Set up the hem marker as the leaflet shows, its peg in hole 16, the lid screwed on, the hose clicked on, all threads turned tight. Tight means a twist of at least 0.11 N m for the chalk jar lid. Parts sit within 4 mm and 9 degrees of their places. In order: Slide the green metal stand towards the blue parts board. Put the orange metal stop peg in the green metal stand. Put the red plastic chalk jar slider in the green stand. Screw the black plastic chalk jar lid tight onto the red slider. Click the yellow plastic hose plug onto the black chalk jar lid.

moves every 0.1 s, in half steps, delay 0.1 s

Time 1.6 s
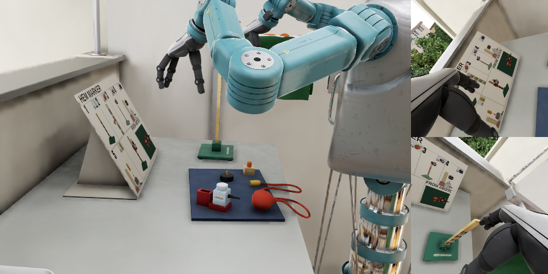C515 R528528586500600500419500559096t515488623i521606624m504606625e596492626 L483537510500600500581500441096t515512623i521394624m504394625e519521433

hold
R500494500e502490500 L500494500
R500480500e506466499 L500480500e502480498
R502464500e511442495 L502464498e504462498
R502450498e513430493 L502450498e504452500
R502444498e511432493 L502446500e502454504
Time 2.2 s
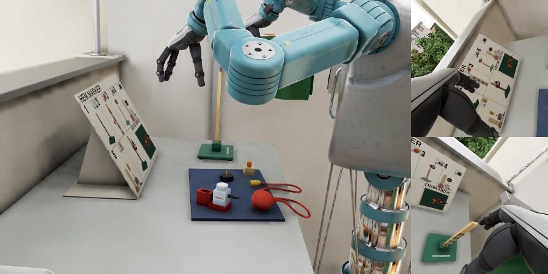C515 R529521586500600500419500559096t515488623i521606624m504606625e598481625 L483530510500600500581500441096t515512623i521394624m504394625e519515433

R500446500e511436493 L498448500e502454504
R498450502e511438493 L498450502e502454502
R500456502e509442495 L500454500e502456502
R500462500e509450495 L500462500e504460500
R498474500e506458497 L500476500e506464497
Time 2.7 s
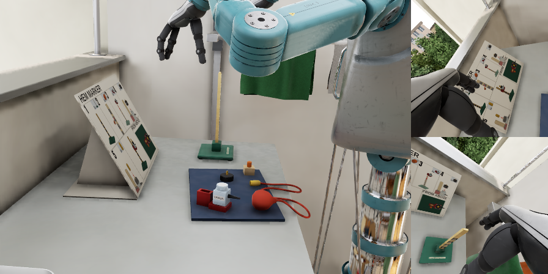C515 R529508586500600500419500559096t515488623i521606624m504606625e600465624 L483517510500600500581500441096t515512623i521394624m504394625e520503434

Re504474498 L498490502
hold
hold
L500498500
hold
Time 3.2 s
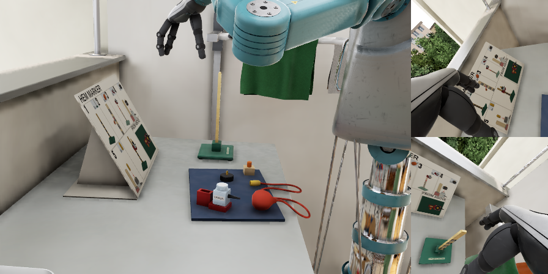C515 R528507586500600500419500559096t515488623i521606624m504606625e601462623 L483516511500600500581500441096t515512623i521394624m504394625e520500433

B500501501
B498506504
B495514509
B492524516
B489534522
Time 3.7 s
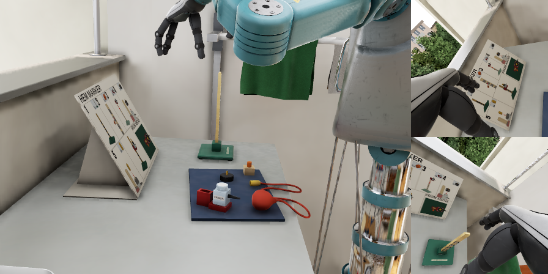C515 R525507578500600500418500557096t515488623i521606624m504606625e596462617 L482516502500600500582500443096t515512623i521394624m504394625e521500425

B486543528
B483549532
B481555536
B479559539
B478561541
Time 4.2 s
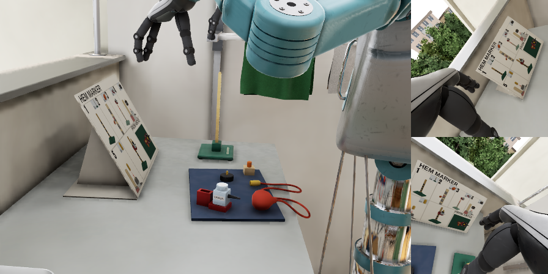C515 R510507536500600500411500546096t515488623i521606624m504606625e576462584 L477516455500600500589500454096t515512623i521394624m504394625e526500384

B477563542
B478563542
B478561541
B479558539
B481553536
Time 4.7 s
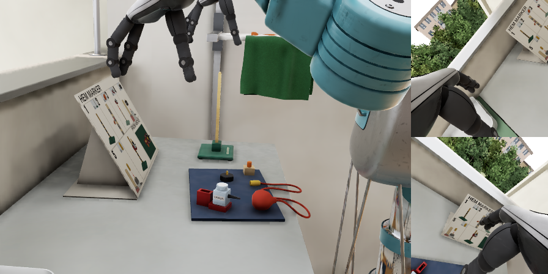C515 R499507482500600500405500531096t515488623i521606624m504606625e557462541 L479516397500600500595500469096t515512623i521394624m504394625e539500335

B484547532
B487540527
B489532521
B492523515
B496514509
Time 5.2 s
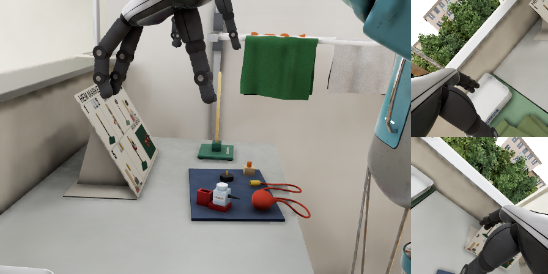C515 R497507450500600500402500522096t515488623i521606624m504606625e549462513 L486516363500600500598500478096t515512623i521394624m504394625e551500307

hold
hold
hold
hold
hold
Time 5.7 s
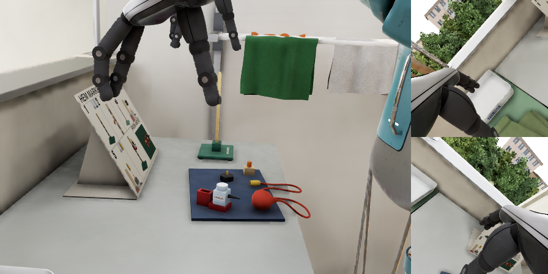C515 R497507449500600500402500522096t515488623i521606624m504606625e548462512 L486516362500600500598500478096t515512623i521394624m504394625e551500306

hold
hold
hold
hold
hold
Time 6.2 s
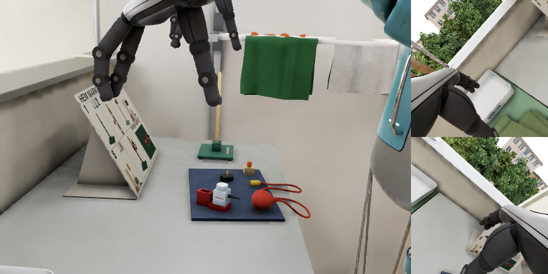C515 R497507448500600500402500521096t515488623i521606624m504606625e548462512 L486516361500600500598500478096t515512623i521394624m504394625e551500306

hold
Ri501500500
Ri502500500m501500500
Rm502500500
Rm502500500
Ri501500500
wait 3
R502502500498500500500
R504508496492502495500
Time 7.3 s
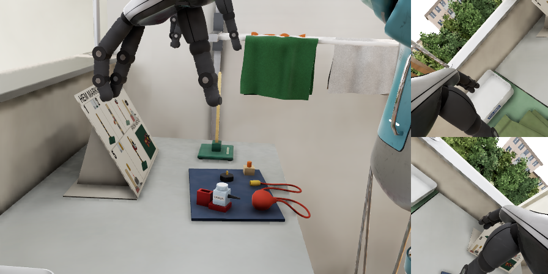C515 R497507448500600500402500521096t515488623i524605624m506606625e548462512 L486516361500600500598500478096t515512623i521394624m504394625e551500305

R511516491481506490500
R520524484470510483500e504518518
R528528479458516476500e507526527
R537530473447522469500e511536535
R543528468435530462500e518544546
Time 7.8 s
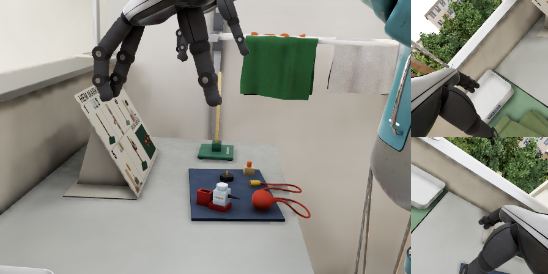C515 R503512443513596474406521528096t515488623i524605624m506606625e550469518 L486516361500600500598500478096t515512623i521394624m504394625e551500305

R545518466426538453500e523548550
R545504468419546442500e529556553
R543488472414554433500e537562556
R534470483411562423500e547564559
R518456500408570411500e556566560
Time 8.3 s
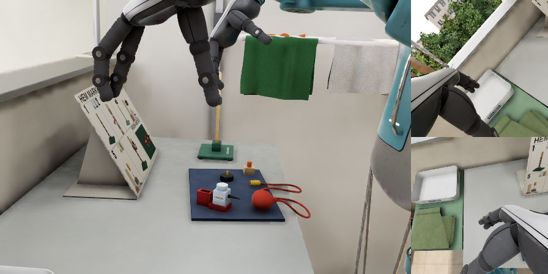C515 R515511433524542412445580523096t515488623i524605624m506606625e558483532 L486516361500600500598500478096t515512623i521394624m504394625e551500305

R500446522407576401500e565562559
R481446548406578392500e575558558
R465454575405580384500e583552554
R452472604405580378500
R447494628404578374500
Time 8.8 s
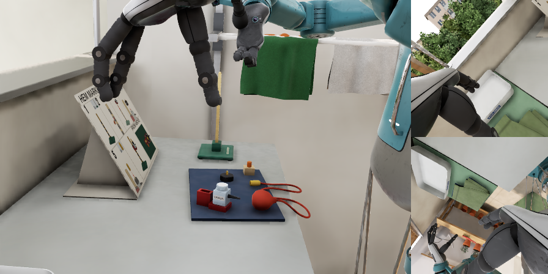C515 R508496444453468418529582451096t515488623i524605624m506606625e578497546 L486516361500600500598500478096t515512623i521394624m504394625e551500305

R450520646404576374500
R461548657403576378500
R478572663403578382500
R501590659406578388500
R522600649410576397500
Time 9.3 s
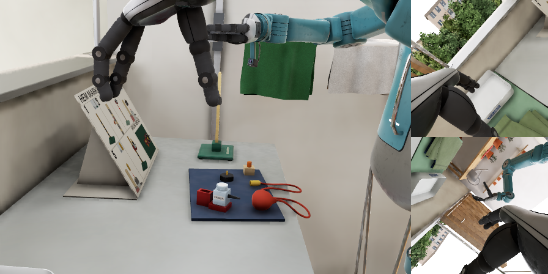C515 R497508487402519490505475403096t515488623i524605624m506606625e604499556 L486516361500600500598500478096t515512623i521394624m504394625e551500305

R543604635417576405500
R561602618424576412500
R574594604431576421500
R582584586441574430500
R586572571450568439500
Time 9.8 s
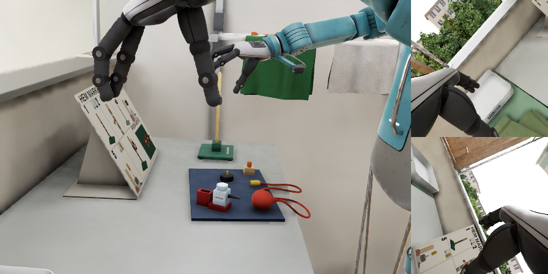C515 R513537520449586505419454464096t515488623i524605624m506606625e621489559 L486516361500600500598500478096t515512623i521394624m504394625e551500305

R585560556459562448500
R578548544468556455500
R569536533478546462500
R556526524483536470500
R541518516488528479500
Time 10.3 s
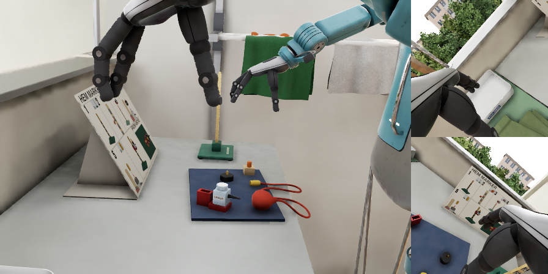C515 R535551532489599491403491521096t515488623i524605624m506606625e628480559 L486516361500600500598500478096t515512623i521394624m504394625e551500305

R525510510493518487500
R512504505
R504502500500500498500
hold
R498500500
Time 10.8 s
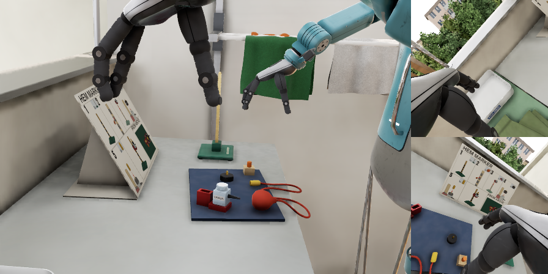C515 R540553534496599487405500532096t515488623i524605624m506606625e628478559 L486516361500600500598500478096t515512623i521394624m504394625e551500305

R498498502500500500500t500501500i500497501m500499500
R497504514498508502500t500506501i500490501m500493500
R495512534498516504500t500511501i500485501m500488500
R490524559495528508500t500515501i500488500m500488500
R484532581493540511500t500513501i500490500m500488500
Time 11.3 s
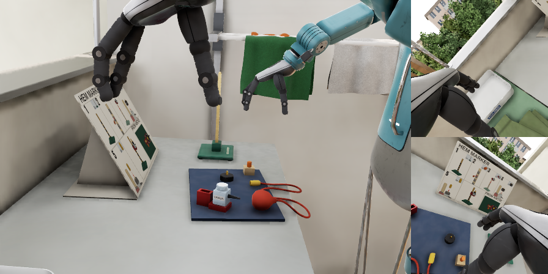C515 R539555538493599486408499539084t515496624i524593626m506598625e628479559 L486516361500600500598500478096t515512623i521394624m504394625e551500305

R483538595491548513500t500512500i500496500m500488500
R482540601491552513500t500505500i500496500m500490500
R482542603493552513500t500504500i500496500m500495500
R482542603492552515500t500503500i500496500m500497500
R478542602492554515500t500505500i500499500m500498500
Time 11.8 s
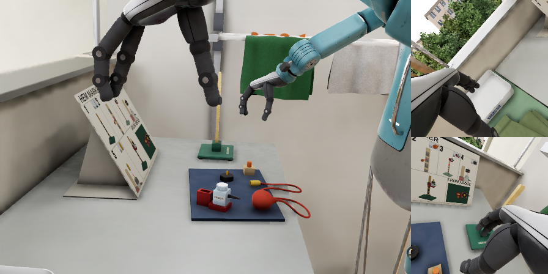C515 R534565564475596485434494575061t515509625i524585626m506584625e625486559 L486516361500600500598500478096t515512623i521394624m504394625e551500305

R476544600492554515500t500499500m500499500
R467552593490554515500t500502500i500498500m500498500e465582485
R460560582491554513500t500511499i500493500m500494499e450598475
R453568572493554513500t500500499i500501500m501500500e433600465
R446566559493552513500t500498500i500501500m500502500
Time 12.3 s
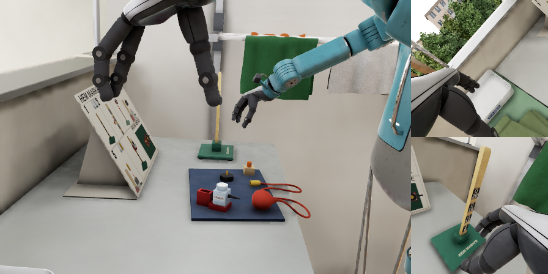C515 R525579589457590493478497597049t515516624i524580626m506579625e614507554 L486516361500600500598500478096t515512623i521394624m504394625e551500305

R454558542495542512500
R465542529497530508500
R480524516500518504500
hold
hold
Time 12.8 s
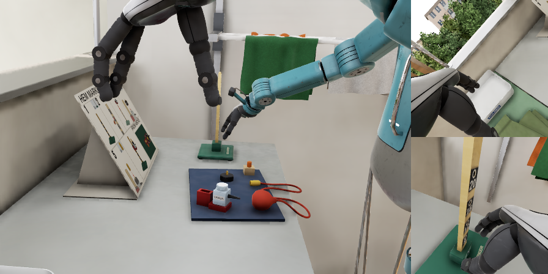C515 R516590598450587503506500600057t515511625i524583626m506582625e600519546 L486516361500600500598500478096t515512623i521394624m504394625e551500306

R500500500500500500500
hold
hold
R492512499
R482530498
R472546495
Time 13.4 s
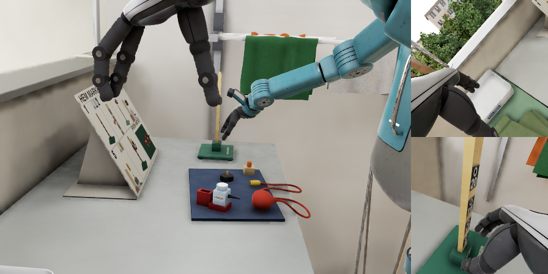C515 R515592598450587503506500600057t515511625i524583626m506582625e596520544 L486516361500600500598500478096t515512623i521394624m504394625e551500306

R469552493
R476540482
R487518469
R494506457
R493504445i500495500m500495500
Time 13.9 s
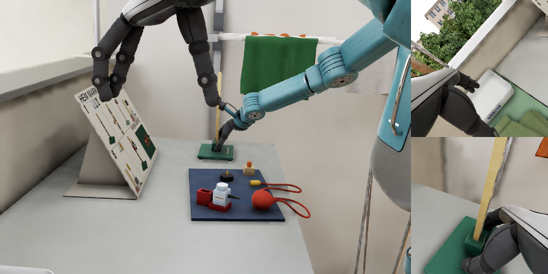C515 R510600595451587504507500600063t515511625i524589625m506589626e589525537 L486516361500600500598500478096t515512623i521394624m504394625e551500306

R492504435i499489500m500489499
R491504427i499483500m499483499
R489504423i498479500m499480499e518508500
R487504424i498478500m499478498
R490500435i498477499m499477497
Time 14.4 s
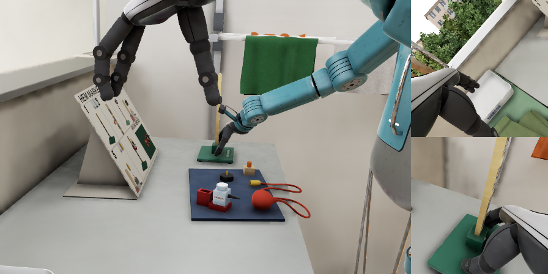C515 R510600583451587505508498600067t515511625i525593625m507593626e594527538 L486516362500600500598500478096t515512623i521394624m504394625e551500306

R493496447i498477499m500477497
R501486468i498477498m500478496
R511470491498496502500i499481498m500482496
R526444501
R543422494500494500500m499491497
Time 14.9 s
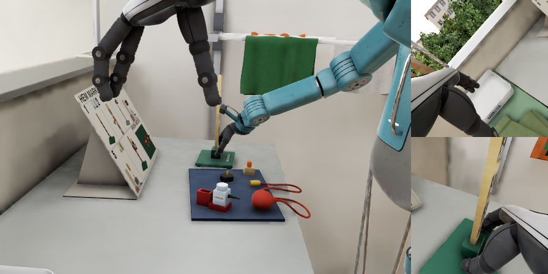C515 R511596578450587504507500600049t515511625i523574624m506576624e601524542 L486516361500600500598500479096t515512623i521394624m504394625e551500305

R546424484502484496500i500504501m500496499
R539446476507472493500i501513502m500510503e556442544
R527468470509466491500i501514502m500513503
R521482468509462491500m500511502
R517490468509462491500i500504500
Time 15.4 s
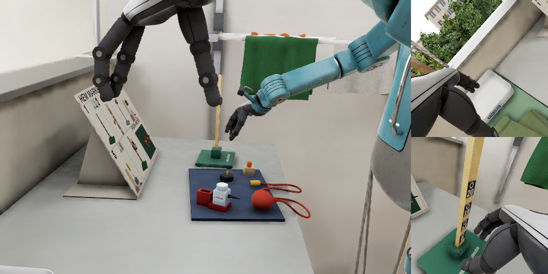C515 R520582573454589499486494599053t515511625i524580625m506579625e614512552 L486516361500600500598500479096t515512623i521394624m504394625e551500305

R515490469509462491500
R513490471509462491500
R515492469507462491500
R515492467507464491500
R513492467509464491500
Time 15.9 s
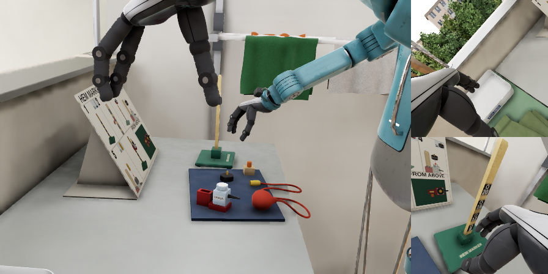C515 R525580564464593492453489587056t515511625i524582625m506582625e619504555 L486516361500600500598500478096t515512623i521394624m504394625e551500306

R513492469509462491500
R513492469509462491500
R513492469509464491500
R513492467509464491500
R513490469509462491500
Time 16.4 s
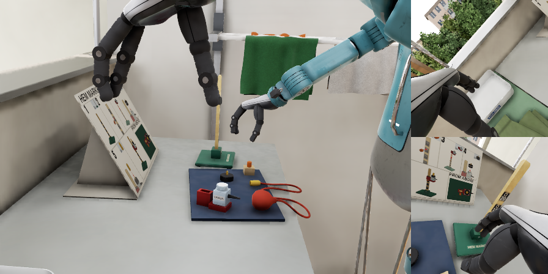C515 R529578556475596490426488566056t515511625i524582625m506582625e622498557 L486516361500600500598500478096t515512623i521394624m504394625e551500306

R513492469509462491500
R511496473509464491500
R508502475509464491500
R508510481509464491500
R506516484509462491500
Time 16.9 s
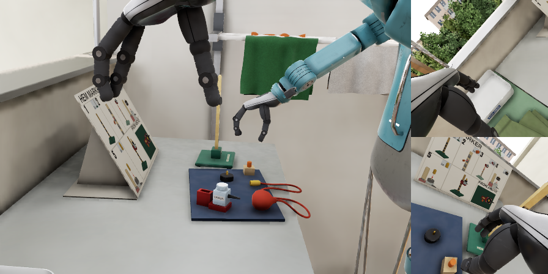C515 R532577548486599492407490536056t515511625i524582625m506582625e622495558 L486516361500600500598500478096t515512623i521394624m504394625e551500306

R503524490509462491500
R501528494509462491500
R500532496509464491500
R498534498509466491500
R498528500507472493500
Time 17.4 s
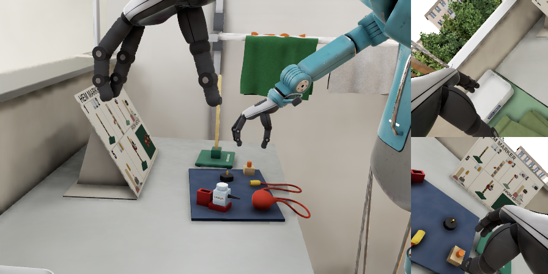C515 R533584546497600497400497502056t515511625i524582625m506582625e617497557 L486516361500600500598500478096t515512623i521394624m504394625e551500306

R498520500505478494500
R500510500
R500504498502496500500
hold
hold
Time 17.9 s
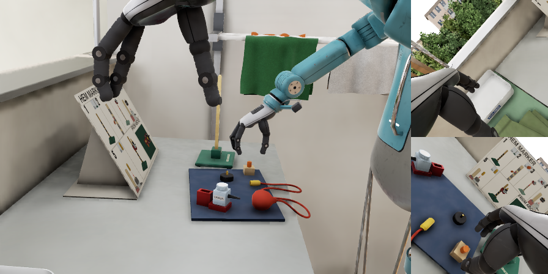C515 R533588546500600500401500489056t515511625i524582625m506582625e615498557 L486516361500600500598500478096t515512623i521394624m504394625e551500306

R500518500500502500500t500502500i500499500m500499500
R502536500500504498500t500508500i500493500m500494500
R502542500498506498500t500513500i500488500m500488500e485520492
R502538500498506500500t500512500i500488500m500488500e487518493
R500524500t500511500i500488500m500488500
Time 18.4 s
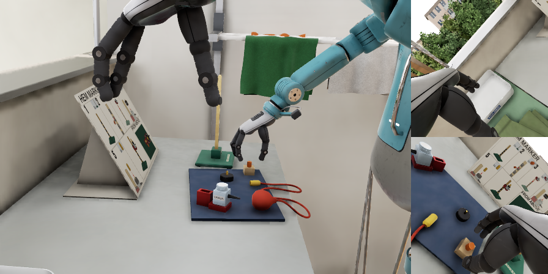C515 R533595546501600499400501493039t515520625i524574625m506574625e612502556 L486516361500600500598500478096t515512623i521394624m504394625e551500305

Rt500510500i500488500m500488500
R500500502t500511500i500489500m500489500
Rt500502500i500499500m500499500
Rt500506498i500497499m500497499
Rt500503500i500497500m500497500
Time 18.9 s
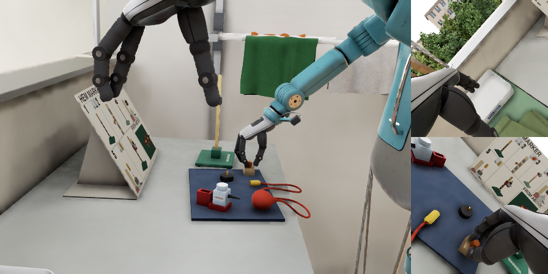C515 R533597546500600499400500493014t516532625i524561625m506561625e612503555 L486516361500600500598500478096t515512623i521394624m504394625e551500305

Rt500504499i500497500m500497500
Rt500507498i499497499m500497499
Rt501511496i499495498m500496497
hold
Ri499494498m500494498
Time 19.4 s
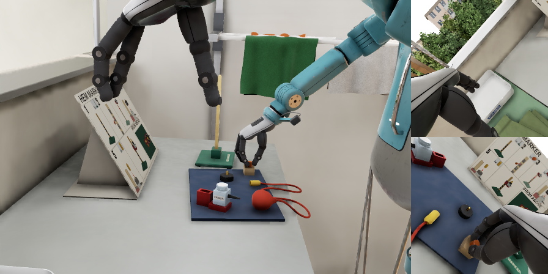C515 R533597546500600499400500493006t516537623i524558625m506558624e612503555 L486516361500600500598500478096t515512623i521394624m504394625e551500305

hold
hold
hold
hold
R500478500
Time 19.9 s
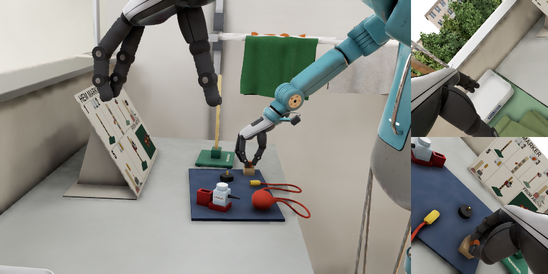C515 R533597546500600499400500493006t516537623i524558625m506558625e612503555 L486516361500600500598500478096t515512623i521394624m504394625e551500305

R502458500502502502500
R504454504503506512500
R506460505502510524500
R506462505501512528500
R503468506499514528500
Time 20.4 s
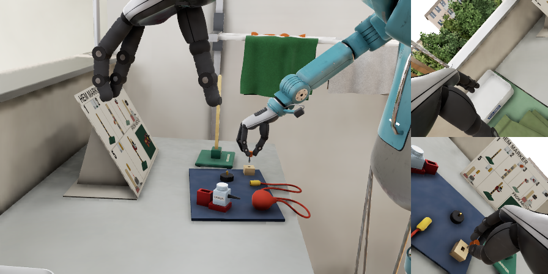C515 R534587547489599501401489498006t516537623i524558625m506558625e621499556 L486516361500600500598500478096t515512623i521394624m504394625e551500305

R501474510497516528500
R503480512497520526500
R503482514497522526500
R502478520493528533500
R503474530490534541500
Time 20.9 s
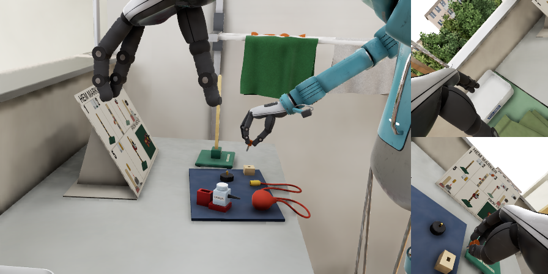C515 R533581550465594503407465515006t516537623i524558625m506558625e636509550 L486516361500600500598500478096t515512623i521394624m504394625e551500305

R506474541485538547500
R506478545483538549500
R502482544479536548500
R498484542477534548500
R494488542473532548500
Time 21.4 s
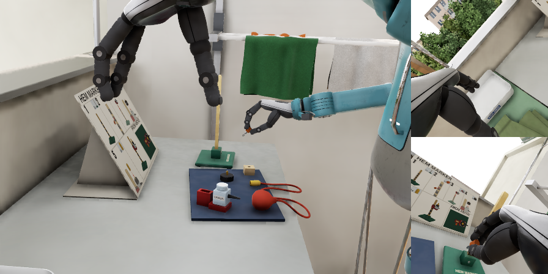C515 R533573561432573506439438550006t516537623i524558625m506557625e645539519 L486516361500600500598500478096t515512623i521394624m504394625e551500305

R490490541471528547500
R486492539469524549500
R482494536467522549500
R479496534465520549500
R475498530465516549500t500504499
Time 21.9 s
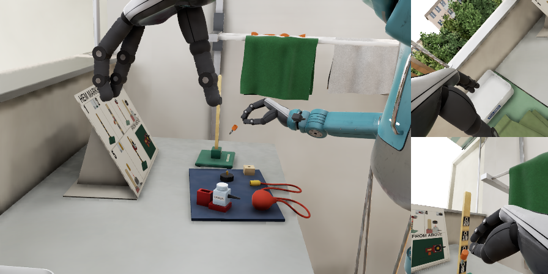C515 R529570571408539509482439577000t516543621i523554623m506553623e625552500 L486516361500600500598500478096t515512623i521394624m504394625e551500305

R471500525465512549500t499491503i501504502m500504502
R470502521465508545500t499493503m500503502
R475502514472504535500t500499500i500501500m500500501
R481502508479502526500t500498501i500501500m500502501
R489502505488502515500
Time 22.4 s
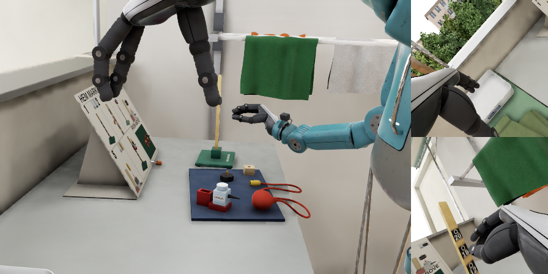C515 R522569577401504510508462592002t516539623i523556625m506555625e608552500 L486516361500600500598500478096t515512623i521394624m504394625e551500305

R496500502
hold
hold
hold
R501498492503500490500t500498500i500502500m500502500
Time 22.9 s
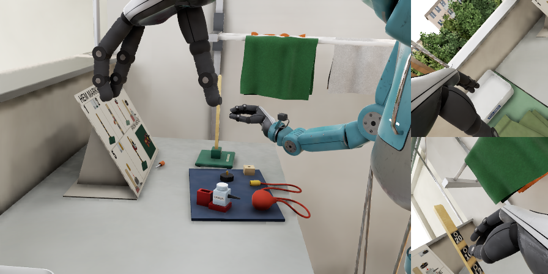C515 R521569577401500511510466593006t515536624i523557625m506557625e607552500 L486516361500600500598500478096t515512623i521394624m504394625e551500305

R504496484506500478500t500492500i500508500m500508500
R505494474511498465500t500490500i500510500m500510500
R501490466514496455500
R494488461515496449500
R486484460515494447500
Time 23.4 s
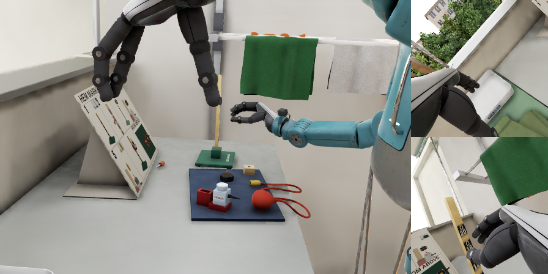C515 R521568571404527510498457590025t515527624i523567625m506567625e619553496 L486516361500600500598500478096t515512623i521394624m504394625e551500305

R474484459515490447500
R462484458515488447500
R450484461513486447500
R441484466511484445500
R428484473509482445500
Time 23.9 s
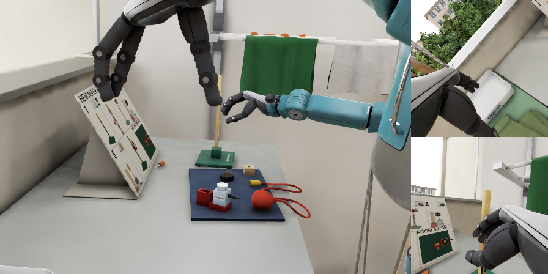C515 R512565560426567508467454582027t515526624i523568625m506568625e624546518 L486516361500600500598500478096t515512623i521394624m504394625e551500305

R420484478507480444500
R409484487505480444500
R400484496505478446500
R393484504505478452500
R391484509504480458500
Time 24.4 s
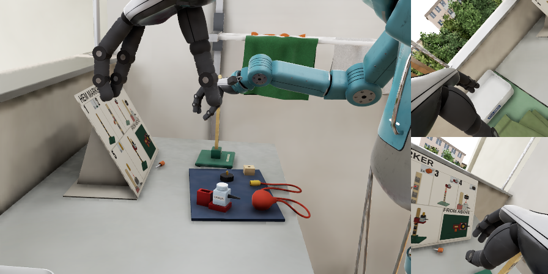C515 R490563556466594504434473570027t515526624i523568625m506568625e592530534 L486516361500600500598500479096t515512623i521394624m504394625e551500305

R396484514505484468500
R404486517508486479500
R426492513509488487500
R449494507507492493500
R474498503504496498500
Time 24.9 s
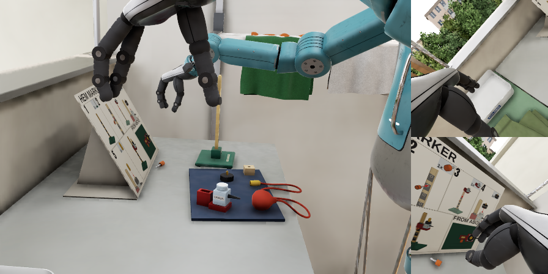C515 R468560561489599507421487559027t515526624i523568625m506568625e563512525 L486516361500600500598500478096t515512623i521394624m504394625e551500305

R490500499
hold
hold
hold
R498508500e498512498 L500508500e498508500
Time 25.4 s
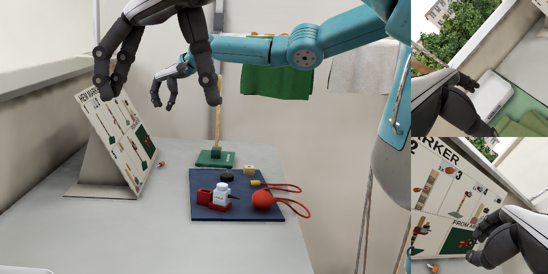C515 R466560561489599508420486558027t515526624i523568625m506568625e561511524 L486516361500600500598500478096t515512623i521394624m504394625e551500305

R498522500e498528498 L500520500e498520500
R500536498e498544498 L498534500e498532500
R500546500e498550498 L498544500e500538498
R500554500e496552496 L500552500e502540496
R500548500e498552498 L500548500e500538496
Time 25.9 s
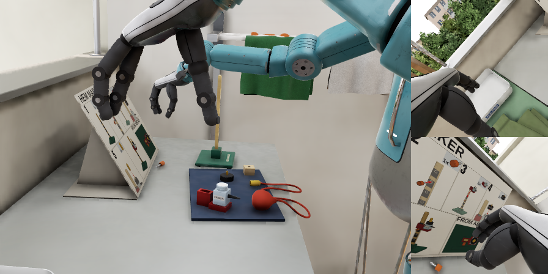C515 R466568561489599508420486558027t515526624i523568625m506568625e561521523 L486524361500600500598500478096t515512623i521394624m504394625e551508305

R500538500e500550502 L500538500e496534498
R500538500500500498500e500548502 L500538500e496534498
R500542500e500552502 L500540500e496536498
R498542500e500556504 L500542500e496538498
R500542502e502560504 L500542500e496540498
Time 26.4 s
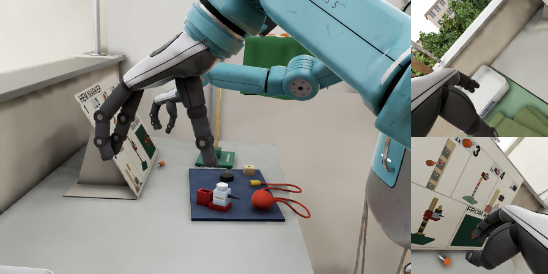C515 R466579561490599508420487558027t515526624i523568625m506568625e561535524 L486535361500600500598500479096t515512623i521394624m504394625e551518304

R500544500e502560504 L500544500e496540498
R500546500e502560502 L500546500500500498500e496538496
R500546500e502560502 L500546500e498536496
R500542500e500560502 L500542500e498536496
R500540500e500560502 L500540500e499536494
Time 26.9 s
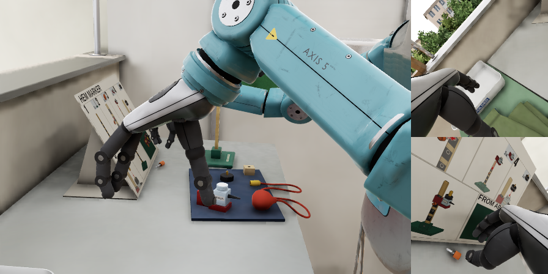C515 R466591561490599508420487558027t515526624i523568625m506568625e561551524 L486547361501600500598499479096t515512623i521394624m504394625e550528303

R500534500e500560502 L500534500e497532494
R500522500500500502500e500550500 L502524500500500502500e496524496
Re500526498
hold
hold
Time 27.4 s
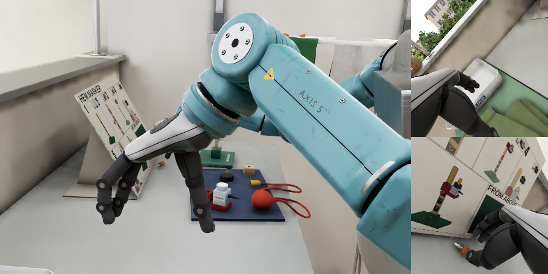C515 R466597561489599508420486559027t515526624i523568625m506568625e561561524 L486553361500600500598500479096t515512623i521394624m504394625e550533302

hold
hold
R500518498500502500500
R502534498
R502540498500502500500
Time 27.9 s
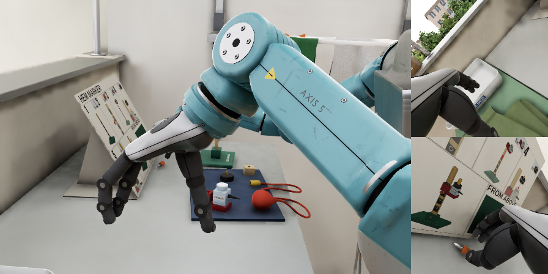C515 R466599561489599508421486559027t515526624i523568625m506568625e561562524 L486553361500600500598500479096t515512623i521394624m504394625e550533302

R502532500 L500500500
R500520500
hold
hold
hold
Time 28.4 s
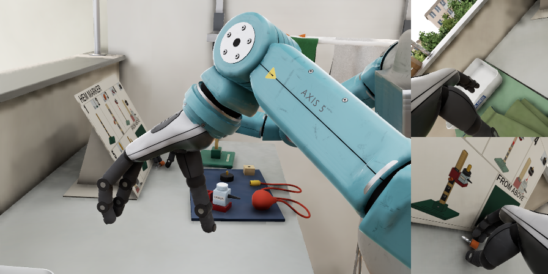C515 R466604561489599508421486560027t515526624i523568625m506568625e561562523 L486553361500600500598500479096t515512623i521394624m504394625e550533302

Rt500505500i500496500m500495500
Rt500510500i500490500
Rm500495500
Rt500504500i500496500m500495500
Rt500503500i500497500m500495500
Rt500502499i500499500m500499499
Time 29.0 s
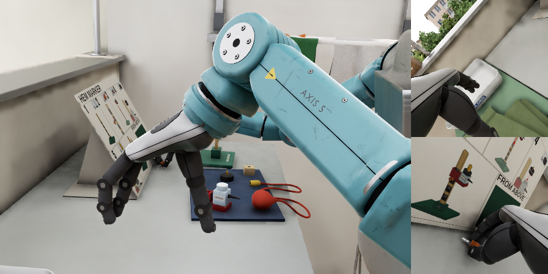C515 R466605561489599508421486560011t515534624i524560625m506561626e561563523 L486553361500600500598500479096t515512623i521394624m504394625e550533302

Rt501507498i499497499m500498498
Rt501512496i499495498m500496497
hold
Ri499494498m500495498
hold
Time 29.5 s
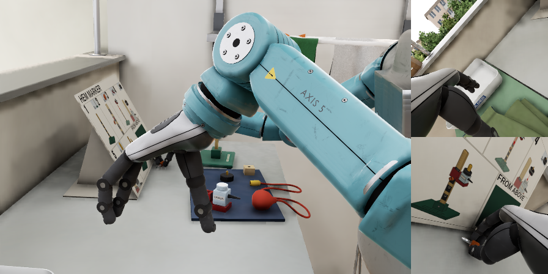C515 R466605561489599508421486560008t515536624i523559625m507560625e561563523 L486553361500600500598500479096t515512623i521394624m504394625e550533302

hold
R500496500 L500496500
R500486500e498488496 L500488500e502488500
R500474500e497470492 L500476500e504476500
R500460500e497454490 L502462498e504466502
R502452500e497448490 L502454498e502464504
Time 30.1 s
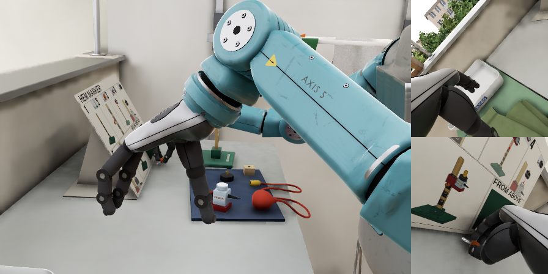C515 R466599561489599508421486560008t515536624i523558625m507560625e561557522 L486548361500600500598500479096t515512623i521394624m504394625e550529302

R502446500e499446492 L500446500e497462506
R500450500e499446492 L500450502e499462506
R500456500e497446492 L500456500e502462504
R500458500e497446494 L500460500e504464502
R500458500e499446494 L500458500e502464504
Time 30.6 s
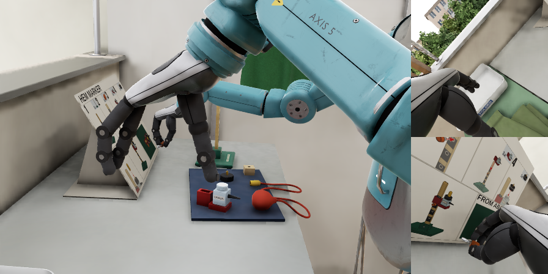C515 R466586561489599508421486560008t515536624i523558625m507560625e560543519 L486535361500600500598500479096t515512623i521394624m504394625e550519303

R500460500e499446494 L500458500e502462504
R500458500e499446494 L500458500e502462504
R500458500e497446494 L500458500e502462504
R500458500e497446494 L500458500e502462502
R500460500e496446496 L498460500e502462502
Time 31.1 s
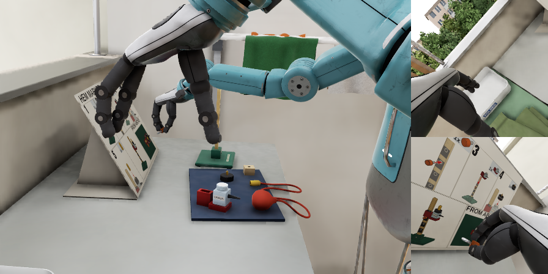C515 R466575561489599508421486560008t515536624i523558625m507560625e559528518 L486524361500600500598500479096t515512623i521394624m504394625e550508304

R500460500e496446496 L498460500e502462502
R500462500e496444496 L500460502e502462502
R500462500e496442496 L500460500e502462502
R500462500e494442495 L500462500e504462502
R500468500e493440493 L500468500e506462501
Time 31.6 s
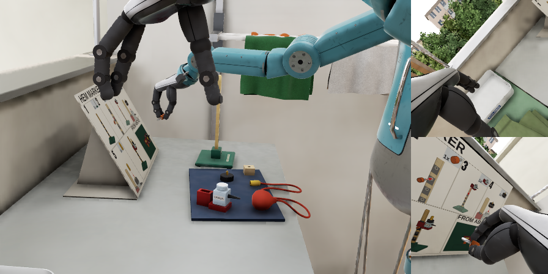C515 R466565561489599508421486560008t515536624i523558625m507560625e559513517 L486513361500600500598500479096t515512623i521394624m504394625e551498305

R500480500e492452495 L498480500e504472500
hold
hold
R498500500
hold
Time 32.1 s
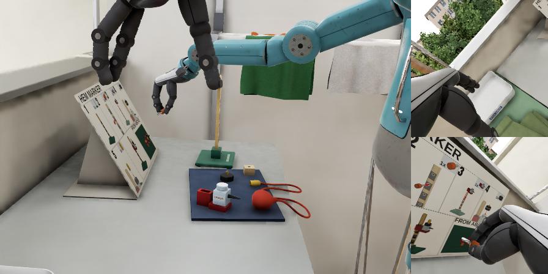C515 R466563561489599508421486560008t515536624i523558625m507560625e558507516 L486511361500600500598500479096t515512623i521394624m504394625e552495305

hold
R518498498498508500500
R539500494494518501500
R565504490489528505500
R586502488485534507500
R601504490483540506500
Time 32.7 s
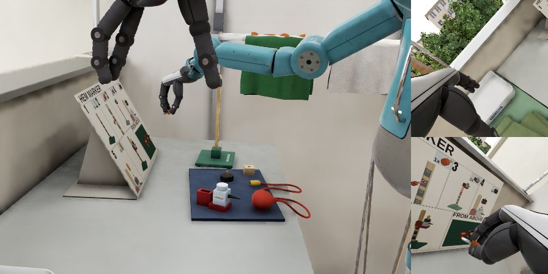C515 R476563559487599504431488571008t515536624i523558625m507560625e570524515 L486511361500600500598500479096t515512623i521394624m504394625e552495305

R605504492483544506500
R607506498481544506500
R608508504481544506500
R607510512481544506500
R605510520481544506500
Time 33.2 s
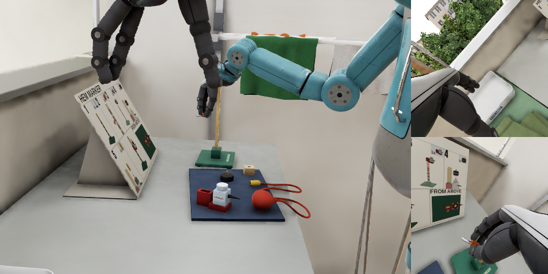C515 R504564558480598495464497593008t515536624i523558625m507560625e589539510 L486511361500600500598500479096t515512623i521394624m504394625e552495305

R595512535482544504500
R582512550482544504500
R546510567483542506500
R511508573485540507500
R488504563488530503500
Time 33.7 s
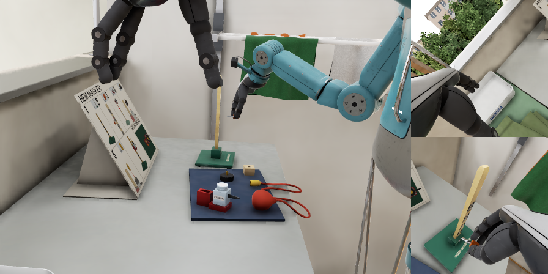C515 R523566570470595489502512599008t515536624i523558625m507560625e592540511 L486511361500600500598500479096t515512623i521394624m504394625e552495305

R484502543492520501500
R490500521496510502500
hold
hold
hold
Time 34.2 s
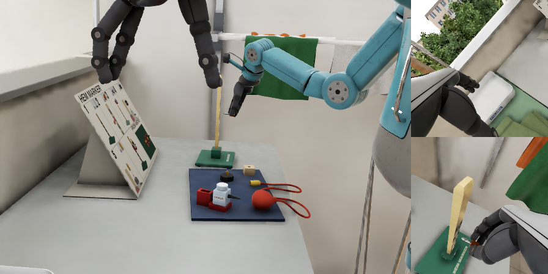C515 R520567578467594487515518597008t515536624i523558625m507560625e587536514 L486511361500600500598500479096t515512623i521394624m504394625e552495305

R490502501502498500500
R482504502
R480502504502498502500
R484500502
R484498502
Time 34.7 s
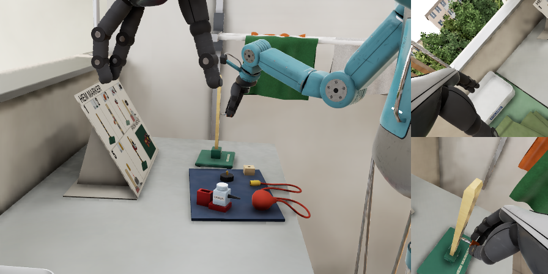C515 R517567579467594488513517598008t515536624i523558625m507560625e585535514 L486511361500600500598500479096t515512623i521394624m504394625e552495305

R482500502
R486498503
hold
R500500500
hold
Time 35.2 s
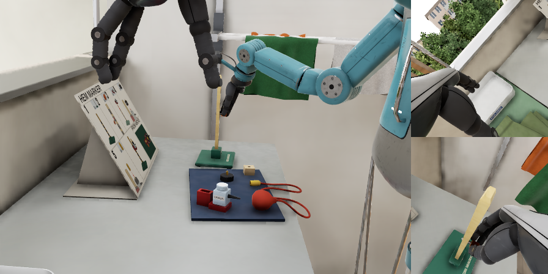C515 R514567579467594488513517598008t515536624i523558625m507560625e582533515 L486511361500600500598500479096t515512623i521394624m504394625e552495305

Rt501508497m499497499
Rt500503500i500498500m500499500
R500502500t500499500i500501500m500501500
Rt500499500i500501500
Rt500498500i500502500m500502500
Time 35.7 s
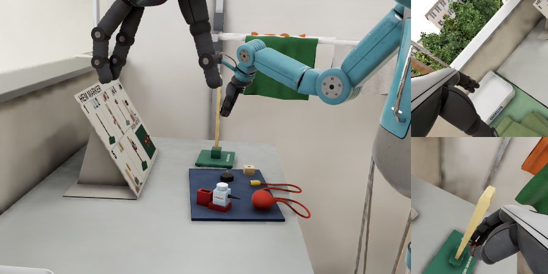C515 R514567579466593488513517598011t515535624i523559625m506561625e583533515 L486511361500600500598500479096t515512623i521394624m504394625e552495305

Rt500498500i500503500m500503500
Rt500493500i500507500m500506500
Rt500488500i500512500m500511500
R502500498t500483500i500516500m500515500
R518500498t500486500i500513500m500512500
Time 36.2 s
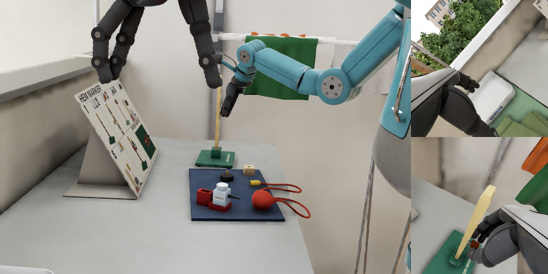C515 R514567579467593488513517598028t515526624i523569625m506570625e583533515 L486511361500600500598500479096t515512623i521394624m504394625e552495305

R539500494i500508500
R564498486500498498500e555532491
R575498473502494498500
R554500445504482496500t501499500
R518502415507470495500
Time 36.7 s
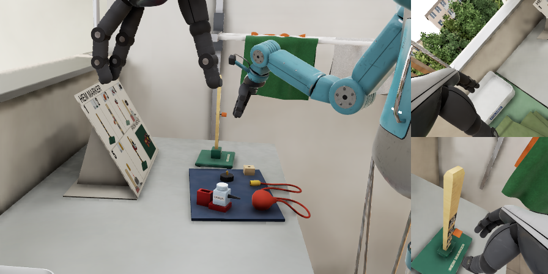C515 R527567575468594488510516598050t515515624i524579625m507580625e596542510 L486511361500600500598500479096t515512623i521394624m504394625e551495305

R492504399509464495500e545522470 L500500500
R480504396509464495500e544514486
R476504395507464493500e530510485
R474504395507464493500e521506488
R472504395509462493500e520504500
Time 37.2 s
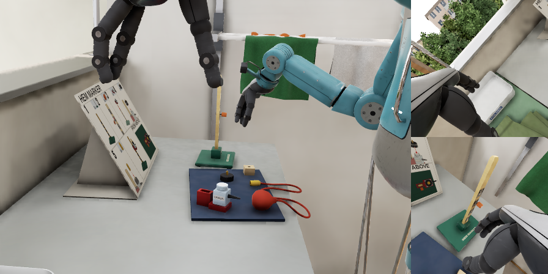C515 R525568548477596487479508597050t515514624i524579625m507580625e606546504 L486511361500600500598500479096t515512623i521394624m504394625e552495305

R476504395509462493500e514502499
R476504395507464495500e505504488
R476504395507464495500
R474504395509462495500
R474502395509462495500e486498503
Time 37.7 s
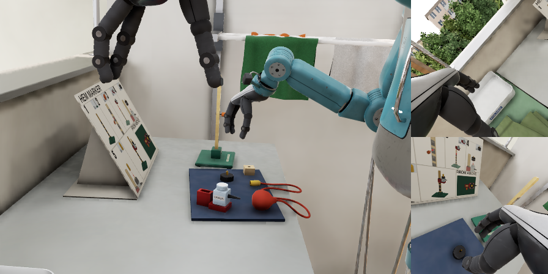C515 R519569520487599489448502586050t515514624i524579625m507580625e607547501 L486511361500600500598500479096t515512623i521394624m504394625e552495305

R474502395509464493500e479494508
R476504397509464493500e473496493
R476504395507464495500e469496493
R476510399507462495500e466492501
R481534424509462493500e479494506
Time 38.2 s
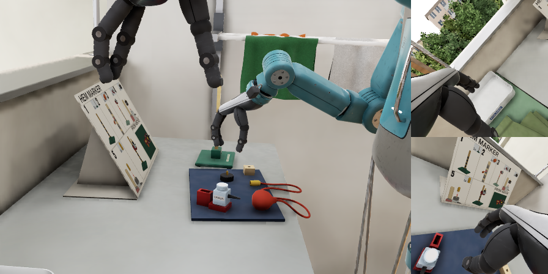C515 R512570492495600495423499564050t515514624i524579625m507580625e599545501 L486511361500600500598500479096t515512623i521394624m504394625e551495305

R489558451509464493500
R496560478505472494500
R499546494502480498500
R500526500
hold
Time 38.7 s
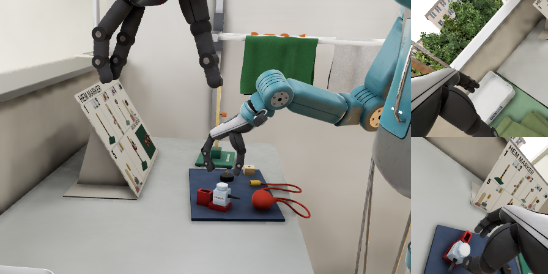C515 R510582483500600501409500542050t515514624i524579625m507580625e599545502 L486511361500600500598500479096t515512623i521394624m504394625e551495305

R500500500500500500500
R500500500
R500502500t500503500i500497500m500498500
R500516500t500509500i500492500m500492500
R500530500t500512500i500488500m500488500
R500536500t500511500i500488500m500488500
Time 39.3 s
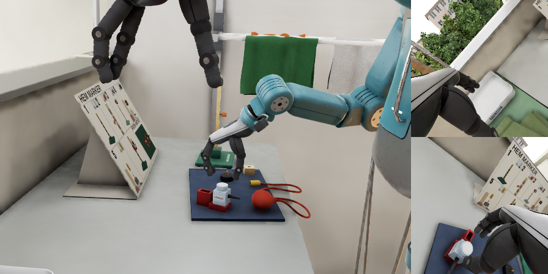C515 R510585483500600500409500542041t515519624i524574625m507575625e600545502 L486511361500600500598500479096t515512623i521394624m504394625e551495305

R498534502t499500500i500499500m500499500
R500522502t500504499i500498499m500498499
Rt499500500i500497500m500498500
R500500500t500503500
Rt500502501m500496501
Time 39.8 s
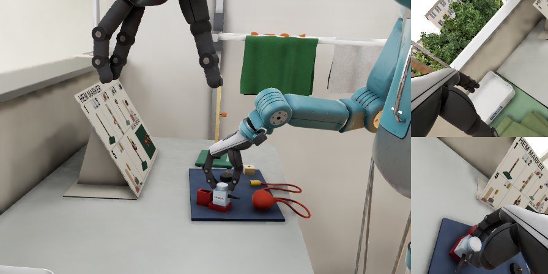C515 R510591483500600500409500542025t515526624i524566625m507567625e600545501 L486511361500600500598500479096t515512623i521394624m504394625e551495305

Rt500501500i500499500m500500501
Rt501505499i500497499m500498499
Rt501508498i499496499m500497498
Rt501506499i500497499m500498499
Rt501507498i499496499m500498499
Rt501509498i499495499m500497499
Rt501510497
Rt501511497i499493498m500495498
R500498500500498500500i499492498
R500492500500490500500m499494498
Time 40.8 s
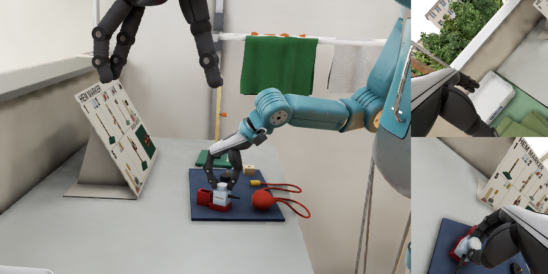C515 R510591483500600500409500542021t515529624i523564625m507564625e600545501 L486511361500600500598500479096t515512623i521394624m504394625e551495305

R500488500500478500500t501511497
R500490500500460500500t501512497
R500496500500442500500
R500498500498430500500e494466580
R500500500498424500500t501513497
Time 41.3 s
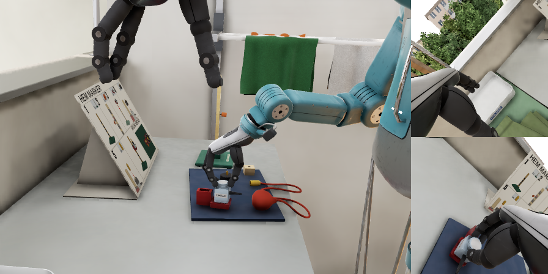C515 R510589483500600501400500508020t515529624i524563625m506564625e600541514 L486511361500600500598500479096t515512623i521394624m504394625e552495305

R500500502498422500500
R500498502498422500500t501512497m500496499
R500498502498422500500t500511497i499493498
R498498502498422500500t500509498i499494498
R498500502498424500500m500496499
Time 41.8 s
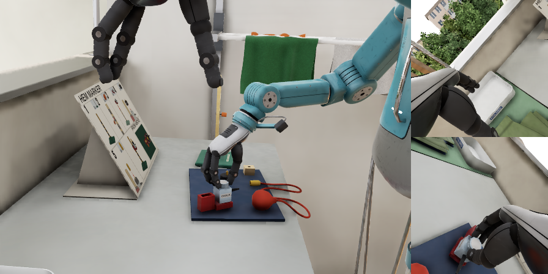C515 R510589483500600501419500441020t514529624i524564626m506564625e592529529 L486511361500600500598500479096t515512623i521394624m504394625e552495305

R498498500498424500500t501508498m500497499
R500498498498422500500t501508498i500495499
R498498500500422500500t501507498i500496499
R498500502500428500500
R495500508500438500500m500498499
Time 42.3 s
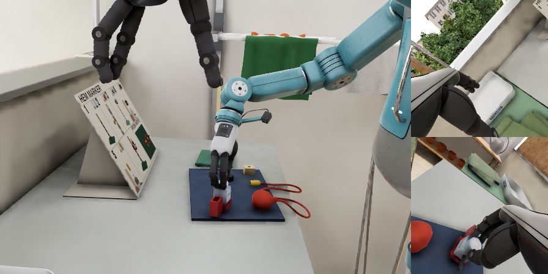C515 R510589484500600500476500403021t514528624i524563625m506564625e577523525 L486511361500600500598500479096t515512623i521394624m504394625e551495305

R494506516500462500500
R492510519t501508498i499495498m500497499
R495508514t502509498i499494498m500496499
Rt502510497
Rt502512497i499493498m500495498
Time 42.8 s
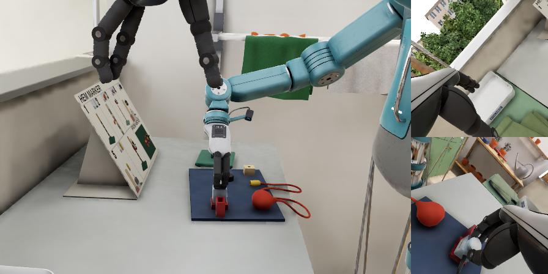C515 R509590487500600499498499400021t514528624i524563625m506564625e572521521 L486511361500600500598500479096t515512623i521394624m504394625e551495305

hold
R500502500t501508498i499495499m500497499
Rt500503500i500498500m500499500
R500502500t500499500i500501500m500501500
R500502500t500499500i500501500m500502500
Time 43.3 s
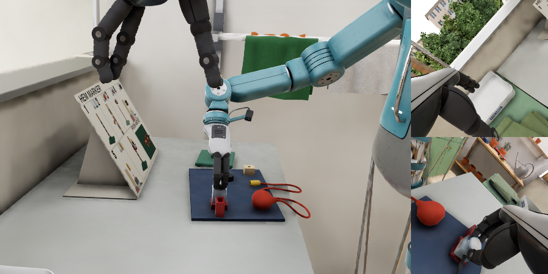C515 R509591487500600500498500400021t514528624i524564626m506564625e572521521 L486511361500600500598500479096t515512623i521394624m504394625e552495305

Rt500498500i500502500m500502500
R500496500500504500500t500498500i500503500m500503500
R500492500500510500500t500494500i500507500m500507500
R500492500500528500500t501489500i500512500m500512500
R500496500500546500500t501491500
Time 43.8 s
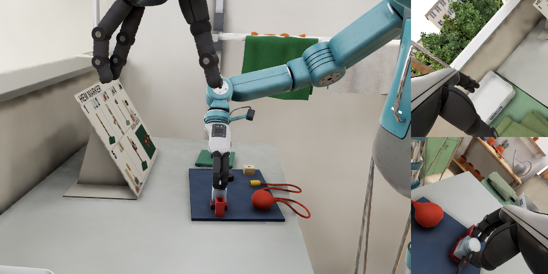C515 R509590487500600500488500401036t514521624i524571626m506572625e575522523 L486511361500600500598500479096t515512623i521394624m504394625e552495305

R500500500500564500500
R500500500500574500500
R502500500500580500500i499501500
R502500500500582500500
R500500496500582502500
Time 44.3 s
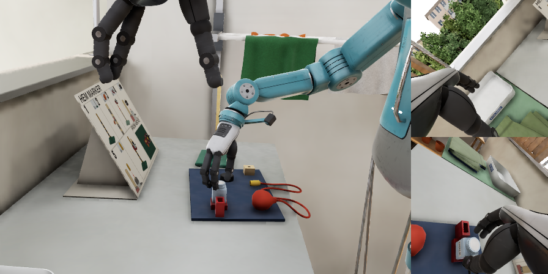C515 R509590487501600501430501429048t515516624i524578626m506578625e589526531 L486511361500600500598500479096t515512623i521394624m504394625e552495305

R499502488506578505500e543540474
R501504470519564508500e525552446
R500504454535552509500e497546431
R497506443545546510500e476542413
R496506435551546511500e463542384
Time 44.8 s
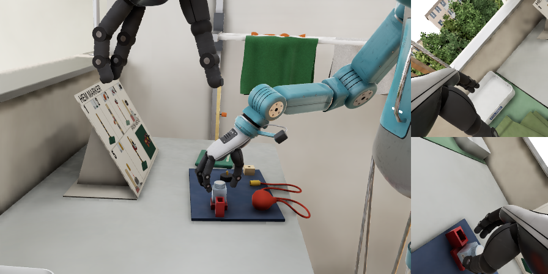C515 R508590479498597522403503477048t515516624i523578626m506578625e592537517 L486511361500600500598500479096t515512623i521394624m504394625e552495305

R498506438549542509500
R499502450541532508500
R501502468528520505500
R501502486
R500500498504502500500
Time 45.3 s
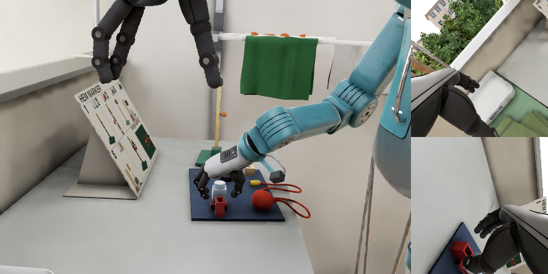C515 R508591470501587550400500503048t515516624i523578626m506578625e585541495 L486511361500600500598500479096t515512623i521394624m504394625e551495305

hold
hold
R504510502500496498500t500505500i500495500m500495500
R507520509500492498500
R507530515500492498500t500505500i500495500m500495500
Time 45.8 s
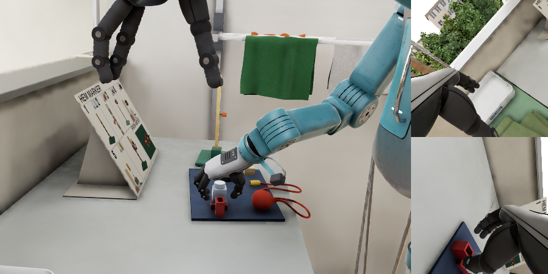C515 R509593471500586550400500500041t515519624i523574626m506575625e586541497 L486511361500600500598500479096t515512623i521394624m504394625e552495305

R502534518500494500500t500504500i500495500m500495500
R500532518t500503500i500495500m500495500
R501526514t500503500i500495500m500495500
R501514508t500503500i500495500m500495500
Rt500504500i500495500m500495500
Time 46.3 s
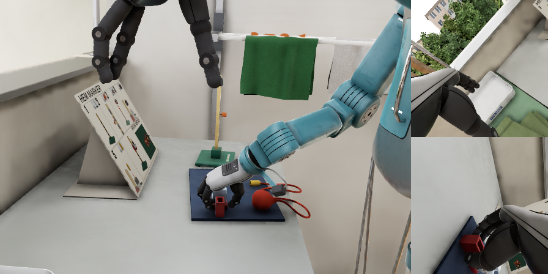C515 R509600474499586551400500497030t516523624i523567626m506568625e588542498 L486511361500600500598500479096t515512623i521394624m504394625e552495305

Ri500495500m500495500
Rt500504500i500494500m500495500
Rt499504500i500494500m500495500
Rt499504500i500494500m500495500
Rt500502500i500494500m500495500
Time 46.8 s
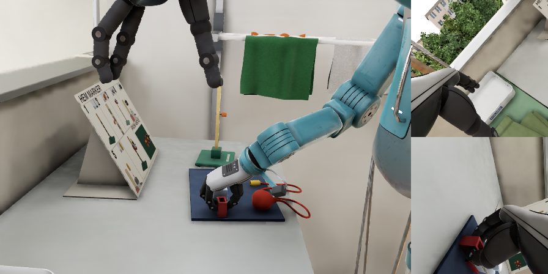C515 R509600474499586550400500497018t515527624i524560626m506561626e588542498 L486511361500600500598500479096t515512623i521394624m504394625e552495305

Rt501505499i500497499m500498499
Rt502515496i499494497m500495497
Rt502524492i498491496m499492495
R500496500t502524492i498489496m499490495
R500480500t502524492i498487495m499489495
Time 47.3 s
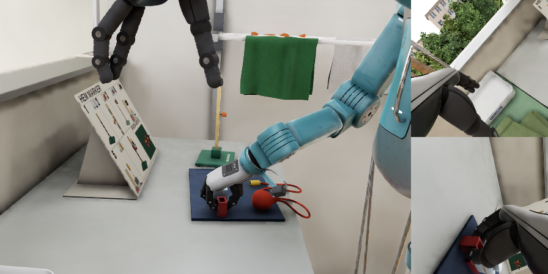C515 R509600474499586550400500497015t515530624i524559626m506560625e588542499 L486511361500600500598500479096t515512623i521394624m504394625e552495305

R500456500t502523492
R498426504
R497406512e487486529
R493404533500502498500
R488410559
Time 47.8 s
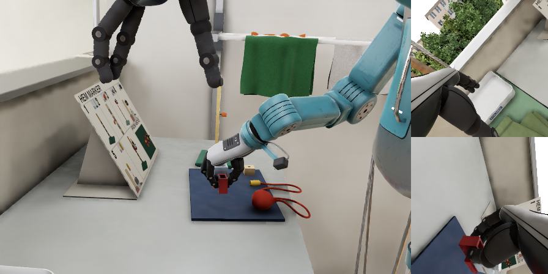C515 R509581478499587550400500498015t515530624i525558625m506560625e586539505 L486511361500600500598500479096t515512623i521394624m504394625e552495305

R486420579500504500500
R485430589
R483434593502504500500
R481434593502504500500
R481434593500504500500e493462556
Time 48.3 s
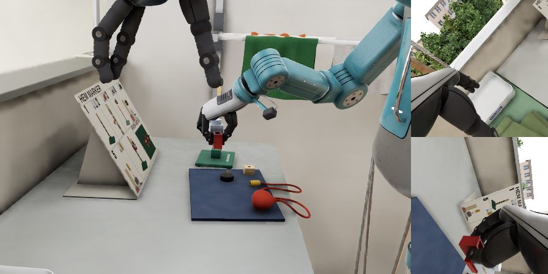C515 R504561500500586550400500501015t515530624i525558625m506560625e586532519 L486511361500600500598500479096t515512623i521394624m504394625e552495305

R483436593500506500500e495460554
R485434593
R485434593502504500500
R483434593502504500500
R483434591502504500500
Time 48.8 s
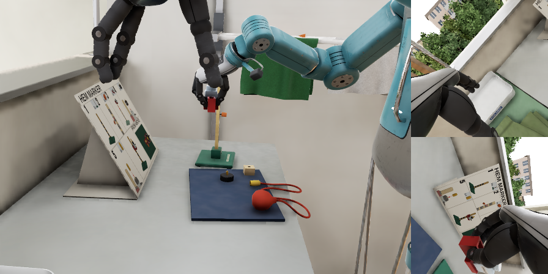C515 R500544525502586551400500504015t515530624i525558625m506560625e585522532 L486511361500600500598500479096t515512623i521394624m504394625e552495305

R483434593500504500500
R483436593500504500500
R489440595500504500500
R498448598502504500500
R516466602502504500500
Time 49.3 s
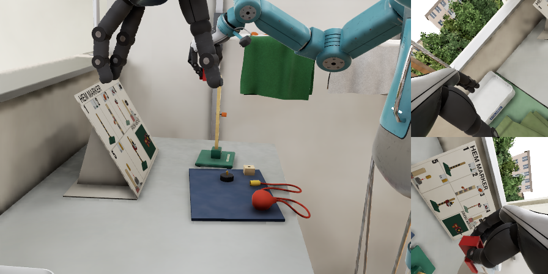C515 R497528550504586550400500508015t515530624i525558625m506560625e585511541 L486511361500600500598500479096t515512623i521394624m504394625e552495305

R532486604502504500500
R542498601500504500500
R543504593t503523492i497487495 L500500500
R535504572502502502500
R525502549502502502500
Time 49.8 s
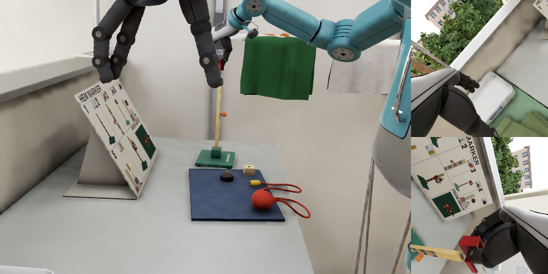C515 R507527575505586551401500511015t515530624i524558625m506560625e596506549 L486511361500600500598500479096t515512623i521394624m504394625e552495305

R514502525
hold
hold
hold
R496506500502506498500
R494514499502510498500
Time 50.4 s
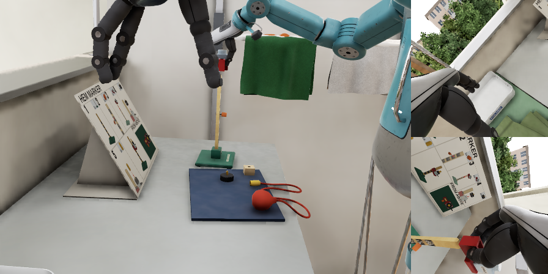C515 R508527578506586551401500512015t515530624i524558625m506560625e598506549 L486511361500600500598500479096t515512623i521394624m504394625e551495305

R494520497504510500500
R496524498
R498530498502504500500
R500538500500502500500
R500556500
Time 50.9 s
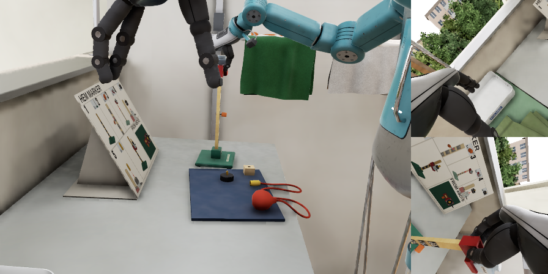C515 R507534578509585552402499518015t515530624i524558625m506560625e597509547 L486511361500600500598500479096t515512623i521394624m504394625e552495305

R498572500
R498582500
R500582500
R500572498
R500556500e503512492
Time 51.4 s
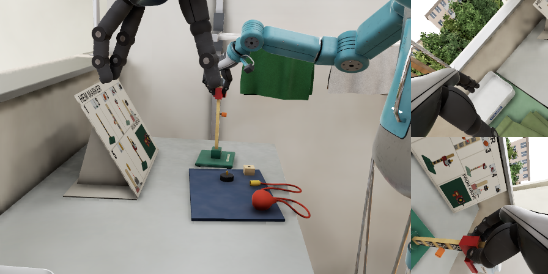C515 R507553578509585552402500518015t515530624i524558625m506560625e599516543 L486511361500600500598500479096t515512623i521394624m504394625e552495305

R500540500
R500526500
R500514498
hold
R500500500
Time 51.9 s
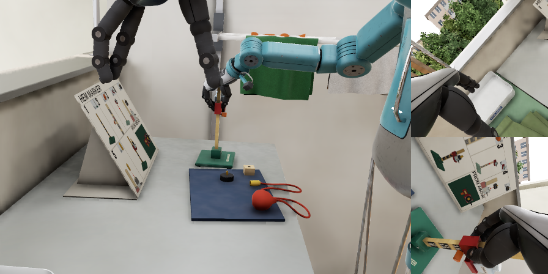C515 R507561578509585552402500518015t515529624i524558625m506560625e599517542 L486511361500600500598500479096t515512623i521394624m504394625e552495305

hold
hold
Rt503518495i497490497m500492497
R500502502t501506499i499496499m500497499
Rt500499500i500501500m500501500
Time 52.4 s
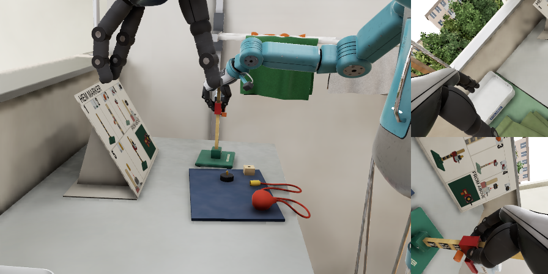C515 R507561578509585552402500518015t515529624i524559626m506560625e599517542 L486511361500600500598500479096t515512623i521394624m504394625e552495305

R500500498t500499500i501501500
R500494482t500499500i500502500m500502500
R496486459t500498500i500502500m500502500
R493480429498500500500t500495500i500507500m500507500
R495482409494500501500t500490500i500513500m500512500
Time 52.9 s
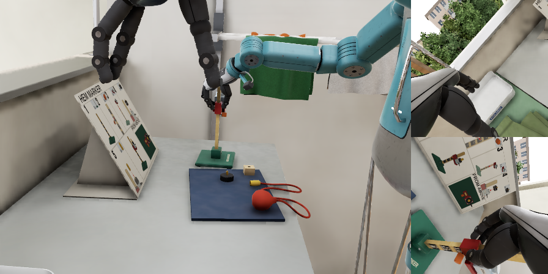C515 R507560572509585552402500518021t515526625i524561626m506562625e598519541 L486511361500600500598500479096t515512623i521394624m504394625e552495305

R507508404484498502500t500486500i500517500m500516500
R519540411476498504500t500484500i500519500m500517500
R526564416470496503500t500489500m500512500
R528570420468496503500t500495500m500507500
R528572422465496505500
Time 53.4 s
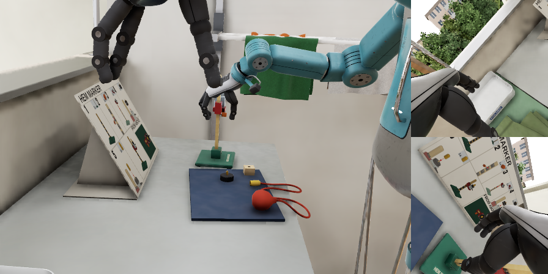C515 R510568548506593535401500516061t515508625i524584626m506584626e604526537 L486511361500600500598500479096t515512623i521394624m504394625e552495305

R527574426465496505500
R521584446465496505500
R515588467467496505500
R508576485476498504500
R502554498484498502500
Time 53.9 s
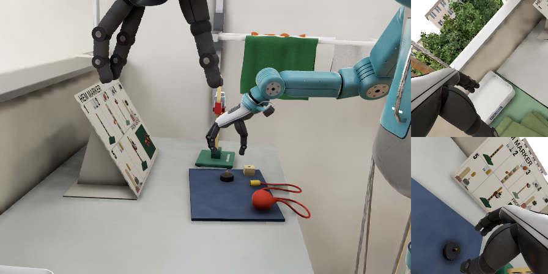C515 R516589532501600506401500512062t515508625i524585626m506585626e611531532 L486511361500600500598500479096t515512623i521394624m504394625e552495305

R500528502
hold
hold
hold
R500516500498500500500t500502500i500499500m500497500
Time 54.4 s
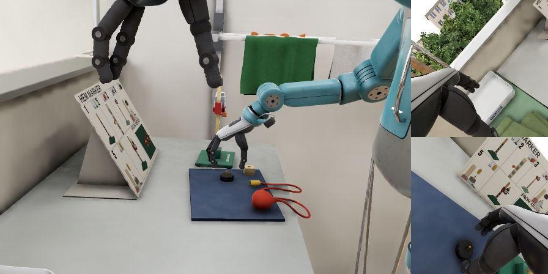C515 R516594532500600501401500511062t515508625i524585626m506585626e611532532 L486511361500600500598500479096t515512623i521394624m504394625e552495305

R500534500t500504500i500497500m500495500
R500540500498500500500t500504500m500495500
R500536500t500504500i500496500m500495500
R500522500t500504500i500496500m500495500
R500508500t500504500i500496500m500494500
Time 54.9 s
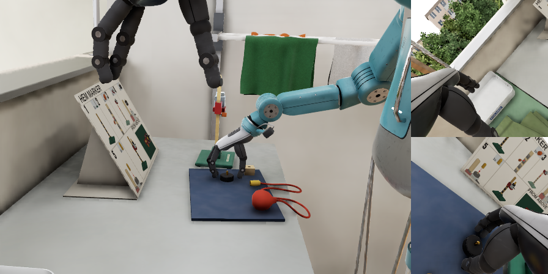C515 R516603532500600499401500511052t515513625i524581626m506578626e609533529 L486511361500600500598500479096t515512623i521394624m504394625e552495305

Rt500504500i500495500m500494500
Rt500504500i500494500m500494500
Rt500504500i500494500m500494500
Rt500504500i500493500m500494500
Rt500505500i500493500m500494500
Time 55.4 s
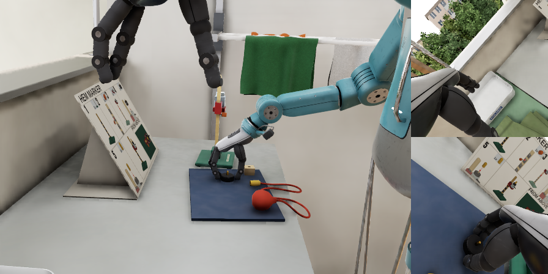C515 R516603532500600500401500511037t515519625i524573626m506569626e609534529 L486511361500600500598500479096t515512623i521394624m504394625e552495305

Rt500505500i500493500m500494500
Rt500500499i500493499m500499499
hold
Rt500510498i499496499m500495498
Rt501519497i499495499m500492498
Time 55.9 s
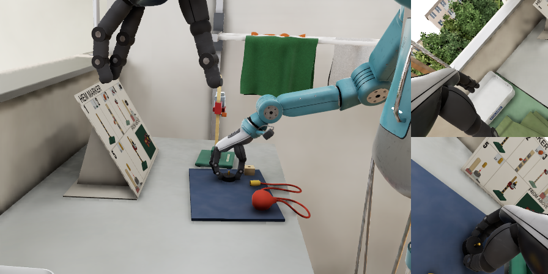C515 R516603532500600500401500511033t515518624i524566626m506567625e609534529 L486511361500600500598500479096t515512623i521394624m504394625e552495305

R500496500t501517498
R500480500
R500460500i499493498m500491497
R502434504t501515497
R505414513
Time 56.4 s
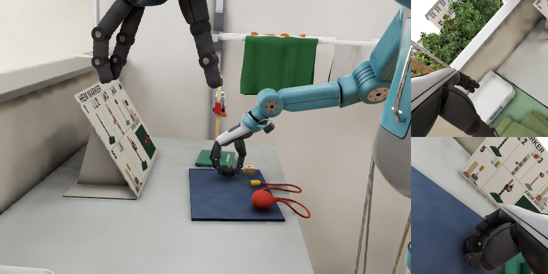C515 R516595532500600500401500512031t515521625i524566626m507567626e611532532 L486511361500600500598500479096t515512623i521394624m504394625e552495305

R513412535500502500500t502517496
R520420558t502519496i498492498m499490496
R525428575498504500500t502521495i498491498m499489496
R528436583i498491497
R530438585498504500500
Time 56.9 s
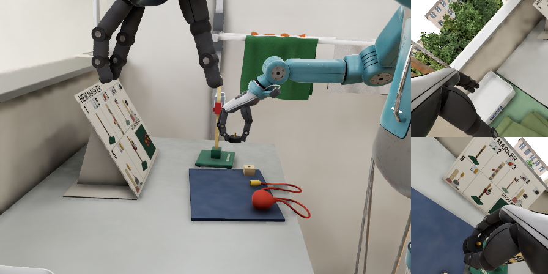C515 R521574547500600499401500514030t516521625i524566626m506566626e617519544 L486511361500600500598500479096t515512623i521394624m504394625e552495305

R530438585
R530440583498504500500
R530440585498504500500
R530440585500504500500
R530438585500504500500
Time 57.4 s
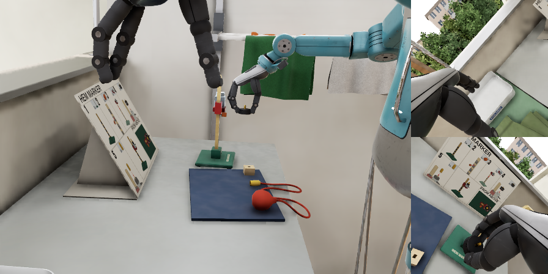C515 R529558570499600498401500517030t516521625i524566625m506566626e623504553 L486511361500600500598500479096t515512623i521394624m504394625e552495305

R528438585500504498500
R518442584500504498500
R483456569500506500500e456506500
R449476547498506500500e421530490
R421492526
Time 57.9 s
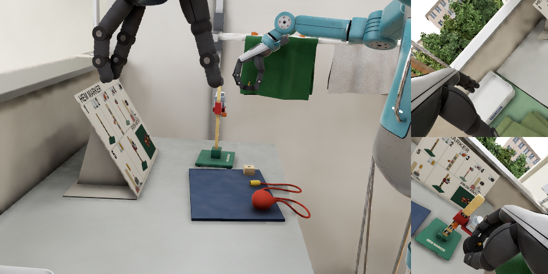C515 R528545589500600497402500521030t516521625i524566625m506566626e616501554 L486511361500600500598500479096t515512623i521394624m504394625e552495305

R408502511500504500500
R415504502
R436504498
R462504498
R484504498502502500500
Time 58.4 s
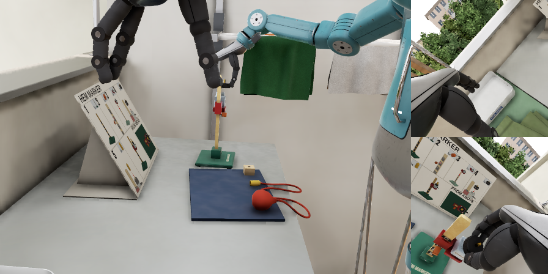C515 R510546590500600496403501523030t516521625i524566625m506566626e594503549 L486511361500600500598500479096t515512623i521394624m504394625e551495305

R496502500
Rt500520495i499492498m500489495
hold
R498504500502500498500
R496510502506500497500
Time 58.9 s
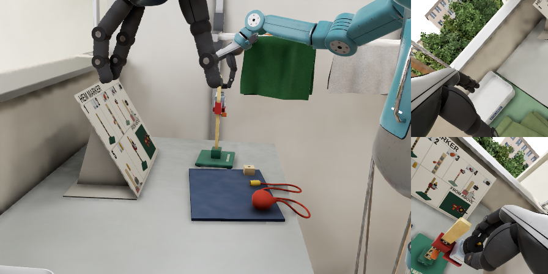C515 R510546590500600497403501524030t515521625i524566625m506566625e593503549 L486511361500600500598500479096t515512623i521394624m504394625e551495305

R496514502
R496516500504500498500
R498514500
R498512498
R500508500502508500500
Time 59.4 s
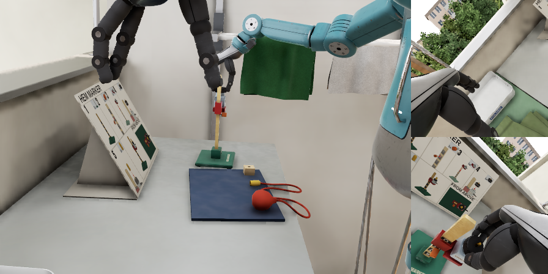C515 R509550590502600501403501524030t515521625i524566625m506566625e592504548 L486511361500600500598500479096t515512623i521394624m504394625e551495305

R500504500502520500500
R500500500500534500500
R500500500500546500500
R500500500502548500500
R500500500502540500500
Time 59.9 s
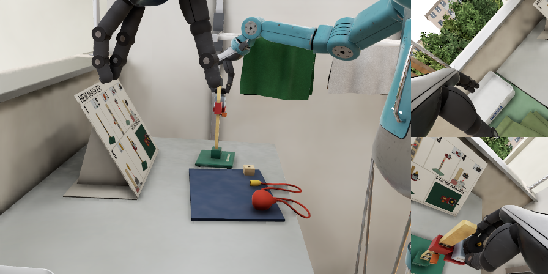C515 R509550591502600501415501553030t514521625i524566625m506567625e595506548 L486511361500600500598500479096t515512623i521394624m504394625e551495305

R500500500500526500500t503520495m499488495
R500500500500512500500
hold
hold
hold
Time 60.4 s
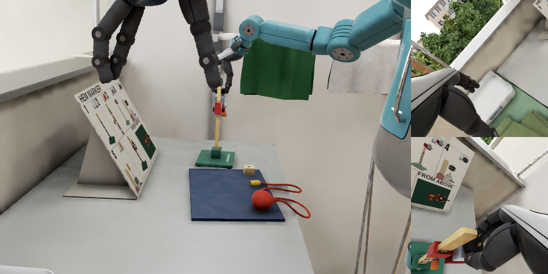C515 R509550591502600501422501562030t515521624i524566625m506566625e594507548 L486511361500600500598500479096t515512623i521394624m504394625e551495305

R498502500t501514497i499495499m500492497
Rt500504499i500498499m500498499
R500502500t500499500i500501500m500501500
R501502494t500499500i500501500m500501500
R495498469t500498500i500502500m500502500
R491496445t500498500i500502500m500502500
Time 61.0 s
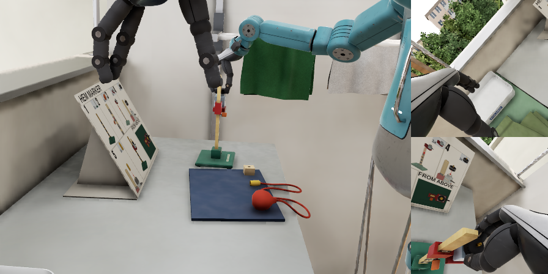C515 R509550588502600501422501562035t515519624i524568625m506570626e595508547 L486511361500600500598500479096t515512623i521394624m504394625e551495305

R504498440t500495500i500508500m500506499
R521500450t500490500i500513500m500511499
R526498480t500493500i500512500m500513499
R518500506t500496500m501507500
R504500518498500500500
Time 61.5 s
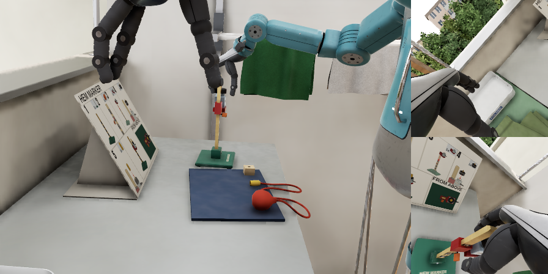C515 R512550579502600501422500562057t515511624i524581625m507584625e601510548 L486511361500600500598500479096t515512623i521394624m504394625e551495305

R496500520
R496500520t501501500m498497500
R500502520
R504502520m498496500
R510500523m498495500
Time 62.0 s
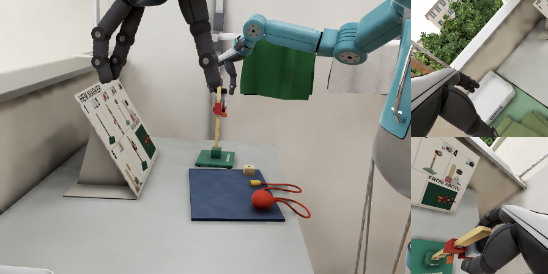C515 R511550584502600501421501562058t515511624i524582625m507586625e599509548 L486511361500600500598500479096t515512623i521394624m504394625e551495305

R521500532m498494500
R532500539
R533500531m499492499
R528500519
R522500506i499494500m501501500
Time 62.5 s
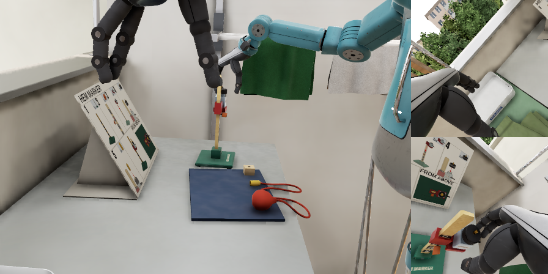C515 R517550591502600501422501562057t515511624i525588625m505579625e603507550 L486511361500600500598500479096t515512623i521394624m504394625e551495305

R522500500i499493500m501503500
R520500506i499492500
R511500513i499491500
R481502512i500493500
R450504499i500499500
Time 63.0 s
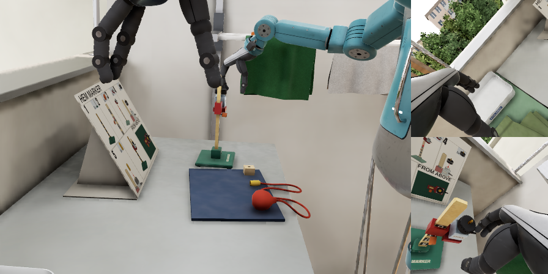C515 R519550593502600501422501562054t515511624i523579625m506582625e604506551 L486511361500600500598500479096t515512623i521394624m504394625e551495305

R435502462i501503500
R441500426i501504500
R475500423i501503500
R511498445i500501500e530506505
R524500480
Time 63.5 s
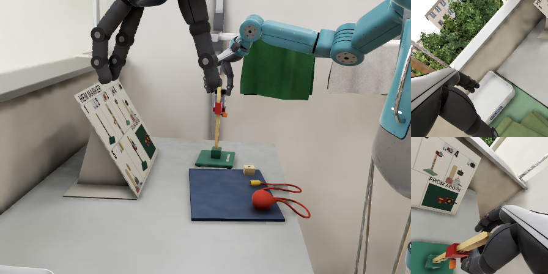C515 R510550579502600501422501563056t515511624i524583625m506582625e599510548 L486511361500600500598500479096t515512623i521394624m504394625e551495305

R518502506
R504502517
R498502520
R498500522
R502500524
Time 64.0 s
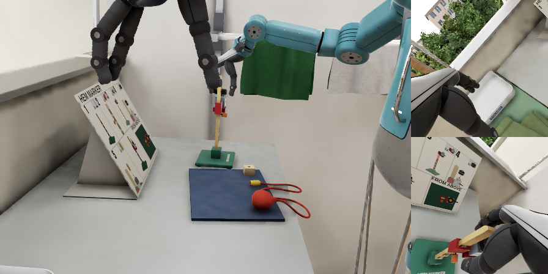C515 R511550581502600501421501562057t515511624i524583625m508584625e600509548 L486511361500600500598500479096t515512623i521394624m504394625e552495305

R506500525
R510502523m498497500
R521502532
R532500539m498494500
R533500531
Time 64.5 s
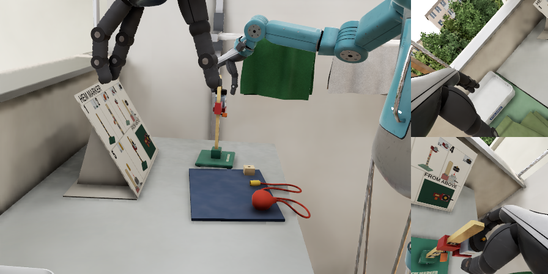C515 R514550589502600501422501562059t515511624i525586625m506584626e601507549 L486511361500600500598500479096t515512623i521394624m504394625e551495305

R528500519m499495500
R523500506i499494500m501500500
R522500500i499492500m501502500
R520500506
R517500514i500491500
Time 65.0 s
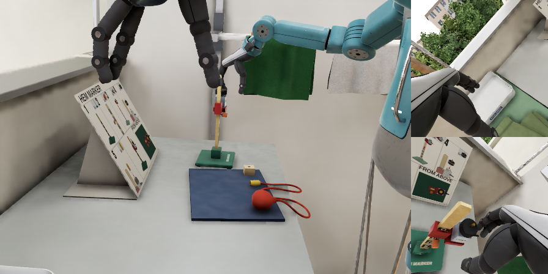C515 R520550592502600501422501563057t515511624i523584625m506582626e606506551 L486511361500600500598500479096t515512623i521394624m504394625e551495305

R509500511i500493500
Ri500499500
R500500502i500503500
hold
Ri500503500
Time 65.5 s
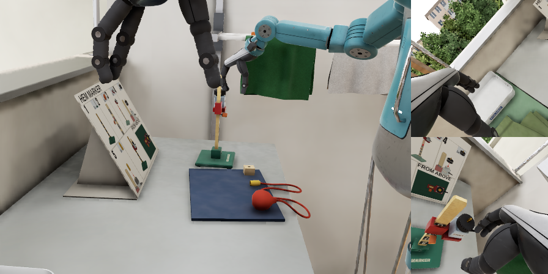C515 R521550593502600501422501562055t515511624i524581625m506582626e607506551 L486511361500600500598500479096t515512623i521394624m504394625e551495305

hold
R484502500
R458504502
R438506478
R436502439
R459500422
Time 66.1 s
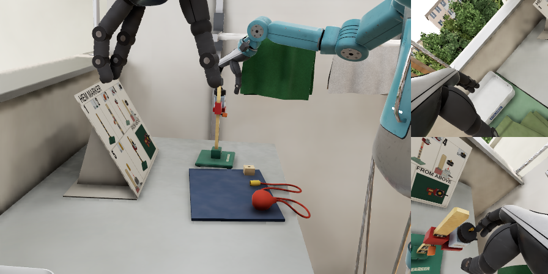C515 R512551590502600500422501562056t515511624i523582625m506582626e597508548 L486511361500600500598500479096t515512623i521394624m504394625e551495305

R498498434
R522502462
R522500496
R511500513
R500500518
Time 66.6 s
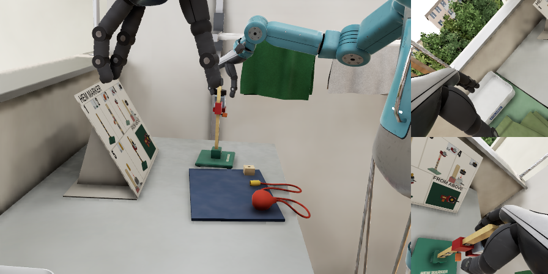C515 R512551579502600501422501562056t515511624i523582625m507583626e601510548 L486511361500600500598500479096t515512623i521394624m504394625e552495305

R498500522
R500500524
R502500524m498499499
R506500525
R515500528m498496499
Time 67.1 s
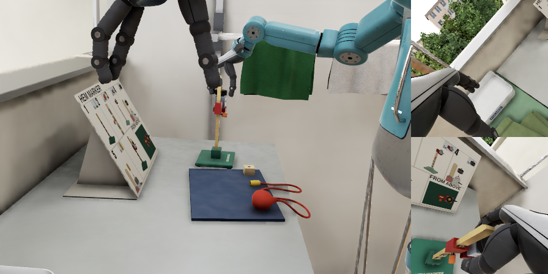C515 R511551583502600501421501562057t515511624i523582625m507585626e599509548 L486511361500600500598500479096t515512623i521394624m504394625e551495305

R528498539m498495499
R535498538m498493499
R530500525m499493499
R525500512i499495500m501499500
R524500502i499493500m501502501
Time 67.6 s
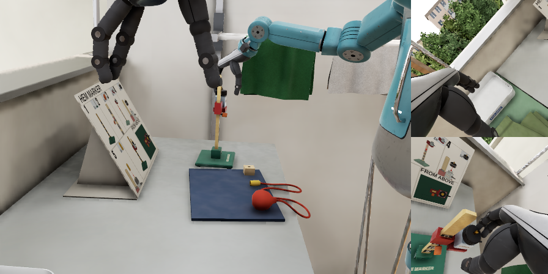C515 R517551591502600501422501562057t515511624i524588625m505580624e603507550 L486511361500600500598500479096t515512623i521394624m504394625e551495305

R522500502i500492500
R519500510i500491500
R511500513500496500500i500491500
R497500512500492500500i500495500
R485500507500484500500i500502500
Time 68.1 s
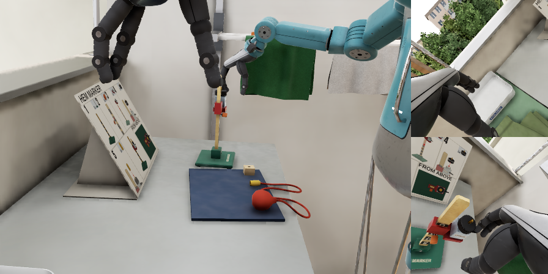C515 R521551593502600501421501561054t515511624i523578625m506582625e606506551 L486511361500600500598500479096t515512623i521394624m504394625e552495305

R478502504500476502500
R472502501500470502500i500504500
R471502493498468502500i501503500
R471502487500468502500i501503500
R473500483500470502500
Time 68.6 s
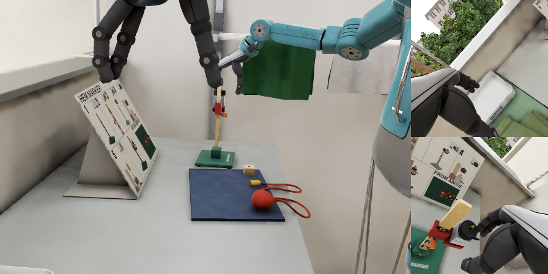C515 R514551593501600501409500541056t515512624i523582625m506582625e599506550 L486511361500600500598500479096t515512623i521394624m504394625e551495305

R479500486500474500500
R485500490500482500500i500499500
R490500495500488500500
hold
hold
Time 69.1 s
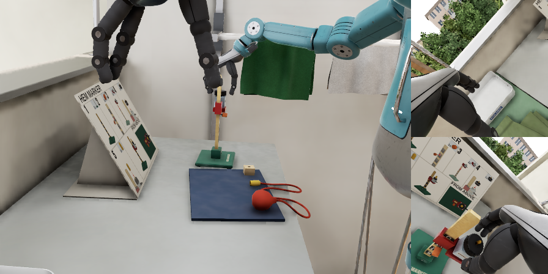C515 R510551590500600501403500523056t515512624i524583625m506582625e594505548 L486511361500600500598500479096t515512623i521394624m504394625e551495305

R500502500
hold
hold
Rt500505500i500495500m500495500
hold
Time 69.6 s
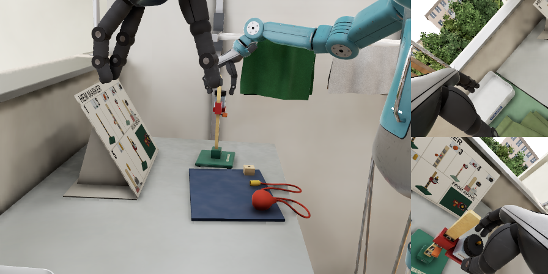C515 R510552590500600501403500523054t515512624i524582625m506581625e594505548 L486511361500600500598500479096t515512623i521394624m504394625e551495305

Ri500495500m500495500
Rt500504500i500495500m501495500
Rt500504500i500495500m501495500
Rt500504500i500495500m500495500
Rt499504500i500495500m500495500
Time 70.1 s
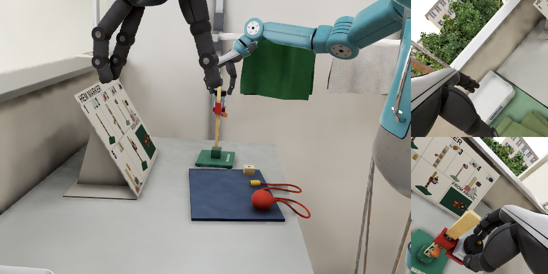C515 R510552590500600501403500523039t516519625i524573625m507573625e594505548 L486511361500600500598500479096t515512623i521394624m504394625e551495305

Rt499504500i500495500m500495500
Rt500504500i500495500m500495500
Rt500501500i500495500m500500499
Rt500506499i500498500m500497499
Rt501516496i499494498m500493497
Rt502525493i498490497m499488496
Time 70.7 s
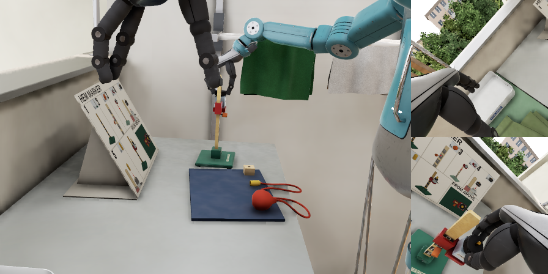C515 R510551590500600501403500523033t515522625i524569626m507570625e594505548 L486511361500600500598500479096t515512623i521394624m504394625e551495305

Rt502526492i498488496m499487495
R500498500500508500500t502526492i498487496m499486495
R500498500500524500500
R500500500500542500500
R500500502500556500500m500487496
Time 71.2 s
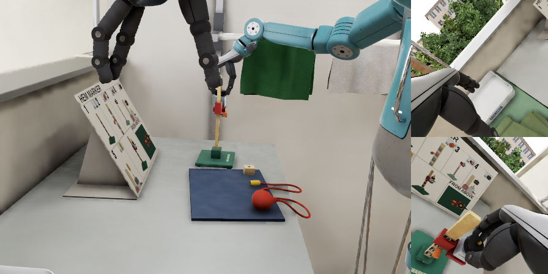C515 R510552590500600501406500535030t515524624i524568625m506569625e596506548 L486511361500600500598500479096t515512623i521394624m504394625e551495305

R500498502500566500500
R500498500500570500500
R500500500500564502500
R500500500500550502500
R500498500500532500500
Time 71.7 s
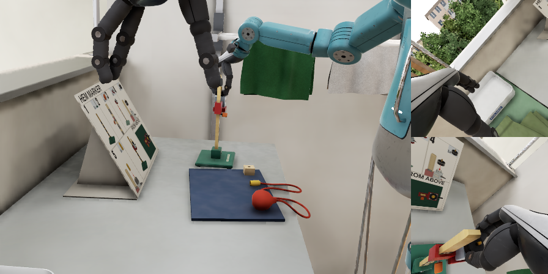C515 R510552590500600500440500580030t515524624i524568625m506569625e593509546 L486511361500600500598500479096t515512623i521394624m504394625e551495305

R500498500500516500500
hold
R500500500500500500500
hold
Rt501513497i499494499m500493498
R500502500t500499500i500499500m500499500
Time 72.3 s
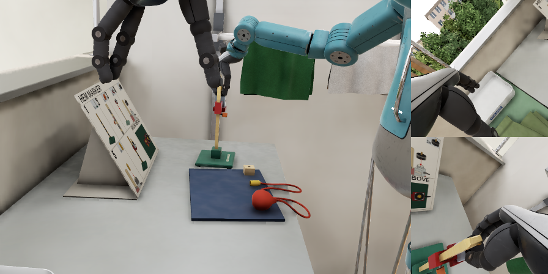C515 R510551590500600500448500586030t515524624i524568625m506569625e592510545 L486511361500600500598500479096t515512623i521394624m504394625e551495305

Ri500501500m500501500
R500500500t500499500i500502500m500502500
R500500500500492500500t500499500i500502500m500502500
R500498500500476500500t500498500i500503500m500503500
R500500500500458500500t500496500i500505500m500506500e523486516
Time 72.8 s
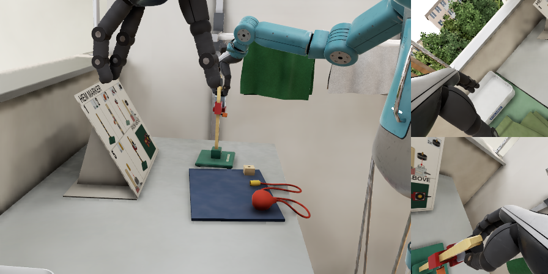C515 R510552590500600500444500583035t515521624i524571625m506571626e593509546 L486511361500600500598500479096t515512623i521394624m504394625e551495305

R500500500500444500500m500504500
R502500500500434500500t500498500
R500500500500430500500
R500500502500438500500
R500498502500450502500
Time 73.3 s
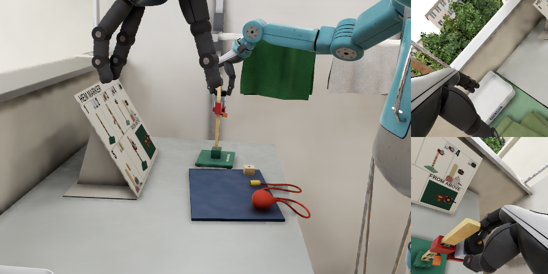C515 R510552590500600501409500542043t515518624i524575625m506576626e596505549 L486511361500600500598500479096t515512623i521394624m504394625e552495305

R500498500500468502500
R500498500500486500500
hold
hold
R500502500
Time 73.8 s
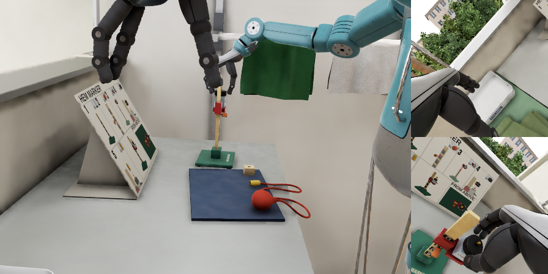C515 R510551590500600500403500524043t515517624i524575625m506576626e594504549 L486511361500600500598500479096t515512623i521394624m504394625e552495305

hold
R500502500
hold
R502502500
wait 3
Rt500506500i500495500m500494500
hold
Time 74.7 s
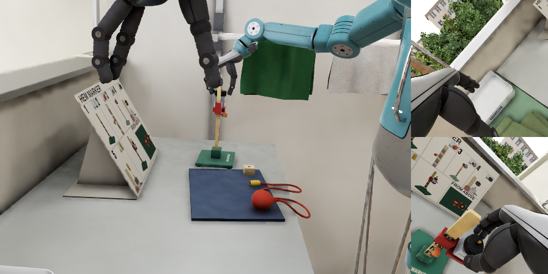C515 R510552590500600500403500524041t515518624i524575625m506575626e595505549 L486511361500600500598500479096t515512623i521394624m504394625e552495305

Ri500495500m500494500
Rt500504500i500495500m500494500
Rt500504499i500498500m500497499
Rt501514497i499494499m500493497
Rt502524493i498490497m499490495
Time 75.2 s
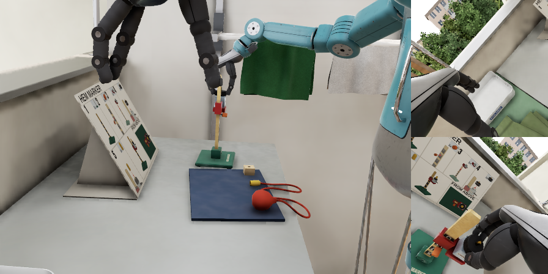C515 R510552590500600500403500524032t515523624i524570626m507569626e595505549 L486511361500600500598500479096t515512623i521394624m504394625e552495305

Rt502526492i498488496m499488495
R498500500500508500500t502526492i499487496m499487495
R498498500500522500500
R500498500500540500500
R500500500500556500500i498487497
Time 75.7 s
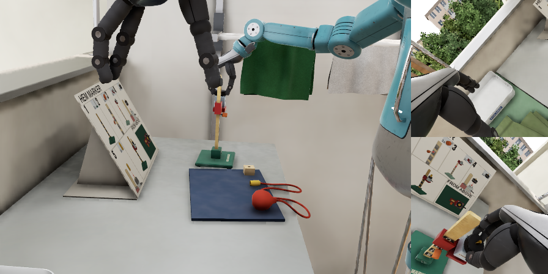C515 R510552590500600500408500539030t515524624i524569625m506568625e596505549 L486511361500600500598500479096t515512623i521394624m504394625e552495305

R500500502500566500500
R500498502500570500500
R500498500502564500500
R498498500502550500500
R500498502500532500500
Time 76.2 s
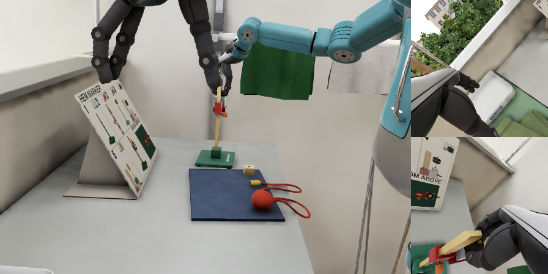C515 R510552590500600500442500582030t515524624i524569625m506568625e593508546 L486511361500600500598500479096t515512623i521394624m504394625e552495305

R500500502500516500500
hold
hold
Rt502520495i499490498m500491498
R500502502t501507498i500497499m500497499
R500500502t500499500i500501500m500501500
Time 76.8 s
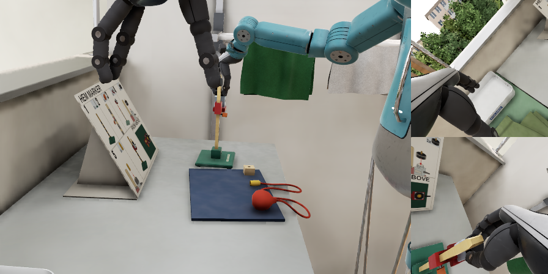C515 R510552590500600500448500586030t515524624i524569625m506568625e592509546 L486511361500600500598500479096t515512623i521394624m504394625e552495305

R500498500500496500500t500499500i500501500
R500498500500484500500t500499500i500502500m500502500
R502500500500470500500t500499500i500502500m500502500
R502500500500456500500t500495500i500505500m500505500
R500500500500446500500
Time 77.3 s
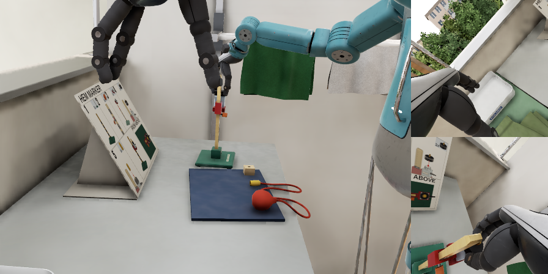C515 R510552591501600501436500577036t515521624i524572625m506571625e595508547 L486511361500600500598500479096t515512623i521394624m504394625e552495305

R500500500500450500500t500497500
R500500500500462502500
R500500500500478502500
Rm501501500
hold
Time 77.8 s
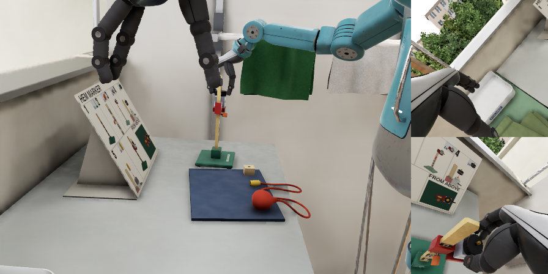C515 R510552590500600501414499551043t515517624i524576625m506575625e597506549 L486511361500600500598500479096t515512623i521394624m504394625e552495305

hold
Rt500505500i499495500m500495500
hold
R500500500i500495500m500495500
Rt500504500i500495500m500495500
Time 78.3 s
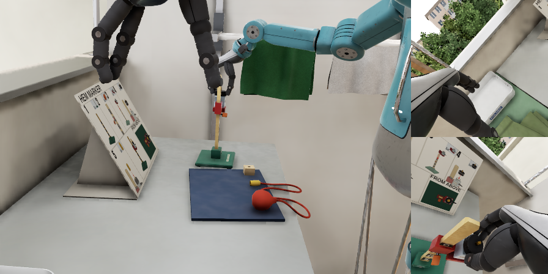C515 R510552590500600501414499551035t515521624i524571625m507571626e597506549 L486511361500600500598500479096t515512623i521394624m504394625e552495305

Rt500499500i500495500m500495500
Rt501500500i500499500m500499500
Rt501511498i499496499m500496498
Rt502522495i499492498m499492497
Rt502527492i499488496m499489495
hold
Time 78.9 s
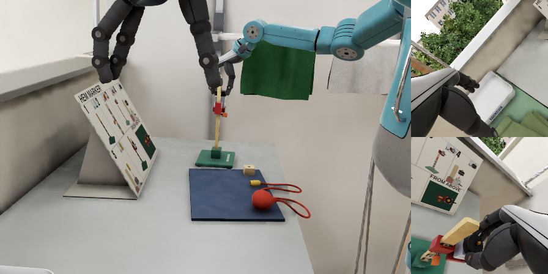C515 R510552590500600501414499551031t515523624i524569626m506569625e597506549 L486511361500600500598500479096t515512623i521394624m504394625e552495305

R500500500500508500500t502525492i498486496m500487495
R500500500500522500500m500487496
R500500500500538500500
R500500500500550500500
R500498500500552500500
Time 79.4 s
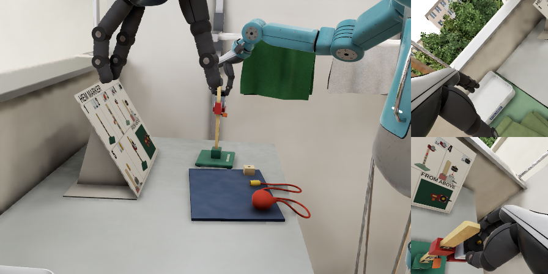C515 R510552590500600500426500567030t515524624i524569625m506568625e596508547 L486511361500600500598500479096t515512623i521394624m504394625e552495305

R498498500500546500500
R498498500500532500500
hold
hold
hold
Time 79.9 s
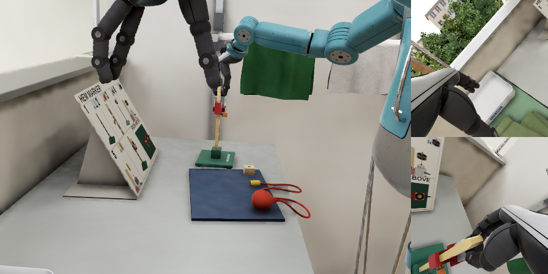C515 R510552590500600500448500585030t515524624i524569625m506568625e592509545 L486511361500600500598500479096t515512623i521394624m504394625e552495305

hold
hold
hold
R500498500
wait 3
Rt501513497i499493499m500494498
R500502500t500501500i500499500m500499500
Rt500499500i500501500m500501500
Rt500499500i500502500m500502500
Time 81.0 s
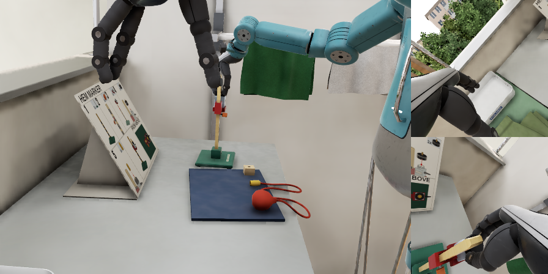C515 R510552590500600500448500585032t514522624i524569626m506569626e592509545 L486511361500600500598500479096t515512623i521394624m504394625e552495305

R500500500500490500500t500499500i500502500m500502500
R500500500500478500500t500498500i500503500m500502500
R500500500500468500500t501492500i500509500m500509500
R500500500500462500500t501490500i500511500m500512500
R500500500500464500500i500508500m500509500
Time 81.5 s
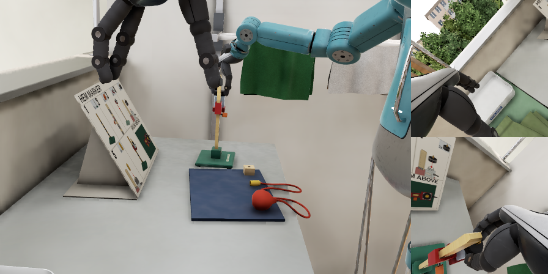C515 R510552590500600501434500575044t515517624i524576626m506576626e595508547 L486511361500600500598500479096t515512623i521394624m504394625e552495305

R500500496500472500500
R493498471500484500500e507496507
R485496446
R500498442
R519500452
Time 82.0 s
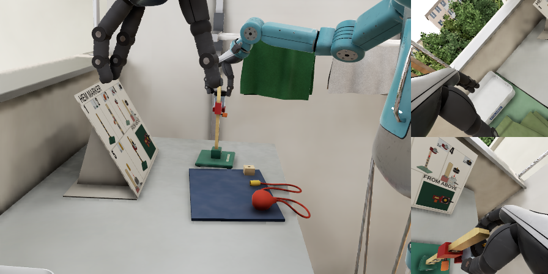C515 R508551583500600501422499562056t515511624i524582626m506582626e598508548 L486511361500600500598500479096t515512623i521394624m504394625e552495305

R524500480
R518500506
R504500517
R498500520
R498500522
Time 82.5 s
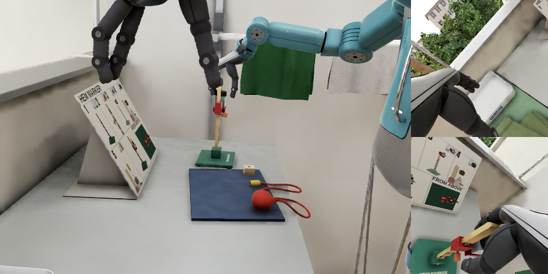C515 R511551580500600501422500562056t515511624i524582626m508582626e601508549 L486511361500600500598500479096t515512623i521394624m504394625e552495305

R499500526
R503500526m498502500
R509500529m497503500
R522500538m497504500
R534502547
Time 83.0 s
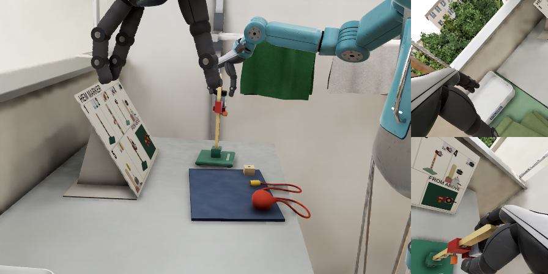C515 R511551584500600500421500562056t515511624i524582626m508581625e601507550 L486511361500600500598500479096t515512623i521394624m504394625e552495305

R536502542
R532502527m496499500
R529504515m496495500
R529506507m496493499
R525506507i500496500m498491499
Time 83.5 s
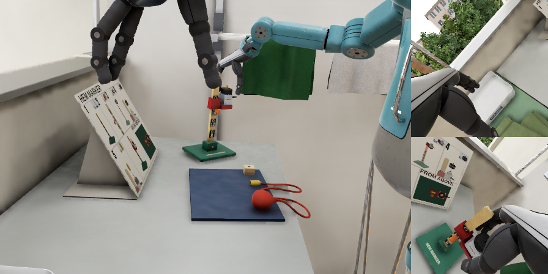C515 R518551591499600501421499562062t515511624i524585625m506589626e607505552 L486511361500600500598500479096t515512623i521394624m504394625e551495305

R523504516i500496500m498489499
R513506515498496498500m498488499
R499506510498490498500m498487499
R487506505500482498500i501497500m499487499
R482506502500476498500m499488499
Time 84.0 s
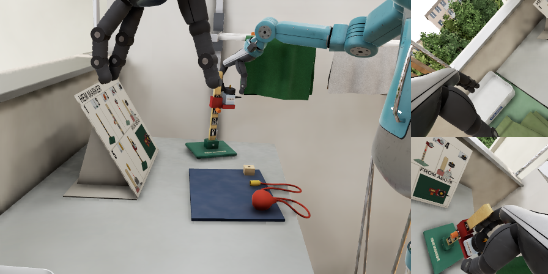C515 R519551594499600500418499557059t515511624i523583625m505586625e605504552 L486511361500600500598500479096t515512623i521394624m504394625e551495305

R474504495500470498500m500489499
R469506485500466498500
R466506477500464500500i503503500m500496499
R466508473500468500500i503506500m500501500
R470508475498474498500i504508500m501505501
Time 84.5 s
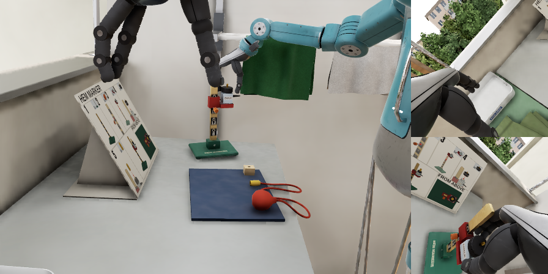C515 R514550593499600501406499534048t515511624i522575625m505573624e598504550 L486511361500600500598500478096t515512623i521394624m504394625e551495305

R477504484498482500500i504507500m501507501
R487502491500490500500t501507500i502502500m501506501
Rt500502500i499500500
Ri498499500
R500500500
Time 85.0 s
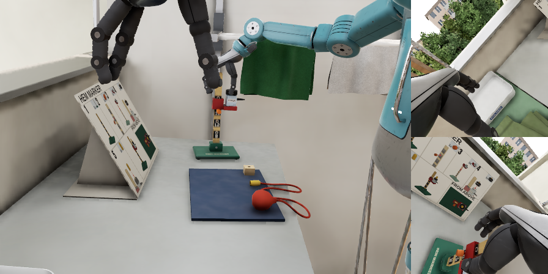C515 R510552590500600501403500524056t515511624i525584625m506582625e594504549 L486511361500600500598500479096t515512623i521394624m504394625e552495305

Rt500503500i499496500m500497500
Rt500505500i500494500m500495500
Rt500505500
Rt500505500i500495500m500495500
Rt500504500i500495500m500495500
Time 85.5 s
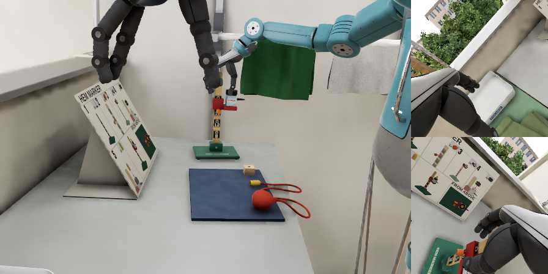C515 R510552590500600501403500524047t515515624i524578625m506577625e595504549 L486511361500600500598500479096t515512623i521394624m504394625e551495305

Rt500504500m500495500
Rt500504500i500496500m500495500
Rt500504500i500496500m500495500
Rt500504500i500496500m500498500
Rt500504500i500496500m500500499
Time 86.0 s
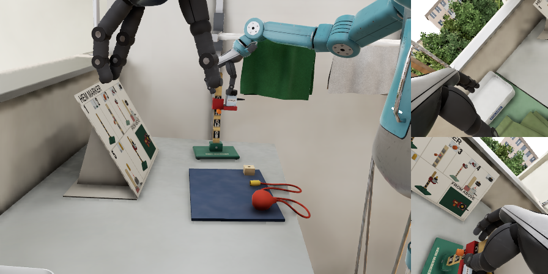C515 R510552590500600501403500524035t515521624i524571625m506571626e594504549 L486511361500600500598500479096t515512623i521394624m504394625e552495305

Rt500504500i500496500
Rt500504500i500496500m500501500
Rt500504500i500496500
Rt499504500i500496500
Rt499504500i500496500
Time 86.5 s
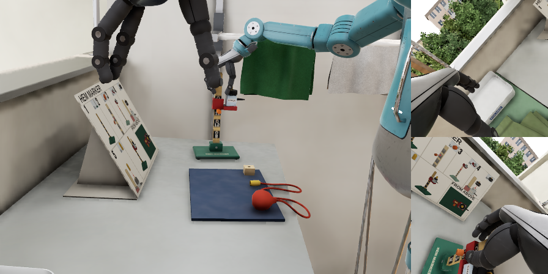C515 R510552590500600501403500524027t516527624i524565625m506572625e595504549 L486511361500600500598500479096t515512623i521394624m504394625e551495305

Rt500504500i500496500
Rt500504500i500496500
Rt500504500i500496500
Rt500504500i500496500
Rt500504500i500496500
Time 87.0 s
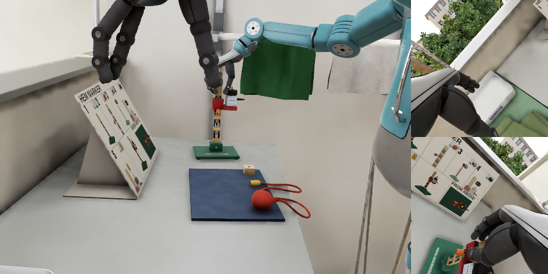C515 R510552590500600501403500524018t515532624i524559625m506572625e595504549 L486511361500600500598500479096t515512623i521394624m504394625e551495305

Rt500504500i500496500
Rt500504500i500496500
Rt500504500i500495500
Rt500504500i500495500
Rt500504500
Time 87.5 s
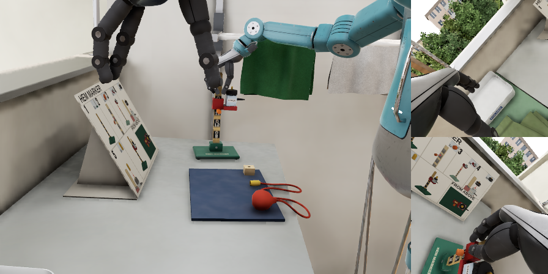C515 R510552590500600501403500524010t515538624i524553625m506572625e595504549 L486511361500600500598500479096t515512623i521394624m504394625e551495305

Rt500504500
Rt500501499m500498499
Rt501508496i498495498m500495498
Rt502517492i497491496m500490497
Rt503523489i496487494m500487496
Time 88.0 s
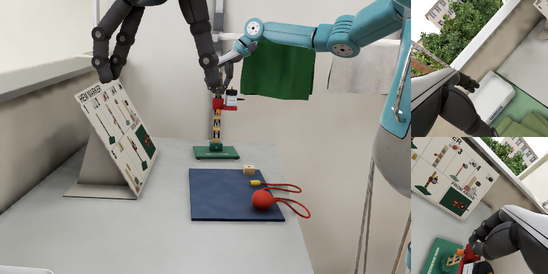C515 R510552590500600501403500524000t515544622i524550625m506568624e594504549 L486511361500600500598500479096t515512623i521394624m504394625e551495305

Rt502514494i498491496m500493498
Rt502503499i499495498m500502501
Rt502491504i501501501m500507503
Rt502492503
Rt502494502
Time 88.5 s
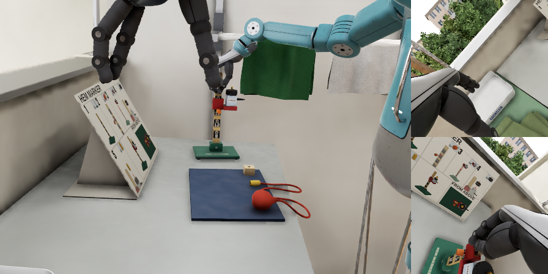C515 R510551590500600501403500524000t513547622i524549625m507567624e595504549 L486511361500600500598500479096t515512623i521394624m504394625e551495305

hold
Rm500501500
hold
hold
Rt502499501
Rt502500501i499499499
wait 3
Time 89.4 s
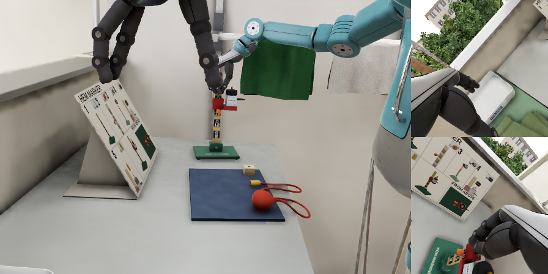C515 R510552590500600501403500524000t513545623i524550625m507567625e595504549 L486511361500600500598500479096t515512623i521394624m504394625e551495305

hold
Rt502499500i500499500
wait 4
R500500502500502500500
R500500502500514500500
R500500500500530500500
R502500502500550500500
R502500502500564500500
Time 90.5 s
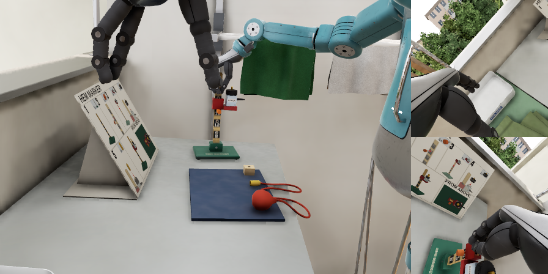C515 R509551590500600500410500543000t513544622i524549625m507569625e596505549 L486511361500600500598500479096t515512623i521394624m504394625e552495305

R504502504500570500500
R505502509502570500500
R507502511502560498500
R509502509500546498500
R509504509500526498500
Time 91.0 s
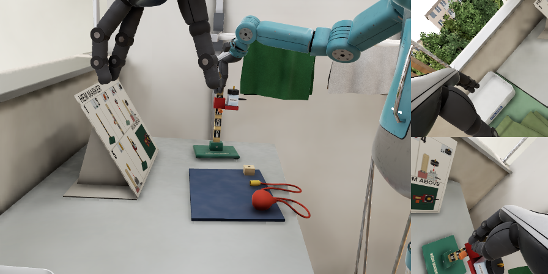C515 R508551589499600500444500583000t514544622i524549625m508568624e592508546 L486511361500600500598500479096t515512623i521394624m504394625e552495305

hold
hold
R511504509500504498500
hold
hold
R504506504i499499500
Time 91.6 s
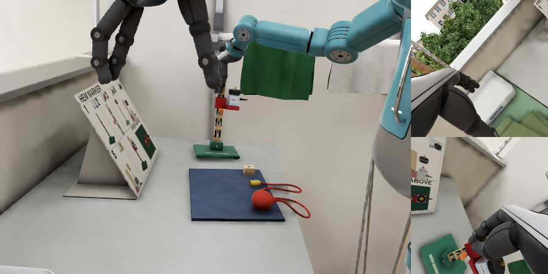C515 R509551589499600500447499585000t514544622i524549625m508567624e592508546 L486511361500600500598500479096t515512623i521394624m504394625e551495305

R498506500t502495501i500504500
R494504497t502487502i500512501
R492502497t502482502i501515501
R490500495500504498500i500515500
R485498490500506498500t500491500
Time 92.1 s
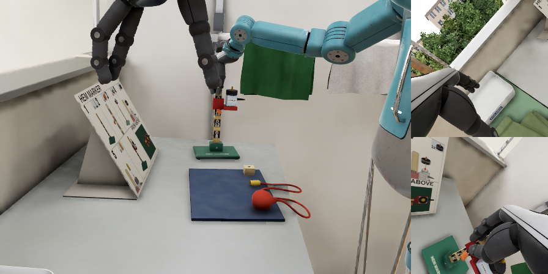C515 R506551588500600500448500585019t515531624i524561626m507570625e588508544 L486511361500600500598500479096t515512623i521394624m504394625e551495305

R479494490500514498500i499505499m499498500
R477488494500524500500
R481486512500532500500i500501500m500500501
R485484529500534500500
R487484535500534500500
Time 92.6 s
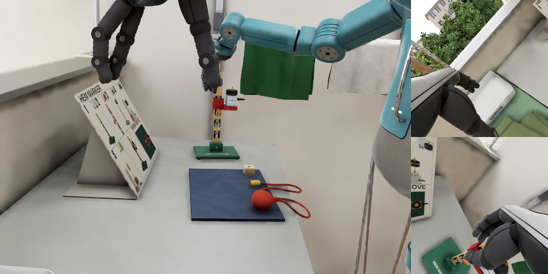C515 R501549589501600500466500594028t515525624i524568625m506568626e577505540 L486511361500600500598500479096t515512623i521394624m504394625e551495305

R487484533500532500500
R490488525502526500500
R492490517502518500500m500500499
hold
hold
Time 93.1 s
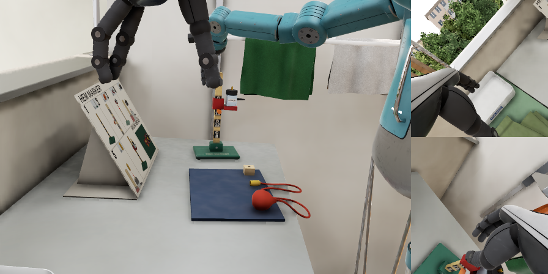C515 R499545595500600500488500599028t515525624i524568625m506568625e565495534 L486511361500600500598500479096t515512623i521394624m504394625e551495305

hold
R512500503
R526500505
R534502505
R534502505500498500500
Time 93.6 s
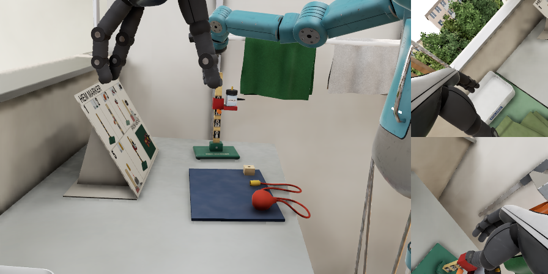C515 R502545596500600500488500599028t515525624i524568625m506568625e571500538 L486511361500600500598500479096t515512623i521394624m504394625e551495305

R532500505
R528500503
R516500502
hold
R500500500500500500500
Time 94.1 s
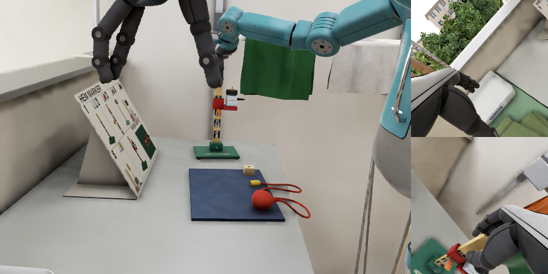C515 R508546597500600500487500599028t515525624i524568625m506568625e578503541 L486511361500600500598500479096t515512623i521394624m504394625e552495305

hold
hold
Rt500502500i500497500m500498500
Rt500504500i500495500m500496500
Rt500504500i500495500
Rt500504500i500495500m500496500
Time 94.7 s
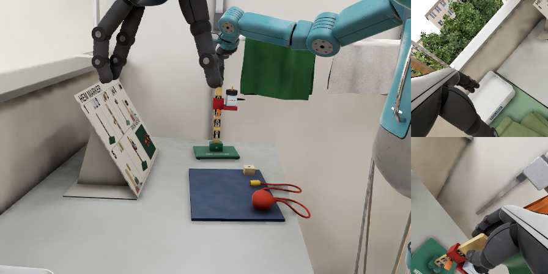C515 R508546597500600500487500599022t515528624i524564625m506565625e578503541 L486511361500600500598500479096t515512623i521394624m504394625e551495305

Rt500504500i500495500m500496500
Ri500495500m500496500
Rt500504500i500495500m500496500
Rt500504500i500496500m500496500
Rt500504500m500496500
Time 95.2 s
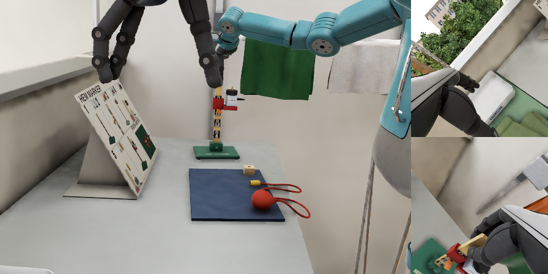C515 R508546597500600500487500599010t516533624i524558626m506560625e578503541 L486511361500600500598500479096t515512623i521394624m504394625e551495305

Rt500504500i500499500m500496500
Rt500505498i499496498m500499499
Rt501516494i498490496m499494496
Rt502524489i497486494m499490494
Rt502522491i497488495
Rt503523490i497487495
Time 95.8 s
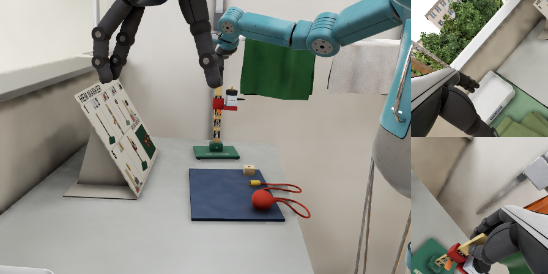C515 R508546597500600500487500599004t515537623i524556625m506556624e578503541 L486511361500600500598500479096t515512623i521394624m504394625e551495305

Rt503523490
hold
Rt502521491
R500496502i498488495m500492496
R500490500t502519492m500492497
R500486500i498489496m499493497
R500482500t502518493m499493497
R500478500t501517493i497490496
R500478500t501516494m500494497
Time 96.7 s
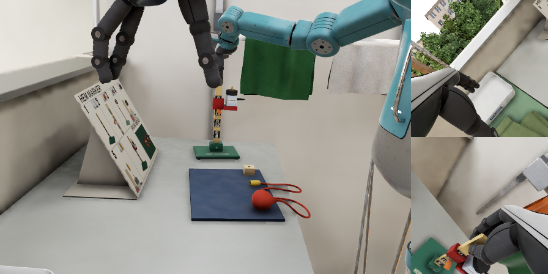C515 R508545597501600500487500599005t516536624i525556626m506556624e578503542 L486511361500600500598500479096t515512623i521394624m504394625e551495305

Rt501515494
R500484500i498491496m500495497
Rt501515495
hold
R502500500t501513495i498493497m499496498
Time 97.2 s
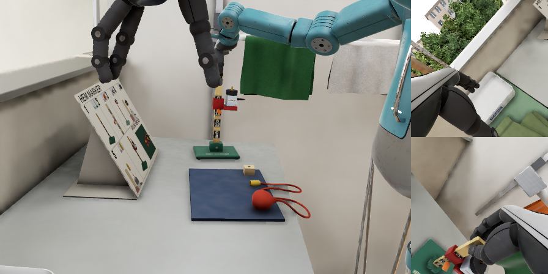C515 R508542597500600500487500599005t515536624i524556625m507556624e578502542 L486511361500600500598500479096t515512623i521394624m504394625e551495305

Rt500504498i499498499m500499499
R502500500t500499500i500501500m500501500
Rt500499500i500501500m500501500
R502502498t500499500i500502500m500502500
R512502501500494500500t500498500i500503500m500503500
R522502502500488500500t500494500i500507500m500506500e538506520
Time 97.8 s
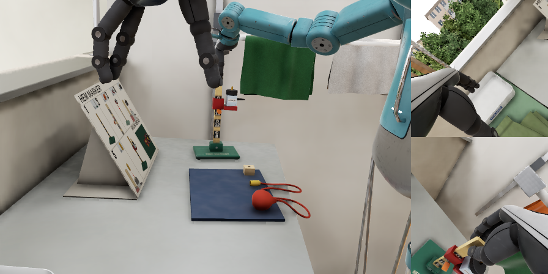C515 R509542597500600501487499599010t515533624i523558625m507558624e580503542 L486511361500600500598500479096t515512623i521394624m504394625e552495305

R528502503498482500500t500489500i500512500m500512501
R532502503498480498500t500485500i500516500m500516501
R530504503498474500500t500487500i500514500m500514501
R524506502500470500500
R520508502500464500500
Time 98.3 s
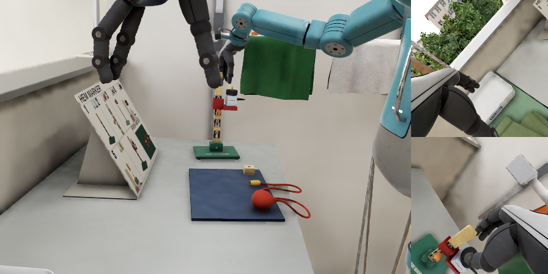C515 R516543598500600500468500595043t515518624i524576625m507576625e593504548 L486511361500600500598500479096t515512623i521394624m504394625e552495305

R514508501500462500500
R512510501500464500500
R510512503500468500500
R506518501498476500500
R504526500498486500500
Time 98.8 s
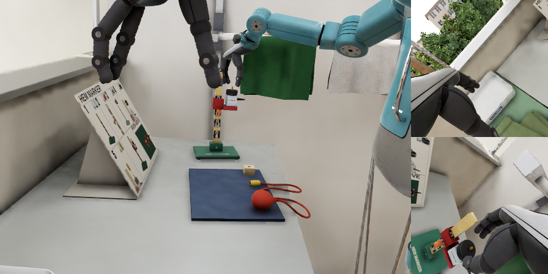C515 R519546598501600501440500580047t515515624i524578625m507577625e602504551 L486511361500600500598500479096t515512623i521394624m504394625e552495305

R502530500
R502528500500498500500
R500516500
R500506500
R500500500
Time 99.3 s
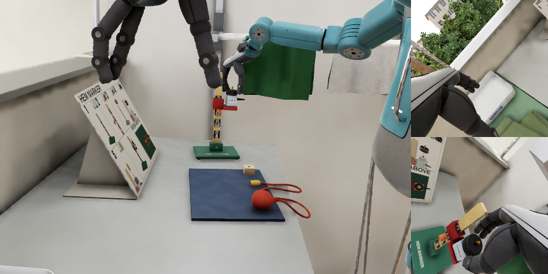C515 R520552598501600500437500577047t515515624i524578625m507577625e602506550 L486511361500600500598500479096t515512623i521394624m504394625e552495305

hold
Rt500503500i500498500m500497500
Rt500505500i500496500m500495500
Ri500496500
Rt500504500i500496500m500495500
Rt500504500i500496500m500495500
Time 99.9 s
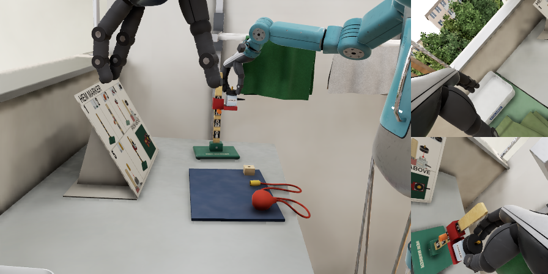C515 R520552598501600500437500577038t515520624i523574625m507572625e602506550 L486511361500600500598500479096t515512623i521394624m504394625e552495305

Ri500496500m500495500
Rt500503500i500496500m500498500
Rt500498500i500496500m500501500
Rt500508499m500496499
Rt501518496i499493498m499491497
R500500500500502500500t501520495i499493498m499490497
R500500500500514500500t502517496m500492497
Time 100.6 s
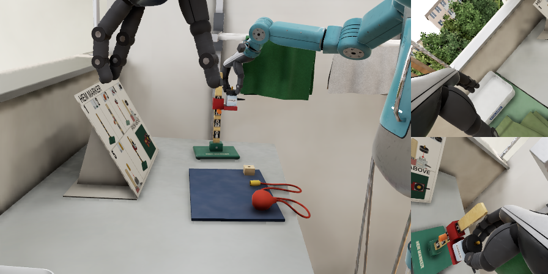C515 R520552598501600500437500578031t515523624i524570625m506568625e602506550 L486511361500600500598500479096t515512623i521394624m504394625e552495305

R500500500500528500500t502518496i499491498m500491497
R498500500500544500500i499490498m500490497
R498500500500556500500t504521495i499489498m499489497
R500500500500562500500t505524493i498489497m499488496
R500500502502560500500t507526492i498489497m499488495
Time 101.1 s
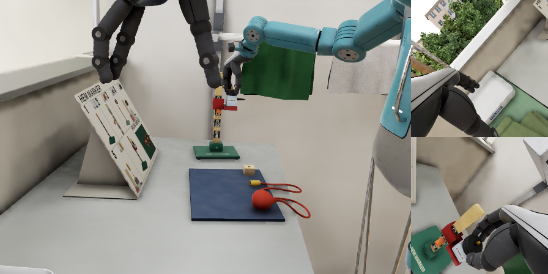C515 R520552598500600500468500595030t512523624i524568625m506568625e594508547 L486511361500600500598500479096t515512623i521394624m504394625e552495305

R500500502502550500500
R502500502500538500500t509526492
R502500502500522498500t510526492
hold
Rt512526492m500488496
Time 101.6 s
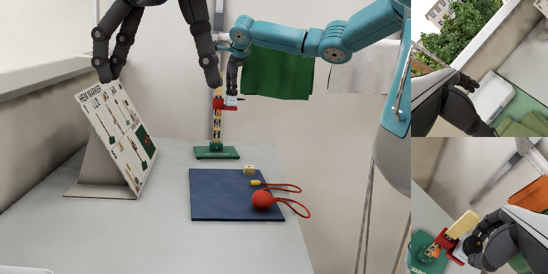C515 R520552598501600500501500600029t509523624i524567625m506568625e587508544 L486511361500600500598500479096t515512623i521394624m504394625e552495305

R502500502500502500500
Rt513526492
Rt510520495i498492498m499491497
R502502504t503507499i499497499m500497499
Rt500499500i500501500m500501500
Rt500499500i500502500
Rt501499500i500502500m500502500
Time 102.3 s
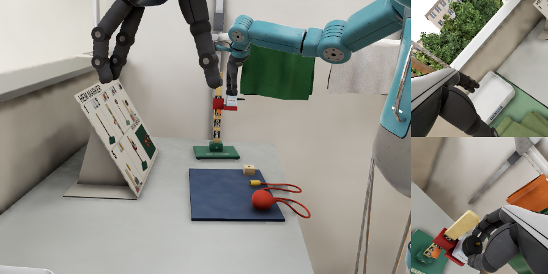C515 R520552598501600500501500600033t509521624i525569625m506569625e587508544 L486511361500600500598500479096t515512623i521394624m504394625e552495305

R500486500t501499500i500502500m500503500
R498468498t502495500i500506500m500506500
R501456490504500500500t504496500
R502458476508498501500t504497500i499504500m500504500e521496514
R503474446518492502500t504500500
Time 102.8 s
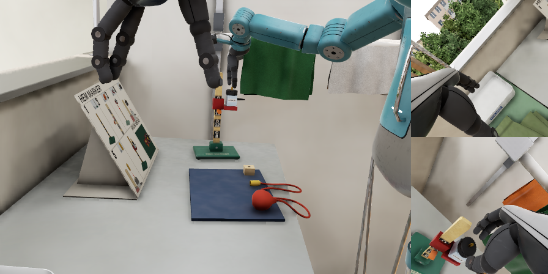C515 R520544596500600503501497600043t512517624i525575625m506575625e589507545 L486511361500600500598500479096t515512623i521394624m504394625e552495305

R504492416528488503500
R503510404536488503500
R499524411538488504500
R488552437536488501500
R477578464536488501500
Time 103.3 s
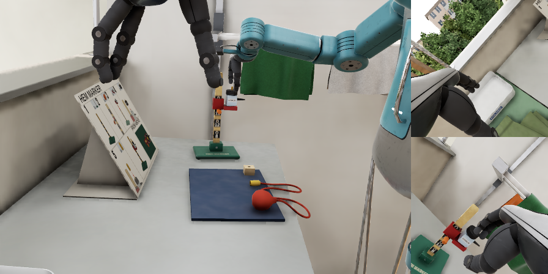C515 R519547577495594533491466594043t515518624i524575625m507576625e597516543 L486511361500600500598500479096t515512623i521394624m504394625e551495305

R472594481536486503500
R469598491536486503500e484538460
R473584507528490503500e477526464
R478564522518492504500e475516471
R485540527508496503500e481508484
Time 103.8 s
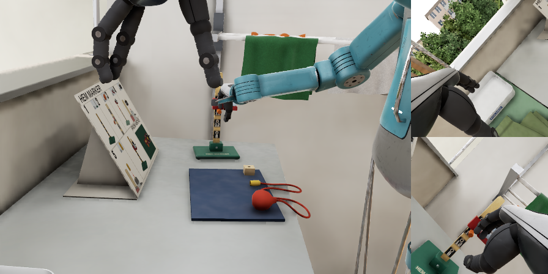C515 R512569577489582557484442580043t515518624i524575625m507576625e593525534 L486511361500600500598500479096t515512623i521394624m504394625e552495305

R492520525
R496506524
R498500520500500500500
R499500512
Rm500503501
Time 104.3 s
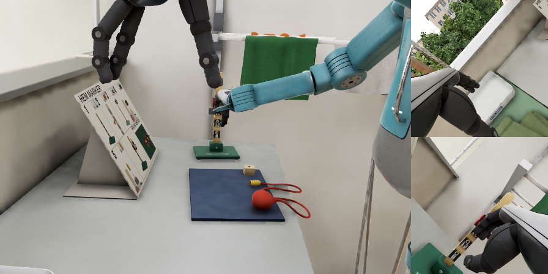C515 R511571582488581558483441579042t515518624i524575625m506573624e591524533 L486511361500600500598500479096t515512623i521394624m504394625e551495305

hold
Rm500505502
hold
R499502506m500506502
R499502508m500507502
R499502510
R499504512m500508502
R499504512m501510502
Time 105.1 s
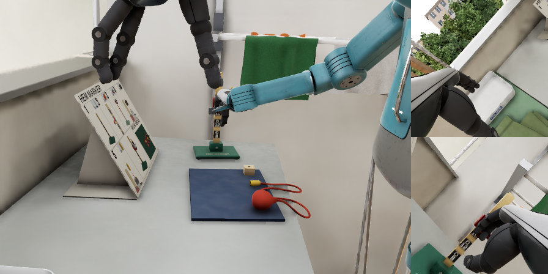C515 R511571582488581558483441579041t515518624i524575625m506572624e590524533 L486511361500600500598500479096t515512623i521394624m504394625e552495305

hold
Rm501510502
Rm501511503
R501502506m501512503
R503502490i500501501m501513503
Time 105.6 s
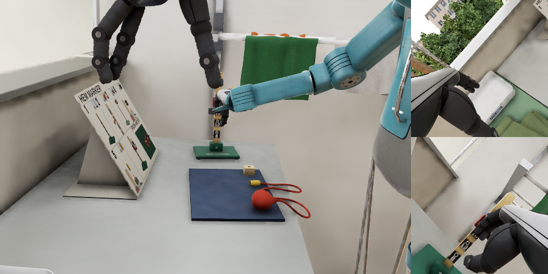C515 R511572583488581558484441579042t515518624i524575625m506573625e590524533 L486511361500600500598500479096t515512623i521394624m504394625e551495305

R505502468498500500500
R510500439490500497500
R518498413480500494500m500498499
R528494402475502493500m499492498e524508502
R534496397471502493500i500500499m499492498
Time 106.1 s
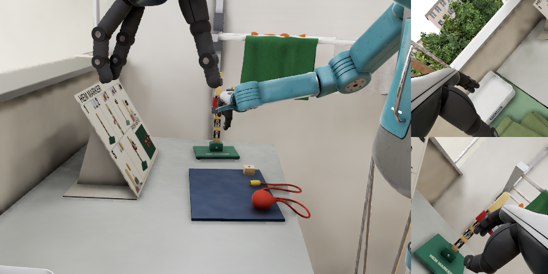C515 R515571565490587548482451585046t515518624i524576626m507581626e595527532 L486511361500600500598500479096t515512623i521394624m504394625e551495305

R540500397471502493500m499495499
R544502398471502493500
R548510400471502493500m500499500
R550520404469502493500e525518486
R549538410467502493500
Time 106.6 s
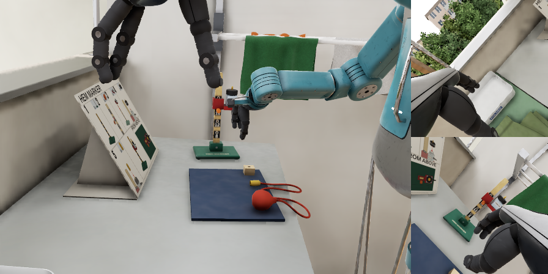C515 R526574538495597524481476595044t515518624i524576625m506576625e602532530 L486511361500600500598500479096t515512623i521394624m504394625e551495305

R546554420467502493500
R538572439471500493500
R528582459477500494500
R516574475486502497500
R507554487494502499500
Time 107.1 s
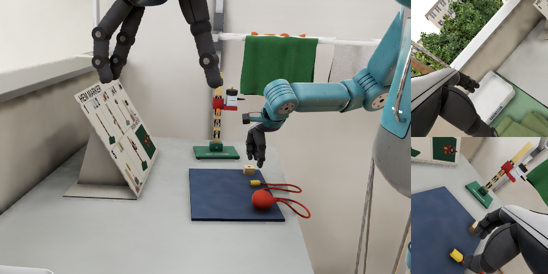C515 R535591523501600501482499598044t515518624i524576625m506576625e608537523 L486511361500600500598500479096t515512623i521394624m504394625e552495305

R503528494
hold
hold
hold
R500516502t500505501i500495501m500494500e500498504
R500532504500498500500t500510501i500490501m500489500
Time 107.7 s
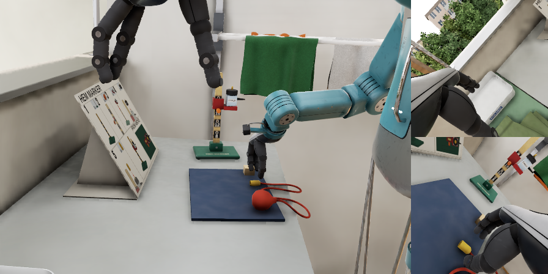C515 R536595522500600500482500598043t515518624i524576625m506576625e608538522 L486511361500600500598500479096t515512623i521394624m504394625e552495305

R500538504t500511500i500488500m500488500
R500534502500498502500t500512500i500486500m500488500
R500520500t500511500i500493500m500495500
Rt500506500i500494500m500495500
R500500500t500502500i500496500m500496500
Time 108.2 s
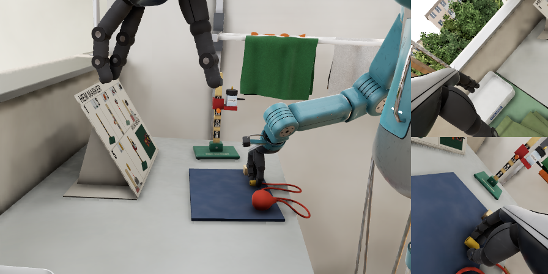C515 R535603523500600500481500598013t515533625i524561626m506561626e608539521 L486511361500600500598500479096t515512623i521394624m504394625e551495305

Rt501506497i499494498m500495498
Rt502514494i498491496m500493496
Rt503519493i498490496m499492496
Rt503519493
Rt503519493m499492496
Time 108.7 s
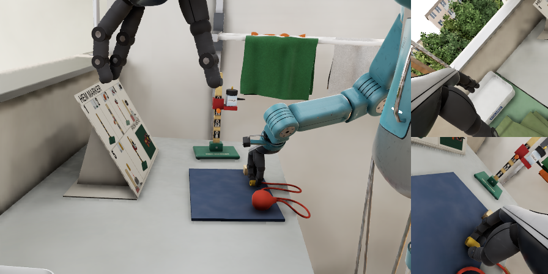C515 R535603523500600500481500598010t515534624i524558625m506559625e608539521 L486511361500600500598500479096t515512623i521394624m504394625e551495305

hold
Ri498490496
hold
hold
R500480504500494500500
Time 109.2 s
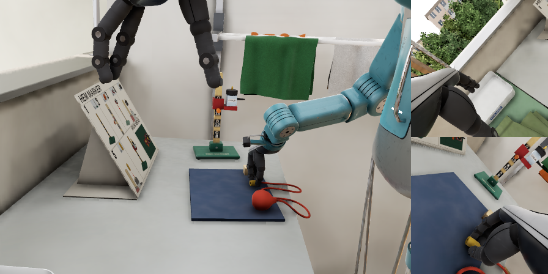C515 R535603523500600500481500598009t515534623i524558625m506559625e608539521 L486511361500600500598500479096t515512623i521394624m504394625e551495305

R499458508500486500500
R500432516500474498500
R500414524500464498500
R499408534500454498500e526438579
R498410544500450500500e530420585
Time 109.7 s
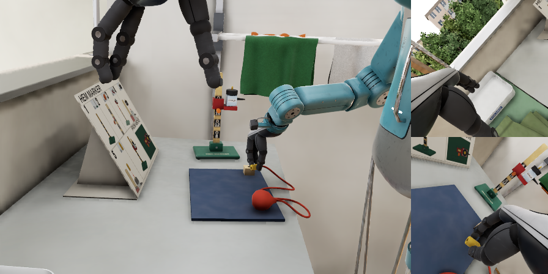C515 R535587527500600501460499592009t515534623i524558625m506559625e614530534 L486511361500600500598500479096t515512623i521394624m504394625e551495305

R497412554500446498500
R494416560502446496500
R492426562509450491500
R492434560517456486500
R491444555526460480500
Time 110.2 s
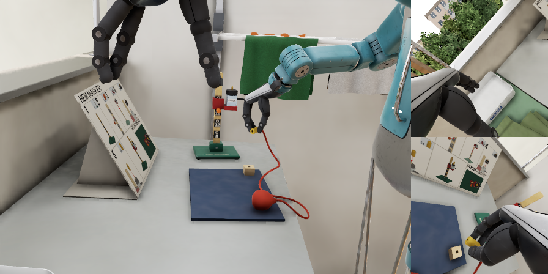C515 R534566542504600507423499563009t515534623i524558625m506559625e619507551 L486511361500600500598500479096t515512623i521394624m504394625e552495305

R491452553532462479500
R491460551536464481500
R491464549540466484500
R491466547542468484500
R491470547542468486500
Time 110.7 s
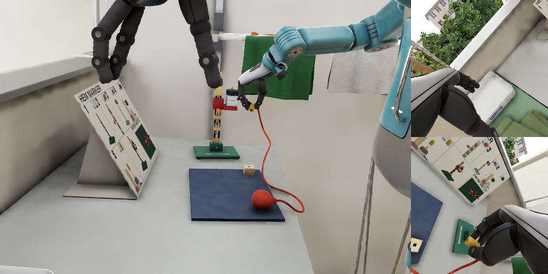C515 R532554557513591540406499534009t515534623i524558625m506559625e617500555 L486511361500600500598500479096t515512623i521394624m504394625e552495305

R491474549541468490500
R491476549543468494500
R491478549545468496500
R491482549543468496500
R491486551542468500500
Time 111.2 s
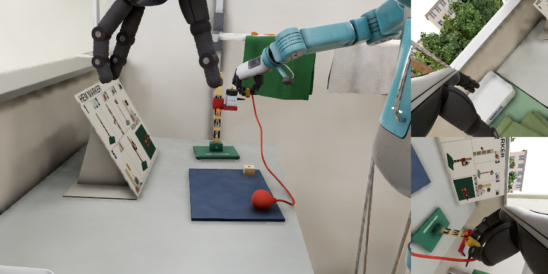C515 R529546571502567574400498504009t515535623i524558625m506559625e620494556 L486511361500600500598500479096t515512623i521394624m504394625e552495305

R491488551544468504500
R489492549544468506500
R489494549543468508500
R487498549543468512500t502518494i497489496
R486500545541468514500
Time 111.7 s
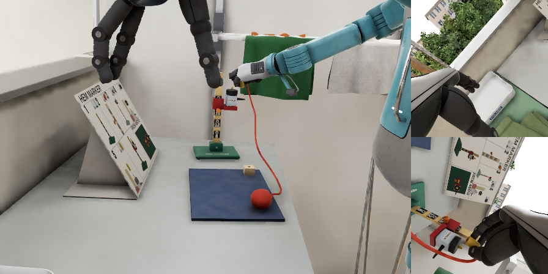C515 R525542585475532591403498475009t515535623i524558625m506559625e624492557 L486511361500600500598500479096t515512623i521394624m504394625e552495305

R486504543539470516500
R488504539537472516500
R489506529529478513500
R492502519521484510500
R495500510
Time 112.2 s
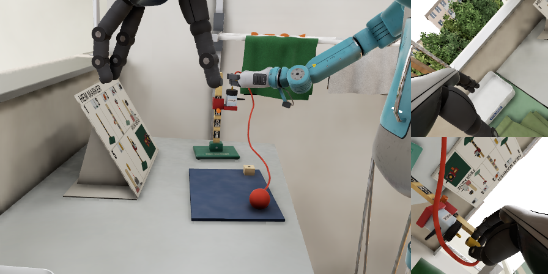C515 R521542595452500588412498452009t514534624i523558625m506559625e624499554 L486511361500600500598500479096t515512623i521394624m504394625e552495305

Rt503519493m500491496
R500498500502500500500
hold
R500500500
hold
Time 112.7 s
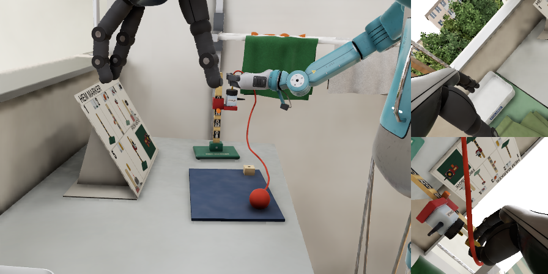C515 R521542596450496587413498450009t514534624i523558625m506559625e624500554 L486511361500600500598500479096t515512623i521394624m504394625e552495305

hold
hold
hold
hold
hold
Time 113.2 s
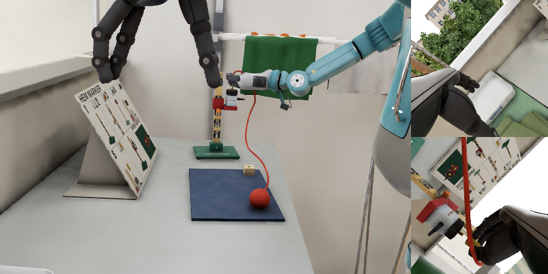C515 R521542596450496587413498450009t514534624i523558625m506559625e624500554 L486511361500600500598500479096t515512623i521394624m504394625e552495305

hold
hold
hold
hold
hold
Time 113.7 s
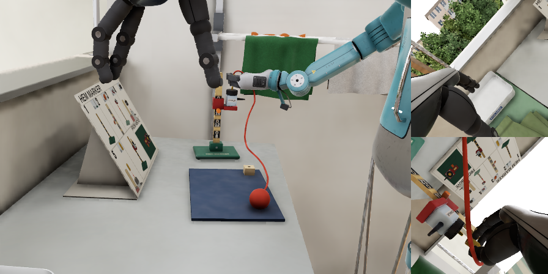C515 R521542596450496587413498450009t514534624i523558625m506559625e624500554 L486511361500600500598500479096t515512623i521394624m504394625e552495305

hold
hold
hold
hold
hold
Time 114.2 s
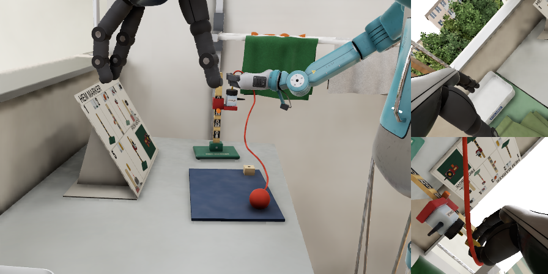C515 R521542596450496587413498450009t514534624i523558625m506559625e624500554 L486511361500600500598500479096t515512623i521394624m504394625e552495305

hold
hold
hold
hold
hold
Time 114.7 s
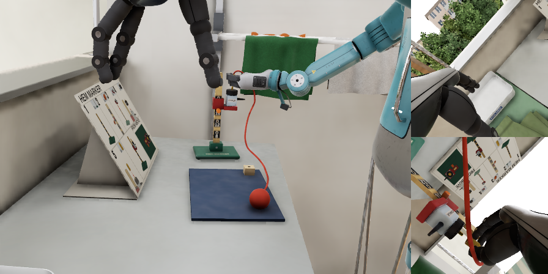C515 R521542596450496587413498450009t514534624i523558625m506559625e624500554 L486511361500600500598500479096t515512623i521394624m504394625e552495305

hold
R498506500496498502500t503523491i498487495m500489495
R498512502493498505500t504525490i498486495m500488495
R498516502t504526489m499488494
R498516502496500504500
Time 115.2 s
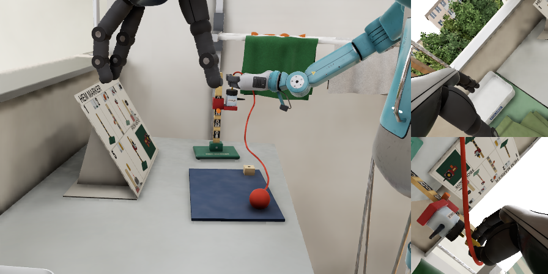C515 R521544596449497586414495449009t514534624i524558625m507559625e623502554 L486511361500600500598500479096t515512623i521394624m504394625e552495305

R498514502t504525490
R500512500
R500512500t504524491m500488495
hold
Rt505522492i498488496m501489495
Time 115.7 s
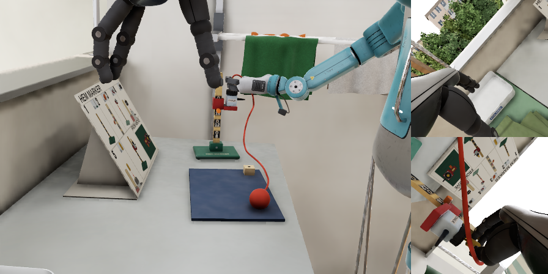C515 R520546596449497586414493449009t512535624i524557625m505559625e622504553 L486511361500600500598500479096t515512623i521394624m504394625e552495305

R502506500t505521492
Rt505520493i498489496m500489495
Rt505519494
Rt504517494i497491496m499490496
R502504500500500500500t504516495i497491497
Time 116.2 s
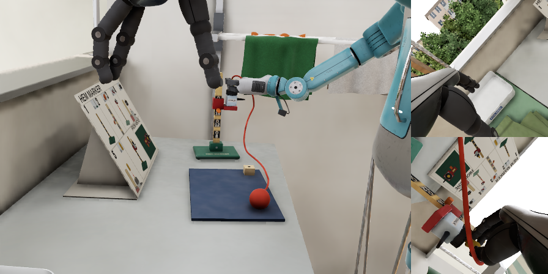C515 R520546596449498586414493449009t512534624i525557626m506560625e622504553 L486511361500600500598500479096t515512623i521394624m504394625e552495305

R502508500498500502500t504515495i498492497m500491496
R500514500498500504500
R500518500495500506500
R502522500493500507500
R502524502493500505500
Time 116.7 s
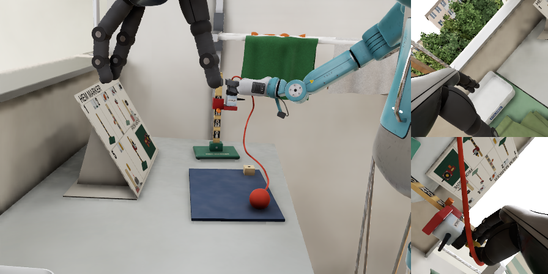C515 R520547596450497586414488450009t511534624i524556625m507560626e621507552 L486511361500600500598500479096t515512623i521394624m504394625e552495305

R500526500493500505500
R502530500494500503500t506516495i498492497
R502532500494498503500
Rt508516495
Rt509516495m499488495
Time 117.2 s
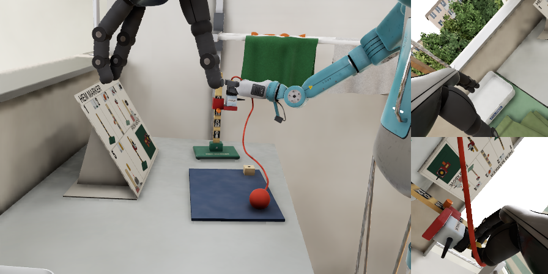C515 R520548596449495586416480450008t507535623i524555625m507562626e619510550 L486511361500600500598500479096t515512623i521394624m504394625e552495305

hold
hold
hold
hold
hold
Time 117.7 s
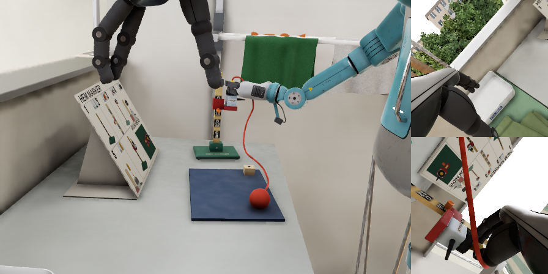C515 R520549596449496586416480450008t505535623i524555625m507561626e619510550 L486511361500600500598500479096t515512623i521394624m504394625e552495305

hold
R502522500494500501500
R502522500491500507500
R500522500489500511500
R500524500489498511500
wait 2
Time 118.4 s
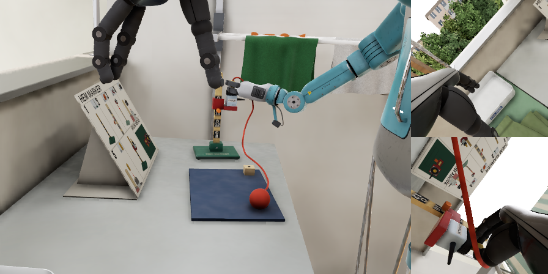C515 R520550597449496586419469451008t505535623i524555625m507561626e618512549 L486511361500600500598500479096t515512623i521394624m504394625e552495305

R500520498
hold
hold
hold
R500522498501500490500
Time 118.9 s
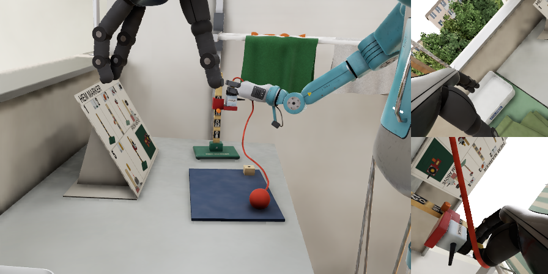C515 R520549596449496586419469451008t505535623i524555625m507561626e618512549 L486511361500600500598500479096t515512623i521394624m504394625e552495305

R500522498504500484500
R500522500508500477500
R500524500511500471500
R500524498511500473500
R500524498508500479500
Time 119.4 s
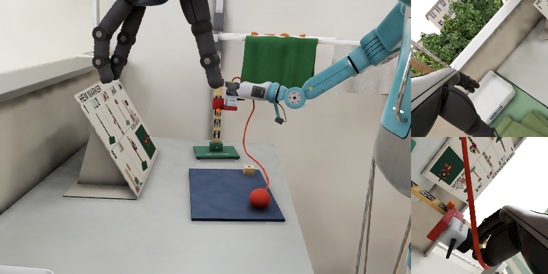C515 R520550596449496586415487449009t507534623i523556625m507560626e620509551 L486511361500600500598500479096t515512623i521394624m504394625e552495305

R500524498503500486500
hold
hold
R502526500494498497500
R502526500492498503500
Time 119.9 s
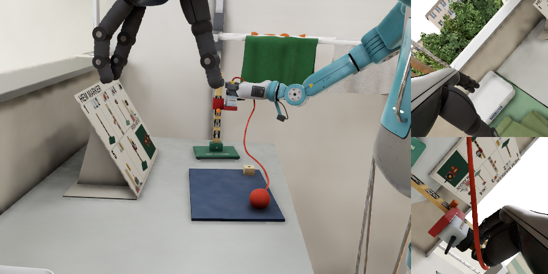C515 R520549596450496586414490449009t507534623i523556625m506559626e620508551 L486511361500600500598500479096t515512623i521394624m504394625e552495305

R500528498489500509500
R500528498489500513500
R500526498489498511500
R500526498489498507500
hold
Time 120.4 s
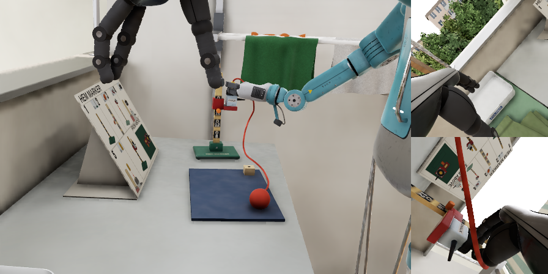C515 R520550597450496586417476450009t507534623i523555625m507560626e619511549 L486511361500600500598500479096t515512623i521394624m504394625e552495305

hold
hold
R500520500501500490500t509515496i499494498m499492497
R500516500506500482500t508505499i500502500m500499499
R500510498508500479500t508494500i501511500m500508499
R500504496508500479500t507490501i501514500m500510499
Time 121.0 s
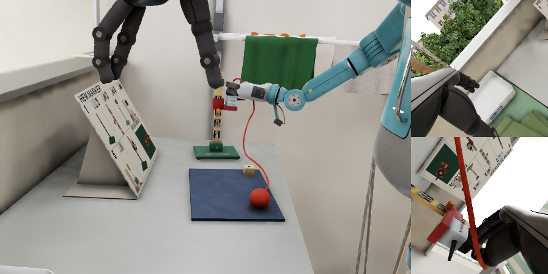C515 R520550597450496586415482450011t509533624i523557625m506560626e620509550 L486511361500600500598500479096t515512623i521394624m504394625e552495305

R503502492508500483500t505489501i501515500m500511500
R506500484505500488500t501493501i501515501m500506501
R511500473i501512501m500502500
R519496466i501505500m500499500
R529488453i500498500e521468512
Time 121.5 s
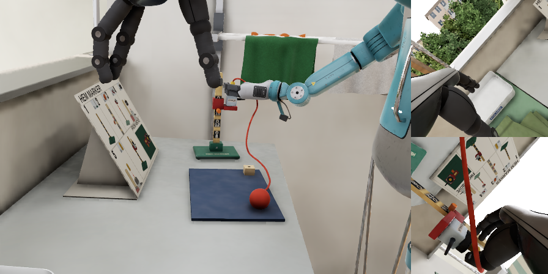C515 R522550592450498586414493450036t515523625i524575625m506571625e624505552 L486511361500600500598500479096t515512623i521394624m504394625e552495305

R536484439t500501500i500495500
R539482433
R538482435
R531484447
R524490460
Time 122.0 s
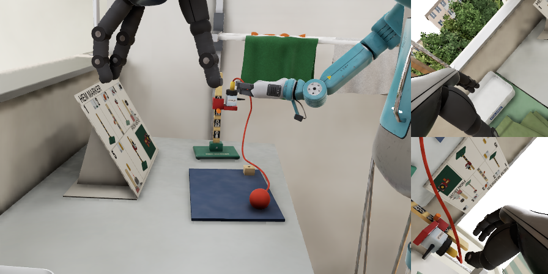C515 R532545577450498586414493450032t515523625i524571625m506570625e629495555 L486511361500600500598500479096t515512623i521394624m504394625e552495305

R512494477
R505498492
hold
hold
hold
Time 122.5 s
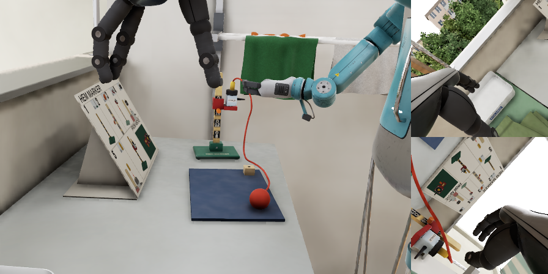C515 R534544573450498586414493450032t515523625i524571625m506570625e630494555 L486511361500600500598500479096t515512623i521394624m504394625e552495305

hold
hold
hold
hold
hold
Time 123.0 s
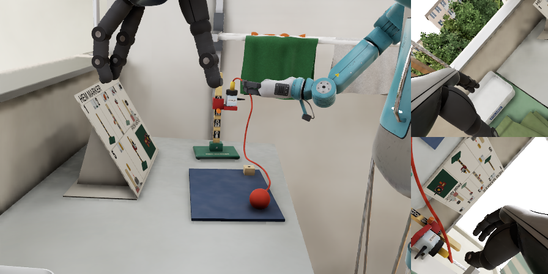C515 R534544573450498586414493450032t515523625i524571625m506570625e630494555 L486511361500600500598500479096t515512623i521394624m504394625e552495305

hold
hold
hold
hold
hold
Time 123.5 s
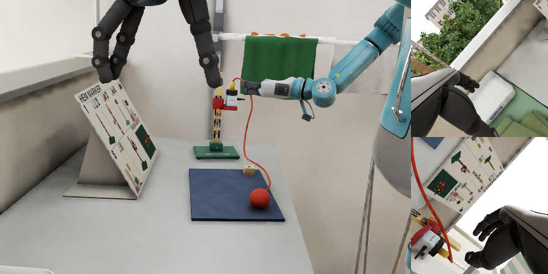C515 R534544573450498586414493450032t515523625i524571625m506570625e630494555 L486511361500600500598500479096t515512623i521394624m504394625e552495305

hold
hold
hold
hold
hold
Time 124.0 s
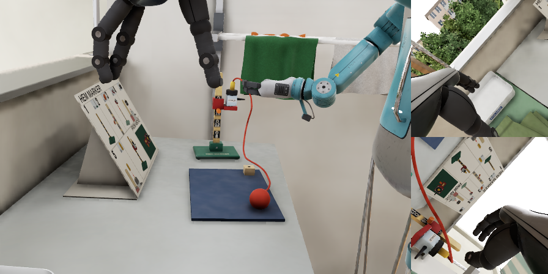C515 R534544573450498586414493450032t515523625i524571625m506570625e630494555 L486511361500600500598500479096t515512623i521394624m504394625e552495305

hold
hold
hold
hold
hold
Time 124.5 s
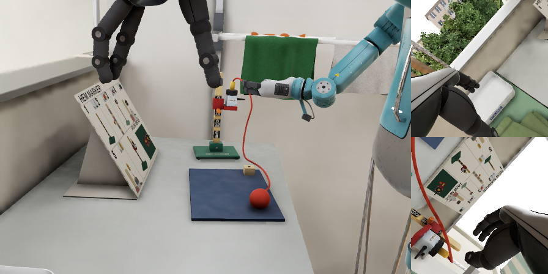C515 R534544573450498586414493450032t515523625i524571625m506570625e630494555 L486511361500600500598500479096t515512623i521394624m504394625e552495305

done
